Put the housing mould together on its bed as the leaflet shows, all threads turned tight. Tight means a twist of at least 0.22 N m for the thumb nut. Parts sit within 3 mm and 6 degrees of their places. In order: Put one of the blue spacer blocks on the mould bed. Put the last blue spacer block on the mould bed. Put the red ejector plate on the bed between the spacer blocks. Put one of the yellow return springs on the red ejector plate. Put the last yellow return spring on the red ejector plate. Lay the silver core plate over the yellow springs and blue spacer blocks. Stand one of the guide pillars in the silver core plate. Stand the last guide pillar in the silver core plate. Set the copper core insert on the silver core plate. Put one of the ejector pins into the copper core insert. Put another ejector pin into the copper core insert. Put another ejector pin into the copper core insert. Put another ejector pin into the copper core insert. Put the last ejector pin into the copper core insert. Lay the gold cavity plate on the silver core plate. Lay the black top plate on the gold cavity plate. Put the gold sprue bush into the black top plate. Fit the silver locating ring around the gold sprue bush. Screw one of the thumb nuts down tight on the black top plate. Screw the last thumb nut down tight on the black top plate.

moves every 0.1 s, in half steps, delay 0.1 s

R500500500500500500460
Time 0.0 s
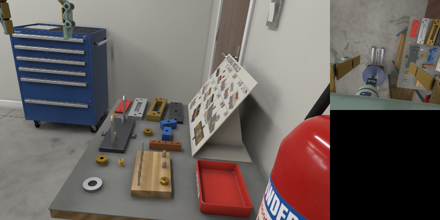C525 R403533446500600500600500494176e378370361

R514502498500494500460
R536504494500484500460
R558506492500474500460
R569506491500468500460
R574508490500464500460
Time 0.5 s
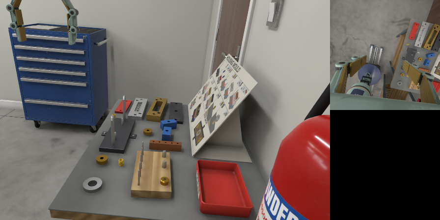C525 R412533445500600500600500509133e381371361

R577508489501464498460
R577510489500464497460
R578508488500464497473
R577508489500466497500
R577508487500466497500
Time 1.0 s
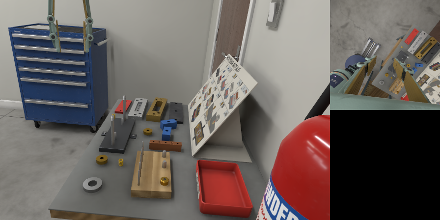C525 R435536442498600500589502545070e394375363

R575510488501464496500
R577508489501464496500
R575506488501464496500
R577508489500464497500
R577510489500464497500
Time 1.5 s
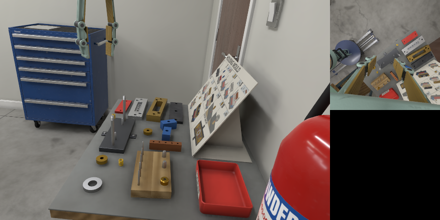C525 R453538440499600500571501570070e403377364

R577510489500466497500
R577508489501466496500
R577508489501464496500
R575508488500464497500
R577508489500464497500
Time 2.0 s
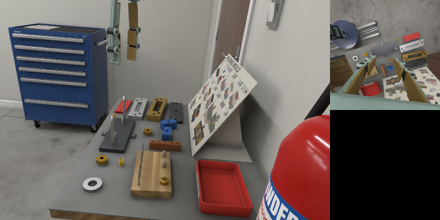C525 R474540437499600500544500590070e415383365

R577508489500464497500
R575508488501466496500
R569510491502470497500
R555506493501474498500
R534504495500484497500
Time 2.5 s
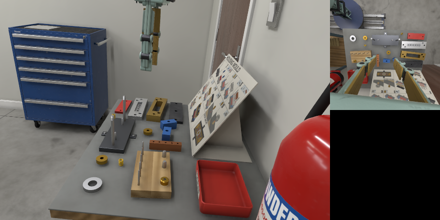C525 R494542435499600500514500599070e427389366

R514502498
hold
hold
R499500502
hold
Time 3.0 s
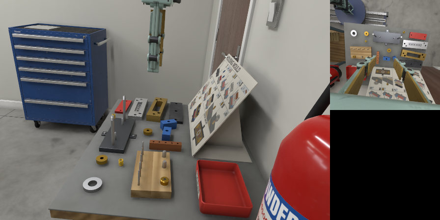C525 R497542434500600500509500600070e429390366

R499500502500500500493
R512508504
R533522509
R555542513500502500500
R567558517
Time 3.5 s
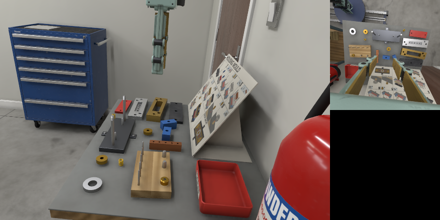C525 R502546436500600500509500600063e431392367

R555576513501502498500
R527598507
R504612501
R498614499
R498612499
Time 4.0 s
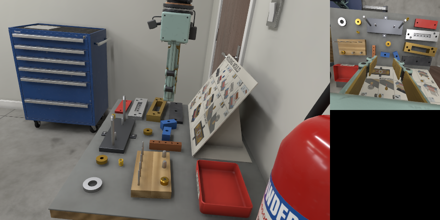C525 R510570438499600499510501599063e445407376

R497608500
R500592500
R500568500
R500538500
hold
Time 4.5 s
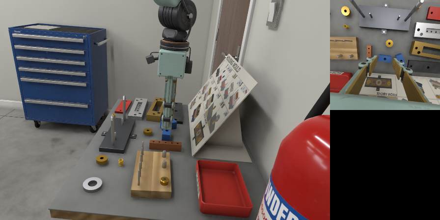C525 R510594438500600500510500599063e453421384

hold
R498498499
hold
hold
hold
R500502500
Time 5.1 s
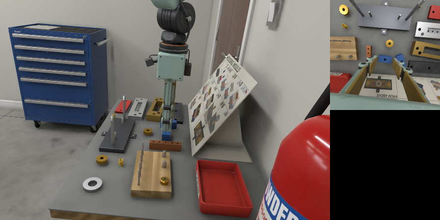C525 R510594438500600500510500599063e453421384

hold
hold
hold
R500514500
R500530500
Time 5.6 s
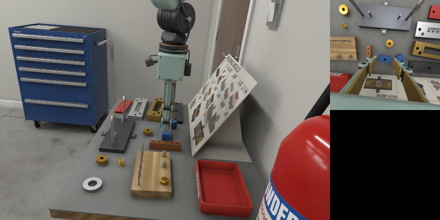C525 R510595438500600500510500599063e454422385

R502534501
R502522501
R500510500
hold
hold
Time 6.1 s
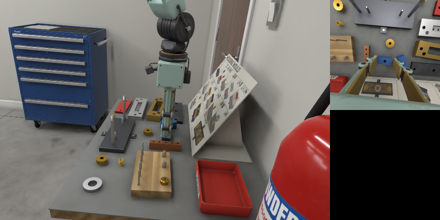C525 R510601438500600500510500599063e455425386

hold
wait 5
R502500501500500500481
hold
R500500500
hold
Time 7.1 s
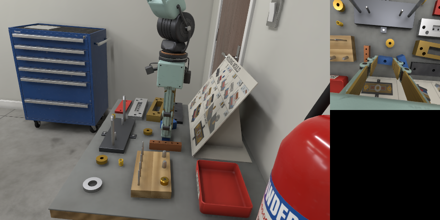C525 R511601438500600500510500599057e455425386

hold
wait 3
R498480499
R497456500500502500500
R489434505500506500500
R482426511500514500500
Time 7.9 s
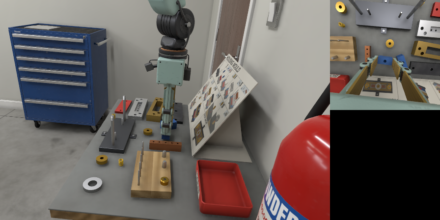C525 R510597438500600500511500599057e454422385

R471428516499534502500
R463436520499552502500
R454452523499560502500
R447458526499562502500
R443466528499562502500
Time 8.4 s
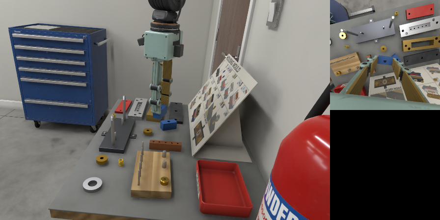C525 R502579443501600500545499589057e443411383

R440470531500560503500
R439472532500560503500
R438470531500562503500
R439472530500562503500
R439474530500560503500
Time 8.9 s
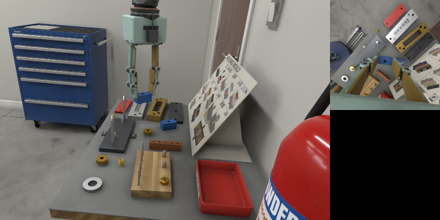C525 R485571450501600500587499549057e431404385

R438474531500560503500
R440480531500558503500
R457502521499542502500
R477522511499524502500
R492522504502510501500
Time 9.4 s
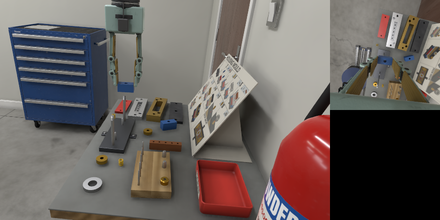C525 R470566458501600499600499500057e421400387

hold
hold
hold
hold
hold
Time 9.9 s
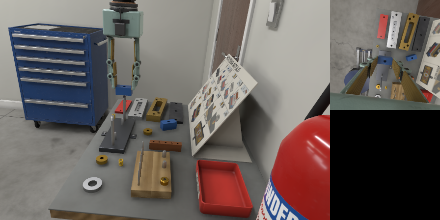C525 R469569458500600500600500495057e421401388

R500500500
R500502500
R500504500
R500506500
R500506500
R500506500
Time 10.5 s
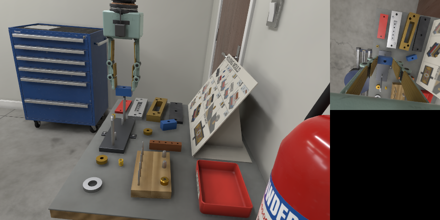C525 R469570458500600500600500495057e422402389

R500506500
R500508500
R500510500
R500510500
R500508500
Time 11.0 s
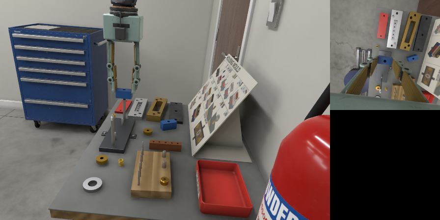C525 R469572458500600500600500495057e422403390

R500508500
R500510500
R500510500
R500510500
R500510500
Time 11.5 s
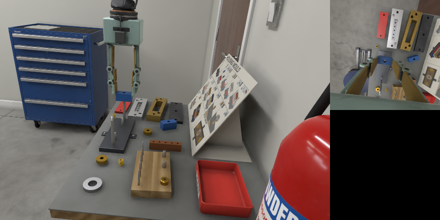C525 R469575458500600500600499495057e423404391

R500508500
hold
hold
R500518500
R500536500
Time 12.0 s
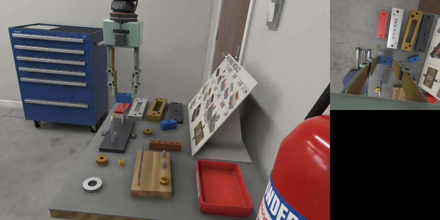C525 R469577458500600500600500495057e424406392

R502548501
R500544500
R500546500
R500546500
R498542499
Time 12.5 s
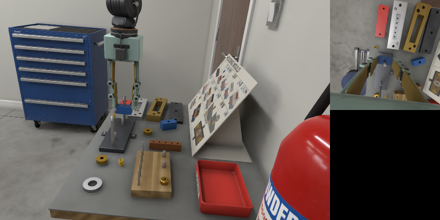C525 R469589458500600500600500495057e427412397

R498538499
R500526500
R500512500
R501504498
hold
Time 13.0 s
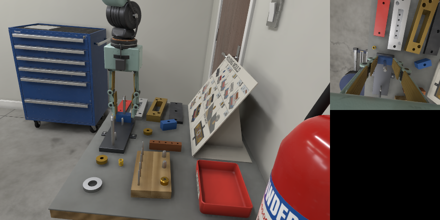C525 R469597458500600500600500495057e429417400

R500500500
hold
R500500500500500500510
R500500500500498500509
hold
hold
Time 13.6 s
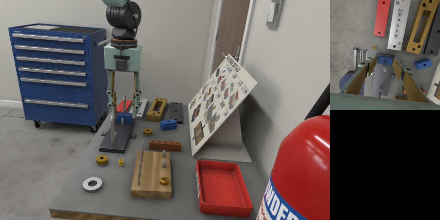C525 R469597458500600500600500496067e430417400

hold
hold
R500478500500500500504
R500452500
R500422500
R506408499
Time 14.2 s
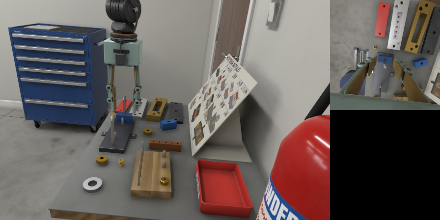C525 R469587458501600500600499496071e427411396

R526406499499494502500
R550420497499486502500
R578456498499480502500
R596490493499474502500
R607518496499472502500
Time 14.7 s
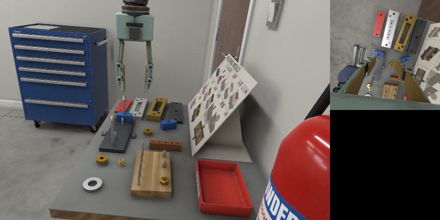C525 R481570458500600500600500508071e428405389

R605530495500472500500
R601540494501472498500
R592554496501474496500
R572570496501476496500
R550582497501480496500
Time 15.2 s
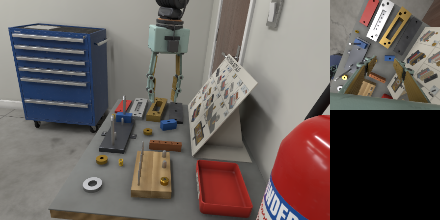C525 R507580457498600499594502533071e445419390

R528572498502488497500
R512554501
R503528500
R501512498501500496500
hold
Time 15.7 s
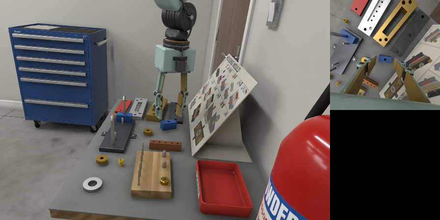C525 R512594457499600500592501540071e453430394

hold
R500516500
R500530500
R500538500
R500536500
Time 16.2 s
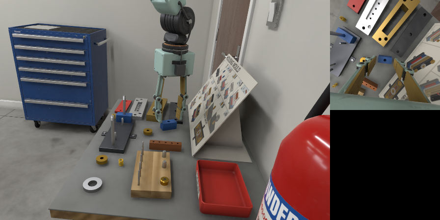C525 R512599457500600500592500540071e453432394

R500530500
R500524500
R500510500
hold
hold
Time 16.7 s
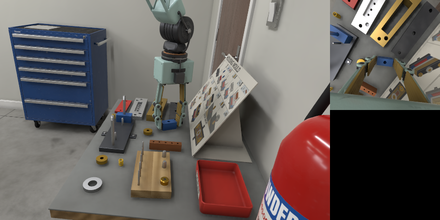C525 R512604457500600500592500540071e455436396

hold
R500500500500498500474
hold
R500500500500500500500
hold
hold
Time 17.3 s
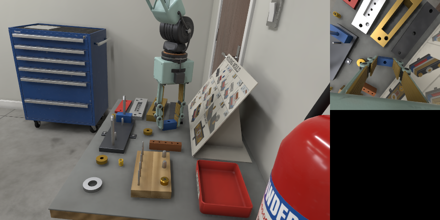C525 R512604457500600500591500540057e455436396

hold
hold
hold
R498478499
R494454495
R479428482500506500500
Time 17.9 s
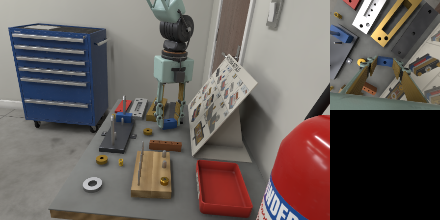C525 R512600456500600500591500540057e453432395

R464424468500512500500
R445430450499518502500
R432446441498520503500
R427458434498520503500
R425460433496520505500
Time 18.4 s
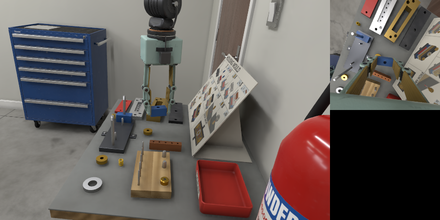C525 R497583443502600502597498526057e442411384

R425460433496522505500
R424460435495522504500
R424460435495520504500
R424462435496520505500
R427464434496520505500
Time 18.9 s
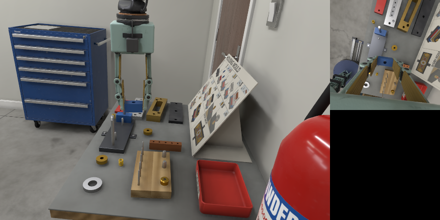C525 R479574427502600501600498508057e431396374

R433470439496518505500
R453496459496512505500
R476520478496508505500
R492522494
R497508498
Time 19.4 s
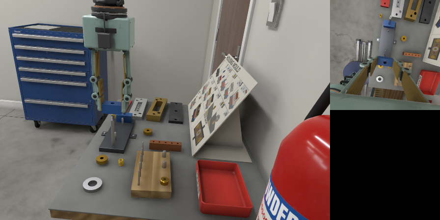C525 R467572415500600500600500496057e423387367

hold
hold
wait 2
R500502500
R500504500
R502506501
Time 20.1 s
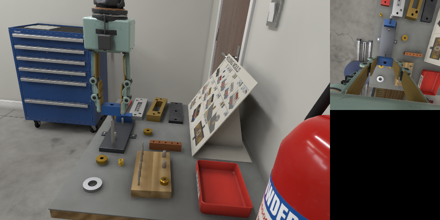C525 R467573415500600500600500496057e424389368

R500506500
R500506500
R500504500
R500506500
R500508500
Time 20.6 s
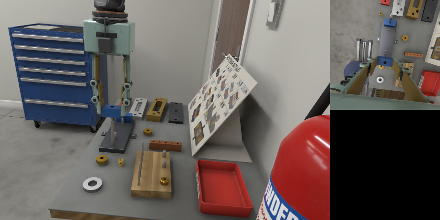C525 R467574415500600500600500496057e425389369

R500510500
R500510500
R500510500
R500510500
R500510500
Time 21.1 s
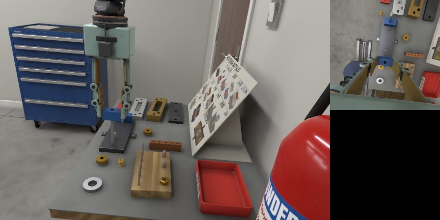C525 R467577415500600500600500496057e426391370

R500510500
R500510500
R500510500
hold
hold
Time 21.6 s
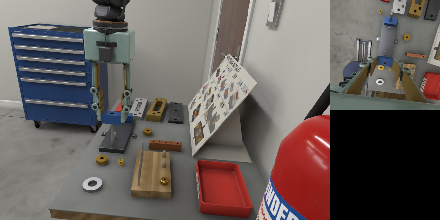C525 R467580415500600500600500496057e428393372

hold
hold
R500518500
R500536500
R502546501
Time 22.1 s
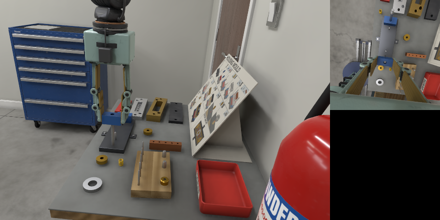C525 R467583415500600500600500496057e430395374

R498546499
R500546500
R500548500
R500542500
R500536500
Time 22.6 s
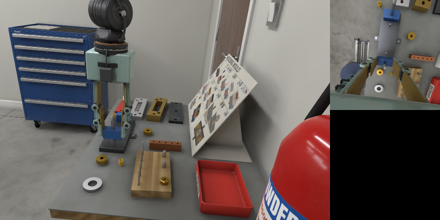C525 R467594415500600500600500496057e435402379

R500524500
R498514499
hold
hold
hold
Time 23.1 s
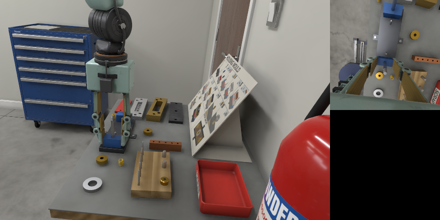C525 R467600415500600500600500496057e437406382

R501500498500500500510
R501500498498500499509
R500500500
hold
hold
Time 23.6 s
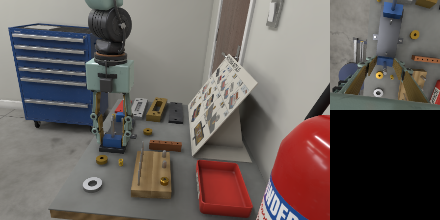C525 R467600415500600499600500496066e437406382

hold
R500478500
R500452500
R500424503
R499412512
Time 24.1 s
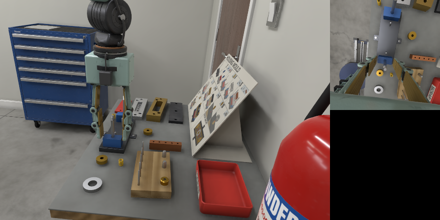C525 R467593415501600500600499496066e435403380

R496410532
R497420555
R498448580499500502500
R495474598
R494492607
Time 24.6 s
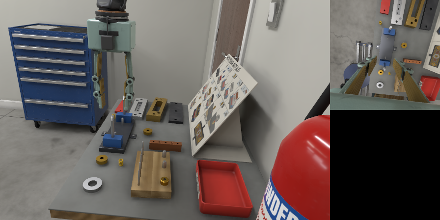C525 R466574428501600499600499495066e424392375

R495498608502502501500
R497502606
R495504608
R494504607503502500500
R494502607
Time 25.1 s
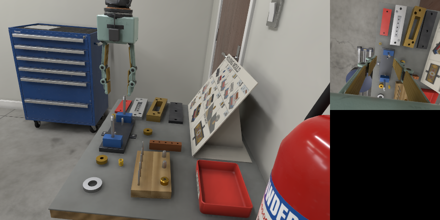C525 R464573457500600498600500494066e421401389

R494502607
R494504607
R497510606506502499500
R496520604
R497542589
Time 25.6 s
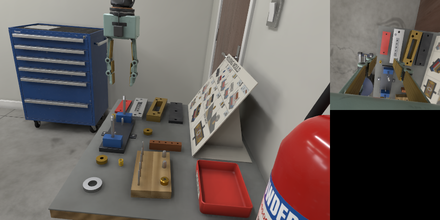C525 R463574485500600498600500492066e419414404

R496568574
R497588545
R499592522
R500576507
R499554502
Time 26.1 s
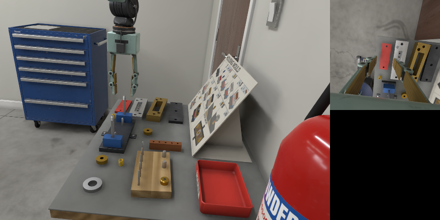C525 R462593499500600498600500492067e420432418

R498528499
R501508498503502500500
hold
R500500500
hold
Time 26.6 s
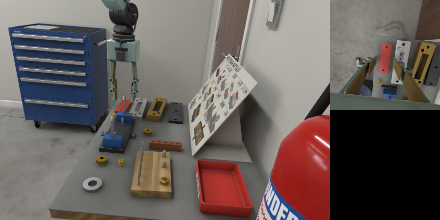C525 R462598499500600500600500492066e422436420

hold
R500500500500500500486
hold
hold
hold
hold
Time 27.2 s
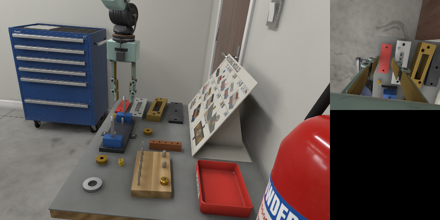C525 R462598499500600500600500492053e422436420

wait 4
R497504500
R497508500
R497510500
R500510500
R500512500
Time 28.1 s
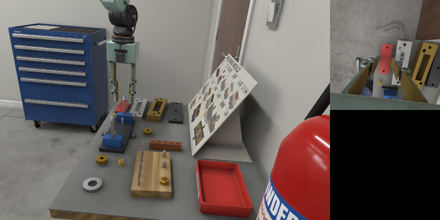C525 R461600499500600500600500492052e422436420

R500512500
R500512500
R500512500
R500512500
R500510500
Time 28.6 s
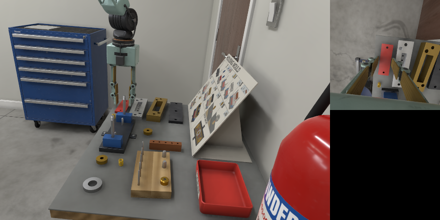C525 R461603499500600500600500492052e422438421

R500510500
R500508500
R500504500
R498502499
R496504499
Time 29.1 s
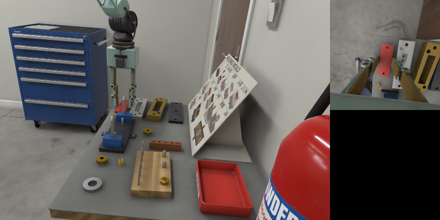C525 R461605499500600500600500492053e422440422

R494506501
R494506501
R493506500
R493504500
R493502502
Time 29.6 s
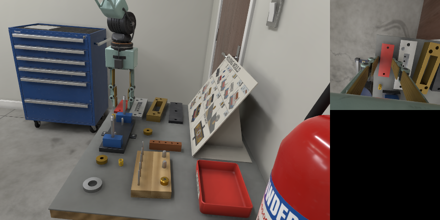C525 R460606499500600500600500492053e422440422

R493500502
hold
R501500498
R506500499
hold
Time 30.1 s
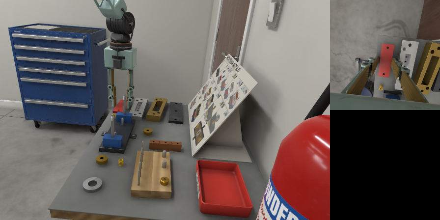C525 R459606499500600500600500492052e421440422

hold
hold
R500500500500498500480
hold
hold
hold
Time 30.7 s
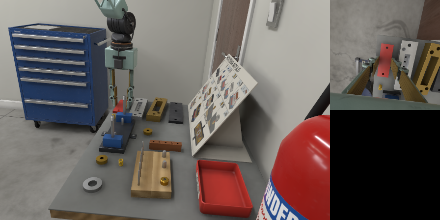C525 R459606499500600500600500493046e422440422

hold
hold
R500478500
R500452500
R498422499
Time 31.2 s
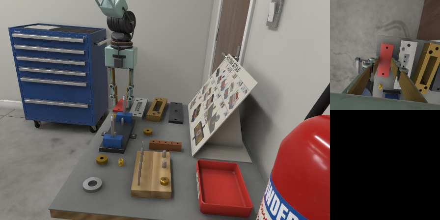C525 R459601499500600500600500492045e421437421

R500408497
R502400484
R504404468
R507422443
R509438423
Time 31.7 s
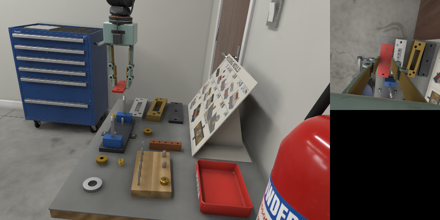C525 R460579494500600501600500492045e418423412

R513458408497498500500
R513472401
R511480397496498502500
R512480395
R513482398
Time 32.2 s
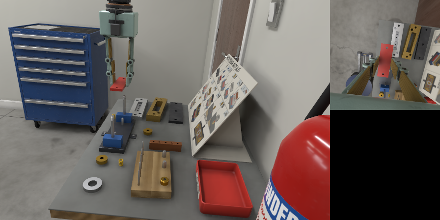C525 R463570469500600502600500494045e418405395

R513484398494498501500
R513496398
R513512401
R511546421496498499500
R508574444
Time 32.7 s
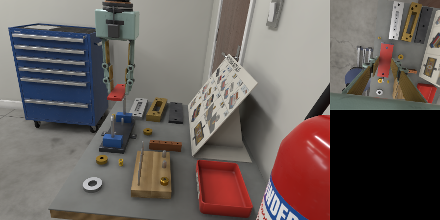C525 R467571440500600502600500495045e422395380

R506594472
R501592488497500500500
R498574499
R500550500
R500522500
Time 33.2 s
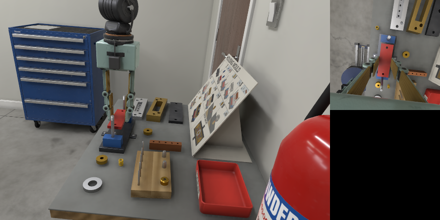C525 R468591437500600499600500496045e430405387

hold
hold
hold
hold
R500502500
R500504500
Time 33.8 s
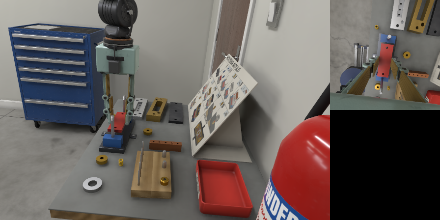C525 R468593437500600500600500496045e431407389

R500506500
R500504500
R500504500
R498506499
R500508500
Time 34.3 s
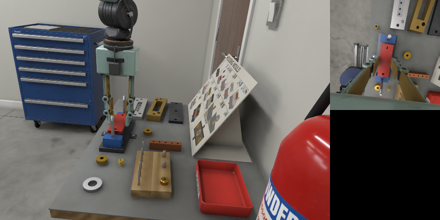C525 R468595437500600500600500496045e432408390

R500508500
R500508500
R500510500
R500510500
R500510500
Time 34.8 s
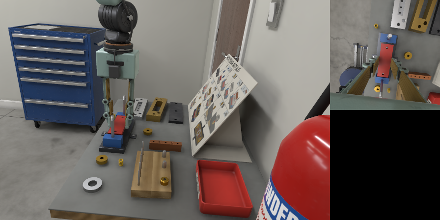C525 R468597437500600500600500496045e432410391

R500508500
R500508500
R500508500
R500510500
R500510500
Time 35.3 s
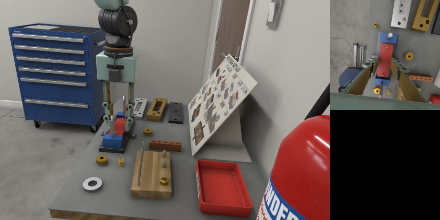C525 R468600437500600500600500496045e433411392

R500508500
R500506500
R500504500
hold
hold
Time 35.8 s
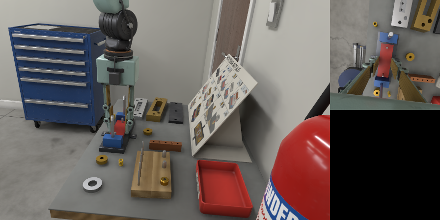C525 R468602437500600500600500496045e434413393

hold
R500500500500500500510
R500500500500500500509
hold
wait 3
R498478499
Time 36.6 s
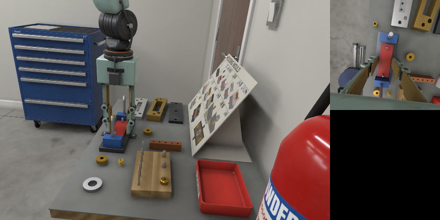C525 R468602437500600500600500496054e434413393

R500454500
R498424499
R501410496
R504404478
R509410460
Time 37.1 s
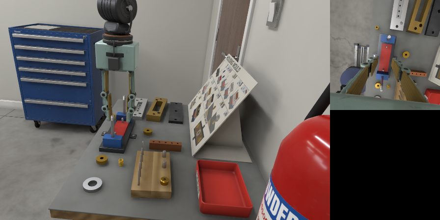C525 R468588436501600500600499496054e429403386

R513432435
R516454413
R520476401
R521492399
R521512399
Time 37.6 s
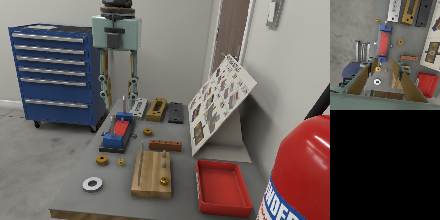C525 R472571418500600501600500496054e426389368

R521532407
R515558429
R510576453
R505572476
R500552490
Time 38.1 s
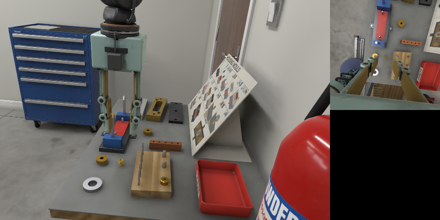C525 R477582397500600501600500496054e436392361

R498524499
R500508500
hold
hold
R500500500500500500472
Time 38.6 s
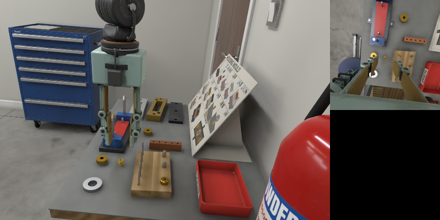C525 R477589396500600500600500496054e440396365

R500500500
hold
hold
hold
hold
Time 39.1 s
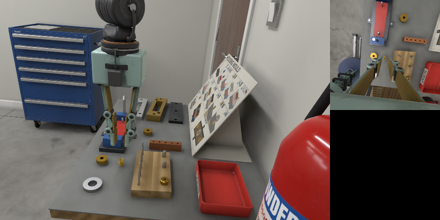C525 R477589396500600500600500496026e440396365

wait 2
R500502500
R500516500
R500532500
R502544501
R500546500
R503544500
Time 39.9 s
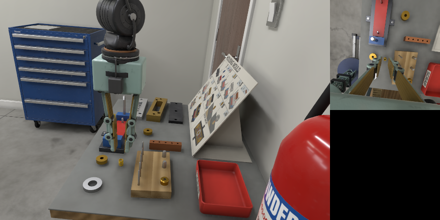C525 R477596396500600500600500496026e445402369

R501544498
R500536500
R498526499
R500512500
hold
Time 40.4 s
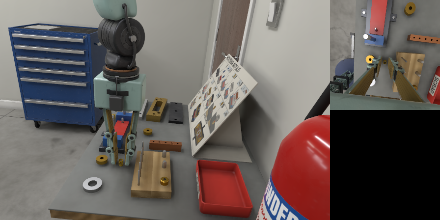C525 R477605396500600500600500496026e449408372

hold
hold
R500500500500500500474
hold
hold
hold
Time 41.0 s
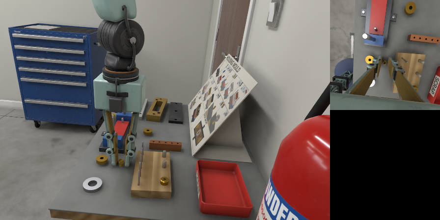C525 R477605396500600500600500496014e450408373

hold
hold
hold
hold
R500480500
R500456500
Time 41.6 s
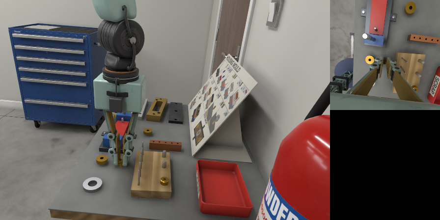C525 R477604396500600500600500496012e449407372

R498430503
R496416509
R492408521
R490408537
R484420555
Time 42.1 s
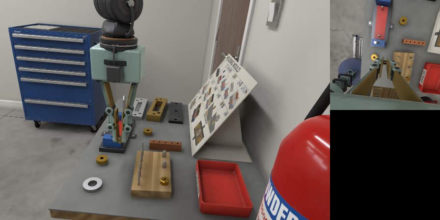C525 R476584399501600501600499495012e438395365

R478432571
R474450583
R472470586
R475518576
R483562557
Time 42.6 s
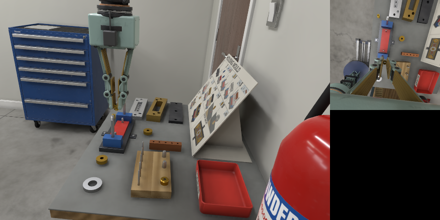C525 R469570419501600499600499495012e424388368

R492588534
R496590512
R497574500
R500552497
R500526497
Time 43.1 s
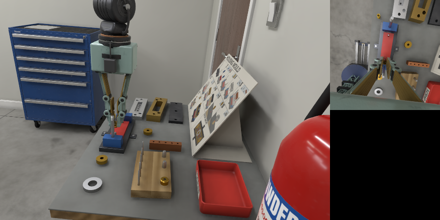C525 R467591424500600500600500496012e432402382

R500510500
hold
hold
hold
R500504500
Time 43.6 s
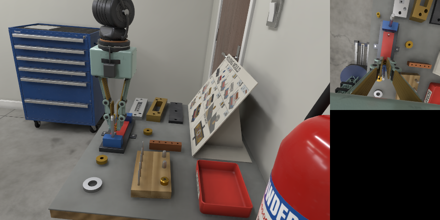C525 R467593424500600500600500496012e432403383

R500506500499500502500
R502506501
R502506501
R500506500
R500506500
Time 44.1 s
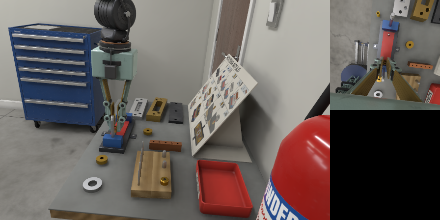C525 R468594425499600499600501496012e433404384

R500506500
R500508500
R500510500
R500510500
R500510500
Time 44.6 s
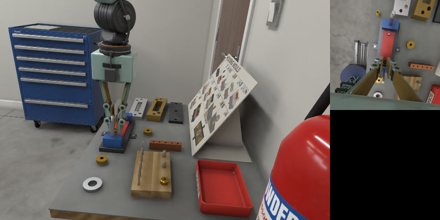C525 R468596425499600499600501496012e434406385

R500508500
R500508500
R500508500
R500508500
hold
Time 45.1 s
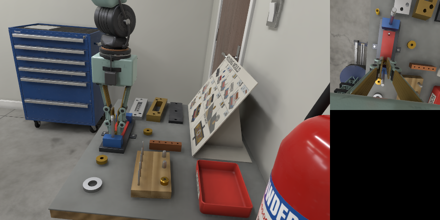C525 R468599424499600499600501496012e435407386

hold
R500500500
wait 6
R500500500500500500510
hold
hold
hold
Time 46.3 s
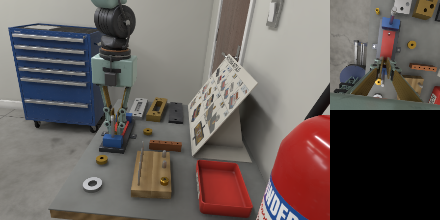C525 R468599424499600500600501496021e435408386

hold
hold
R500476500500500500504
R499448504
R495422521500496500500
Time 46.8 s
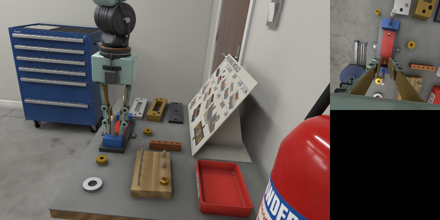C525 R468596425499600500600501496026e435407385

R489418542500492500500
R483428567498488499500
R478442588498486499500
R476458601499484502500
R476464604500484503500
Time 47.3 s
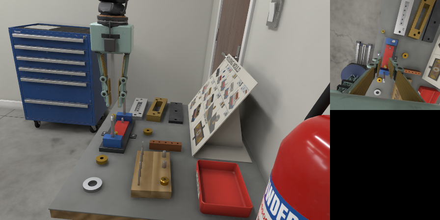C525 R463577441501600499600500505026e423397383

R475474606502484501500
R475490606503484500500
R479530586503484500500
R486572564503486500500
R491598536504492501500
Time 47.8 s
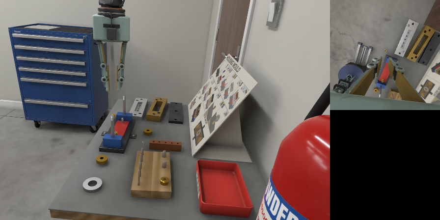C525 R457576466500600498598500519026e416404395

R496600512
R500582500
R498562499
R500532497
hold
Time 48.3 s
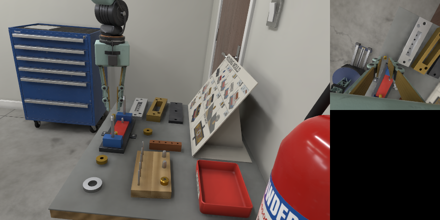C525 R456597469500600499598500521026e421418406

hold
hold
R499520502
R499536502
R502542501
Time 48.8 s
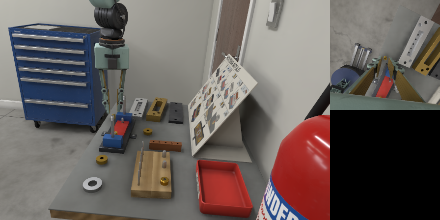C525 R456600468500600500598500521026e422419407

R500530500
R500516500
hold
hold
hold
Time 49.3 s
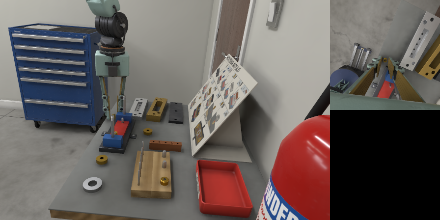C525 R456605469500600500598500521026e423424410

R500500500500500500474
hold
hold
hold
hold
hold
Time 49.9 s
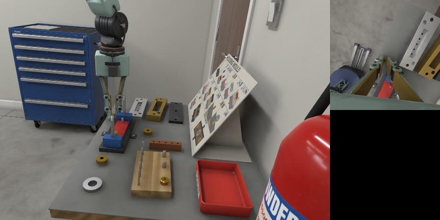C525 R456605469500600500598500521012e423424410

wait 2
R500480500
R500458500
R498430499
R500416500
R502404497
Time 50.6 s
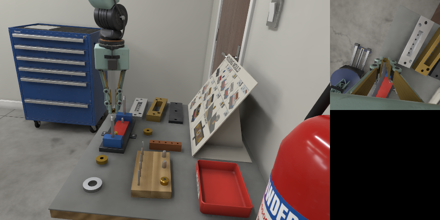C525 R456597469500600501598499521012e421418406

R505404489499504502500
R514410473499512502500
R526420457499518502500
R538450438496522502500
R544482426496524502500
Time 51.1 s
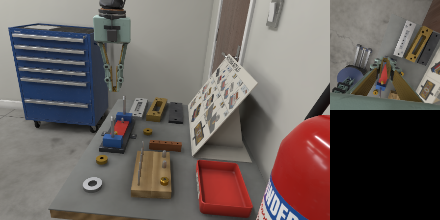C525 R460573463501600502599499514012e417402393

R540530435497522500500
R529566450498520499500
R516590475498512499500
R505588489
R501570498
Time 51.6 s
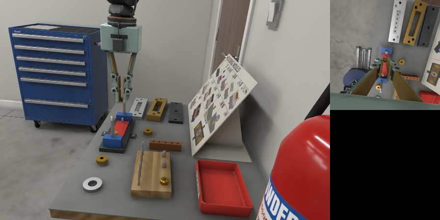C525 R468582449499600501600501496012e426404389

R500548500500500497500
R500522500
hold
R498498499
R500500500
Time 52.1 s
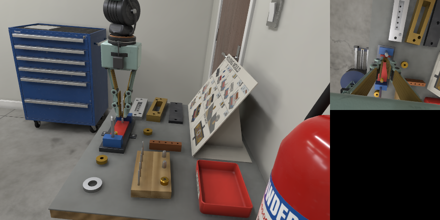C525 R469593449500600500600500496012e429411394

R500502500
R500502500
R500504500
R500506500
R500506500
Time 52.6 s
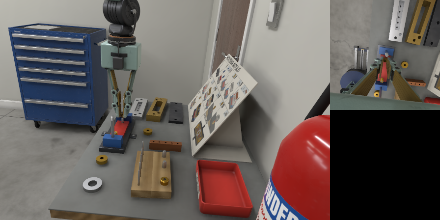C525 R469593449500600500600500496012e430411394

R500506500
R500506500
R500508500
R500508500
R500510500
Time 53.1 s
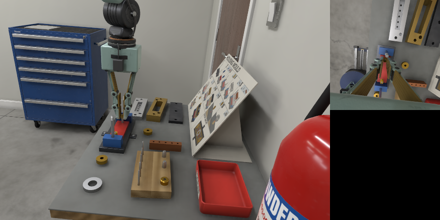C525 R469595449500600500600500496012e430412395

R500510500
R500510500
R500508500
R500508500
R500508500
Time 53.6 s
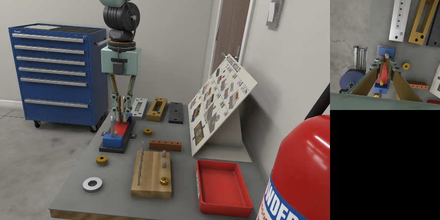C525 R469598449500600500600500496012e431414396

R500506500
R500504500
hold
hold
hold
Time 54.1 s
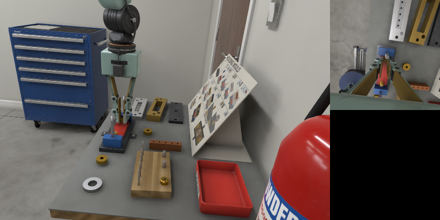C525 R469599449500600500600500496012e431415397

R500500500500500500510
hold
hold
hold
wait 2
R500476500
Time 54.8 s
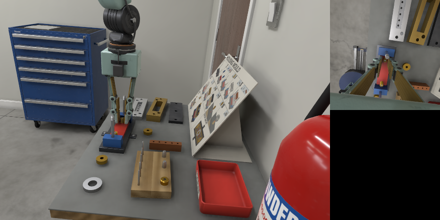C525 R469599449500600500600500496022e431415397

R500448500
R500416500500500500503
R499404504
R502398521
R507410542
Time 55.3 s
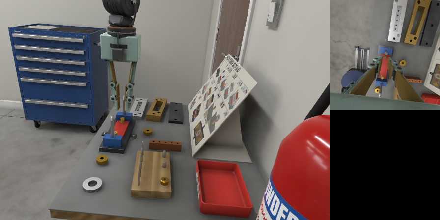C525 R469583449500600501600500496024e426405390

R510458571
R513504594
R515540605
R513548604
R515552602
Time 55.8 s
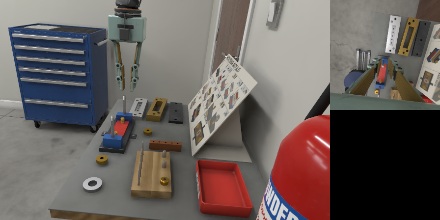C525 R471575468500600499600500495025e424410397

R514558599
R512568585
R509576569
R507570542
R503556520
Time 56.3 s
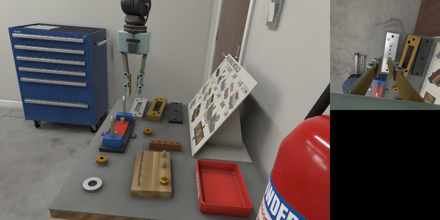C525 R474590492499600498600501495025e428432414

R501530506
hold
hold
hold
hold
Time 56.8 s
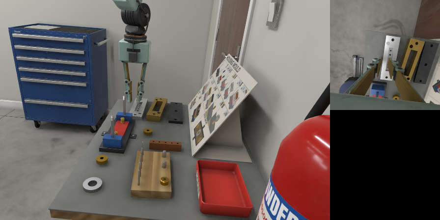C525 R474597495500600500600500496025e429437417

R500502500
hold
hold
R500502500
hold
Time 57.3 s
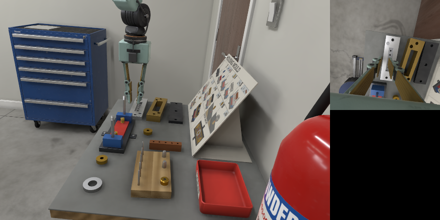C525 R474598495500600500600500496025e429437417

hold
hold
R500516500
R500532500
R500536500
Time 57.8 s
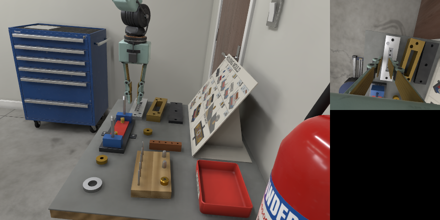C525 R474599495500600500600500496025e429438417

R500526500
R500512500
hold
R500500500
hold
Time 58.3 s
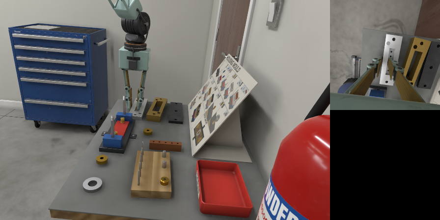C525 R474605495500600500600500496025e430441419

R500500500500500500482
hold
hold
hold
hold
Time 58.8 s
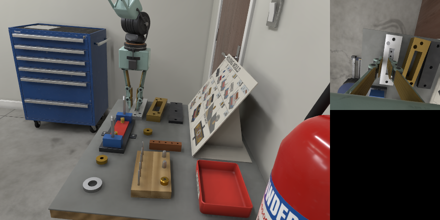C525 R474605495500600500600500496018e430441419

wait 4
R500498500
hold
hold
R500476500
R500450500
R500420500
R500402500
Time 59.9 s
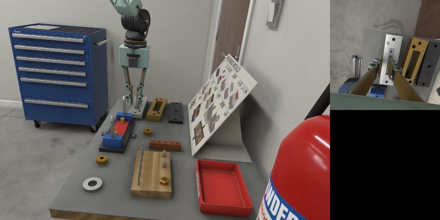C525 R474600494500600500600500496018e429438417

R499392494
R496390485
R492408460
R487428433
R482456413
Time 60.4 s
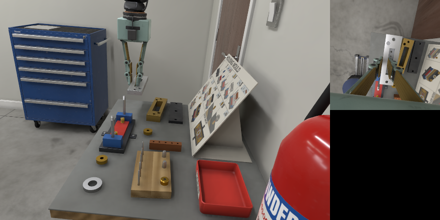C525 R473575490500600500600500496018e424421407

R479480400
R478498395
R479502393
R479502396
R481502394
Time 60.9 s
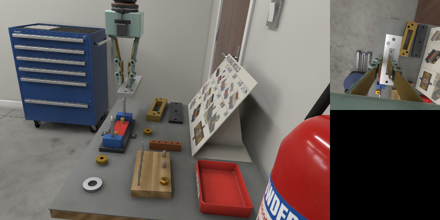C525 R468570461501600502600500496018e421401388

R479502396
R480504406
R486510431
R492514457
R497510483
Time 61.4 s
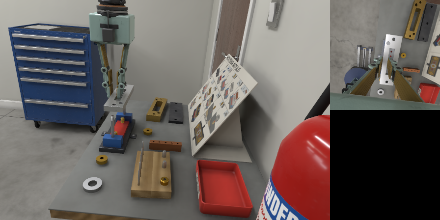C525 R464571439500600502600500496018e420394379

hold
hold
R500498500
hold
R500500500
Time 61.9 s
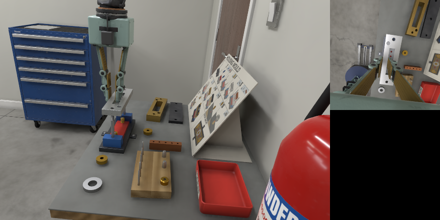C525 R463573437500600500600500496018e421394380

R500502500
R500504500500500500500
R500502500
R500502500
R500502500
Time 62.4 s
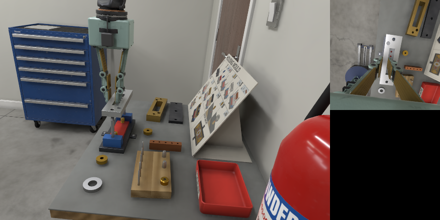C525 R463574437499600500600501496018e422395380

R500506500
R500508500
R500508500
R500506500
R500508500
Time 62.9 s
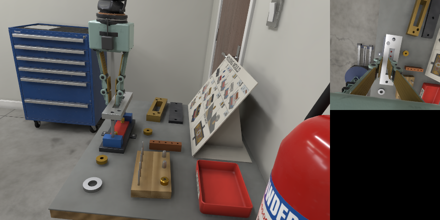C525 R463577437499600500600501496018e422396381

R498508499
R498508499
R500508500
R502508501
R501508498
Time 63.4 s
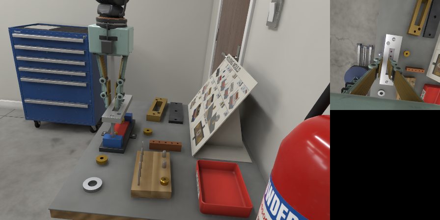C525 R463579437500600500600500496018e423398383

R501508498
R500508500
R500508500
R500508500
R500508500
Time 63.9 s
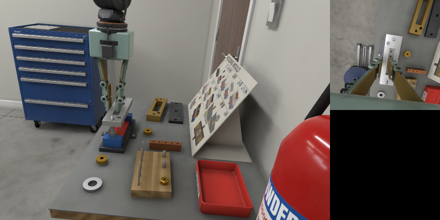C525 R463583437499600500600501496018e425400385

R500508500
R500508500
R500508500
R500508500
R500508500
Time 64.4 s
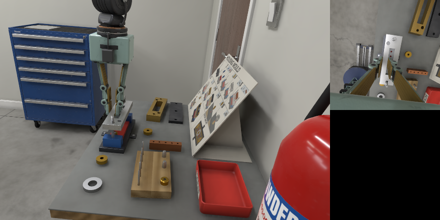C525 R463586437499600500600501496018e426401386

R498508499
R498508499
R500508500
R502508501
R502508501
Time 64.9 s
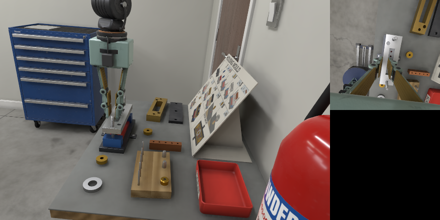C525 R463589437499600500600501496018e427403387

R500508500
R500508500
R500508500
R500508500
R498508499
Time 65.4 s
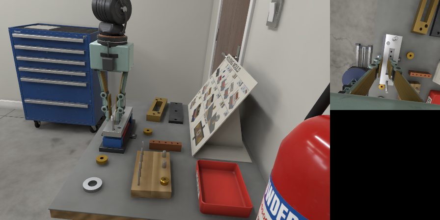C525 R463592437500600500600500496018e428405389

R498504499
R500502500
hold
hold
hold
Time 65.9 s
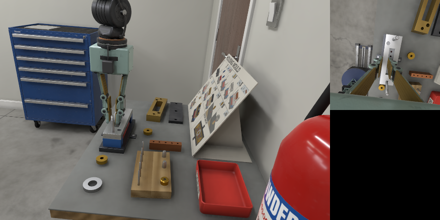C525 R463593437500600500600500496018e429406390

R500500500500500500510
R500500500500500500509
hold
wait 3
R501476498
R504450495
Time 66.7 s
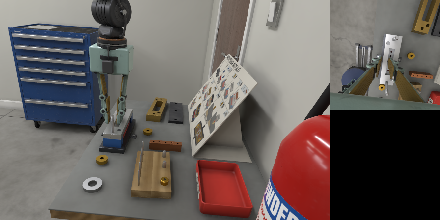C525 R463593437500600500600500496027e429406390

R513426482
R531426468
R552450446
R566484429
R575510421
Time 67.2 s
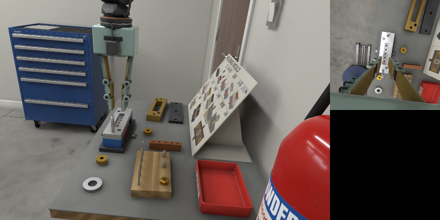C525 R470578430500600501600500496027e427396378

R573518420
R573522420
R575524421
R575524421
R574524423
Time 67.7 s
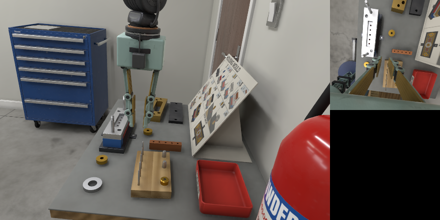C525 R492582407499600501600502496027e445399364

R571522423
R566522429
R547532450
R524536473
R509524491
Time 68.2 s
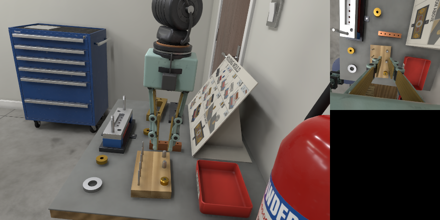C525 R508589391498600501600502495027e457405357

hold
hold
hold
R499522502498500499496
R499542502
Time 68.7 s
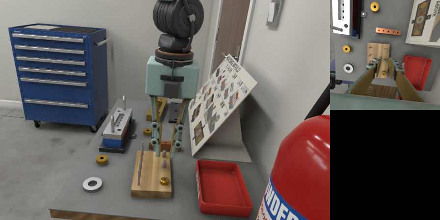C525 R509592390500600500600500496027e458407358

R502546501
R500532500
R500518500
hold
hold
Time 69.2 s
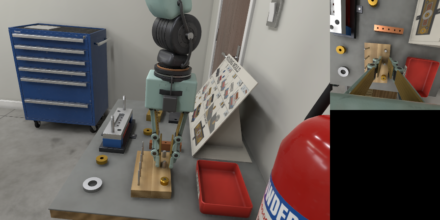C525 R509601390500600500600500496023e462412361

hold
R500500500500500500477
hold
hold
hold
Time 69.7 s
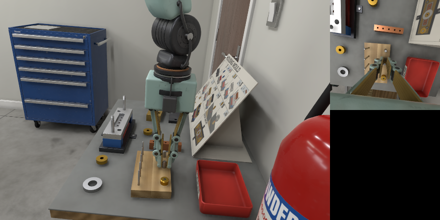C525 R509600390500600500600500496011e462412361

hold
hold
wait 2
R500480500
R498456503
R482436514
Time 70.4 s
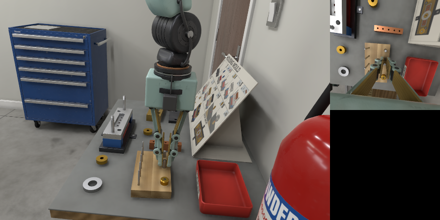C525 R509598390500600500600500496010e461411360

R465432531
R446436547
R434444556
R428450561
R428450561
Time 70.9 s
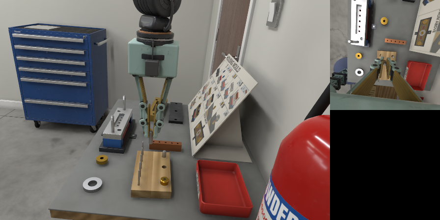C525 R494580402501600499600499496010e442396362

R428450561
R430452563
R427464563
R431484561
R455532541
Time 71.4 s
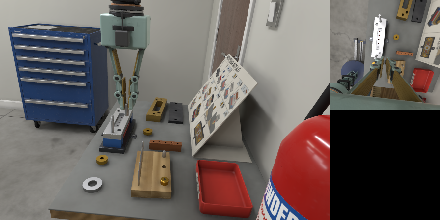C525 R476569417501600499600499496010e428390366

R479572519
R496580505
R500556500
R501528498
hold
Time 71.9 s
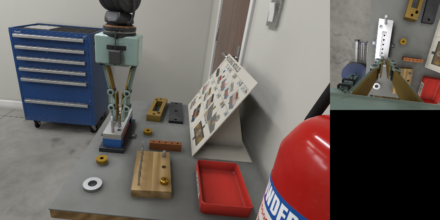C525 R472584421500600500600500496010e431398376

hold
hold
hold
R500502500
R500504500
R500506500501500498500
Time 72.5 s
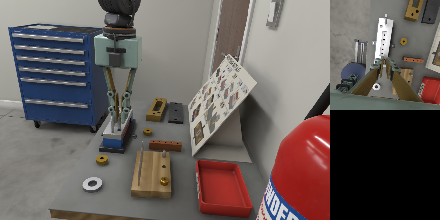C525 R472584421500600500600500496010e432398376

R500506500
R500506500
R500506500
R500508500
R500508500
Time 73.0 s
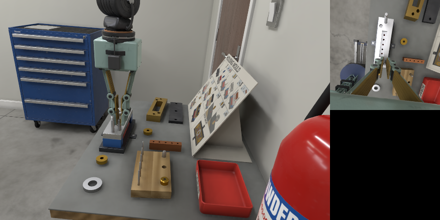C525 R472586421500600500600500496010e432399377

R500510500
R500510500
hold
R500504500
hold
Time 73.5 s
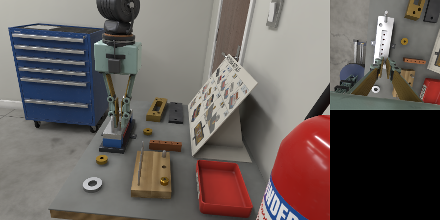C525 R472588421501600500600499496010e433400378

hold
R500500500500500500510
hold
hold
hold
hold
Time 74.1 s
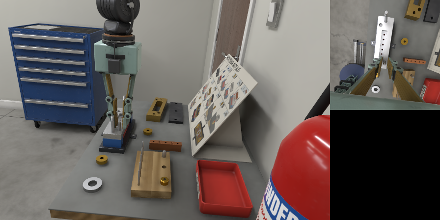C525 R472588421501600500600499496020e433400378

hold
R500478500500500500503
R501454498
R504428495
R514422491
R542450473
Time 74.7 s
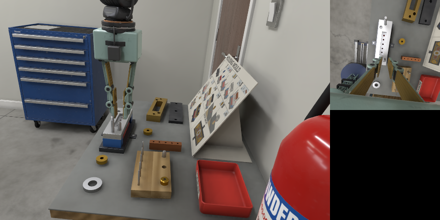C525 R472577420501600501600499496024e429395374

R568492458
R581528450
R582538448
R582542448
R580546447
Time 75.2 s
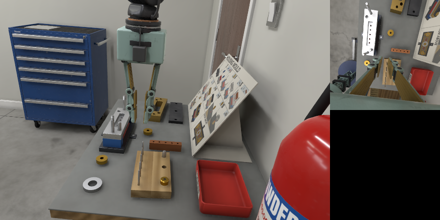C525 R491578409499600501600501496024e439395365

R577542452
R569542456
R547542470
R525538483
R509524494
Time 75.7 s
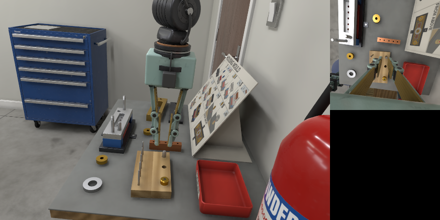C525 R508589399499600501600501496024e454405361

hold
R497500500498500499500
hold
R500502500
R500504500
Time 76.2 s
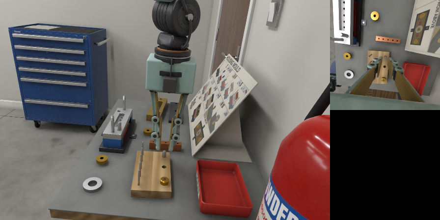C525 R508591399500600500600500496023e456407362

R500520500
R500538500
R500544500
R500536500
R500518500
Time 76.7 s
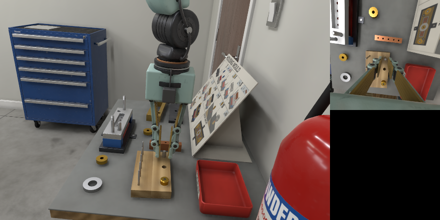C525 R508600399500600500600500496023e460413365

hold
hold
hold
R500500500500500500477
hold
hold
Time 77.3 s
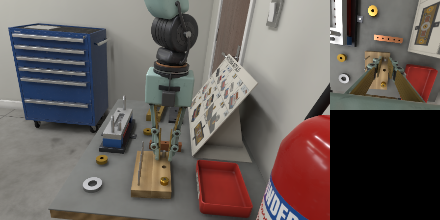C525 R508600399500600500600500496024e460413365

hold
hold
hold
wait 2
R500478500
R496454505
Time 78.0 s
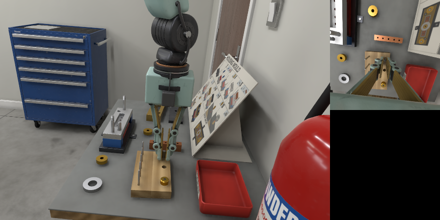C525 R508600399500600500600500496010e460413365

R480442525
R461450551
R444464570
R434474583
R434482588
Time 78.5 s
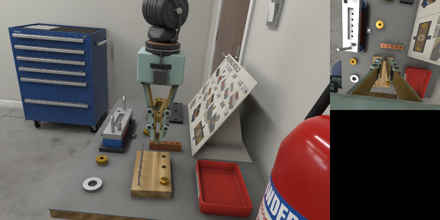C525 R501588408501600500600499495010e450405368

R432484587
R432482587
R432482587
R432482587
R433482585
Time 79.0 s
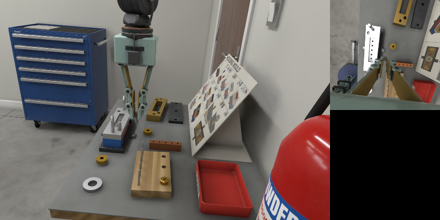C525 R482583431501600499600499496010e435403380

R436484584
R441488578
R458510554
R479526529
R493526510
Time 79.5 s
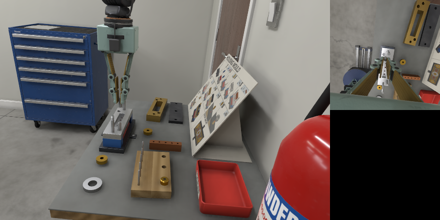C525 R465582452501600498600499496010e423405392

hold
hold
hold
hold
R500502500500500503500
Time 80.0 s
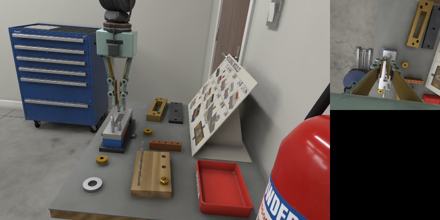C525 R464584452500600500600500495010e424406392

R500504500
R503506500500500503500
R500506500
R500506500
R500506500
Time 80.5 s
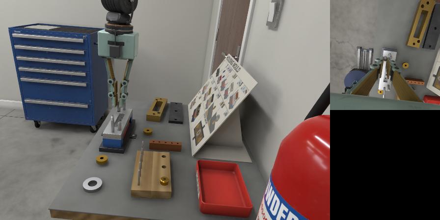C525 R465585452498600500600502495010e425407393

R500508500
R500510500
R500510500
R500508500
R500506500
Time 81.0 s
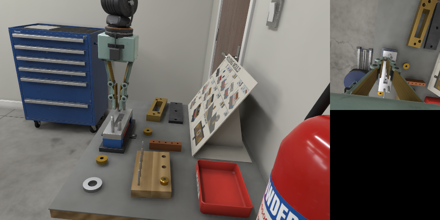C525 R465588452498600500600502495010e426408394

R500504500
hold
R500502500
hold
hold
R500500500500500500510
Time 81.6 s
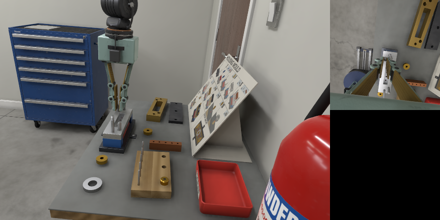C525 R465588452498600500600502495010e426409394

hold
hold
hold
hold
hold
R501476498500500500511
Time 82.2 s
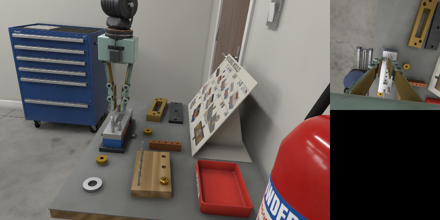C525 R465588452498600500600502495021e426409394

R505454496500504500500
R524452480500522500500
R548472465500544500500
R561498453500558500500
R565512451500564500500
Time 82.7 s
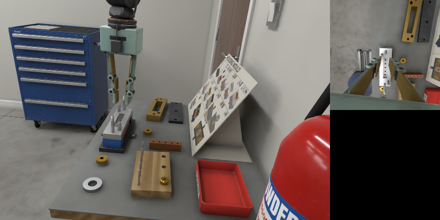C525 R470580449499600501598502479032e427404388

R568522451500566500500
R569522449498568499500
R567522449497566498500
R567522449497566498500
R567522449498566499500
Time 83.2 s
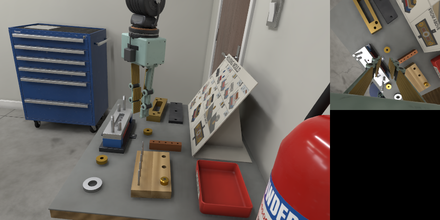C525 R488585435498600501567502426032e440407381

R567522449500566497500
R567522449498566496500
R561524453497564498500
R546530467497548498500
R526534482498530499500
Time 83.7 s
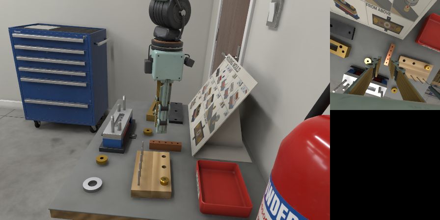C525 R506591422499600501511501401032e452412375

R509522494500512497500
R501508498
hold
hold
R500516500
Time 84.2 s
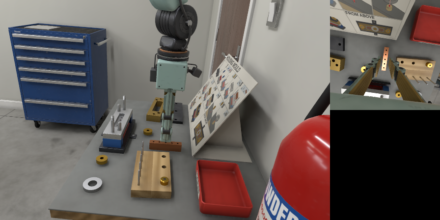C525 R509596420500600501497501400032e456416375

R500534500
R500540500
R499528502
R499512502
R500506500
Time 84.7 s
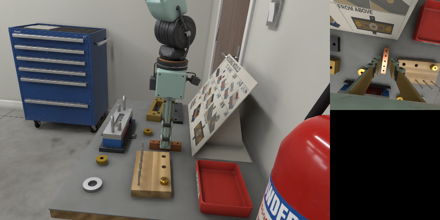C525 R509603420500600500498500400032e458420377

hold
hold
R500500500500500500476
hold
hold
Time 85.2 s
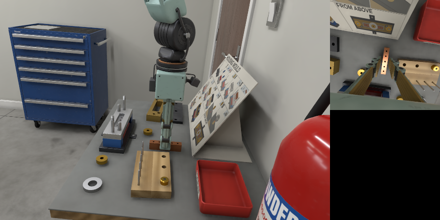C525 R509603420500600500498500400027e459421378

hold
hold
hold
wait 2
R499478502
R496454502500498500500
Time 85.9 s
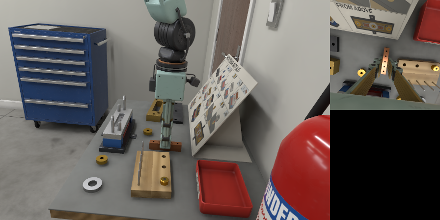C525 R509603420500600500498500400019e459421378

R486434505500484500500
R477428511500468500500
R462434515497454500500
R451444519497442500500
R445460524500438500500
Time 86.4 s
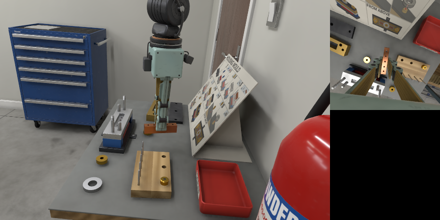C525 R502586423501600500531500405019e447408374

R441468526499436502500
R440472525499436502500
R438472527499436502500
R437472526500436503500
R436474527500436503500
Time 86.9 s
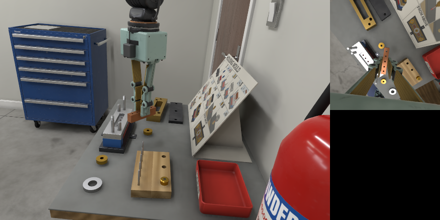C525 R487579429501600500576499435019e437401376

R436482527500438503500
R436490527499438502500
R445514524499440502500
R457538518499448502500
R476548510500470503500
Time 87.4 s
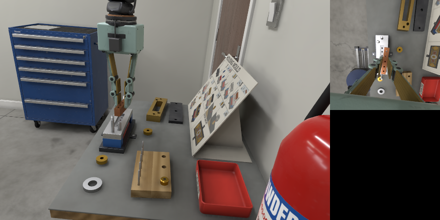C525 R470578436501600499599499488019e426398380

R490542503
R499522502
hold
hold
R500496500
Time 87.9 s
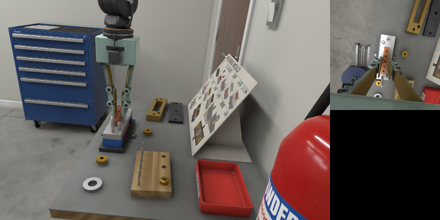C525 R468586436500600500600500496019e428403385

hold
R498500499498500493500
R497500498496500485500
R493500500495500479500
R493500500494500478500
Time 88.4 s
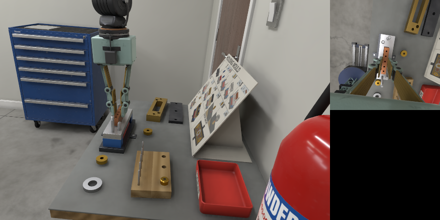C525 R468586436509600498600491496019e424402387

R495502504
R497502500
R500500500
R500500503
R500498503501500498500
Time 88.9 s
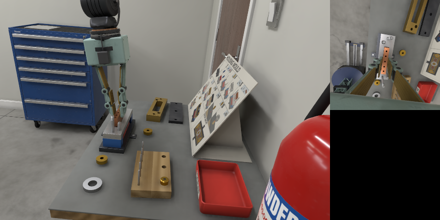C525 R467587437514599496599486496019e421402389

hold
R498498499504500498500
R498500499506500499500
R498500499503500502500
R497498500
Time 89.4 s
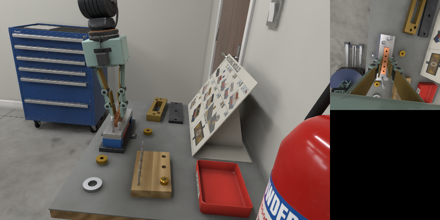C525 R467588437515599500599485496019e421401389

R500500500499500509500
R502500497502500514500
R507500498503500520500
R507500498503500520500
R507502500502500514500
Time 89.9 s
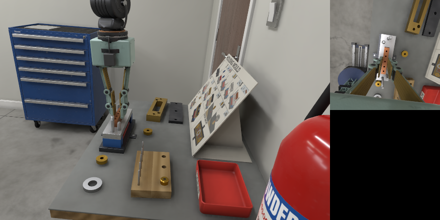C525 R468588436501600499600499496019e428404387

R503506500
R500506500
R501506498
R501504498
R500502500
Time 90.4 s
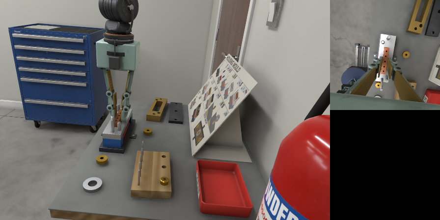C525 R468590436499600500600501496019e430405387

hold
hold
R500500500500500500510
R500500500500500500508
hold
hold
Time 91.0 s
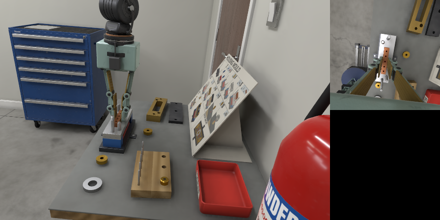C525 R468590437499600500600501496027e430405387

hold
hold
R501480498
R505458494
R520448470
R537458445
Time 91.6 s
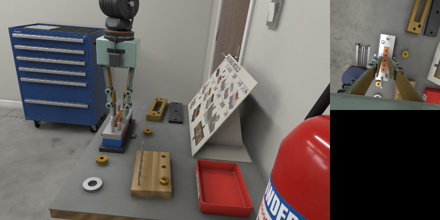C525 R468586436499600500600501496027e429403385

R551474426
R554486418
R557494415498500499500
R557496415
R553502420
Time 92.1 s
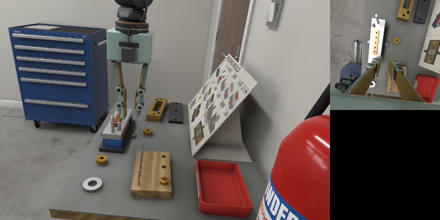C525 R482579417499600501600501496027e435396370

R549514429497502498500
R532528456
R514534481
R504526495
R500510500
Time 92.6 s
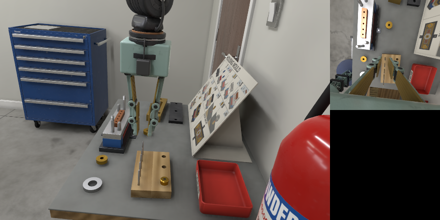C525 R492584403499600501600501495027e444398363

hold
hold
R502518501500500500489
R500534503
R500540503
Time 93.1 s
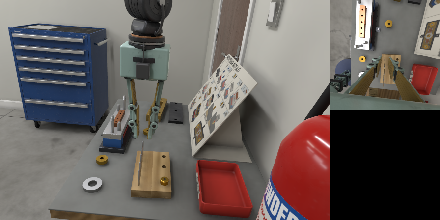C525 R492587403500600500600500495027e447402366

R497528500
R500514500
hold
hold
hold
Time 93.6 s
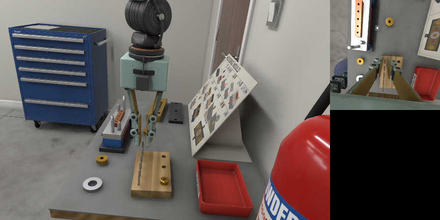C525 R492593403500600500600500495016e448404367

hold
R500500500500500500484
hold
hold
hold
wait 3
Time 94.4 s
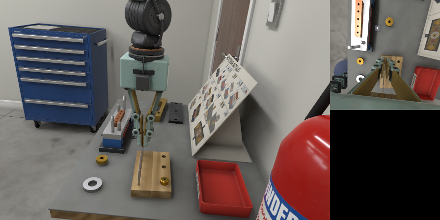C525 R492593403500600500600500495003e448404367

hold
R500480500
R499456502
R487430511
R476422527
R456428547
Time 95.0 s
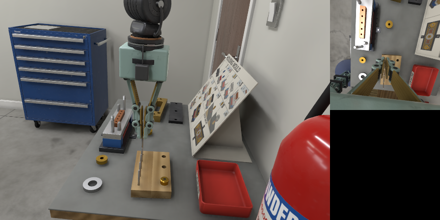C525 R491582405500600501600500495003e440396364

R442442562
R434450571
R433454572
R437476570
R444502563
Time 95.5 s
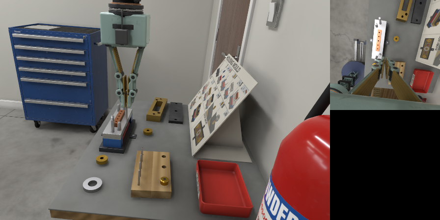C525 R476568419501600499600499495003e426389367

R465526538
R484538515
R498530503
hold
hold
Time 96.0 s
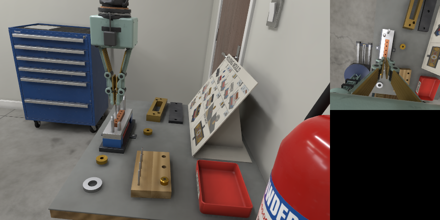C525 R468573428500600500600500495003e424392374

hold
hold
R498504499
R498506499503500500500
R500506500
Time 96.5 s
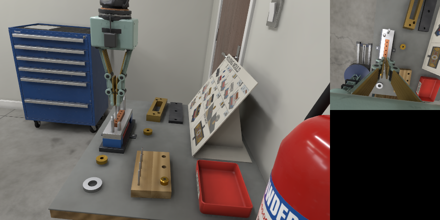C525 R468573428500600500600500495003e424392374

R502504501
R502504501
R500506500
R500508500
R500510500
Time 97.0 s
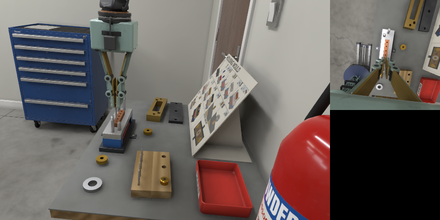C525 R468575428500600502600500495003e425393375

R500512500
R500512500
R500512500
R500510500
R500510500
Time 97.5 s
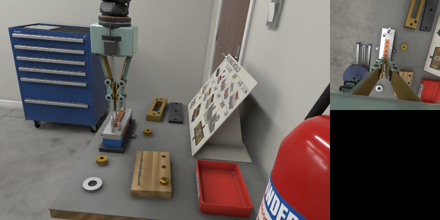C525 R468578428500600501600500495003e426395376

R500512500
R500512500
R500512500
R500510500
R500510500
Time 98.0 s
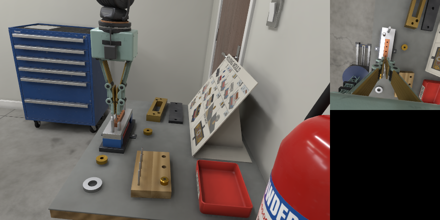C525 R468581428500600501600500495003e427396378

R500510500
R500512500
R500512500
R500512500
R498512499
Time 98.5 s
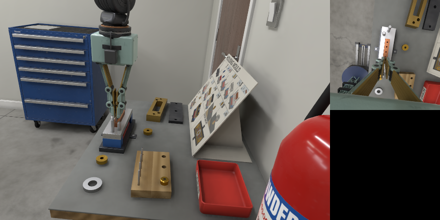C525 R468584428500600502600500495003e429398380

R498512499
R500510500
R500510500
hold
R500504500
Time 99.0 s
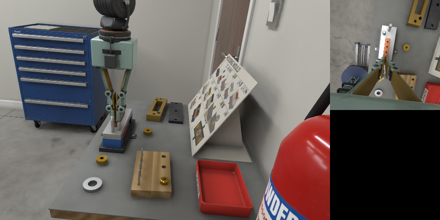C525 R468587428500600501600500495003e430400381

hold
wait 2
R500500500500500500510
R500500500500500500506
hold
hold
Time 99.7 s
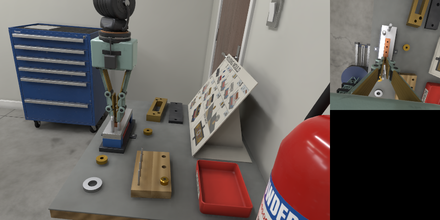C525 R468587428500600502600500495011e430400381

hold
hold
hold
hold
R500476500500500500504
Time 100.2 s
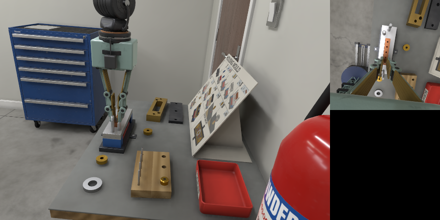C525 R468587428500600502600500495012e430400381

R504450495
R514428478
R531428458
R548456434
R558492416
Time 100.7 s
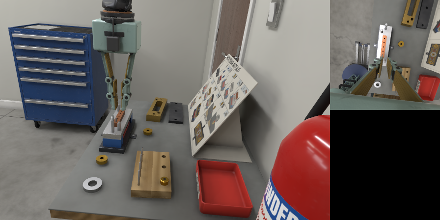C525 R472572422501600502600499495016e426392372

R564520408496500502500
R563524410
R561532416
R554540426497500498500
R534546450
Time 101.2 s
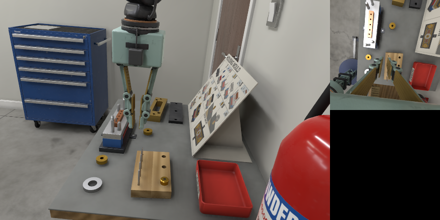C525 R489578399499600502600501495016e439393360

R515544476
R505530494
hold
hold
R500518500
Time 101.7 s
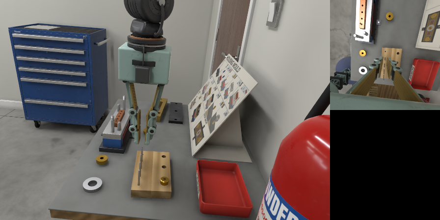C525 R492585394500600501600500495016e446397359

R500536500
R502540501
R500528500
R500516500
hold
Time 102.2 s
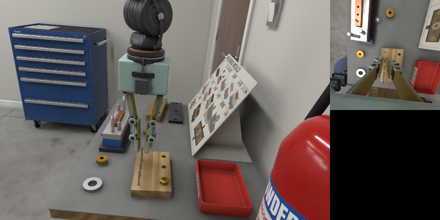C525 R492593394500600500600500495016e450402363

hold
hold
R500500500500500500484
hold
hold
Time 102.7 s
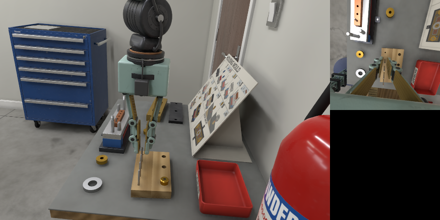C525 R492593394500600500600500495011e450402363

hold
hold
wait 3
R500480500
R498458503
R487438518
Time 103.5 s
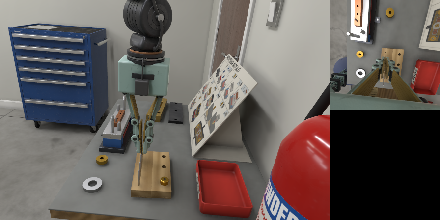C525 R493592395500600500600500495003e449401362

R477436538
R463442557
R456452574
R450460582
R448458581
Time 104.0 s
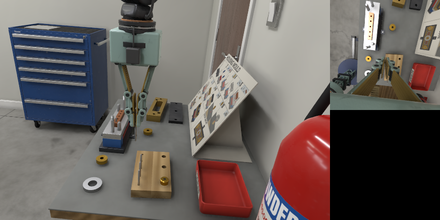C525 R485576406501600500600499495003e436392363

R448458581
R449464579
R455484576
R460510565
R477532542
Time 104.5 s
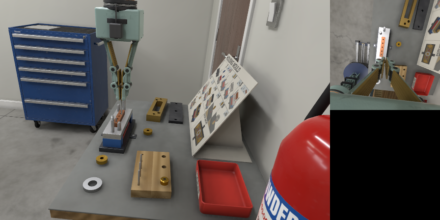C525 R471566427501600499600499495003e423390371

R490540517
R499528502
hold
hold
hold
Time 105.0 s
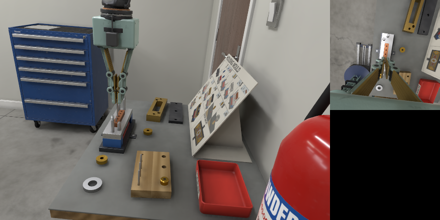C525 R468573432500600500600500495003e424394377

hold
R501502498502500501500
R501506498503500500500
R500506500503500500500
R499506502
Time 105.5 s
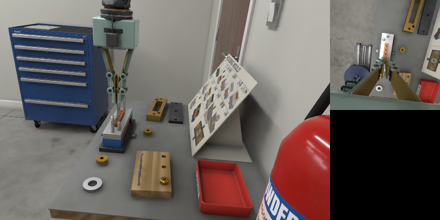C525 R468573432500600501600500495003e424394376

R500506500
R500506500
R500508500
R500510500
R500512500
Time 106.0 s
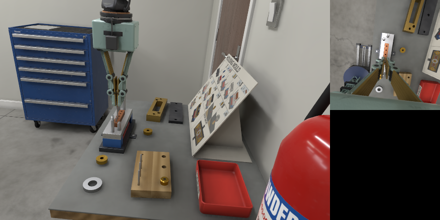C525 R468575432500600502600500495003e425395377

R500510500
R500510500
R500512500
R500512500
R500510500
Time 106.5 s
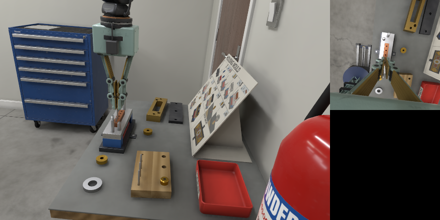C525 R468579432500600502600500495003e426397379

R500510500
R500512500
R500512500
R500510500
R500510500
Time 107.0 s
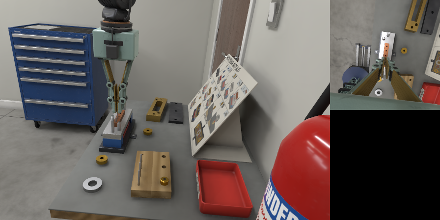C525 R468581432500600502600500495003e427398380

R500512500
R500512500
R500512500
R500510500
R500510500
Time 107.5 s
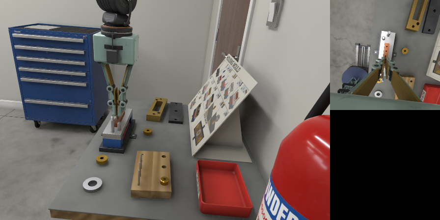C525 R468584432500600502600500495003e428400382

R500510500
R500512500
R500508500
R500506500
hold
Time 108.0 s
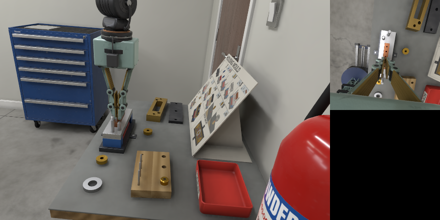C525 R468587432500600502600500495003e429402383

hold
hold
R500500500500500500510
R500500500500500500506
hold
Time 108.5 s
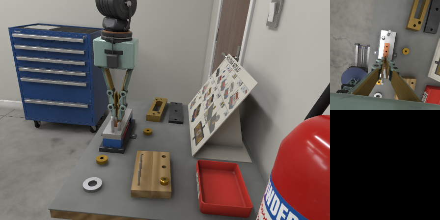C525 R468587432500600502600500495015e430402383

hold
hold
hold
hold
hold
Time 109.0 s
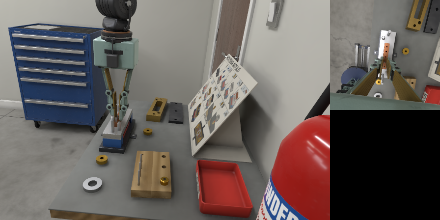C525 R468587432500600502600500495012e430402383

R500476497500500500504
R502452494
R510430480
R521430461
R534454433
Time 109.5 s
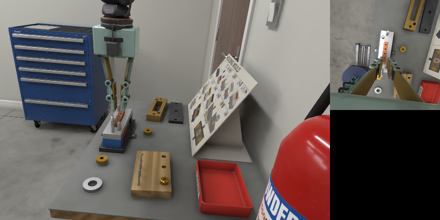C525 R470575428500600502600500495016e426393374

R544486413
R550514408497500500500
R547524405
R548526407496500499500
R548526407
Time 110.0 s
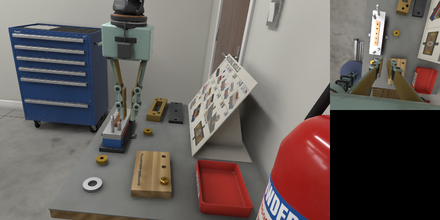C525 R481576406500600502600501495016e433391363

R546524410
R541528416
R531532441
R517534470
R504524491494500498500
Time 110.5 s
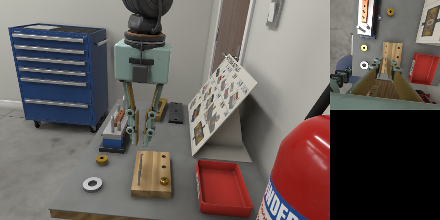C525 R492583387499600502600501495016e445394353

R501510498
hold
hold
R500518503
R500536503
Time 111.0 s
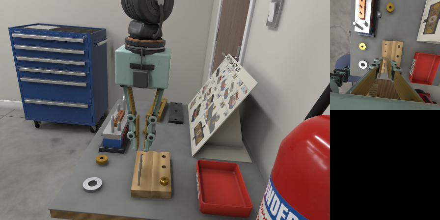C525 R492586386500600500600500495016e448397356

R503540502
R500528500
R500514500
hold
hold
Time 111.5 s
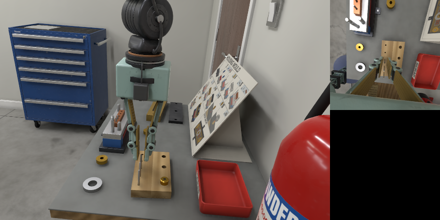C525 R493593386500600500600500495016e452401358

hold
R500500500500500500484
hold
hold
hold
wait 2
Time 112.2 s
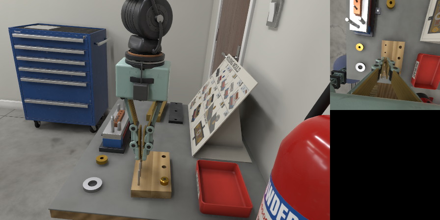C525 R493593386500600500600500495003e451401358

hold
hold
R500480500
R499458502
R495432511
R488422526
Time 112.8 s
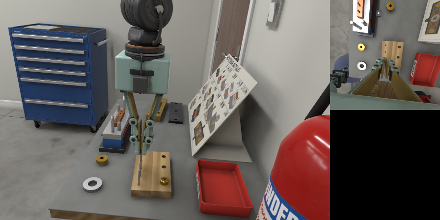C525 R492587387500600500600500495003e449398357

R477432552
R467452575
R460472589
R456478594
R455480596
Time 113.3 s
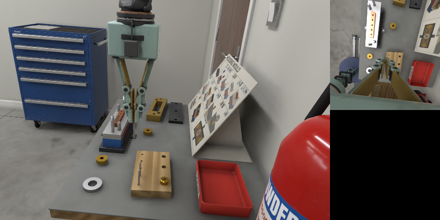C525 R484572404501600498600499495003e435390360

R458480595
R456480594
R459482594
R460494589
R463508577
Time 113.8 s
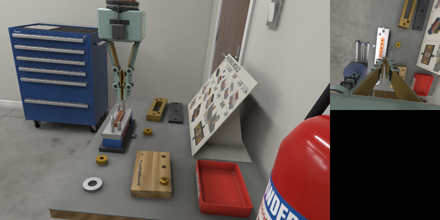C525 R472567429501600498600499495003e424391371

R478528551
R491536523
R499528504
hold
R501500498
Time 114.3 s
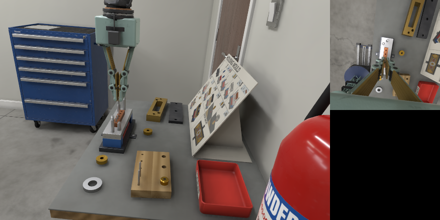C525 R468573438500600499600500495003e423396380

hold
hold
hold
hold
R500504500503500500500
R500506500
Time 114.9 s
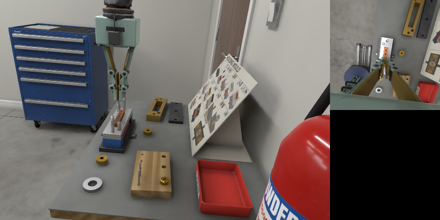C525 R468573438500600500600500495003e423396380

R500506500
R498504499
R498506499
R500508500
R500510500
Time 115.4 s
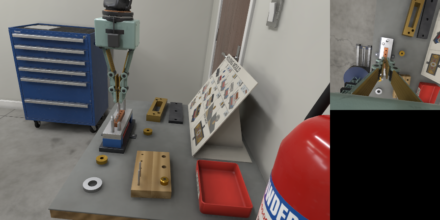C525 R468575438500600501600500495003e424396380

R500510500
R500510500
R500512500
R500512500
R500512500
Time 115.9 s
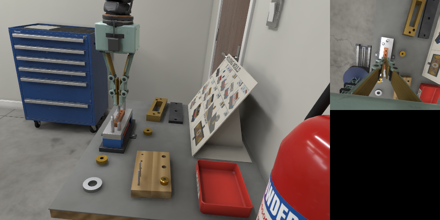C525 R468578438500600501600500495003e425398382

R500510500
R500510500
R500510500
R500512500
R500512500
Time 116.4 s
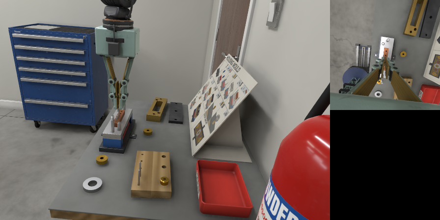C525 R468580438500600501600500495003e426399383

R500510500
R500510500
R500510500
R500512500
R500512500
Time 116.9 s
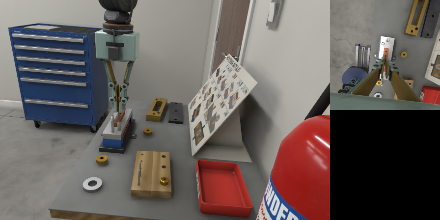C525 R468583438500600501600500495003e427401384

R500512500
R500512500
R500510500
R500508500
R500506500
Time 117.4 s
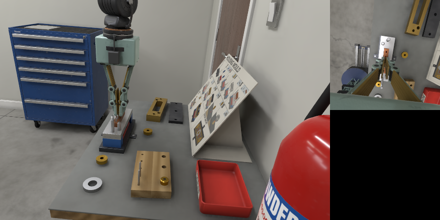C525 R468587438500600501600500495003e428403386

hold
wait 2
R500500500500500500510
R500500500500500500506
hold
hold
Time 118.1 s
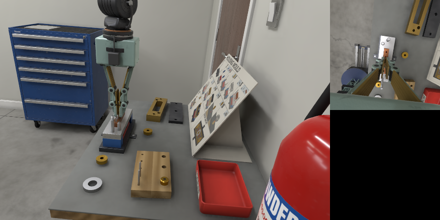C525 R468587438500600501600500495004e429403386

hold
hold
hold
hold
R501478498500500500504
R502452497
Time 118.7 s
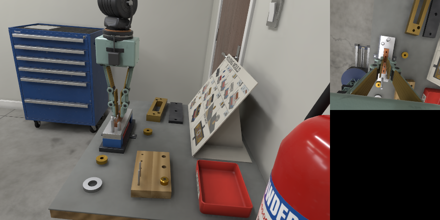C525 R468587438500600501600500495012e429403386

R508430479
R515430459
R528454431
R535486412
R539514402
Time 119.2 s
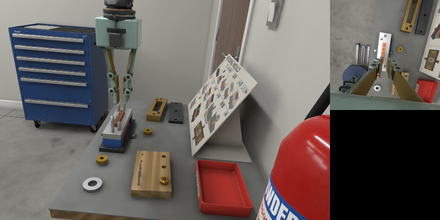C525 R471572429501600502600499495016e425393374

R537522401
R536526403
R538528404496500499500
R536526403
R536526403
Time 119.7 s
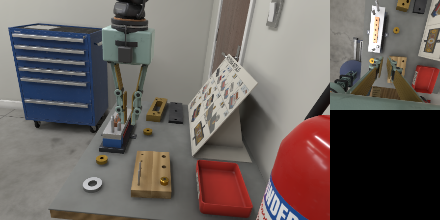C525 R482577403500600502600500495016e436392362

R535526404
R535524412
R527522433
R517518456
R507512480
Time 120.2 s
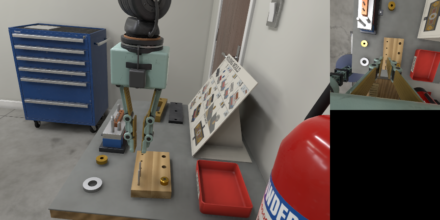C525 R492584379499600502600501495016e448394350

hold
hold
hold
R502518501
R500534503
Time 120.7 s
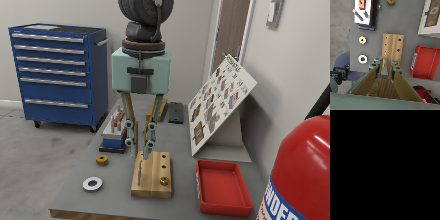C525 R493585378500600501600500495016e449395351

R500540503
R500528500
R500514500
hold
hold
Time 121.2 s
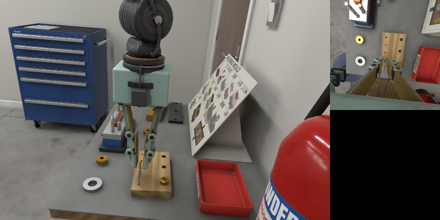C525 R493593378500600500600500495016e453400353

R500500500
R500502500500500500484
hold
hold
hold
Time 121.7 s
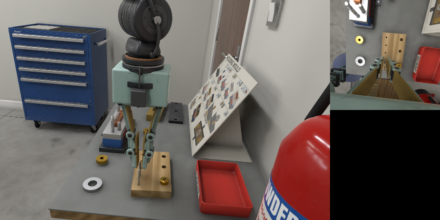C525 R493593378500600500600500495005e453400353

hold
hold
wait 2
R500480500
R499458504
R492442521
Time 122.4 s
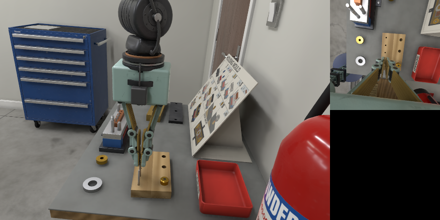C525 R493590378500600500600500495003e452399353

R484444545
R474456570
R469470586
R469476594
R468476595
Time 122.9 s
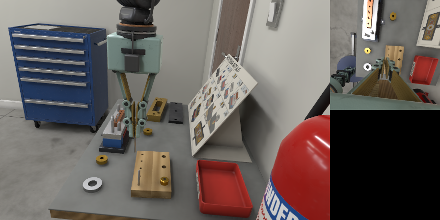C525 R487578394501600499600499495003e440392357

R466476594
R466478594
R467476592
R467476592
R466476594
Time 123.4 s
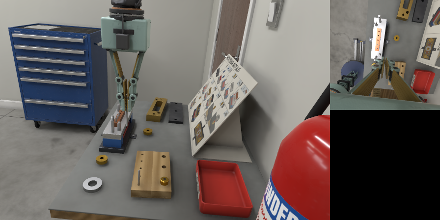C525 R477571419501600499600499495003e429391368

R466478594
R470490589
R473506577
R485524548
R493534520
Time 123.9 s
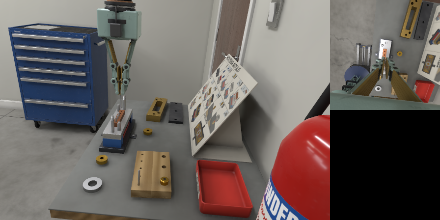C525 R469569442501600498600499495003e422394379

R500526503
R501510498
hold
hold
hold
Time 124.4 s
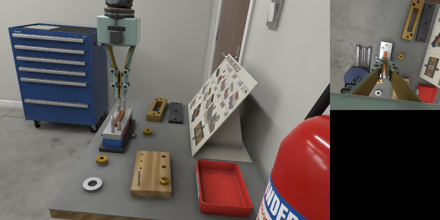C525 R468573443500600500600500495003e423397382

R500502500502500501500
R502506501504500501500
R503506500
R501506498
R498506499
R497506500
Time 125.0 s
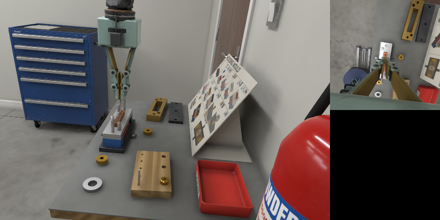C525 R469574443500600502600500495003e424397382

R500508500
R500510500
R500512500
R500512500
R500512500
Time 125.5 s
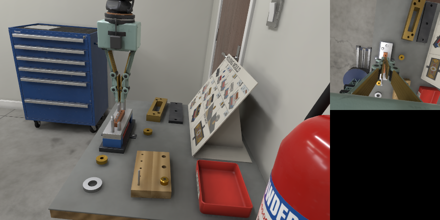C525 R468577443500600502600500495003e425399383

R500510500
R500510500
R500510500
R500512500
R500510500
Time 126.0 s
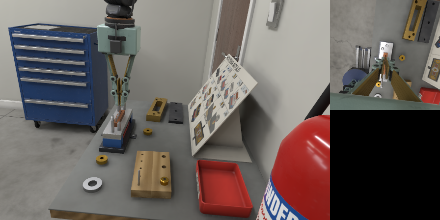C525 R468579443500600502600500495003e426400384

R500510500
R500512500
R500512500
R500512500
R500510500
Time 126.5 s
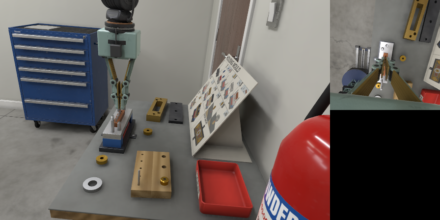C525 R468583443500600502600500495003e427402386

R502510501
R500510500
R500510500
R500512500
R500512500
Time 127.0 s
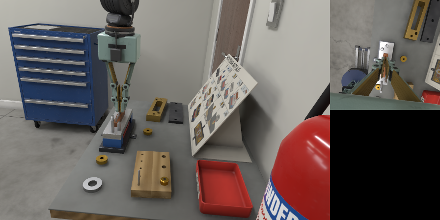C525 R468586443500600502600500495003e428404388

R500508500
R500504500
hold
hold
hold
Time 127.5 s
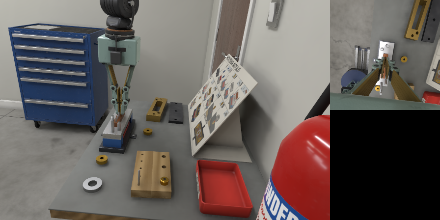C525 R468587443500600502600500495003e428405388

R500500500500500500510
R500500500500500500506
hold
hold
hold
hold
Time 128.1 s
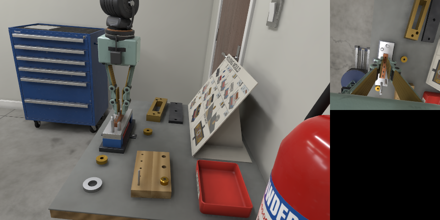C525 R468587443500600502600500495012e428405388

hold
hold
hold
hold
hold
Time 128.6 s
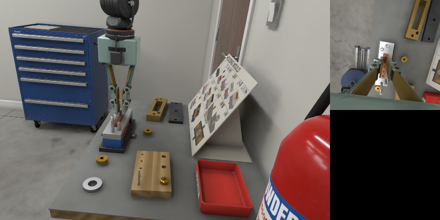C525 R468587443500600502600500495012e428405388

R501478498500500500504
R503454492
R509440467
R518446441
R526470417
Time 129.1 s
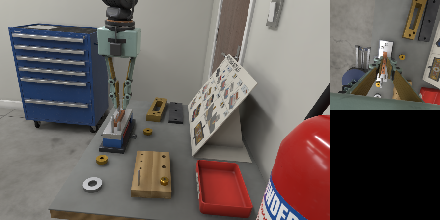C525 R469579440500600502600500495016e426399383

R529492402
R533506398497500500500
R532506395
R533504398
R533504398494500501500
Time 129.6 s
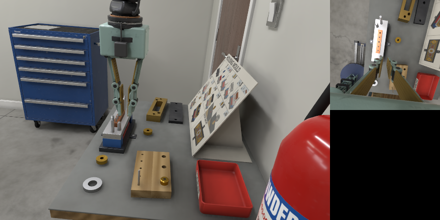C525 R478576415500600503600500495016e432392367

R531506396
R531508396
R531506396
R531506399
R531514404494500498500
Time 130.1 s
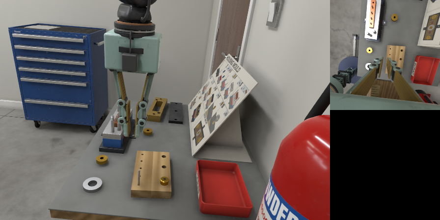C525 R487577388499600503600501496016e440390352

R526522413
R518534444
R509538474
R501528496
hold
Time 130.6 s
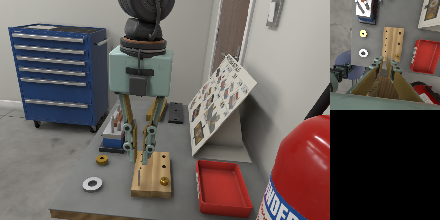C525 R493585369499600501600501495016e450393345

R500500500
hold
hold
hold
R502518501
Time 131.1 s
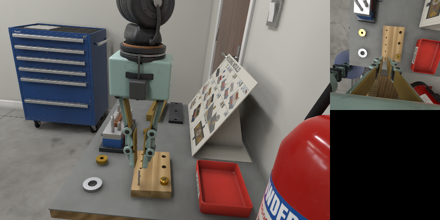C525 R493585369500600500600500496016e450393345

R502534501
R502538501
R499528502
R500514500
R500506500
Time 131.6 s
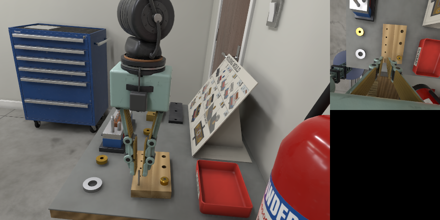C525 R493592370500600500600500496016e455398348

hold
hold
R500500500500500500484
R500500500
hold
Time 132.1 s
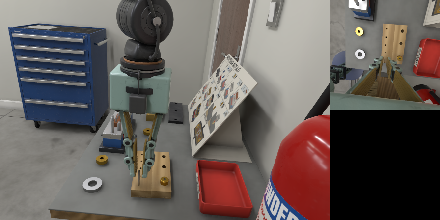C525 R493593370500600500600500496011e455398348

hold
hold
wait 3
R500480500
R499460504
R494444522
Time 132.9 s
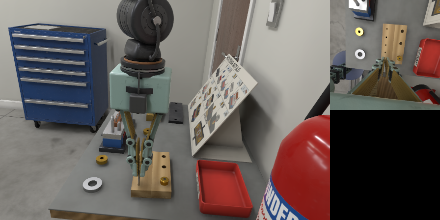C525 R493590370500600500600500496003e452396347

R486446547
R478456571
R474470590
R473480599
R471480598
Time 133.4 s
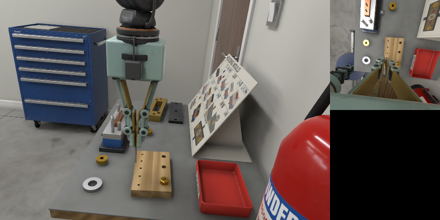C525 R489579384501600499600499495003e441391352

R471480598
R473480599
R471480598
R471478598
R471478598
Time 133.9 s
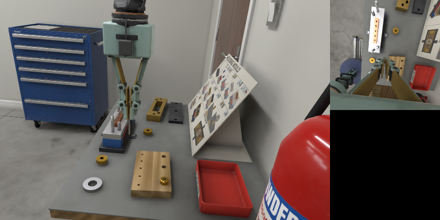C525 R480573410501600498600499495003e432391365

R471480598
R471480598
R472482596
R476492591
R478508581
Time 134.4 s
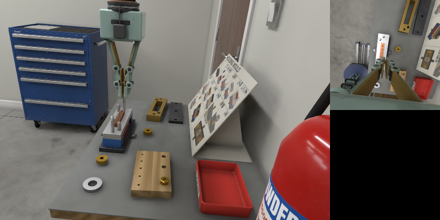C525 R471567438501600498600499495003e422395379

R485528551
R495536521
R499526504
hold
hold
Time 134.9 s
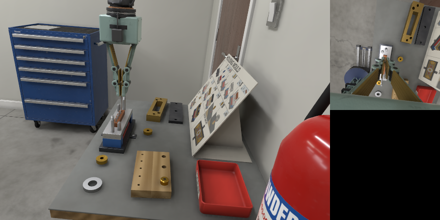C525 R468573448500600499600500496003e423399385

hold
hold
R501502498503500500500
R501504498506500499500
R501506498
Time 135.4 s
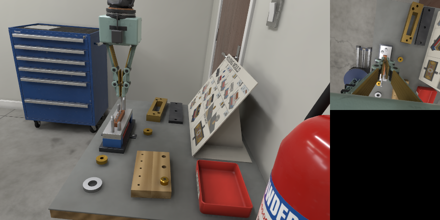C525 R468573448500600501600500495003e423399384

R500506500
R500506500
R500506500
R500508500
R500510500
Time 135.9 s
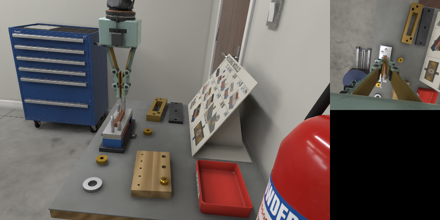C525 R469575448500600502600500495003e424399384

R500512500
R500512500
R500512500
R500510500
R500510500
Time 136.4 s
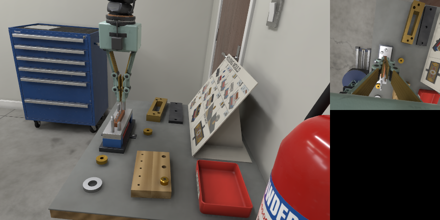C525 R469578448500600502600500496003e425401386

R498512499
R498512499
R500512500
R502510501
R502510501
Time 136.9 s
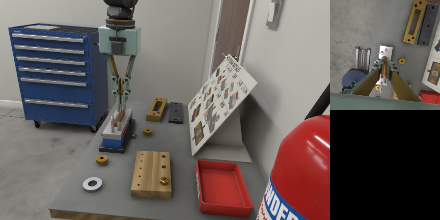C525 R468581447500600502600500496003e426402387

R500510500
R500512500
R500512500
R500510500
R500510500
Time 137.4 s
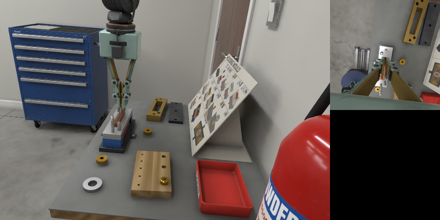C525 R469584448500600502600500496003e427404389

R500512500
R500512500
R500510500
R500508500
hold
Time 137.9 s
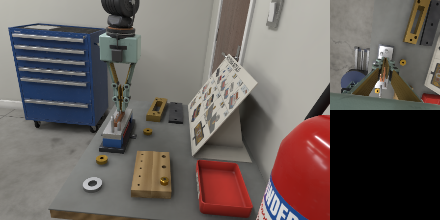C525 R469587448500600502600500496003e428406390

R500502500
hold
hold
R500500500500500500510
R500500500500500500506
hold
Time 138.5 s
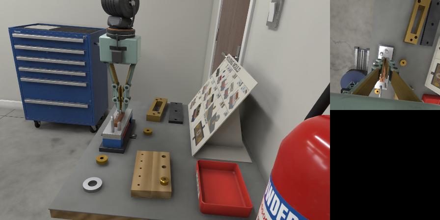C525 R469587448500600502600500496006e428406390

hold
hold
hold
hold
hold
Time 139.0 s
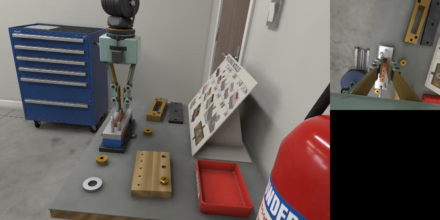C525 R469587448500600502600500496012e428406390

hold
hold
hold
hold
hold
R500476500500500500540
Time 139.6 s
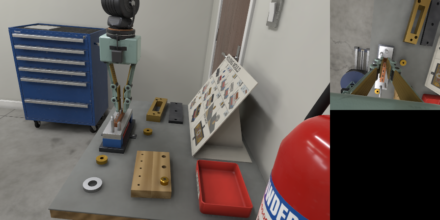C525 R469587448500600502600500496012e428406390

R502452504500500500540
R513428517500502500540
R526428536499502502540
R544452559499504502540
R557484578499504502530
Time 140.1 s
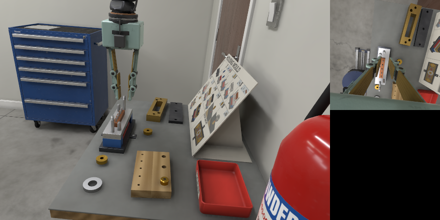C525 R471574451500600503600500495038e425401386

R564510589497504500500
R562518588498504499500
R562522588501504498500
R562526588502506497500
R562532585502506497500
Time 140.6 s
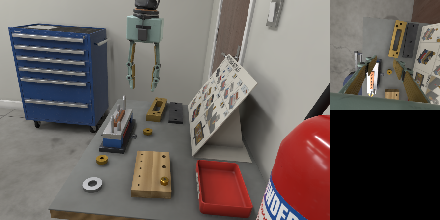C525 R488574476499600499599501490068e435422401

R555544580502504497500
R547566564504504498500
R531580545504504498500
R518574526
R507556510
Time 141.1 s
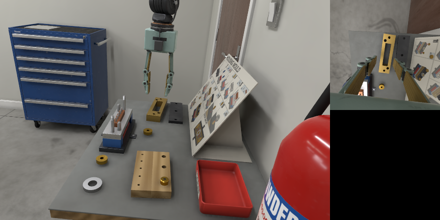C525 R499587492498600498599502486068e442442411

R502530504
R500512500
hold
R500500500501500498500
R500502500
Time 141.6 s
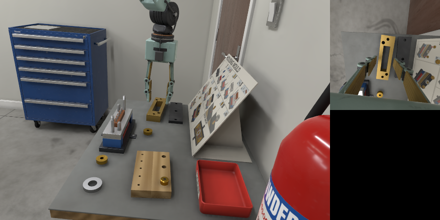C525 R500595493499600500599501486068e443446413

R500514500
R500528500
R500538500
R500538500
R500530500
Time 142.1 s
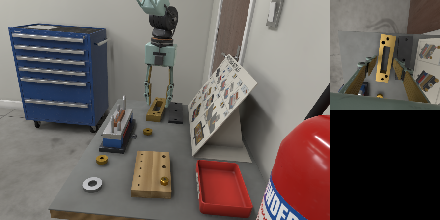C525 R500601493500600500599500486068e444450414

R500522500
R500510500
R500504500
hold
hold
R500500500500500500476
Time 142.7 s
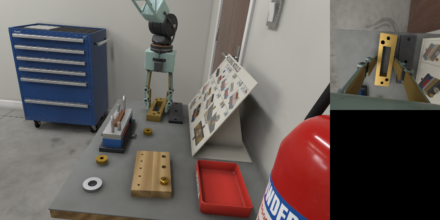C525 R500605493500600500599500486068e444451415

hold
hold
hold
hold
hold
hold
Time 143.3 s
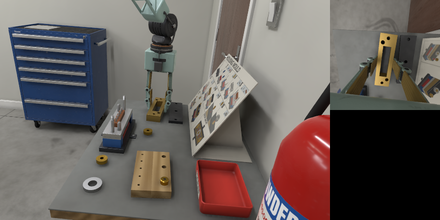C525 R500605493500600500599500486057e444451415

hold
R500478500
R498454499
R494422491
R489402482
R477402461500498500500
R467418444499496502500
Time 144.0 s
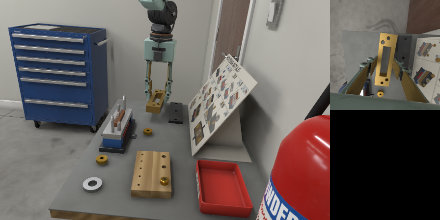C525 R498588490501600501599500486057e440435408

R457440427
R451452417496496502500
R448462412496494502500
R447464410
R449468411495496504500
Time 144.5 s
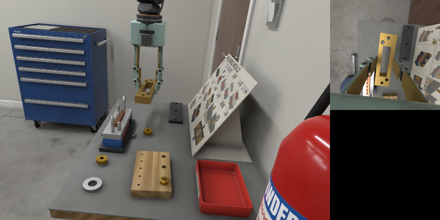C525 R486575469502600502600499490057e431411393

R448468412495496504500
R448468412495496504500
R449470411495496504500
R452480416495496504500
R457496424495496504500
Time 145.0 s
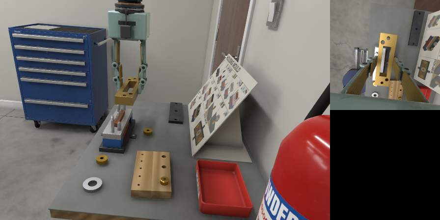C525 R474568448501600502600499494057e424397382

R471516452
R488530479
R498524496
R500508500
hold
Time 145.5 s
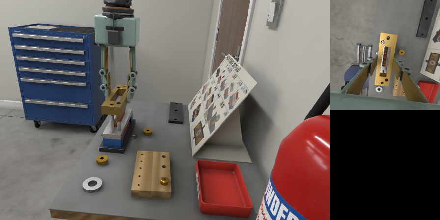C525 R468573436499600499600501495057e424395379

hold
hold
R500498500
R500502500
R500504500
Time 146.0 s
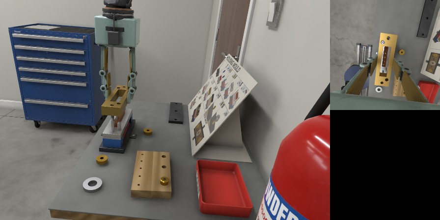C525 R468573436500600500600500495057e423395379

R500502500
R500500500
R500502500
R500504500
R500506500
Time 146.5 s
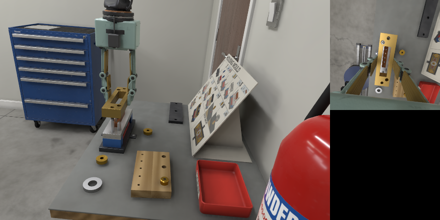C525 R468575437500600500600500495057e424396380

R498506499
R500506500
R500506500
R500506500
R500508500
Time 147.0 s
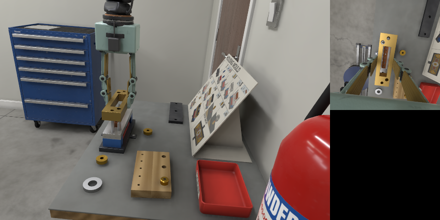C525 R468578436500600500600500495057e425398381

R500508500
R500508500
R500506500
R500506500
R500506500
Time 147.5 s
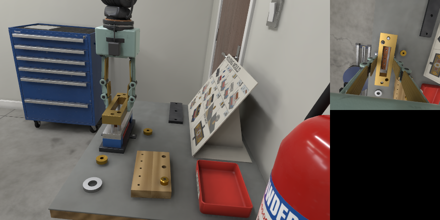C525 R468580437500600500600500495057e426399383

R500506500
R500506500
R500506500
R500506500
R500506500
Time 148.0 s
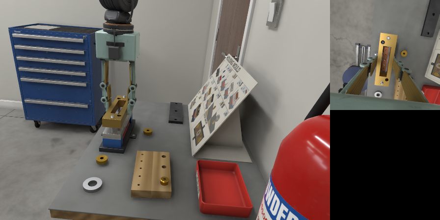C525 R468583437500600500600500495057e427401384

R498506499
R498506499
R500508500
R500508500
R500506500
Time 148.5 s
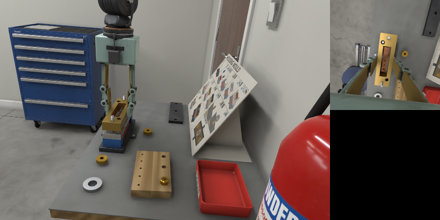C525 R468586436500600500600500495057e428402385

R500504500
R500506500
R500504500
R500500500
hold
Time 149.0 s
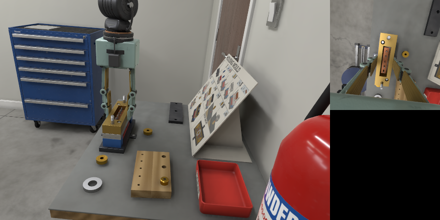C525 R468588437500600500600500495057e429404386

hold
R500500500500500500510
R500500500500500500509
hold
hold
hold
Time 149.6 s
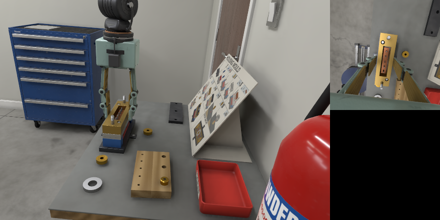C525 R468588437500600500600500495066e429404386

hold
R500478500
R502452501
R513428512
R529424528
R550450551
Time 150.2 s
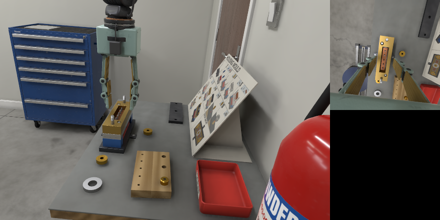C525 R470577438500600500600500495066e426399382

R567480568
R577508578
R577512578
R577516578
R579518578
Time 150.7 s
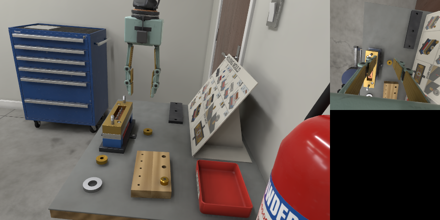C525 R487573457499600499600501495066e433408389

R578518577
R577516578
R577518578
R577520578
R573534573
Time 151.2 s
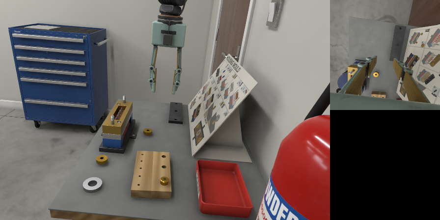C525 R507577478498600498600502495066e444429400

R566552566
R551576552
R534586535
R517578517
R507556508
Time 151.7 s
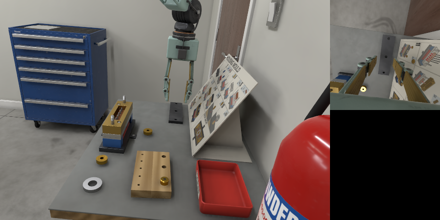C525 R520593492498600498600502495066e454456411

R500530503
hold
R500502500
hold
hold
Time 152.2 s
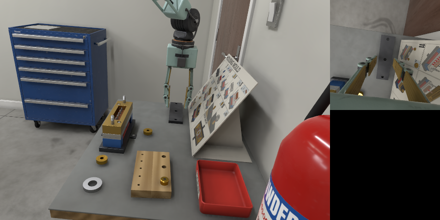C525 R521599492500600500600500495066e455460412

hold
R500516500
R500534500
R500538500
R500528500
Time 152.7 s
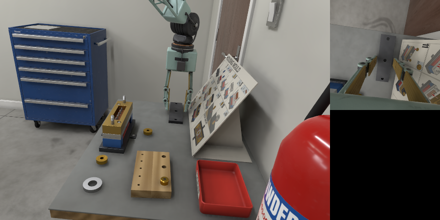C525 R521604492500600500600500495066e455462412

R500512500
hold
hold
hold
hold
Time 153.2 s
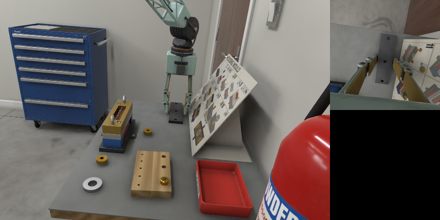C525 R521606492500600500600500495066e455464413

R500500500500500500478
hold
hold
hold
hold
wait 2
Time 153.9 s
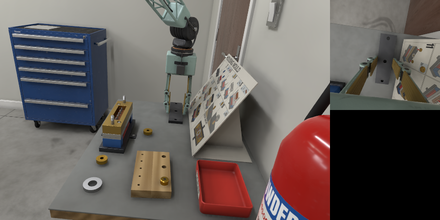C525 R521606492500600500600500495057e455464413

hold
R498476499
R496452495
R483422483
R468414466
R447422447
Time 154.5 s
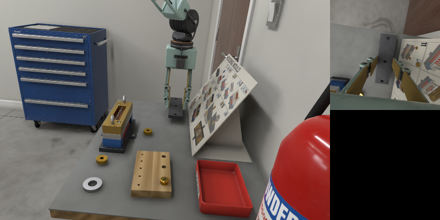C525 R519598491500600500600500495057e453455410

R434442434
R427460427
R425464423
R425468423
R425468423
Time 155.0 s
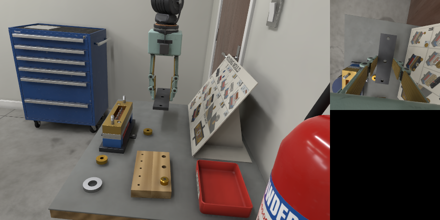C525 R503583473502600502600498495057e442426399

R425468423
R425468423
R425468423
R425468423
R428470425
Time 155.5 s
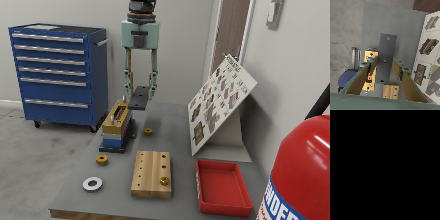C525 R482575452502600502600499495057e431405386

R435478430
R454500451
R476522475
R491524491
hold
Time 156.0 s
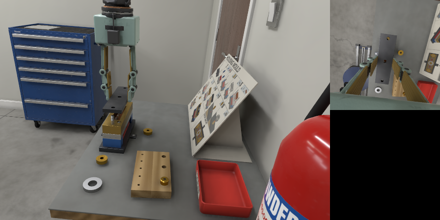C525 R468574436500600500600500495057e424396379

hold
hold
hold
R500500500
R500502500
R500504500
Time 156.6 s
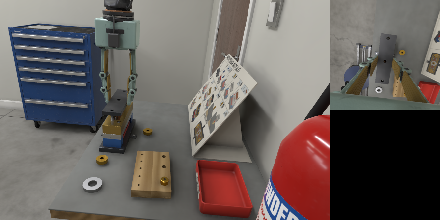C525 R468574436500600500600500495057e424396380

R500502500
R500502500
R500504500
R500506500
R500506500
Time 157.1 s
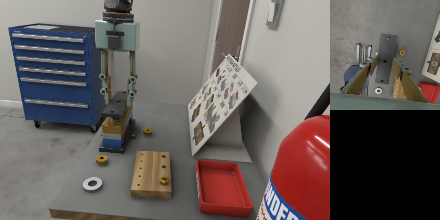C525 R468576436500600500600500495057e425397381

R500506500
R500508500
R500508500
R500508500
R500508500
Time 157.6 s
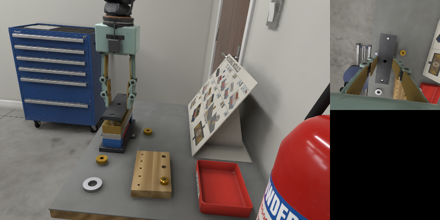C525 R468578436500600500600500495057e426398382

R500508500
R500508500
R500506500
R500506500
R500506500
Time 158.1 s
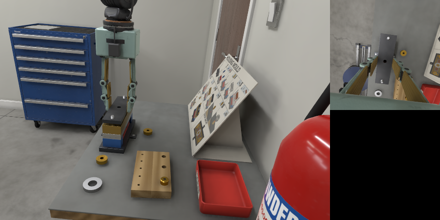C525 R468581436500600500600500495057e427400383

R500506500
R500504500
hold
R500500500
hold
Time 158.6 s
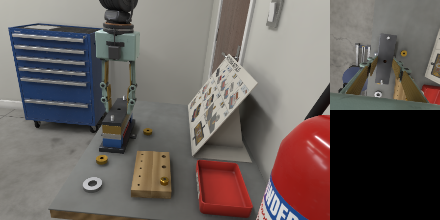C525 R468583436500600500600500495057e427401384

hold
R500498500
hold
hold
hold
R500500500500500500510
R500500500500500500508
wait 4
R500476500
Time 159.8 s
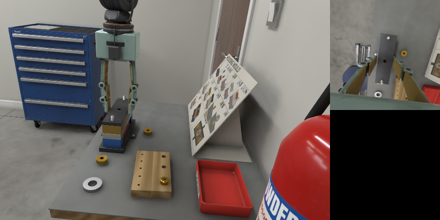C525 R468583436500600500600500495066e427401384

R503452492
R517438470
R533446445500500500500
R548472424
R552502412
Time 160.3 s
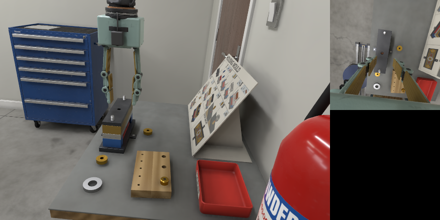C525 R473571429500600501600500495066e425393375

R557522408
R557524405
R557522405
R558522406
R556522407
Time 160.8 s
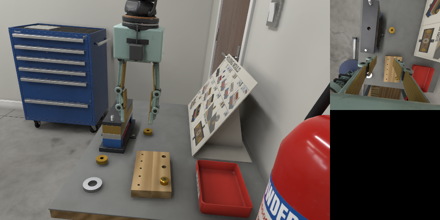C525 R489576404499600501600501495066e437393362

R556524407
R557524405
R556526407
R550538418
R542554432
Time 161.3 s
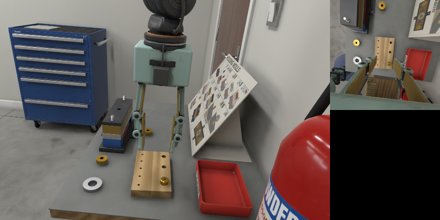C525 R504582379499600502600501495066e451396349

R526558457
R511550481
R501528498
R500510500
hold
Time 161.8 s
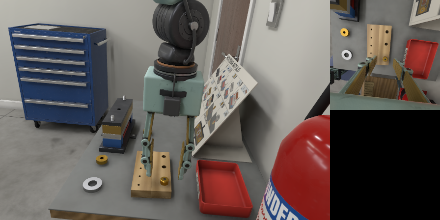C525 R509593372499600500600501495066e461404347

hold
R500518503500500500467
R500532503
R502536501
R500526500
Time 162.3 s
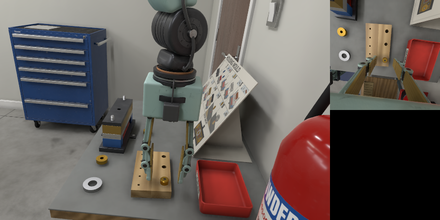C525 R509598372499600500600501495066e463406348

R500514500
hold
hold
hold
hold
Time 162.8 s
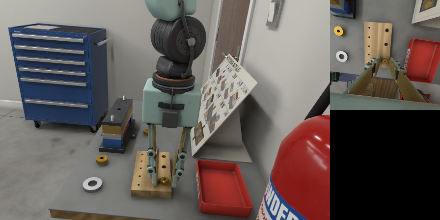C525 R509600372500600500600500495033e465408349

hold
R500500500500500500476
hold
hold
hold
hold
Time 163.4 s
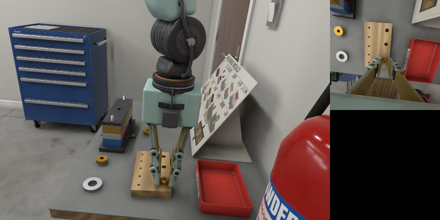C525 R509600372500600500600500495021e465408349

hold
hold
hold
R500478500
R498454503
R487430518
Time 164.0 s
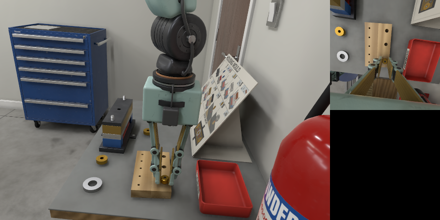C525 R509596372500600501600500495020e462405348

R476426540
R461442563
R453464582
R446478592
R443478592
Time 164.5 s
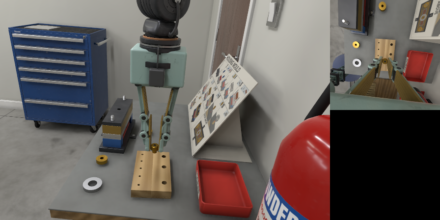C525 R500583387501600499600499495020e450397353

R444478593
R444478593
R444478593
R444480593
R443480595
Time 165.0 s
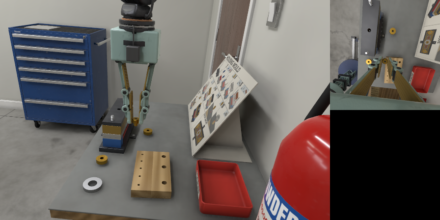C525 R484576411501600499600499495020e436394366

R444480593
R445480589
R450488582
R466508557
R483526530
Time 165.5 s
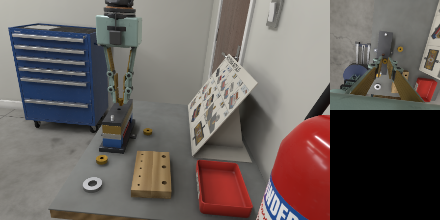C525 R469572434501600499600499495020e424394377

R495524511
hold
hold
hold
hold
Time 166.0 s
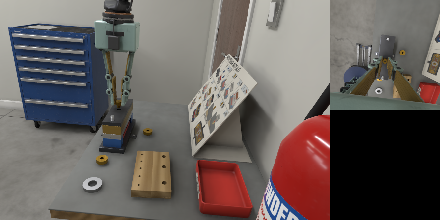C525 R468576436500600500600500495020e425397380

R500504500
R500506500501500498500
R500506500
R500504500
R500506500
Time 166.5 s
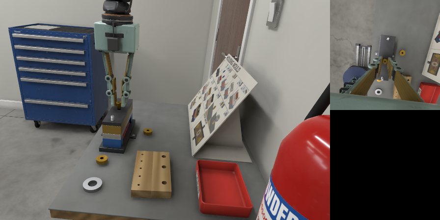C525 R468577436500600501600500495020e425397380

R500506500
R500508500
R500508500
R500510500
R500508500
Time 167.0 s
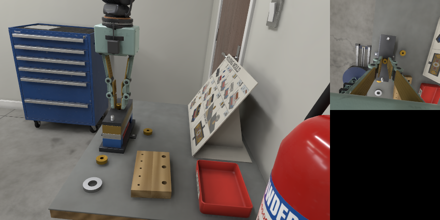C525 R468579436500600501600500495020e425398381

R500508500
R500504500
hold
hold
R500500500500500500510
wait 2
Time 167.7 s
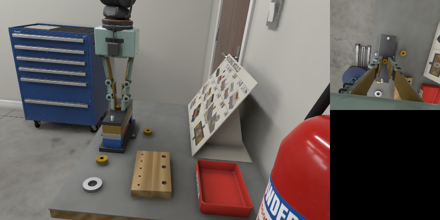C525 R468580436500600501600500495020e426399382

hold
hold
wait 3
R501478498500500500528
R500456493
R497442470
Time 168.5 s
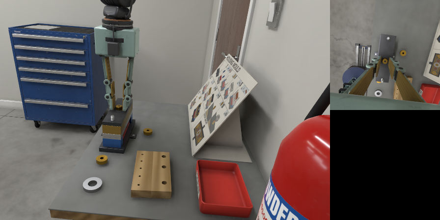C525 R468579436500600501600500495030e426398381

R494450446
R492478420
R491510407
R490530401
R489532400
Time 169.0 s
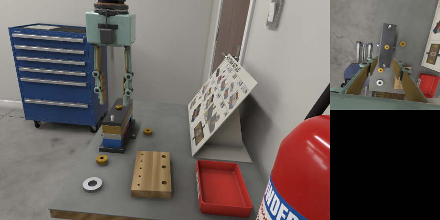C525 R467570421501600502600499495058e423388369

R490532401
R492532403
R490532401
R489532403494500501500
R488538405
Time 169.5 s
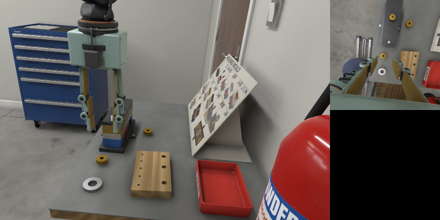C525 R465579394501600502600500495058e429387359

R489544410
R493558425
R495570449
R497566473
R498548489
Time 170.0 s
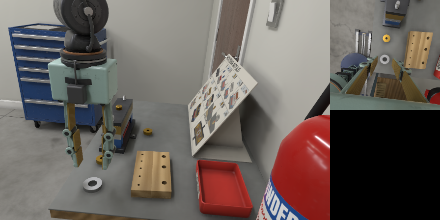C525 R463593373500600501600500495058e442393356

R498524499
R500508500
hold
hold
R502516501
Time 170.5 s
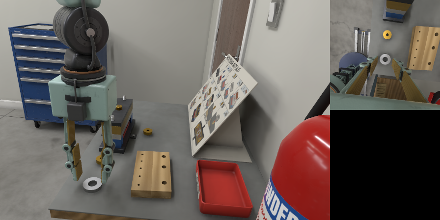C525 R463600371500600500600500495058e447398360

R502530501
R502534501
R498524499
hold
R500502500
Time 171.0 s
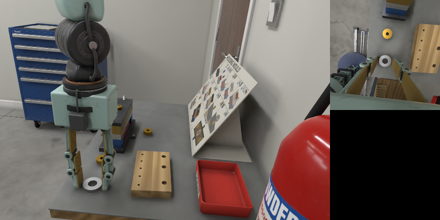C525 R463606371500600500600500495058e452404363

hold
hold
R500500500500500500476
hold
hold
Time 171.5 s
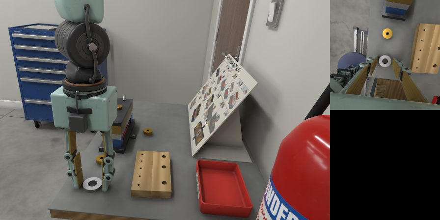C525 R463606371500600500600500495058e452404363

hold
hold
hold
hold
hold
R500478500
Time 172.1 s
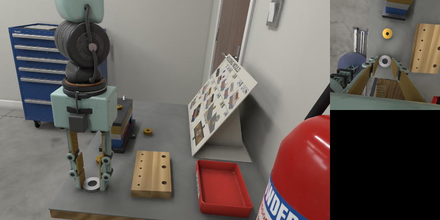C525 R463606371500600500600500495047e452404363

R500452500
R499420502
R502404511
R502402531
R506412554
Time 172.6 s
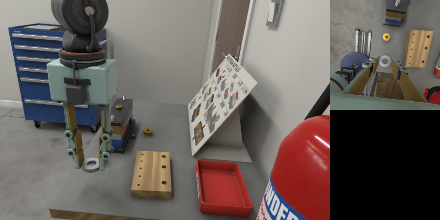C525 R463588373501600500600499495047e440391355

R509434579
R511454597
R513474608
R512480610
R510482611
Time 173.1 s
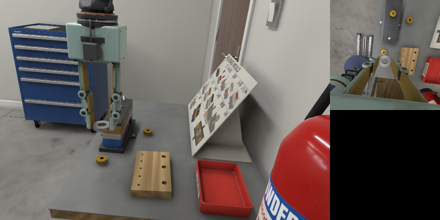C525 R465573399500600498600500495047e425385361

R510484611
R512484613
R512486610
R511496604
R510508594
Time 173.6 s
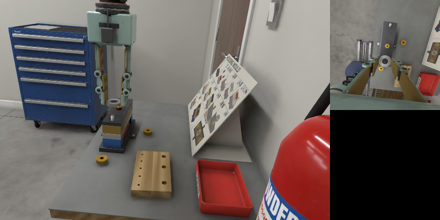C525 R467569425500600498600500495047e422389371

R507526562
R502538528
R500530507
hold
hold
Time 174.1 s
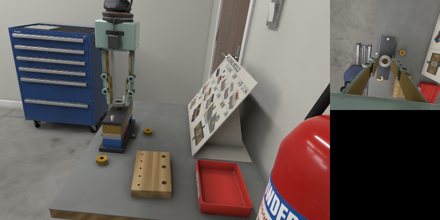C525 R468575437500600500600500495047e424397380

hold
hold
R502504501
R500506500
R500506500
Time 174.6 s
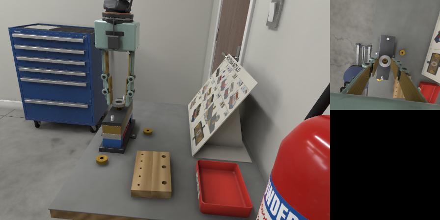C525 R468576437500600500600500495047e425397381

R500504500
R500506500
R500506500
R500506500
R500508500
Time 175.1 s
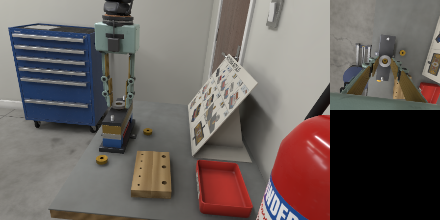C525 R468578437500600500600500495047e425398381

R500510500
R500510500
R500508500
hold
hold
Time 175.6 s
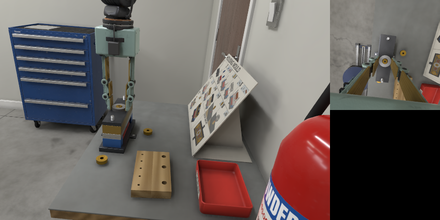C525 R468580437500600500600500495047e426399382

R500502500500500500510
R500502500500500500509
hold
hold
hold
hold
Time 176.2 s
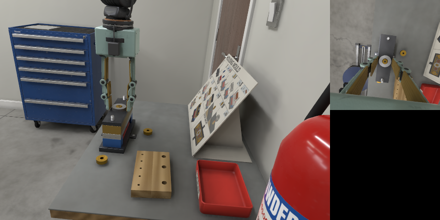C525 R468580437500600500600500495056e426399383

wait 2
R499480494500494500500
R498464489500484500500
R494466474500464500500
R494484461500444500500
R493494452500434500500
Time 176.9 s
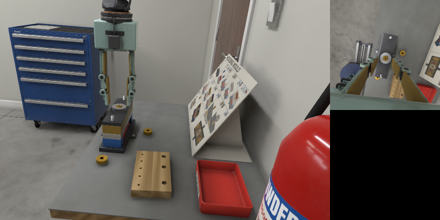C525 R468575434500600500600499509056e424395378

R494494451500434500500
R493496452497434500500
R491496451497434500500
R493496452497434500500
R494496451497434500500
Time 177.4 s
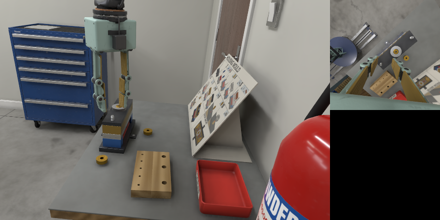C525 R466573420500600501571499570056e423389369

R493496452497432500500
R493498452497432500500
R493498452497434500500
R493500452500434500500
R493508452500434500500
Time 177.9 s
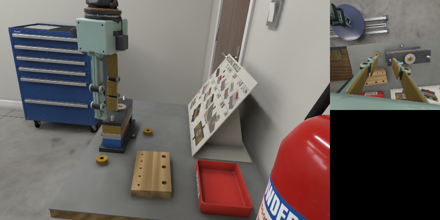C525 R464572408500600501522499598056e423386364

R495518456497434500500
R495530466497438500500
R494540474497446500500
R497544483498468499500
R499542492
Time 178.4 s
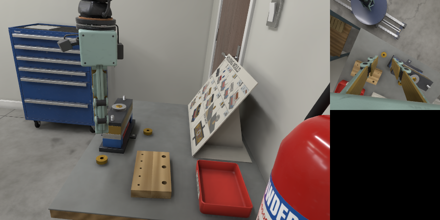C525 R463580397500600501461499592056e428388363

R500526497
hold
R500498500500500500500
hold
hold
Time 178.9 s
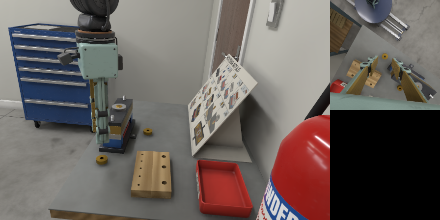C525 R463584396500600500459500591056e430390365

R500516500500500500488
R500534500
R500544500
R500544500
R500544500
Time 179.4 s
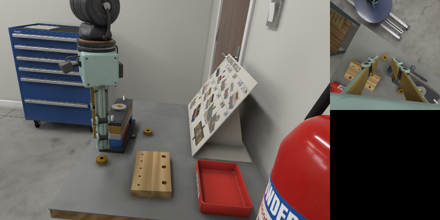C525 R463591396500600500459500591044e435396370

R500546500
R498544499
R500542500
R500534500
R502526501
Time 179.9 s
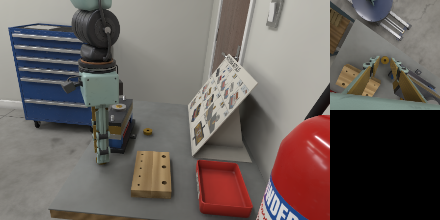C525 R462602396500600500459500591044e441403375

R500514500
hold
hold
hold
hold
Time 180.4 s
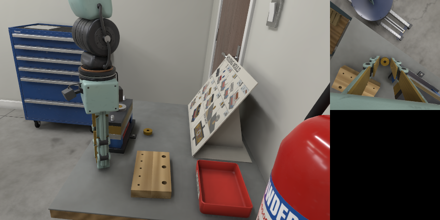C525 R463606396500600500459500591044e443406377

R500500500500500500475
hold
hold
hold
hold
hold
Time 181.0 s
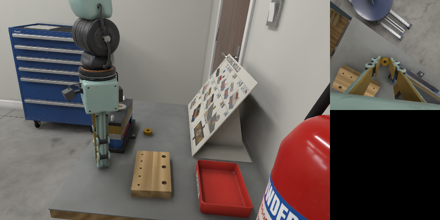C525 R463606396500600500459500591033e443406377

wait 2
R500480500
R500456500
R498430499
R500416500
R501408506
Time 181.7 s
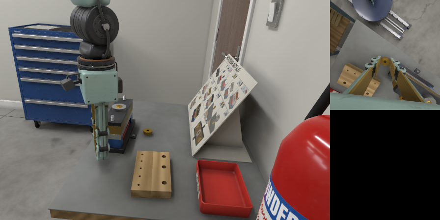C525 R463597397501600501459499591034e438399372

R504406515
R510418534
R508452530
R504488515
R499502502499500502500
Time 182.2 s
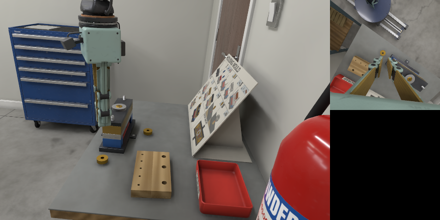C525 R464576402501600501459500591019e425386362

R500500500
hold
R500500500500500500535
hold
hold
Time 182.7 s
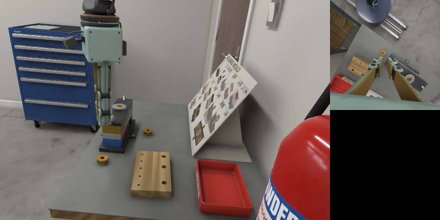C525 R464576402500600500459500591024e425386363

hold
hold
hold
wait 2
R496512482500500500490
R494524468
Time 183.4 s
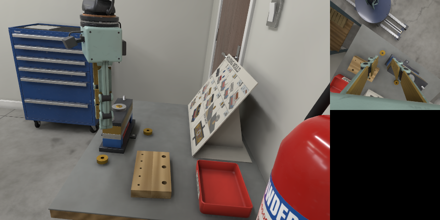C525 R464576402500600500459500591054e425386363

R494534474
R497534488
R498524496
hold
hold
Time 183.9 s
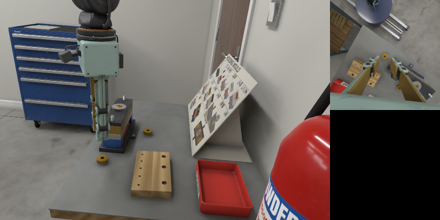C525 R463583397500600500459500591044e430390365

hold
R500518500
R500536500
R502546501
R500544500
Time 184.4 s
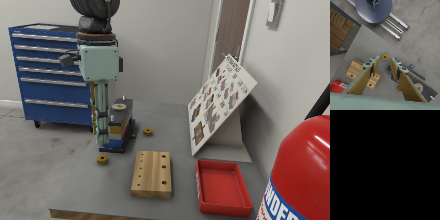C525 R463587397500600500459500591044e432392367

R500546500
R501548498
R500546500
R500544500
R500538500
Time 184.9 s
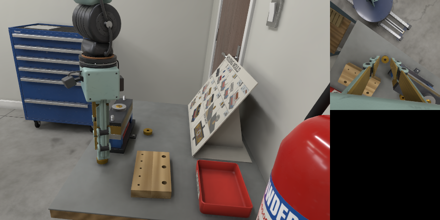C525 R463599397500600500459500591044e439401374

R500528500
R500514500
hold
hold
hold
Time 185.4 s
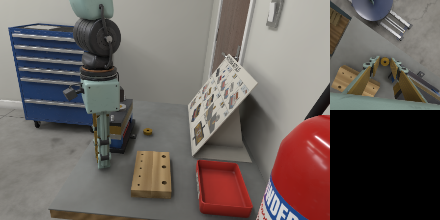C525 R463606397500600500459500591044e443406377

hold
R500500500500500500475
hold
hold
hold
hold
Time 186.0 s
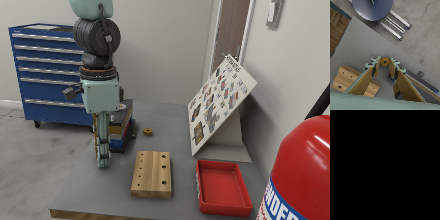C525 R463606397500600500459500591033e443406377

hold
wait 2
R500480500
R500456500
R498430499
R502416501
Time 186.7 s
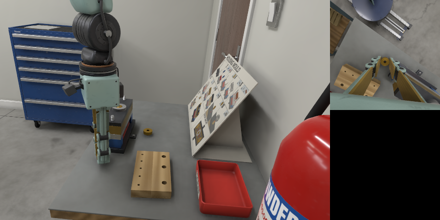C525 R463601397500600500459500591033e440403375

R501406506
R504406515
R510414534
R513428554
R518450570
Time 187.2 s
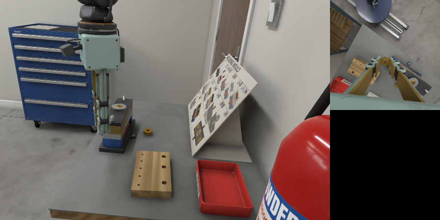C525 R464575402500600500459500591033e424386363

R519474576
R514504555
R507524528
R501522508
hold
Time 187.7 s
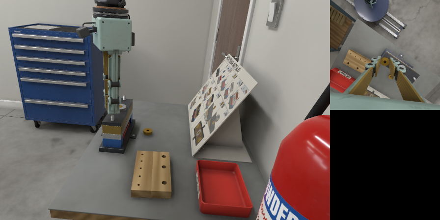C525 R467573415500600498459501591033e424389368

hold
hold
hold
R500502500
R500506500
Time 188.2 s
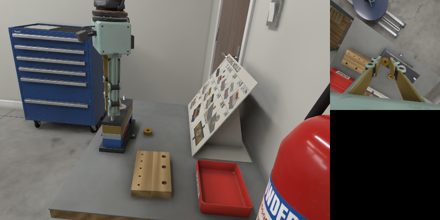C525 R467574415500600500459500591033e425389368

R500506500
R501506498
R501504498
R502506501
R500508500
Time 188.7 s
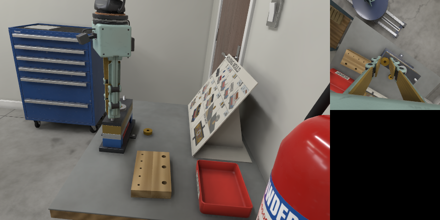C525 R467575415500600500459500591033e426390369

R500510500
R500498500
hold
hold
hold
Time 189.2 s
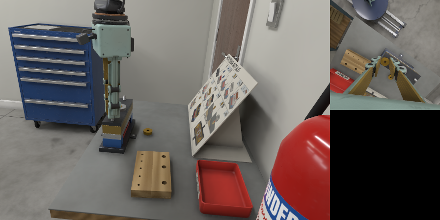C525 R467575415500600500459500591033e426390369

hold
hold
R500494500
R500490500
R500492500
hold
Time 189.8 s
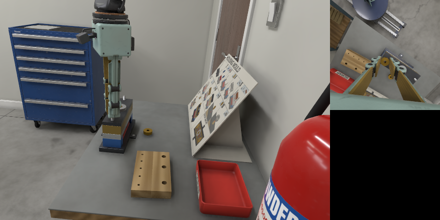C525 R467574415500600500459500591033e425390369

hold
hold
R500500500501500498500
R498502499
R498504499
R500504500
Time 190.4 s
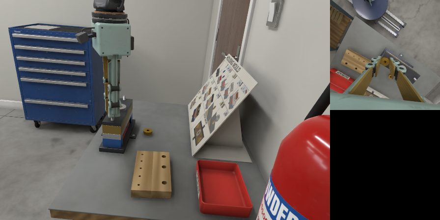C525 R467575415501600500459500591033e425389369

R502504501
R502506501
R500508500
R500510500
R500508500
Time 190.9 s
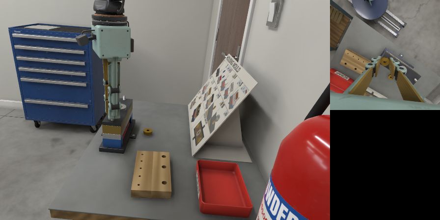C525 R467576415501600500459500591033e426390370

R500508500
R500506500
R500504500
R500500500
hold
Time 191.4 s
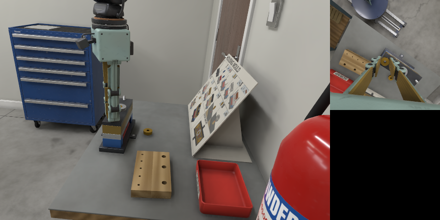C525 R467578415501600500459500591033e427391371

hold
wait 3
R500500500500506500500
R500500500500534500500
R500500500502564501500
R500500500502578501500
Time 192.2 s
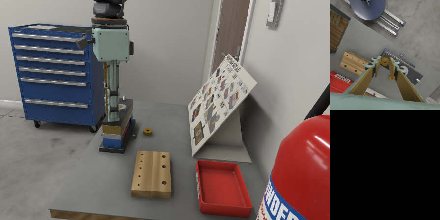C525 R467578415501600500469500595033e427391371

R500500500502580501500
R500500500502580501500
R500500500502578501500
R500500500502578501500
R500500500503580500500
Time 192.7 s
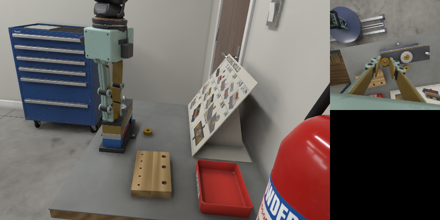C525 R467578415500600500548500588033e427392371

R501500498503580500500
R500500500500580500500
R500500500500578500500
R500500500500578500500
R500500500502580501500
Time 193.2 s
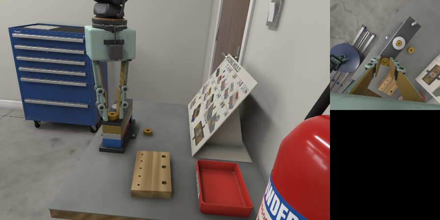C525 R467578415500600500595499531033e427391371

R500500500502580501500
R501500498500580500500
R500500500500580500500
R500500500500580503500
R500500500502580501500
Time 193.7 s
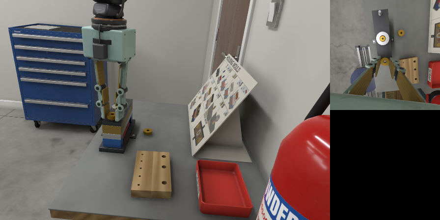C525 R467578415501600501590500457033e427391371

R500500500502580501500
R500500500502580501500
R500500500500580503500
R500500500500580503500
R500500500503580502500
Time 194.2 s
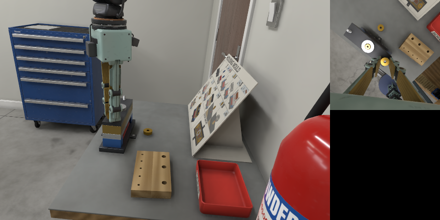C525 R467578415501600500544500410033e427392371

R500500500503580500500
R500500500503580500500
R500500500502580501500
R500500500502580501500
R500500500502580501500
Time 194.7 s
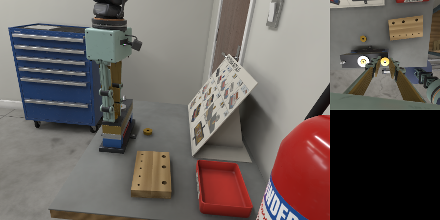C525 R467578415500600500463500407033e427392371

R500500500502578501500
R500500500502580501500
R500500500500580500500
R500500500498580499500
R500500500500580500500
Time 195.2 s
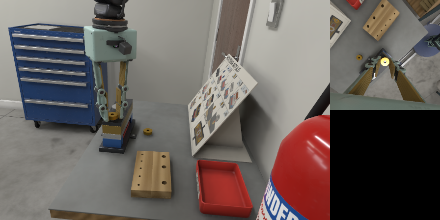C525 R467578415500600501413501451033e427392370

R500500500502580501500
R500500500502580501500
R500500500500578500500
R500500500500558500500
R500500500502528501500
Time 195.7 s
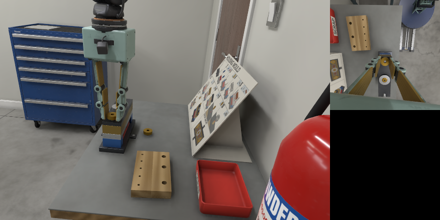C525 R467578415501600500403501524033e427392371

hold
hold
R500500500500500500510
R500500500500500500508
hold
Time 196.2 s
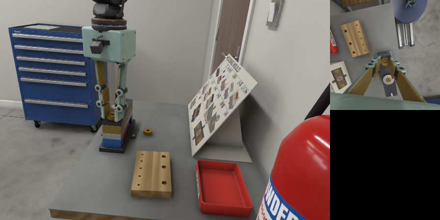C525 R467578415501600501407501536033e427391371

hold
R500500500500492500500
R500500500500464500500
R500500500500434500500
R500500500500422500500
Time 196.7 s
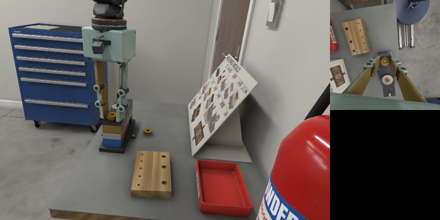C525 R467578415501600501402500518041e427391370

R500500500498420499500
R500500500498420499500
R500500500500420500500
R500500500500420500500
R500500500500420500500
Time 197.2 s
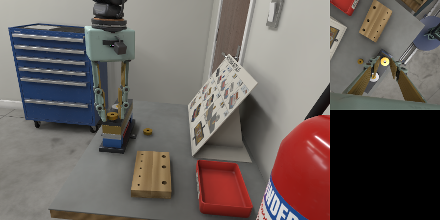C525 R467578415501600501416501446041e427391370

R500500500498420499500
R501500498498420499500
R500500500500422500500
R500500500500420500500
R500500500500420500500
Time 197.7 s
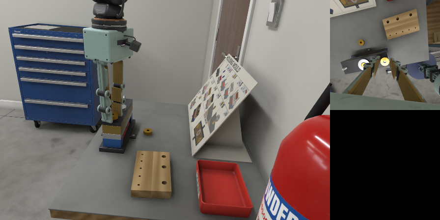C525 R467578415500600501476501403041e427391370

R499500502500420500500
R502500501498420499500
R500500500498420499500
R500500500500420500500
R500500500500420500500
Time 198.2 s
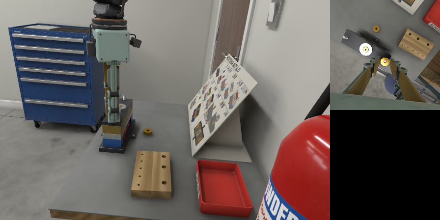C525 R467578415500600500550500413041e427392371

R500500500500422500500
R500500500498422499500
R501500498498420499500
R500500500500420500500
R500500500500420500500
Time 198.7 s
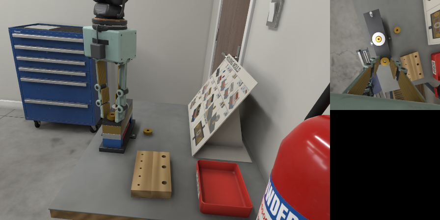C525 R467578415501600500593500463041e427392371

R500500500500420500500
R500500500500420500500
R500500500500420500500
R500500500500420500500
R500500500501422498500
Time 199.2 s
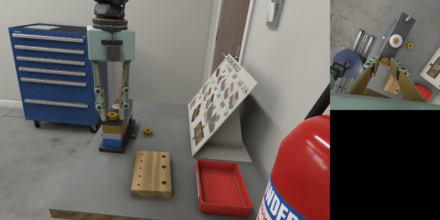C525 R467578415500600500590500544041e427392371

R500500500501422498500
R500500500498420499500
R500500500498420499500
R500500500500420500500
R500498500500420500500
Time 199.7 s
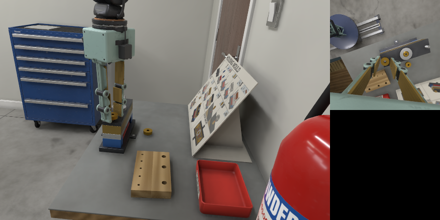C525 R467578415500600500535499594041e427392371

R500500500500420500500
R500500500500420500500
R500500500500422500500
R500500500500446500500
R500500500500478500500
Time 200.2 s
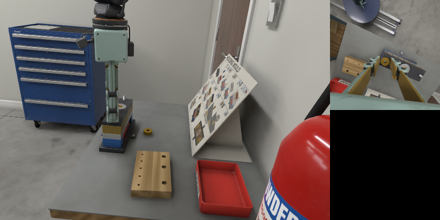C525 R467578415500600501469499595041e427392370

hold
hold
R500500500500500500478
hold
hold
hold
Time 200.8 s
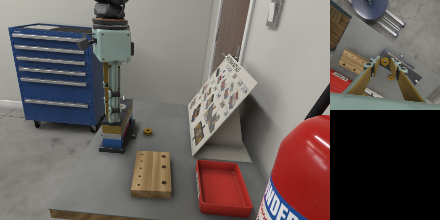C525 R467578415500600501459499591036e427392370

hold
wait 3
R500500500500502500500
R500500500500524500500
R500500500500556500500
R500500500500576500500
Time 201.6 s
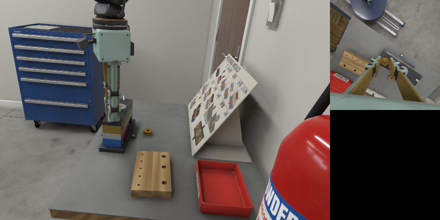C525 R467578415500600501466499594033e427392370

R500502500500580500500
R500502500500580500500
R500502500500580500500
R500502500500580500500
R500502500500580500500
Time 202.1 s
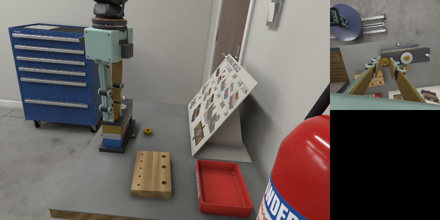C525 R467578415500600500538499593033e427392371

R500502500502580501500
R500502500502580501500
R500502500500580500500
R500502500500580500500
R500502500502580501500
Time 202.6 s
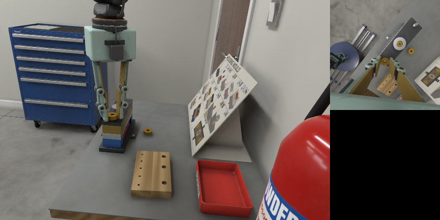C525 R467578415501600500591499541033e427392371

R500502500502580501500
R500502500500580500500
R500500500499578502500
R500500500502578501500
R500500500502580501500
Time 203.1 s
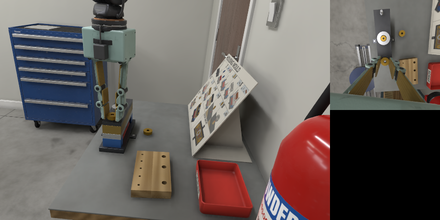C525 R467578415501600500592500461033e427392371

R500500500502580501500
R500500500502580501500
R500500500502580501500
R500500500502580501500
R500500500502580501500
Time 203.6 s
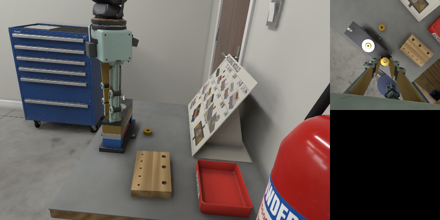C525 R467578415501600500540500408033e427392371

R500500500502580501500
R500500500502580501500
R501500498502580501500
R501500498502580501500
R500500500503580500500
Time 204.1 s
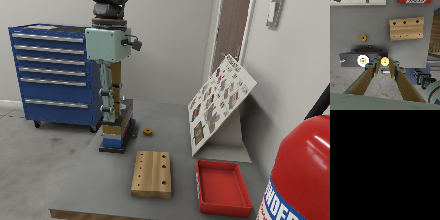C525 R467578415500600500466500406033e427392371

R500500500501580498500
R500500500501580498500
R500500500503580500500
R501500498503580500500
R501500498500578500500
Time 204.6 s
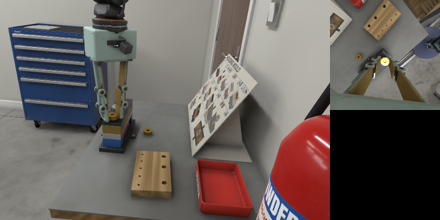C525 R467579415500600500415500448033e427392371

R500500500500578500500
R500500500500580500500
R500500500500580500500
R500500500500568500500
R500500500500536500500
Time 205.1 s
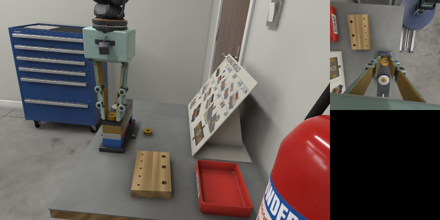C525 R467579415500600500402500520033e427392371

R500500500500510500500
hold
hold
hold
hold
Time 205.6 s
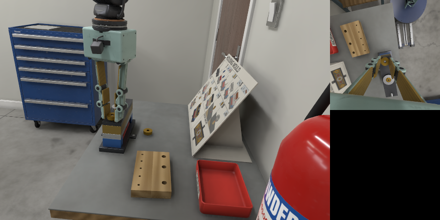C525 R467579415500600500407500536033e427392371

hold
hold
R500500500500500500510
R500500500500500500508
hold
hold
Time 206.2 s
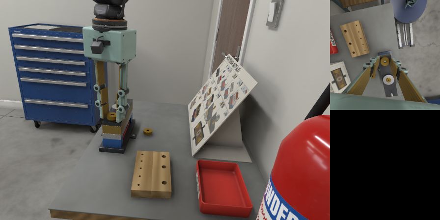C525 R467579415500600500407500536043e427392371

R500500500500492500500
R500500500500464500500
R500500500500434500500
R500500500500420500500
R500500500500420500500
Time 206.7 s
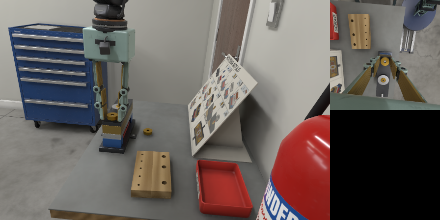C525 R467579415500600500400500495041e427392371

R500500500500420500500
R500500500500420500500
R500500500500422500500
R500500500500422497500
R500500500500420497500
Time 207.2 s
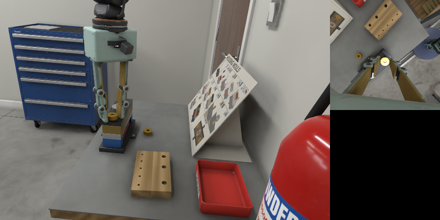C525 R467579415500600500430501428041e427392371

R500500500500420500500
R501500498499420502500
R500500500500420500500
R500500500500420500500
R500500500498420499500
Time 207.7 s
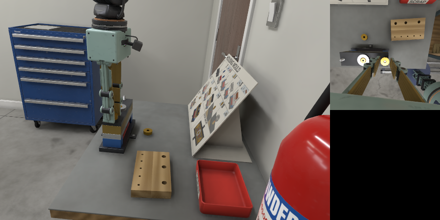C525 R467579415500600501491501400041e427392371

R500502500498420499500
R499500502500420500500
R500500500500420500500
R500500500500420500500
R500500500500420500500
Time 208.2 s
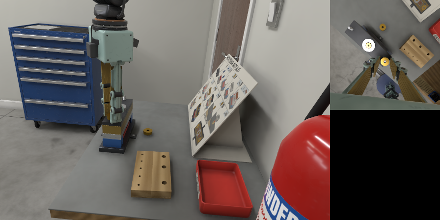C525 R467579415500600500562500422041e427392371

R503500500500422500500
R500500500500422500500
R500500500501420498500
R500500500500420497500
R500500500498420499500
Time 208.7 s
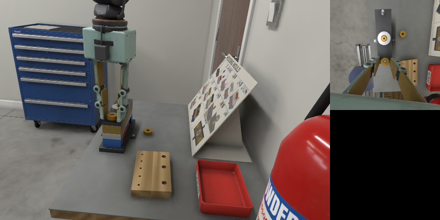C525 R467579415500600501599500485041e427392371

R500500500500420500500
R500500500500420500500
R500498500500422500500
R500500500498420499500
R501500498498420499500
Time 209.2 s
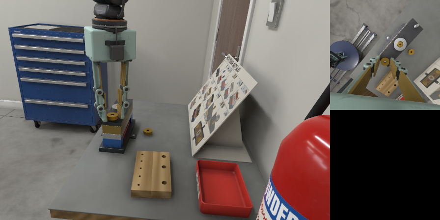C525 R467579415500600501582499557041e427392371

R500500500500420500500
R500500500500420500500
R500500500500422500500
R499500502500422500500
R500500500500420500500
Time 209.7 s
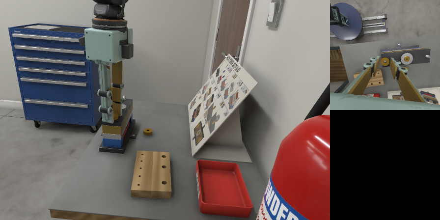C525 R467579415500600500521500598041e427392371

R500500500500420500500
R500500500500422500500
R500502500500444500500
R500500500501476498500
hold
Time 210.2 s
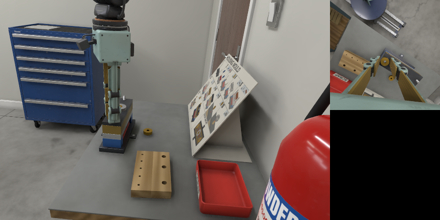C525 R467579415500600500459500591041e427392371

hold
R500502500500502500478
hold
hold
hold
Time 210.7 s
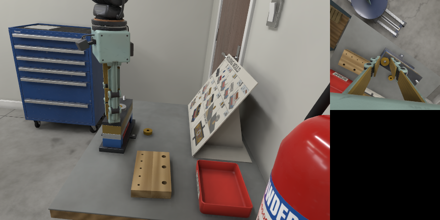C525 R467579415501600501459499591034e427392371

hold
hold
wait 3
R500500500499524502500
R500500500499556502500
R500500500500576500500
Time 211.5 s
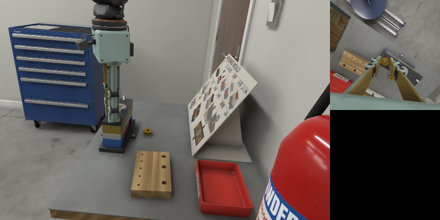C525 R467579415500600501466499594033e427392371

R500500500500580500500
R500500500500580500500
R500500500502580501500
R500500500500580500500
R500500500500580503500
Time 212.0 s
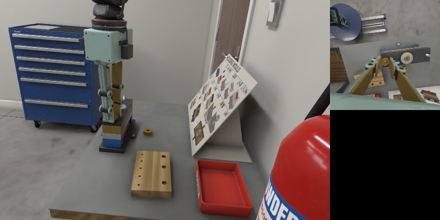C525 R467579415501600501538499593033e427392371

R500500500502580501500
R500500500500580500500
R500500500498580499500
R500500500502580501500
R500500500503580502500
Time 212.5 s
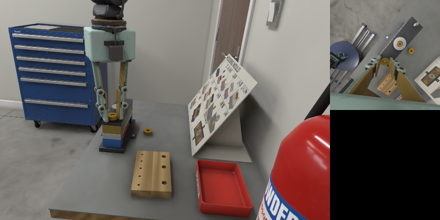C525 R467579415501600499591499541033e427392371

R500500500502580501500
R500498500497580500500
R500498500499578502500
R500498500502580501500
R500498500502580501500
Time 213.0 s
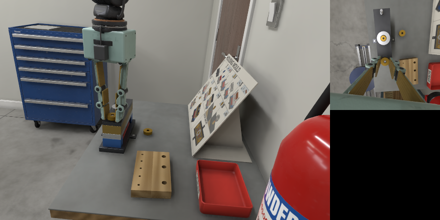C525 R467579415501600500595499468032e427392371

R500498500502580501500
R500498500502580501500
R500498500502580501500
R500498500502580501500
R500498500503580500500
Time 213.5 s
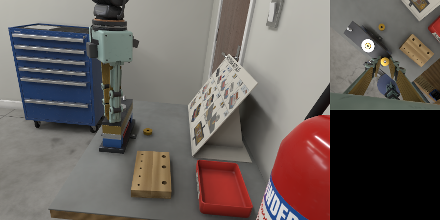C525 R467579415500600500547499412032e427392371

R500498500503580500500
R500498500503580500500
R500498500503580502500
R500498500503578500500
R501498498503578500500
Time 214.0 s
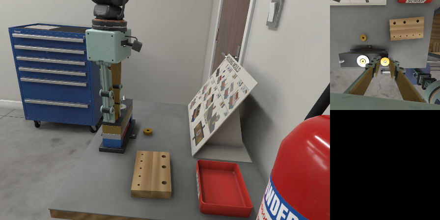C525 R467579415500600500466500406032e427392371

R500498500501580498500
R500498500503580500500
R500498500503580500500
R500498500500580500500
R500498500500580500500
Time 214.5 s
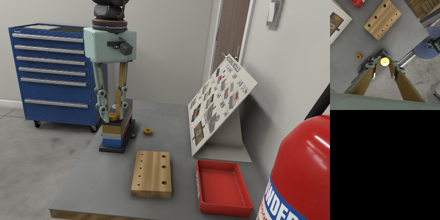C525 R467579415500600500411500454032e427392371

R500498500500580500500
R500498500503580500500
R500498500503580500500
R500498500500568500500
R500498500499536502500
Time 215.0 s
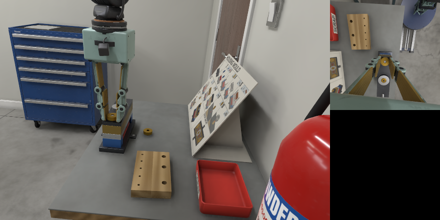C525 R467579415501600501402500520032e427392371

hold
hold
hold
R500498500500500500500
R500498500500500500510
R500498500500500500508
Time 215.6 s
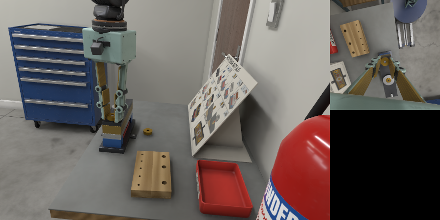C525 R467579415501600500407500536032e427392371

hold
hold
R500500500500488500500
R500502500500458500500
R500500500500430500500
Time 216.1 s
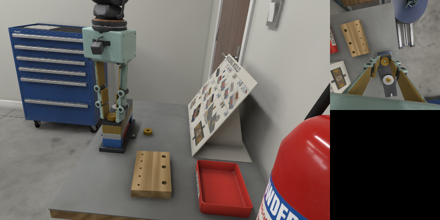C525 R467579415501600500404500529041e427392371

R500500500500420500500
R500500500500420500500
R500500500500420500500
R500500500498420499500
R500500500498420499500
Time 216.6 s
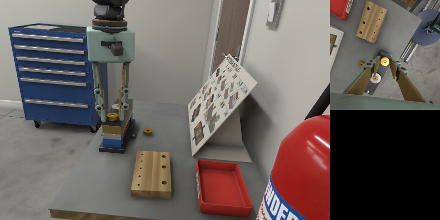C525 R467579415500600501410500456041e427392371

R500500500500420500500
R501500498500420500500
R500500500500420500500
R500500500500420500500
R500500500500420500500
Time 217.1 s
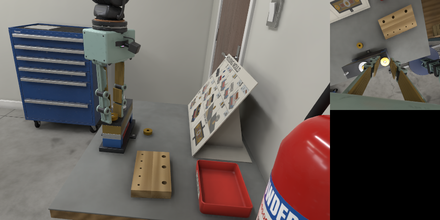C525 R467579415500600501458501409041e427392371

R500500500500422500500
R500500500498422499500
R500500500498420499500
R500500500500420500500
R500500500500420500500
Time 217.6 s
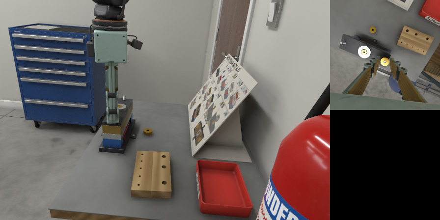C525 R467579415500600500531500405041e427392371

R500500500500420500500
R500500500500420500500
R500500500500422500500
R500500500501420498500
R500500500501420498500
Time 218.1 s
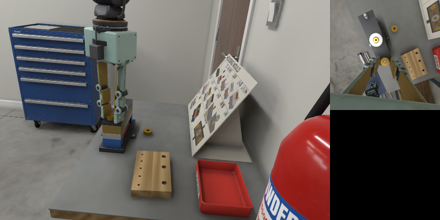C525 R467579415500600500588500452041e427392371

R500500500498420499500
R500500500498420499500
R500500500500422500500
R501500498500422500500
R500500500500420500500
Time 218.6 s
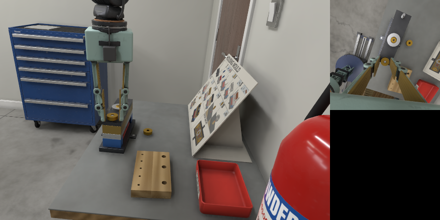C525 R467579415500600501597500525041e427392371

R499500502500420500500
R500500500498420499500
R500500500498420499500
R500500500500420500500
R500500500500420500500
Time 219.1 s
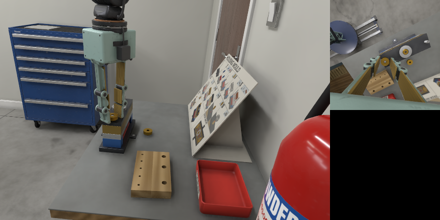C525 R467579415500600500546500589041e427392371

R500500500500422500500
R500500500500422500500
R501500498500420500500
R500500500500424500500
R500500500501450498500
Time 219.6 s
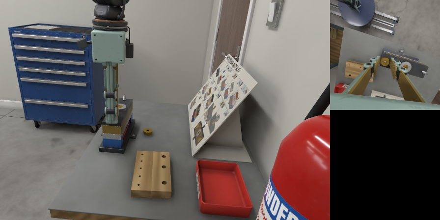C525 R467579415500600500473500596041e427392371

hold
R500498500500498500500
hold
hold
R500502500500502500478
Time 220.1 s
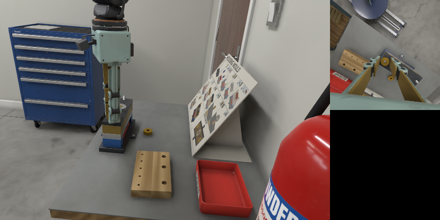C525 R467579415500600500459500591041e427392371

hold
R500500500500500500500
hold
hold
hold
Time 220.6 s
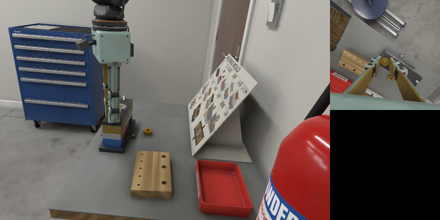C525 R467579415500600501459500591033e427392371

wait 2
R500498500500504500500
R500498500500530500500
R500498500500560500500
R500498500500578500500
R500498500500580500500
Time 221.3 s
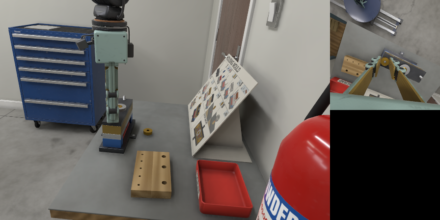C525 R467579415500600500481500598032e427392371

R500498500502580501500
R500498500502580501500
R500498500500580500500
R500498500500580500500
R500498500502580501500
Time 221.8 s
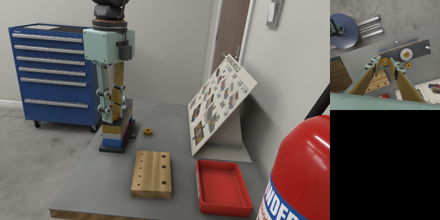C525 R467579415500600500554500584032e427392371

R500498500502580501500
R500498500500580500500
R500498500498578499500
R500498500502580501500
R500498500502580501500
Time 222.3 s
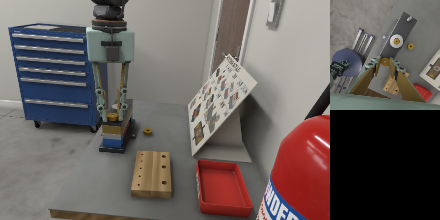C525 R467579415501600500598499518032e427392371

R500498500502580501500
R500498500499580502500
R500498500502580501500
R500498500502580501500
R500498500502580501500
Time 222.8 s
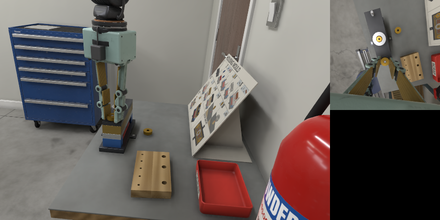C525 R467579415501600500587499451032e427392371

R500498500502580501500
R500498500502580501500
R500498500502580501500
R500498500502580501500
R500498500502580501500
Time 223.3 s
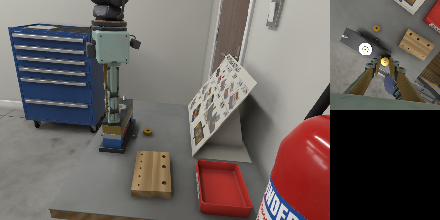C525 R467579415501600500530499405032e427392372

R500498500502580501500
R500498500503580500500
R500498500503580500500
R500498500503580500500
R500498500503578500500
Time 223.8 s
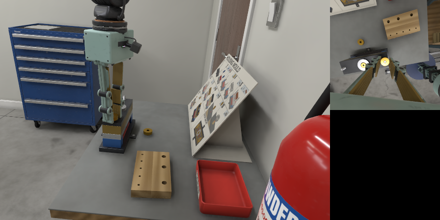C525 R467579415500600499450500414032e427392372

R500498500503580500500
R500498500503580500500
R500498500501580498500
R500498500500580500500
R500498500500580500500
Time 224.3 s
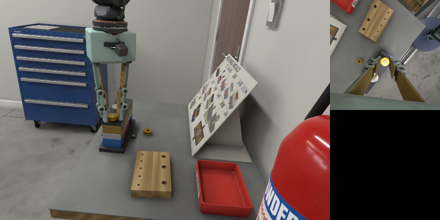C525 R467579415500600500407500464032e428392371

R500498500503578500500
R500498500502580501500
R500498500500562500500
R500498500500530500500
hold
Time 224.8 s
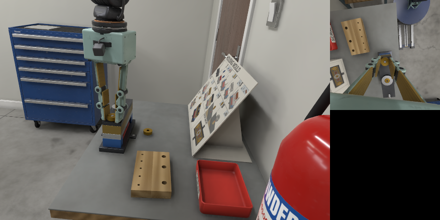C525 R467580415500600500406500533032e427392371

hold
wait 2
R500498500500498500510
R500498500500500500508
hold
hold
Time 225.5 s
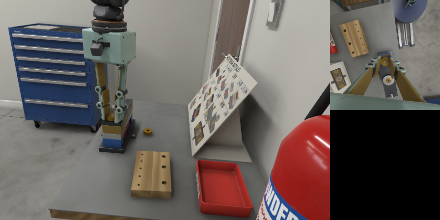C525 R467580415501600501407500536033e427392371

hold
hold
R500500500499480502500
R500500500498448499500
R500500500498428499500
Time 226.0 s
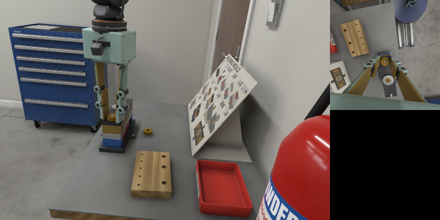C525 R467579415500600501405500531041e427392371

R500500500500422500500
R502500501500420500500
R500500500500420500500
R500500500500420500500
R501500498500420500500
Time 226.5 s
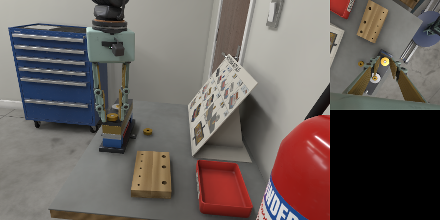C525 R467579415500600500411500454041e427392371

R500500500500420500500
R499500502498420499500
R500500500498420499500
R500500500500420500500
R500500500500420500500
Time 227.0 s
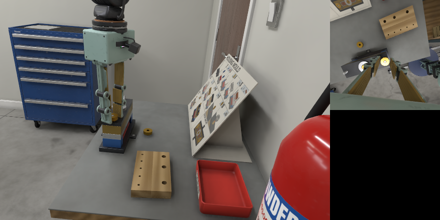C525 R467579415500600500460500408041e427392371

R500500500500420500500
R500500500500422500500
R501500498500422500500
R500500500500420500500
R500500500500420500500
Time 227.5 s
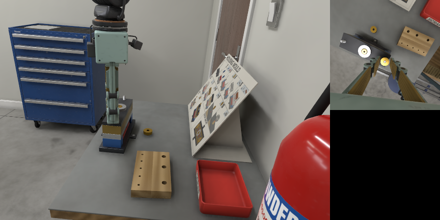C525 R467579415500600500534500406041e428392371

R500500500500420497500
R500500500500420497500
R499500502500420500500
R500500500500422500500
R500500500500422500500
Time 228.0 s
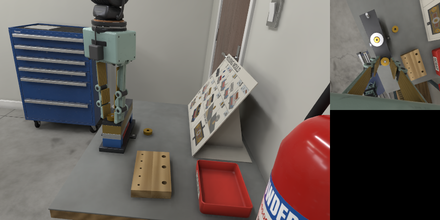C525 R467579415500600501593500462041e427392371

R500500500498420499500
R500500500498420499500
R500500500500420500500
R501500498500420500500
R500500500500420500500
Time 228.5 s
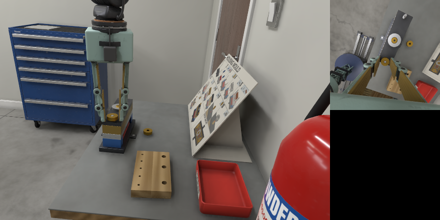C525 R467579415500600500596499529041e427392371

R499500502500422500500
R500500500500422500500
R500500500498420499500
R500500500500420497500
R500500500500420500500
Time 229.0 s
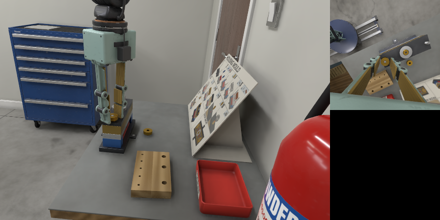C525 R467579415500600500544500590041e427392371

R501500498500420500500
R500500500500420500500
R500500500500420500500
R502500501500428500500
R500500500500458500500
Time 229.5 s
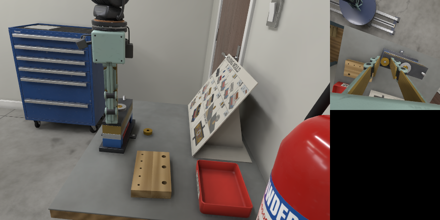C525 R467579415500600500477500597041e427392371

hold
hold
hold
R500500500500500500478
hold
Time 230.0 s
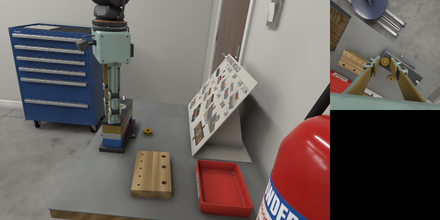C525 R467579415500600501459500591041e427392371

hold
hold
hold
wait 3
R500500500500508500500
R500500500500538500500
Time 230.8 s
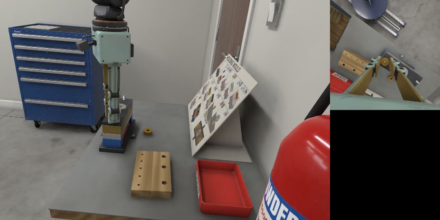C525 R467579415500600500459500591033e427392371

R500500500500566500500
R500500500500578500500
R500500500500580500500
R500500500500580500500
R500500500500580500500
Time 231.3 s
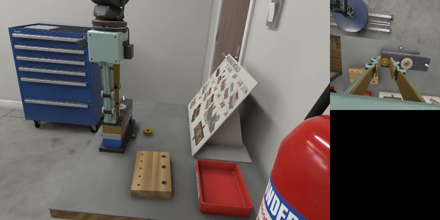C525 R467579415500600500515500599033e427392371

R500500500502580501500
R500500500502580501500
R500500500500578500500
R500500500500578500500
R500500500500580500500
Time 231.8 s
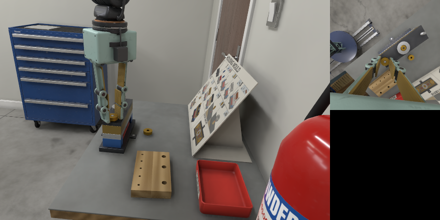C525 R467579415500600500578499562033e427392371

R500500500502580501500
R500500500500580500500
R500500500502580501500
R500500500502580501500
R500500500500568500500
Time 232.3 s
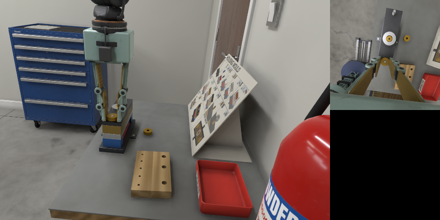C525 R467579415501600500600499492033e427392371

R500500500499546502500
R500500500502530501500
R500500500502526501500
R500500500502526501500
R500500500499524502500
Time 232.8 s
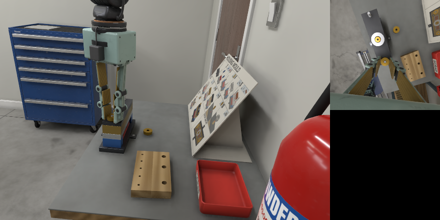C525 R467580415501600501587500450033e427392371

R500500500500524500500
R500500500502526501500
R500500500502526501500
R500500500500524500500
R500500500500524500500
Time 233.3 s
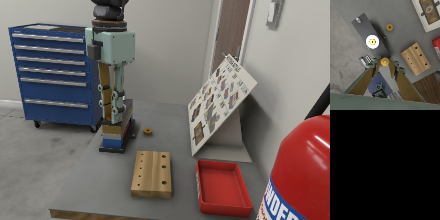C525 R467580415501600500571500429033e427392371

R500500500502526501500
R500500500502526501500
R500500500502526501500
R500500500502522501500
R500500500502516501500
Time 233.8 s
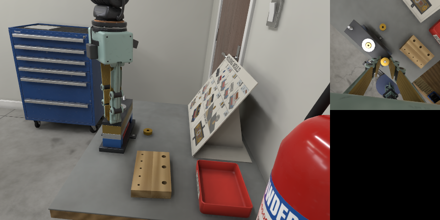C525 R467580415501600500553500415033e427392371

R500500500500498500500
hold
hold
hold
hold
R500500500500516500500
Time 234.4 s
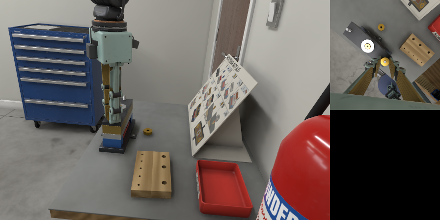C525 R467580415501600500552500415032e427392372

R500500500500532500500
R500500500500526500500
hold
hold
R500500500500504500511
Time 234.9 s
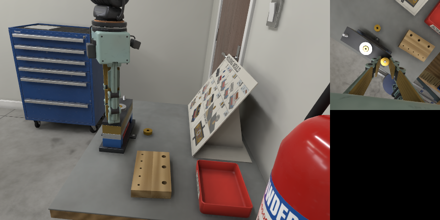C525 R467580415501600500540500408033e427392372

hold
hold
hold
hold
hold
R502478501
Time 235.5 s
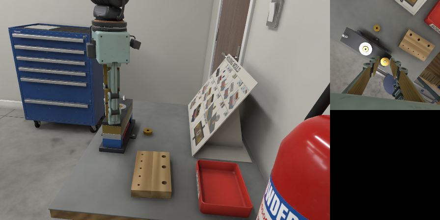C525 R467580415501600500539500408044e427392372

R503460502500496500500
R507458508500478500500
R514474515500458500500
R519488519499444502500
R520496520500436500500
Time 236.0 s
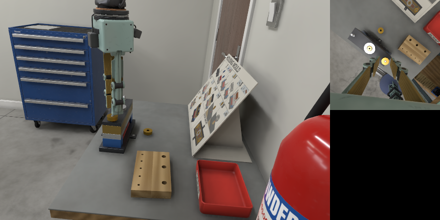C525 R469572417501600500557500418044e425389368

R522504521500434500500
R519506521500434500500
R521508523500434500500
R521508523501434498500
R522506521501434498500
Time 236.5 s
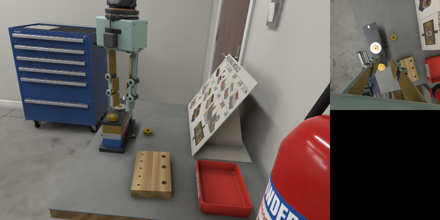C525 R474573423500600500592500461044e428392371

R522506521501432498500
R521508523501432498500
R519508521500434500500
R521508523500434500500
R522508521501434498500
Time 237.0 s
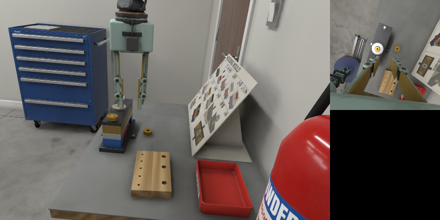C525 R480574429500600500597500524044e431397375

R520508520501434498500
R520510520501434498500
R519512521503434500500
R519512519503434500500
R519514519501434498500
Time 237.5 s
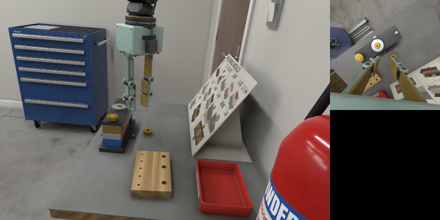C525 R485577435499600500560500580044e435402379

R519518519501434498500
R519520519501432498500
R517522515501432498500
R512524514501434498500
R511524513501434498500
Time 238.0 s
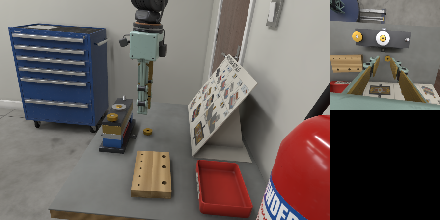C525 R490582439499600500507500600044e439407383

R509526511501434498500
R510530510501436498500
R509534509501452498500
R507542508501470498500
R504546505500486500500
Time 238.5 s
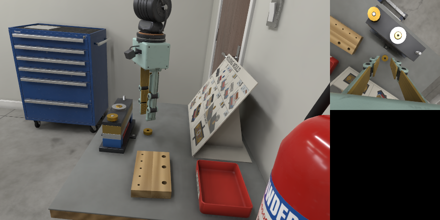C525 R492589442500600500451500587044e442414387

R503542502
R502528501
hold
R498498499
hold
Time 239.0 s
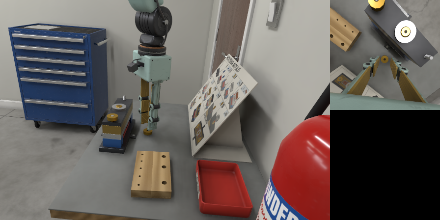C525 R493598443500600500446500584044e445420390

R498504499
R500516497
R501532496
R501538498
R500530500
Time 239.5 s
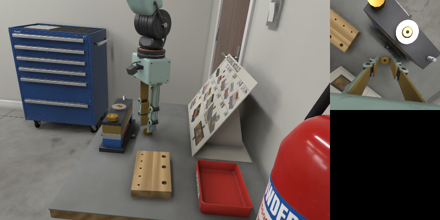C525 R493601442500600500446500584044e446421391

R500514500501500498500
hold
hold
hold
R500500500500500500475
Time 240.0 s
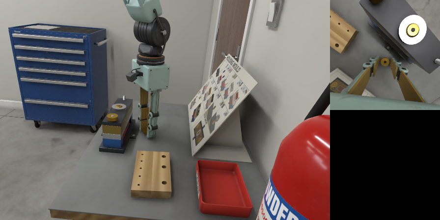C525 R493606442500600500446500584044e447424392

hold
hold
hold
hold
hold
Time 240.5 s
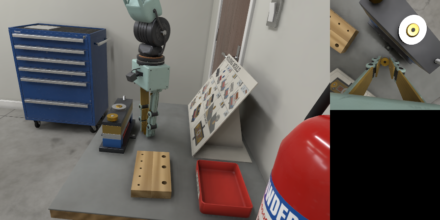C525 R493605442500600500446500584031e447424392

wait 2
R500478500
R499452502
R497420500
R495406504
R481400513
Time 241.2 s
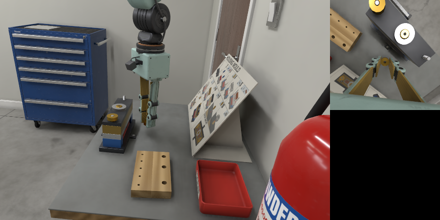C525 R492591443501600501446500584031e442414387

R462406525
R443424538
R427440549
R420458555
R423474551
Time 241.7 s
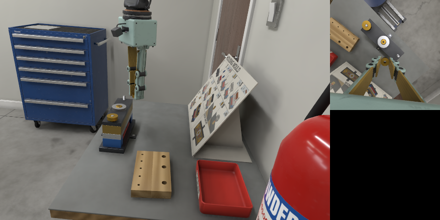C525 R479572451501600500446501584031e430403385

R447500536
R471524519
R490524507
hold
hold
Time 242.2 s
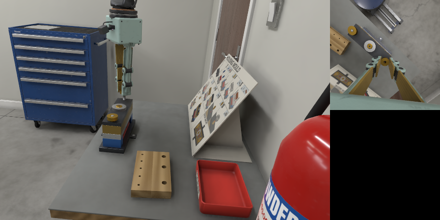C525 R469574458500600500446501584031e423403390

hold
R500502500
R500502500
R500504500500502500500
R500506500
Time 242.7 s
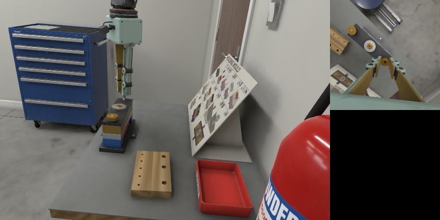C525 R469574458500600500446500584031e423403390

R500506500
R500506500
R500506500
R500508500
R500508500
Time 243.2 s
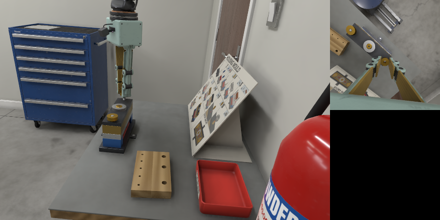C525 R469576458500600500447500585031e424405391

R500508500
R500508500
R500508500
R500506500
R500500500
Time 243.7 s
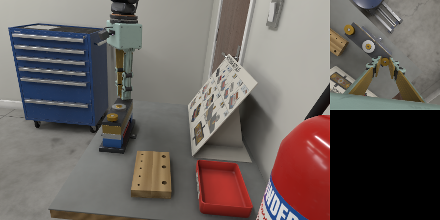C525 R469578458500600500447500585031e424406392

hold
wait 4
R500500500500504500500
R500500500500532500500
R500500500500564500500
R500500500500578500500
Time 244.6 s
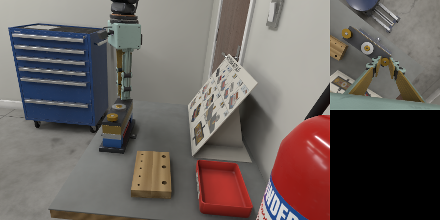C525 R469578458500600500461500592031e424406392

R500500500500580500500
R500500500500580500500
R501500498500580500500
R501500498500580500500
R501500498500580500500
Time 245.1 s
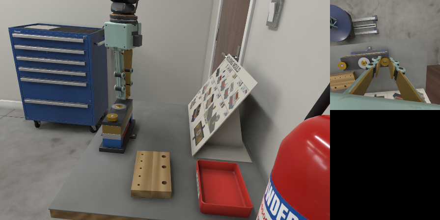C525 R469578458500600500535500594031e424406392

R500500497500580500500
R500500497500580500500
R500500497500580500500
R500500497500580500500
R498500496500580500500
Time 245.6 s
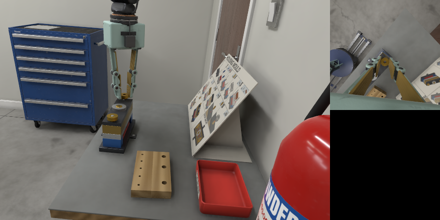C525 R469578458500600500590500544031e424406392

R498500496500580500500
R498500496500580500500
R498500496500580500500
R498500496500580500500
R496500495500580500500
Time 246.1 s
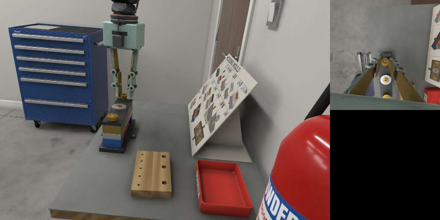C525 R469578458500600500595500470031e424406392

R496500495500578500500
R495500496500578500500
R495500496499580502500
R495500496499580502500
R495500496499580502500
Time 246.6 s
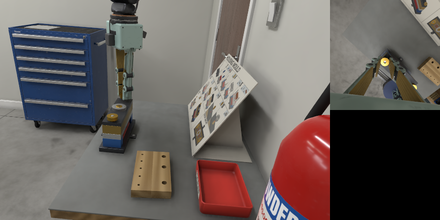C525 R469578458501600500549500413031e424406392

R495500496500580503500
R495500496502580501500
R494500498500580503500
R496500499500580503500
R496500499500580503500
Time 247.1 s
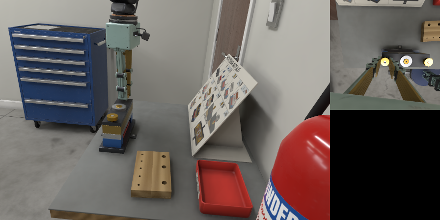C525 R469578458501600500476500403031e424406392

R496500499502578501500
R496500499502578501500
R494500501502580501500
R494500501502580501500
R496500502502580501500
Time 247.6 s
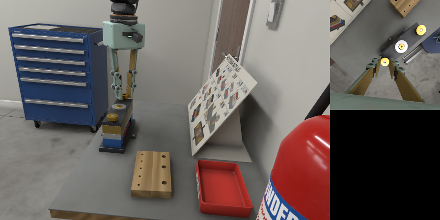C525 R469578458501600499412500452031e424406392

R497500500502580501500
R497500500503578500500
R497500500503578500500
R496500502503560500500
hold
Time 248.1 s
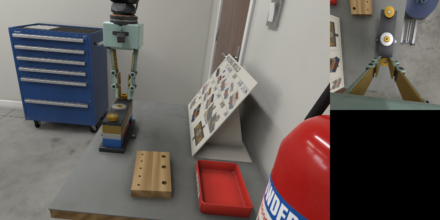C525 R469578458500600500401500516031e424406392

R499500502502506501500
hold
R499500502501498498510
R499500502500498500500
hold
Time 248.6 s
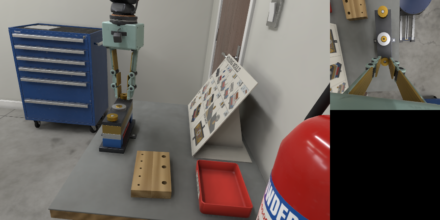C525 R469578458501600500402501522041e424406392

R500500500
hold
R500500500502478501500
R500500500500446500500
R500500500500426500500
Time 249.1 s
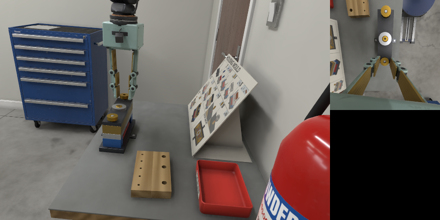C525 R469578458500600500401500510041e424406392

R499500502500420500500
R500500500500420500500
R500500500500420500500
R500500500500420500500
R500500500500420500500
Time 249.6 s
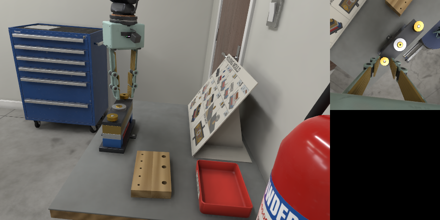C525 R469578458500600500420500440041e424406392

R500500500500422500500
R500500500500422500500
R500500500500420500500
R500500500500420500500
R500500500500420500500
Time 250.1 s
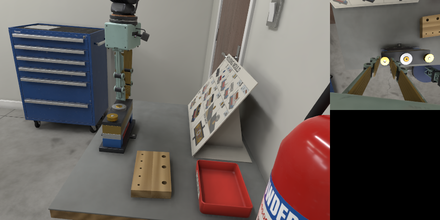C525 R469578458500600500483500401041e424406392

R500500500500420500500
R500500500500420500500
R500500500500420500500
R500500500498422499500
R500500500498422499500
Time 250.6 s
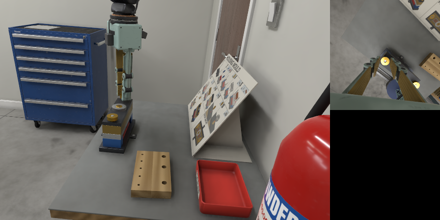C525 R469578458500600500561500421041e424406392

R500500500500420500500
R501500498500420500500
R500500500500420500500
R499500502500420500500
R500500500500420500500
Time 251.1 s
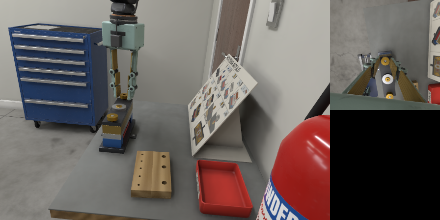C525 R469578458500600500597500477041e424406392

R500500500500420500500
R500500500500422500500
R500500500500420500500
R500500500500420500500
R500500500500422500500
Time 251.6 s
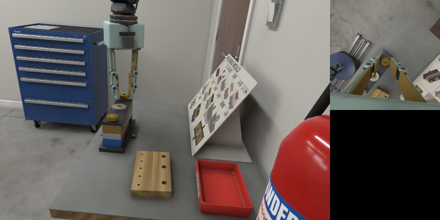C525 R469578458500600500586500550041e424406392

R500500500500420500500
R500500500500420500500
R500500500500420500500
R500500500500420500500
R500500500500420500500
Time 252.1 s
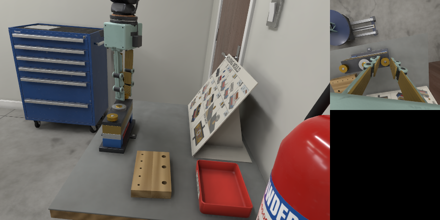C525 R469578458500600500528500596041e424406392

R500500500500422500500
R500500500500422500500
R500500500500420500500
R500500500500430500500
R500500500500460500500
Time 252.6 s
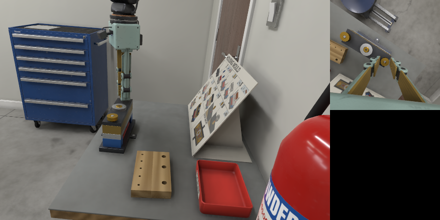C525 R469578458500600500456500590041e424406392

hold
hold
R500500500500502500478
hold
hold
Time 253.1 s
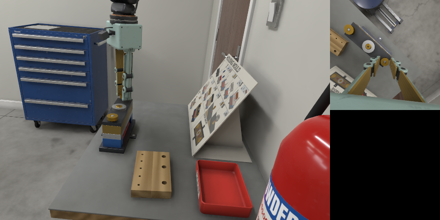C525 R469578458500600500447500585041e424406392

hold
hold
hold
hold
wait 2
R500500500500524500500
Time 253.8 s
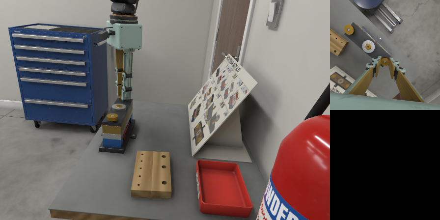C525 R469578458500600500447500585031e424406392

R500500500500556500500
R500500500500574500500
R500500500500580500500
R500500500500580500500
R500500500500580500500
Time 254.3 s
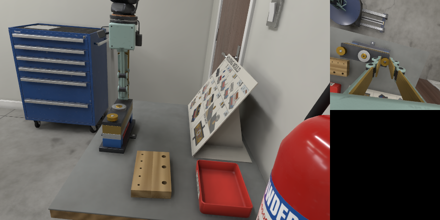C525 R469578458500600500501500600031e424406392

R501500498500580500500
R501500498500580500500
R500500497500580500500
R500500497500580500500
R500500497500580500500
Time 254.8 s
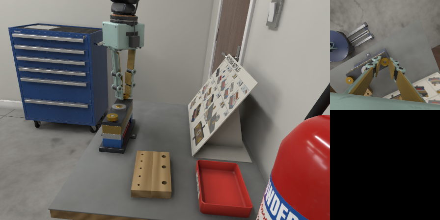C525 R469578458500600500570500572031e424406392

R500500497500580500500
R498500496500580500500
R498500496500580500500
R498500496500578500500
R498500496500580500500
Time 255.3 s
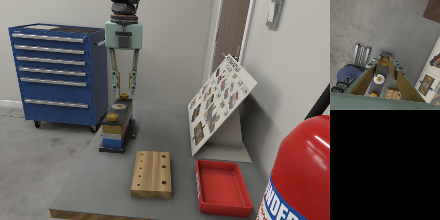C525 R469578458500600500600500505031e424406392

R498500496500580500500
R496500495500580500500
R496500495500580500500
R496500495500580500500
R495500496499580502500
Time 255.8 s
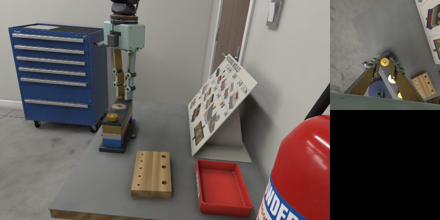C525 R469578458500600501576500435031e424406392

R495500496499580502500
R495500496499580502500
R495500496499580502500
R494500498499578502500
R494500498500578503500
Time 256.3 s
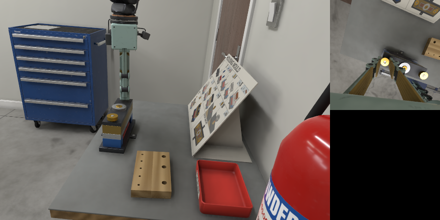C525 R469578458501600500510500401031e424406392

R494500498502580501500
R496500499502580501500
R496500499502580501500
R496500499502580501500
R494500501502580501500
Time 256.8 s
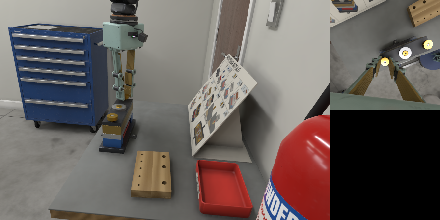C525 R469578458501600500434500425031e424406392

R494500501502580501500
R496500502502578501500
R497500500502578501500
R496500502502580501500
R496500502503580500500
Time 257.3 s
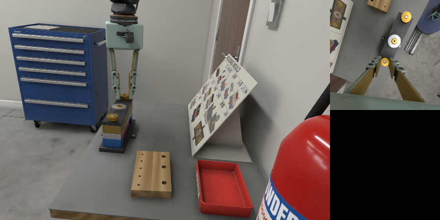C525 R469578458500600499401500483031e424406393

R496500502503566500500
R499500502503536500500
hold
hold
R499500502502500501510
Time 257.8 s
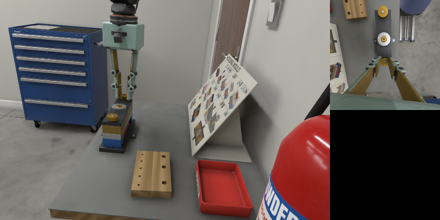C525 R469578458500600499402500522031e424406392

hold
hold
hold
R500500500501496498500
R500500500500472500500
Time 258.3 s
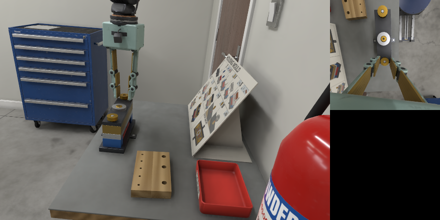C525 R469578458500600500402500521041e424406392

R500500500500440500500
R500502500500424500500
R497500500500420500500
R500500500500420500500
R500500500500420500500
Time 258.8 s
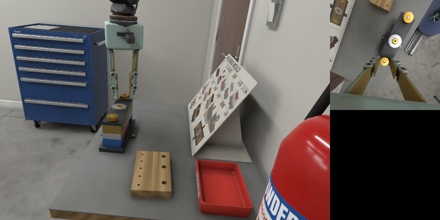C525 R469578458500600500410500457041e424406392

R500500500500420500500
R500500500500420500500
R500500500500420500500
R500500500500420500500
R500500500500422500500
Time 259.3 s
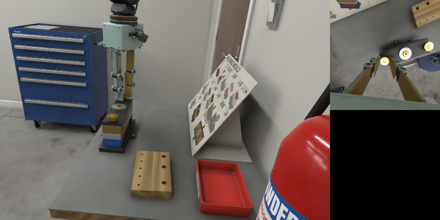C525 R469578458500600500458500409041e424406392

R500500500500422500500
R500500500500420500500
R500500500500420500500
R500500500500420500500
R500500500501420498500
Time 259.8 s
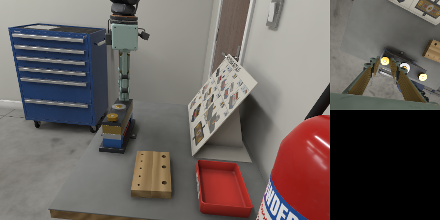C525 R469578458500600500531500405041e424406392

R500500500501420498500
R500500500498420499500
R500500500498420499500
R500500500500422500500
R500498500500422500500
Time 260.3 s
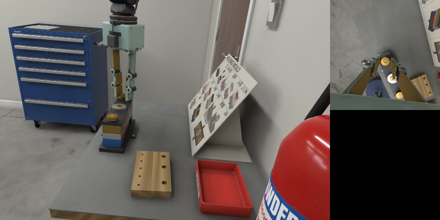C525 R469578458500600500588500452041e424406392

R500500500500420500500
R500500500500420500500
R501500498500420500500
R500500500500420500500
R500500500498420499500
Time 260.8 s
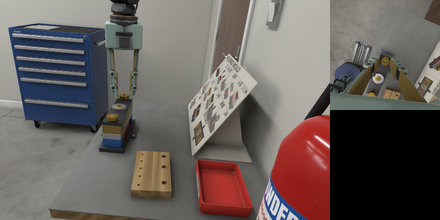C525 R469578458500600500597500525041e424406392

R500500500498420499500
R499502502500422500500
R500500500500422500500
R500500500500420500500
R500500500500420500500
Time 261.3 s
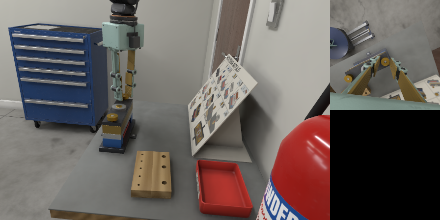C525 R469578458500600500554500584041e424406392

R500500500500420500500
R500500500500420500500
R500500500500420500500
R500500500500420500500
R500500500500422500500
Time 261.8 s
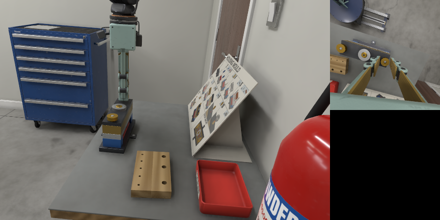C525 R469578458500600500480500598041e424406392

R500500500500436500500
R500500500500466500500
hold
hold
hold
R500500500500502500478
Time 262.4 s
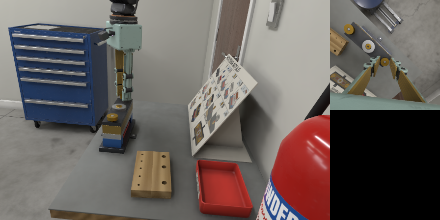C525 R469578458500600500446500584041e424406392

hold
hold
hold
hold
hold
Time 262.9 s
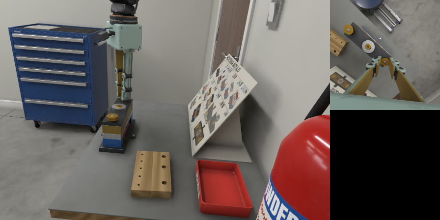C525 R469578458500600500447500585031e424406392

hold
hold
R500500500500514500500
R500500500500546500500
R500500500500572500500
R500500500500580500500
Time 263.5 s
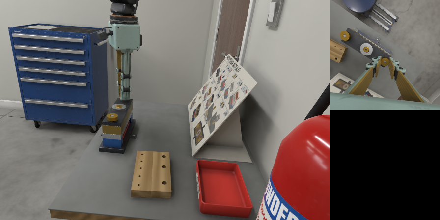C525 R469578458500600500467500594031e424406392

R500500500500580500500
R500500500500580500500
R501500498500580500500
R501500498500580500500
R501500498500580500500
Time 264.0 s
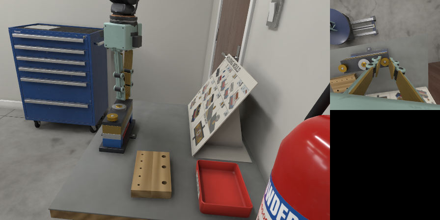C525 R469578458500600500548500588031e424406393

R500500497500580500500
R500500497500578500500
R500500497500578500500
R500500497500580500500
R498500496500580500500
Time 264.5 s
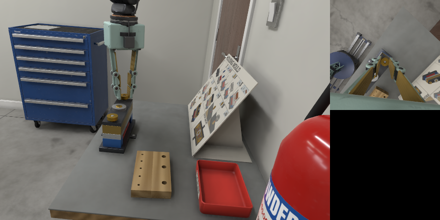C525 R469578458500600500595500532031e424406393

R498500496500580500500
R498500496500580500500
R498500496500580500500
R496500495500580500500
R496500495500580500500
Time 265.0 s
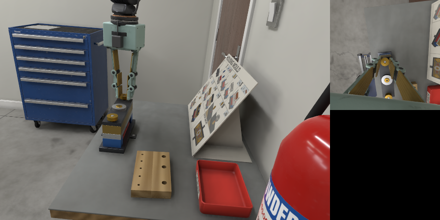C525 R469578458500600500591500458031e424406393

R496500495500580500500
R495500496500580500500
R495500496500580500500
R495500496499580502500
R495500496499580502500
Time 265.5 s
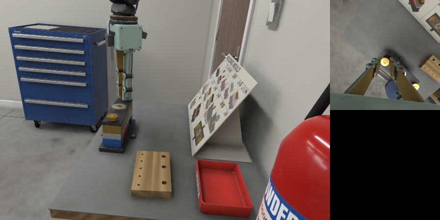C525 R469579458501600500537500407031e424406392

R495500496500580503500
R494500498500580503500
R494500498500580503500
R494500498502580501500
R496500499502580501500
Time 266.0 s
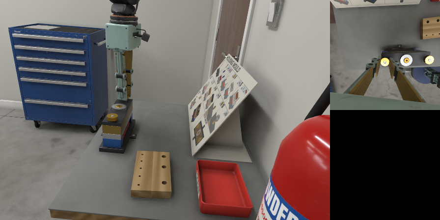C525 R469579458501600500463500407031e424406393

R496500499502580501500
R494500501502578501500
R494500501502580501500
R494500501502580501500
R496500502502580501500
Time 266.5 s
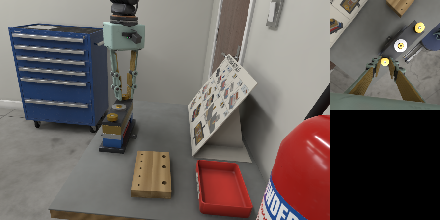C525 R469579458501600499413500451031e424406393

R496500502503580500500
R496500502503580500500
R497500500503574500500
R499500502503546500500
hold
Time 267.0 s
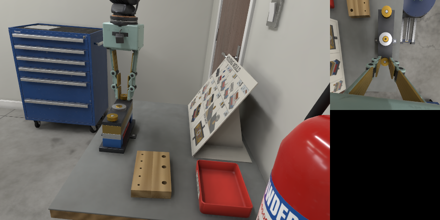C525 R469579458500600499402500520031e424406393

hold
hold
R499500502502498501510
hold
hold
R499500502500500500500
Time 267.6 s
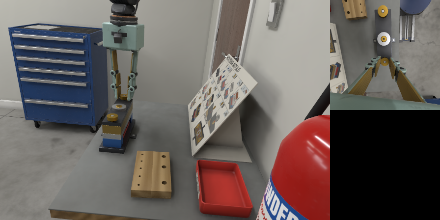C525 R469579458500600500402500522040e424406392

hold
hold
R500500500500482500500
R500500500500450500500
R500500500500426500500
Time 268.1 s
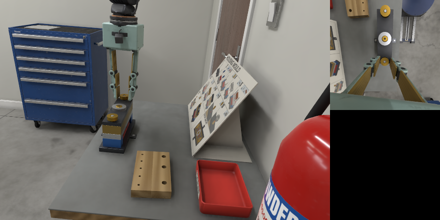C525 R469579458500600500401500512041e424406393

R500500500500420500500
R500500500500420500500
R500500500500420500500
R500500500500420500500
R500500500500420500500
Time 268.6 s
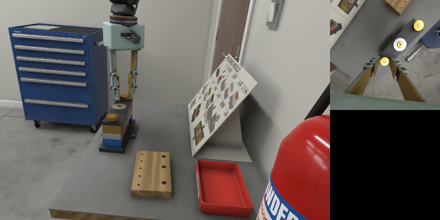C525 R469579458500600500424500435041e424406393

R500500500500420500500
R500500500500420500500
R500500500500420500500
R500500500500422500500
R500500500500422500500
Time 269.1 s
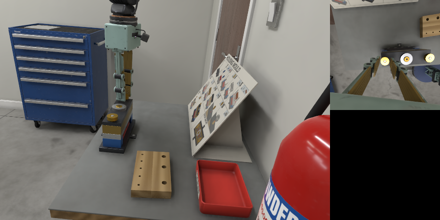C525 R469579458500600500482500402041e424406392

R500500500500420500500
R500500500500420500500
R500500500498420499500
R500500500498420499500
R500500500500422500500
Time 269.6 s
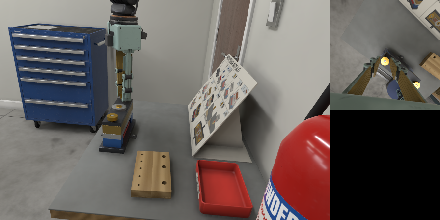C525 R469579458500600500554500416041e424406392

R501500498500422500500
R500500500500420500500
R499500502500420500500
R500500500500420500500
R500500500500420500500
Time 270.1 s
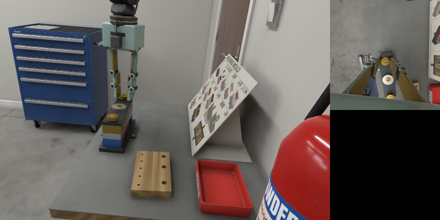C525 R469579458500600500597500475041e424406392

R500500500500420500500
R500500500500420500500
R500500500500420500500
R500500500500422500500
R500500500500422500500
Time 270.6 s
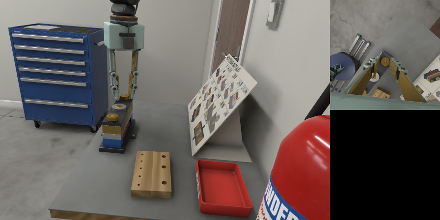C525 R469579458500600500583500555041e424406392

R500500500500420500500
R500500500501420498500
R500500500501420498500
R500500500500420500500
R500500500498420499500
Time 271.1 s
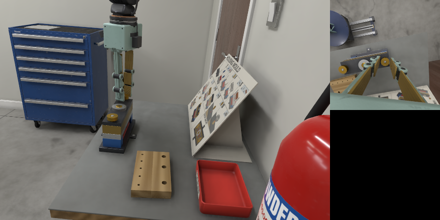C525 R469579458500600501530499595041e424406392

R500500500498422499500
R498500499500422500500
R501500498500420500500
R500500500500428500500
R500500500500458500500
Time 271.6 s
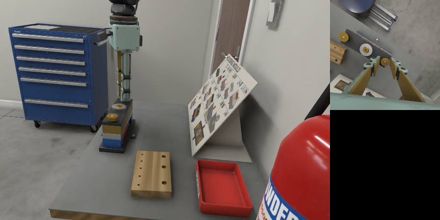C525 R469579458500600500457500590041e424406392

R500502500500486500500
R500500500
hold
R500500500500502500478
hold
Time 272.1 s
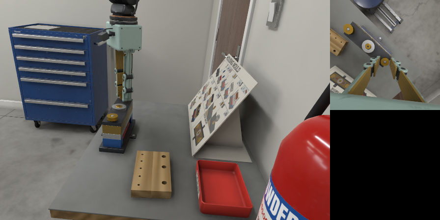C525 R469579458500600500446500584041e424406392

R500500500500500500500
hold
hold
hold
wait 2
R500500500500508500500
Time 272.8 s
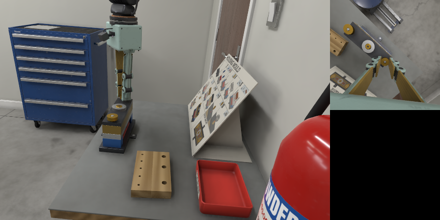C525 R469579458500600500447500585031e424406392

R500500500500536500500
R500500500500566500500
R500500500500578500500
R500500500500580500500
R500500500500580500500
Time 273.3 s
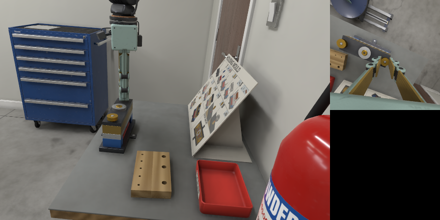C525 R469579458500600500485500599031e424406393

R500500500502580501500
R501500498502580501500
R500500497502580501500
R500500497500580500500
R500500497500580500500
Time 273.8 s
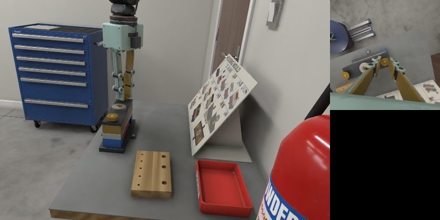C525 R469579458500600500557500582031e424406393

R500500497500580500500
R500500497500580500500
R498500496500578500500
R498500496500580500500
R498500496500580500500
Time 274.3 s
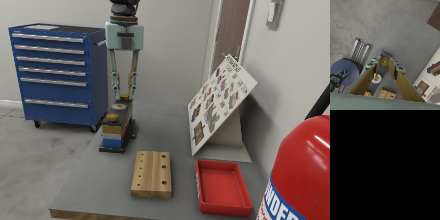C525 R469579458500600500598500521031e424407393

R498500496500580500500
R498500496500580500500
R498500496500580500500
R496500495500580500500
R495500496500580500500
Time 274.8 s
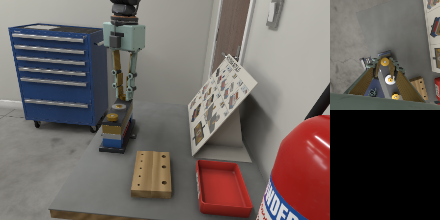C525 R469579458500600500586500448031e425407393

R495500496500578500500
R495500496500580500500
R495500496500580500500
R495500496500580500500
R497500498502580501500
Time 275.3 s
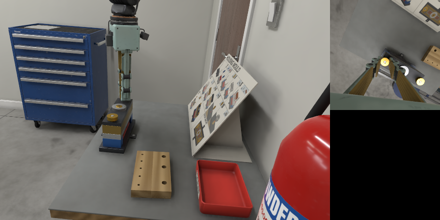C525 R469579458501600500527500404031e424406393

R496500499502580501500
R496500499502578501500
R496500499502578501500
R496500499502580501500
R496500499502580501500
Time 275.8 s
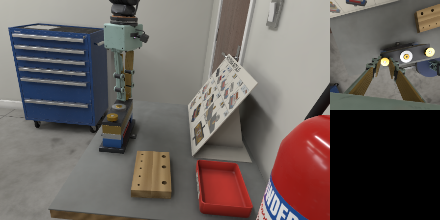C525 R469579458501600500454500411031e424406393

R496500499502580501500
R496500499502580501500
R497500500502580501500
R497500500503580500500
R497500500503580500500
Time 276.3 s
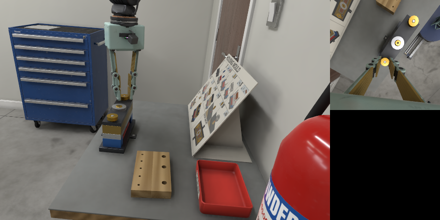C525 R469579458500600499405500467031e425407393

R497500500503578500500
R497500500502554501500
R497500500500524500500
hold
hold
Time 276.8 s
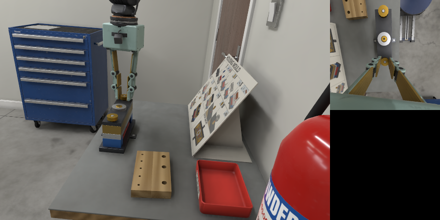C525 R469579458500600500402500522031e424406393

R499500502500498500510
hold
hold
hold
hold
R500500500500476500500
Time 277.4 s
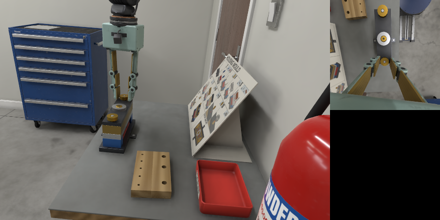C525 R469579458500600500402500522041e424407393

R500500500500444500500
R500500500500424500500
R500500500500420500500
R500500500500420500500
R500500500500420500500
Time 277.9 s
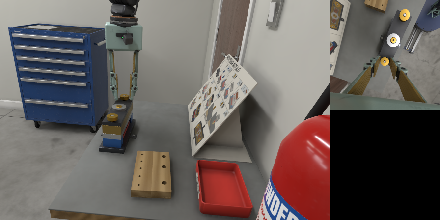C525 R469579458500600500404500472041e424406393

R500500500500420500500
R500500500500420500500
R500500500500420500500
R500500500500420500500
R500500500500420500500
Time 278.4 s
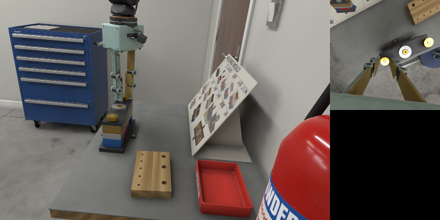C525 R469579458500600500449500414041e424406393

R498500499500420500500
R498500499500422500500
R500500500500422500500
R500500500500420500500
R500500500498420499500
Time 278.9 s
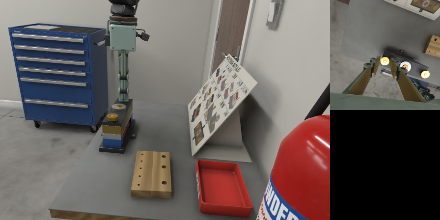C525 R469579458500600501522500402041e424406392

R500500500498420499500
R500500500500420500500
R500500500500422500500
R500498500500422500500
R500500500500420500500
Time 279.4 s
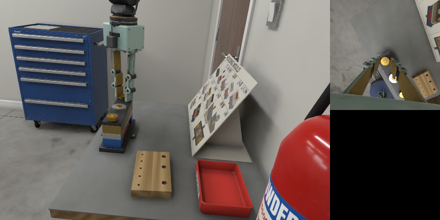C525 R469579458500600500583500444041e424406393

R501500498500420500500
R500500500500420500500
R500500500498420499500
R500500500498420499500
R499500502500420500500
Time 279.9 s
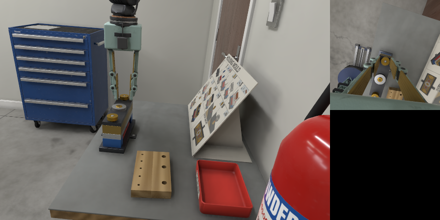C525 R469579458500600500599500516041e424406393

R500500500500422500500
R500500500500422500500
R500500500500420500500
R500500500500420500500
R500500500500420500500
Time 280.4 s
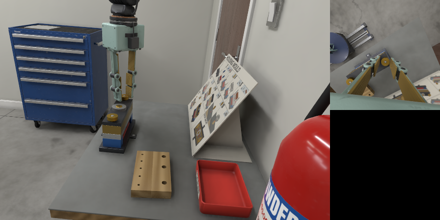C525 R469579458500600500561500579041e424406393

R500500500500420500500
R500500500500420500500
R500500500500422500500
R500500500500420500500
R500500500500420500500
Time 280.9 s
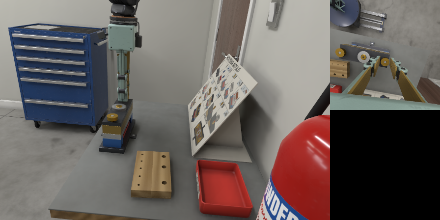C525 R469579458500600500490500599041e424406393

R500500500500434500500
R500500500500464500500
hold
hold
R500500500500502500478
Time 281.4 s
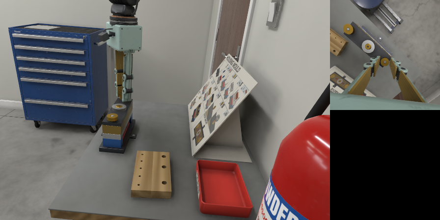C525 R469579458500600500446500584041e424406393

hold
hold
hold
hold
hold
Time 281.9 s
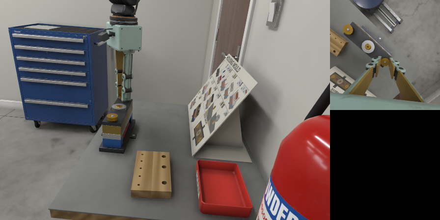C525 R469579458500600500447500585031e424406393

R500500500500502500500
R500500500500526500500
R500500500500558500500
R500500500500576500500
R500500500500580500500
R500500500500580500500
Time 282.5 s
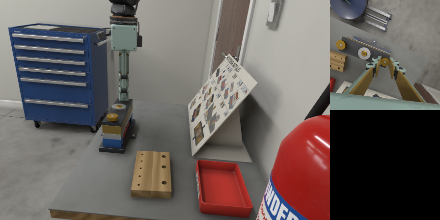C525 R469579458500600500488500599031e424406393

R501500498500580500500
R501500498500580500500
R501500498500576500500
R500500497500558500500
R500500497500538500500
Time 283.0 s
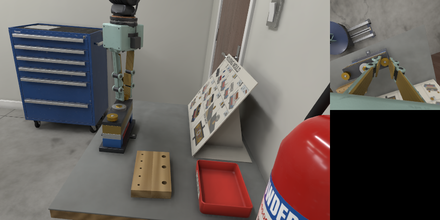C525 R469579458500600500560500580031e424407393

R500500497500528500500
R500500497500526500500
R501500496500526500500
R501500496500526500500
R501500496500526500500
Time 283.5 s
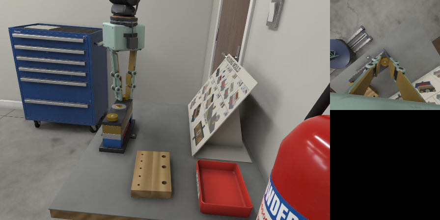C525 R469579458500600500577500564031e424407393

R500500497500534500500
R498500496500556500500
R499500494500572500500
R499500494500578500500
R499500494500580500500
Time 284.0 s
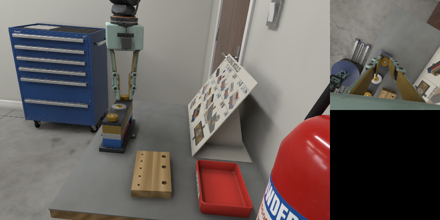C525 R469579458500600500598500520031e425407393

R498500496500574500500
R496500495500548500500
R496500495500522500500
R496500495500510500500
R496500495500506500500
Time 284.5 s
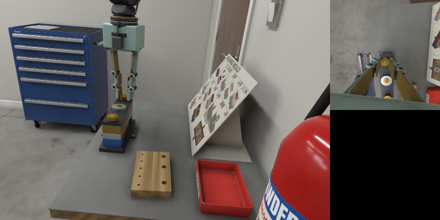C525 R469579458500600501597500474031e425406393

R496500495500506500500
R496500495499510502500
R496500495499516502500
R496500495499522502500
R496500495499524502500
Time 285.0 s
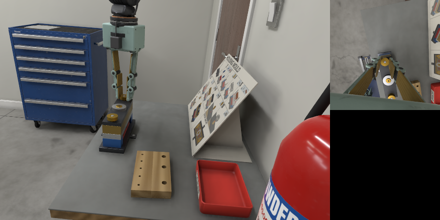C525 R469579458501600501593500463031e425406393

R496500495499524502500
R495500496499524502500
R495500496499524502500
R495500496499524502500
R496500495499526502500
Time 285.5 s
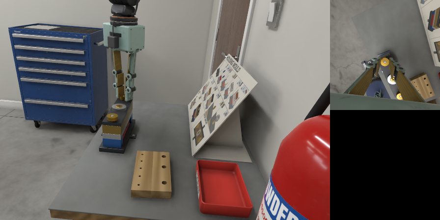C525 R469579458501600501580500440031e424406393

R495500496499526502500
R495500496499524502500
R495500496499524502500
R495500496499524502500
R495500496499524502500
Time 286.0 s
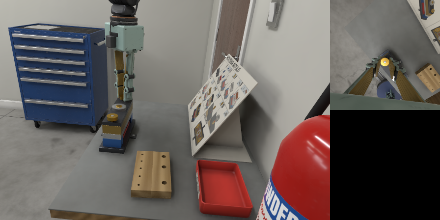C525 R469579458501600501565500424031e424406393

R495500496499524502500
R495500496499518502500
R495500496499512502500
R495500496499510502500
R495500496499510502500
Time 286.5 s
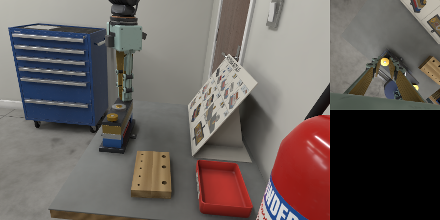C525 R469579458501600500553500415031e424406393

R495500496499510502500
R500500500500498500500
R500500500500494500500
hold
hold
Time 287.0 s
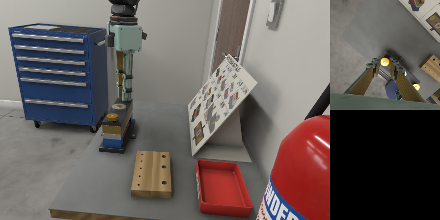C525 R469579458501600500550500414031e424406393

hold
R500500500500514500500
R500500500500528500500
R500500500500524500500
hold
hold
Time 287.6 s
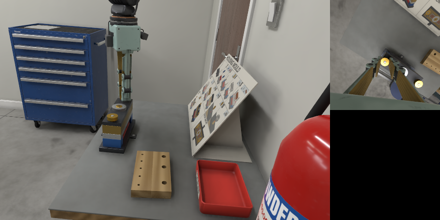C525 R469579458501600500540500408031e424406393

R500500500500504500522
hold
hold
hold
hold
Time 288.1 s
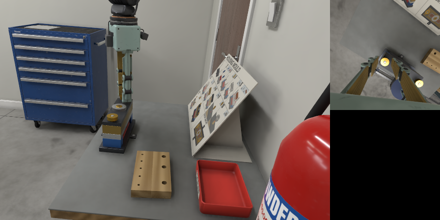C525 R469579458501600500539500408053e424406393

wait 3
R500496500
R500476500
R498448499
R493420492
R487406483
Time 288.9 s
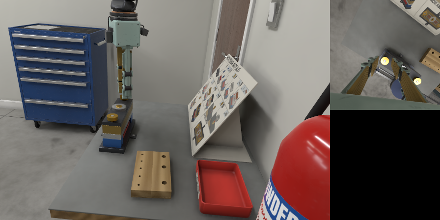C525 R469574458501600500538500408053e423403390

R475406462
R462416443
R455430430
R453444429
R462460440
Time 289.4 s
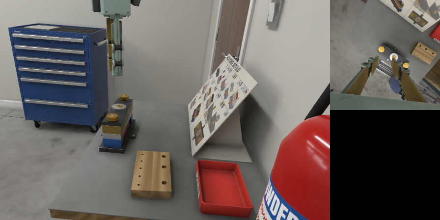C525 R462551447502600502538501408053e411386374

R473472458
R486488478
R495498494
hold
hold
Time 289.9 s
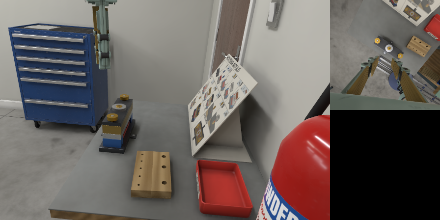C525 R456544437502600501538500408053e406379365

hold
hold
hold
hold
hold
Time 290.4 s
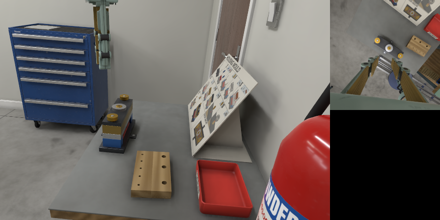C525 R456544437501600500538500408053e406379365

hold
hold
hold
hold
hold
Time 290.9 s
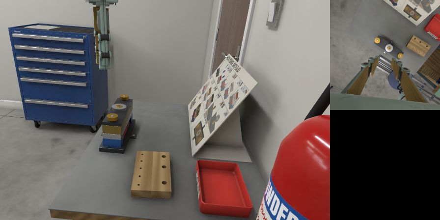C525 R456544437501600500538500408053e406379365

done
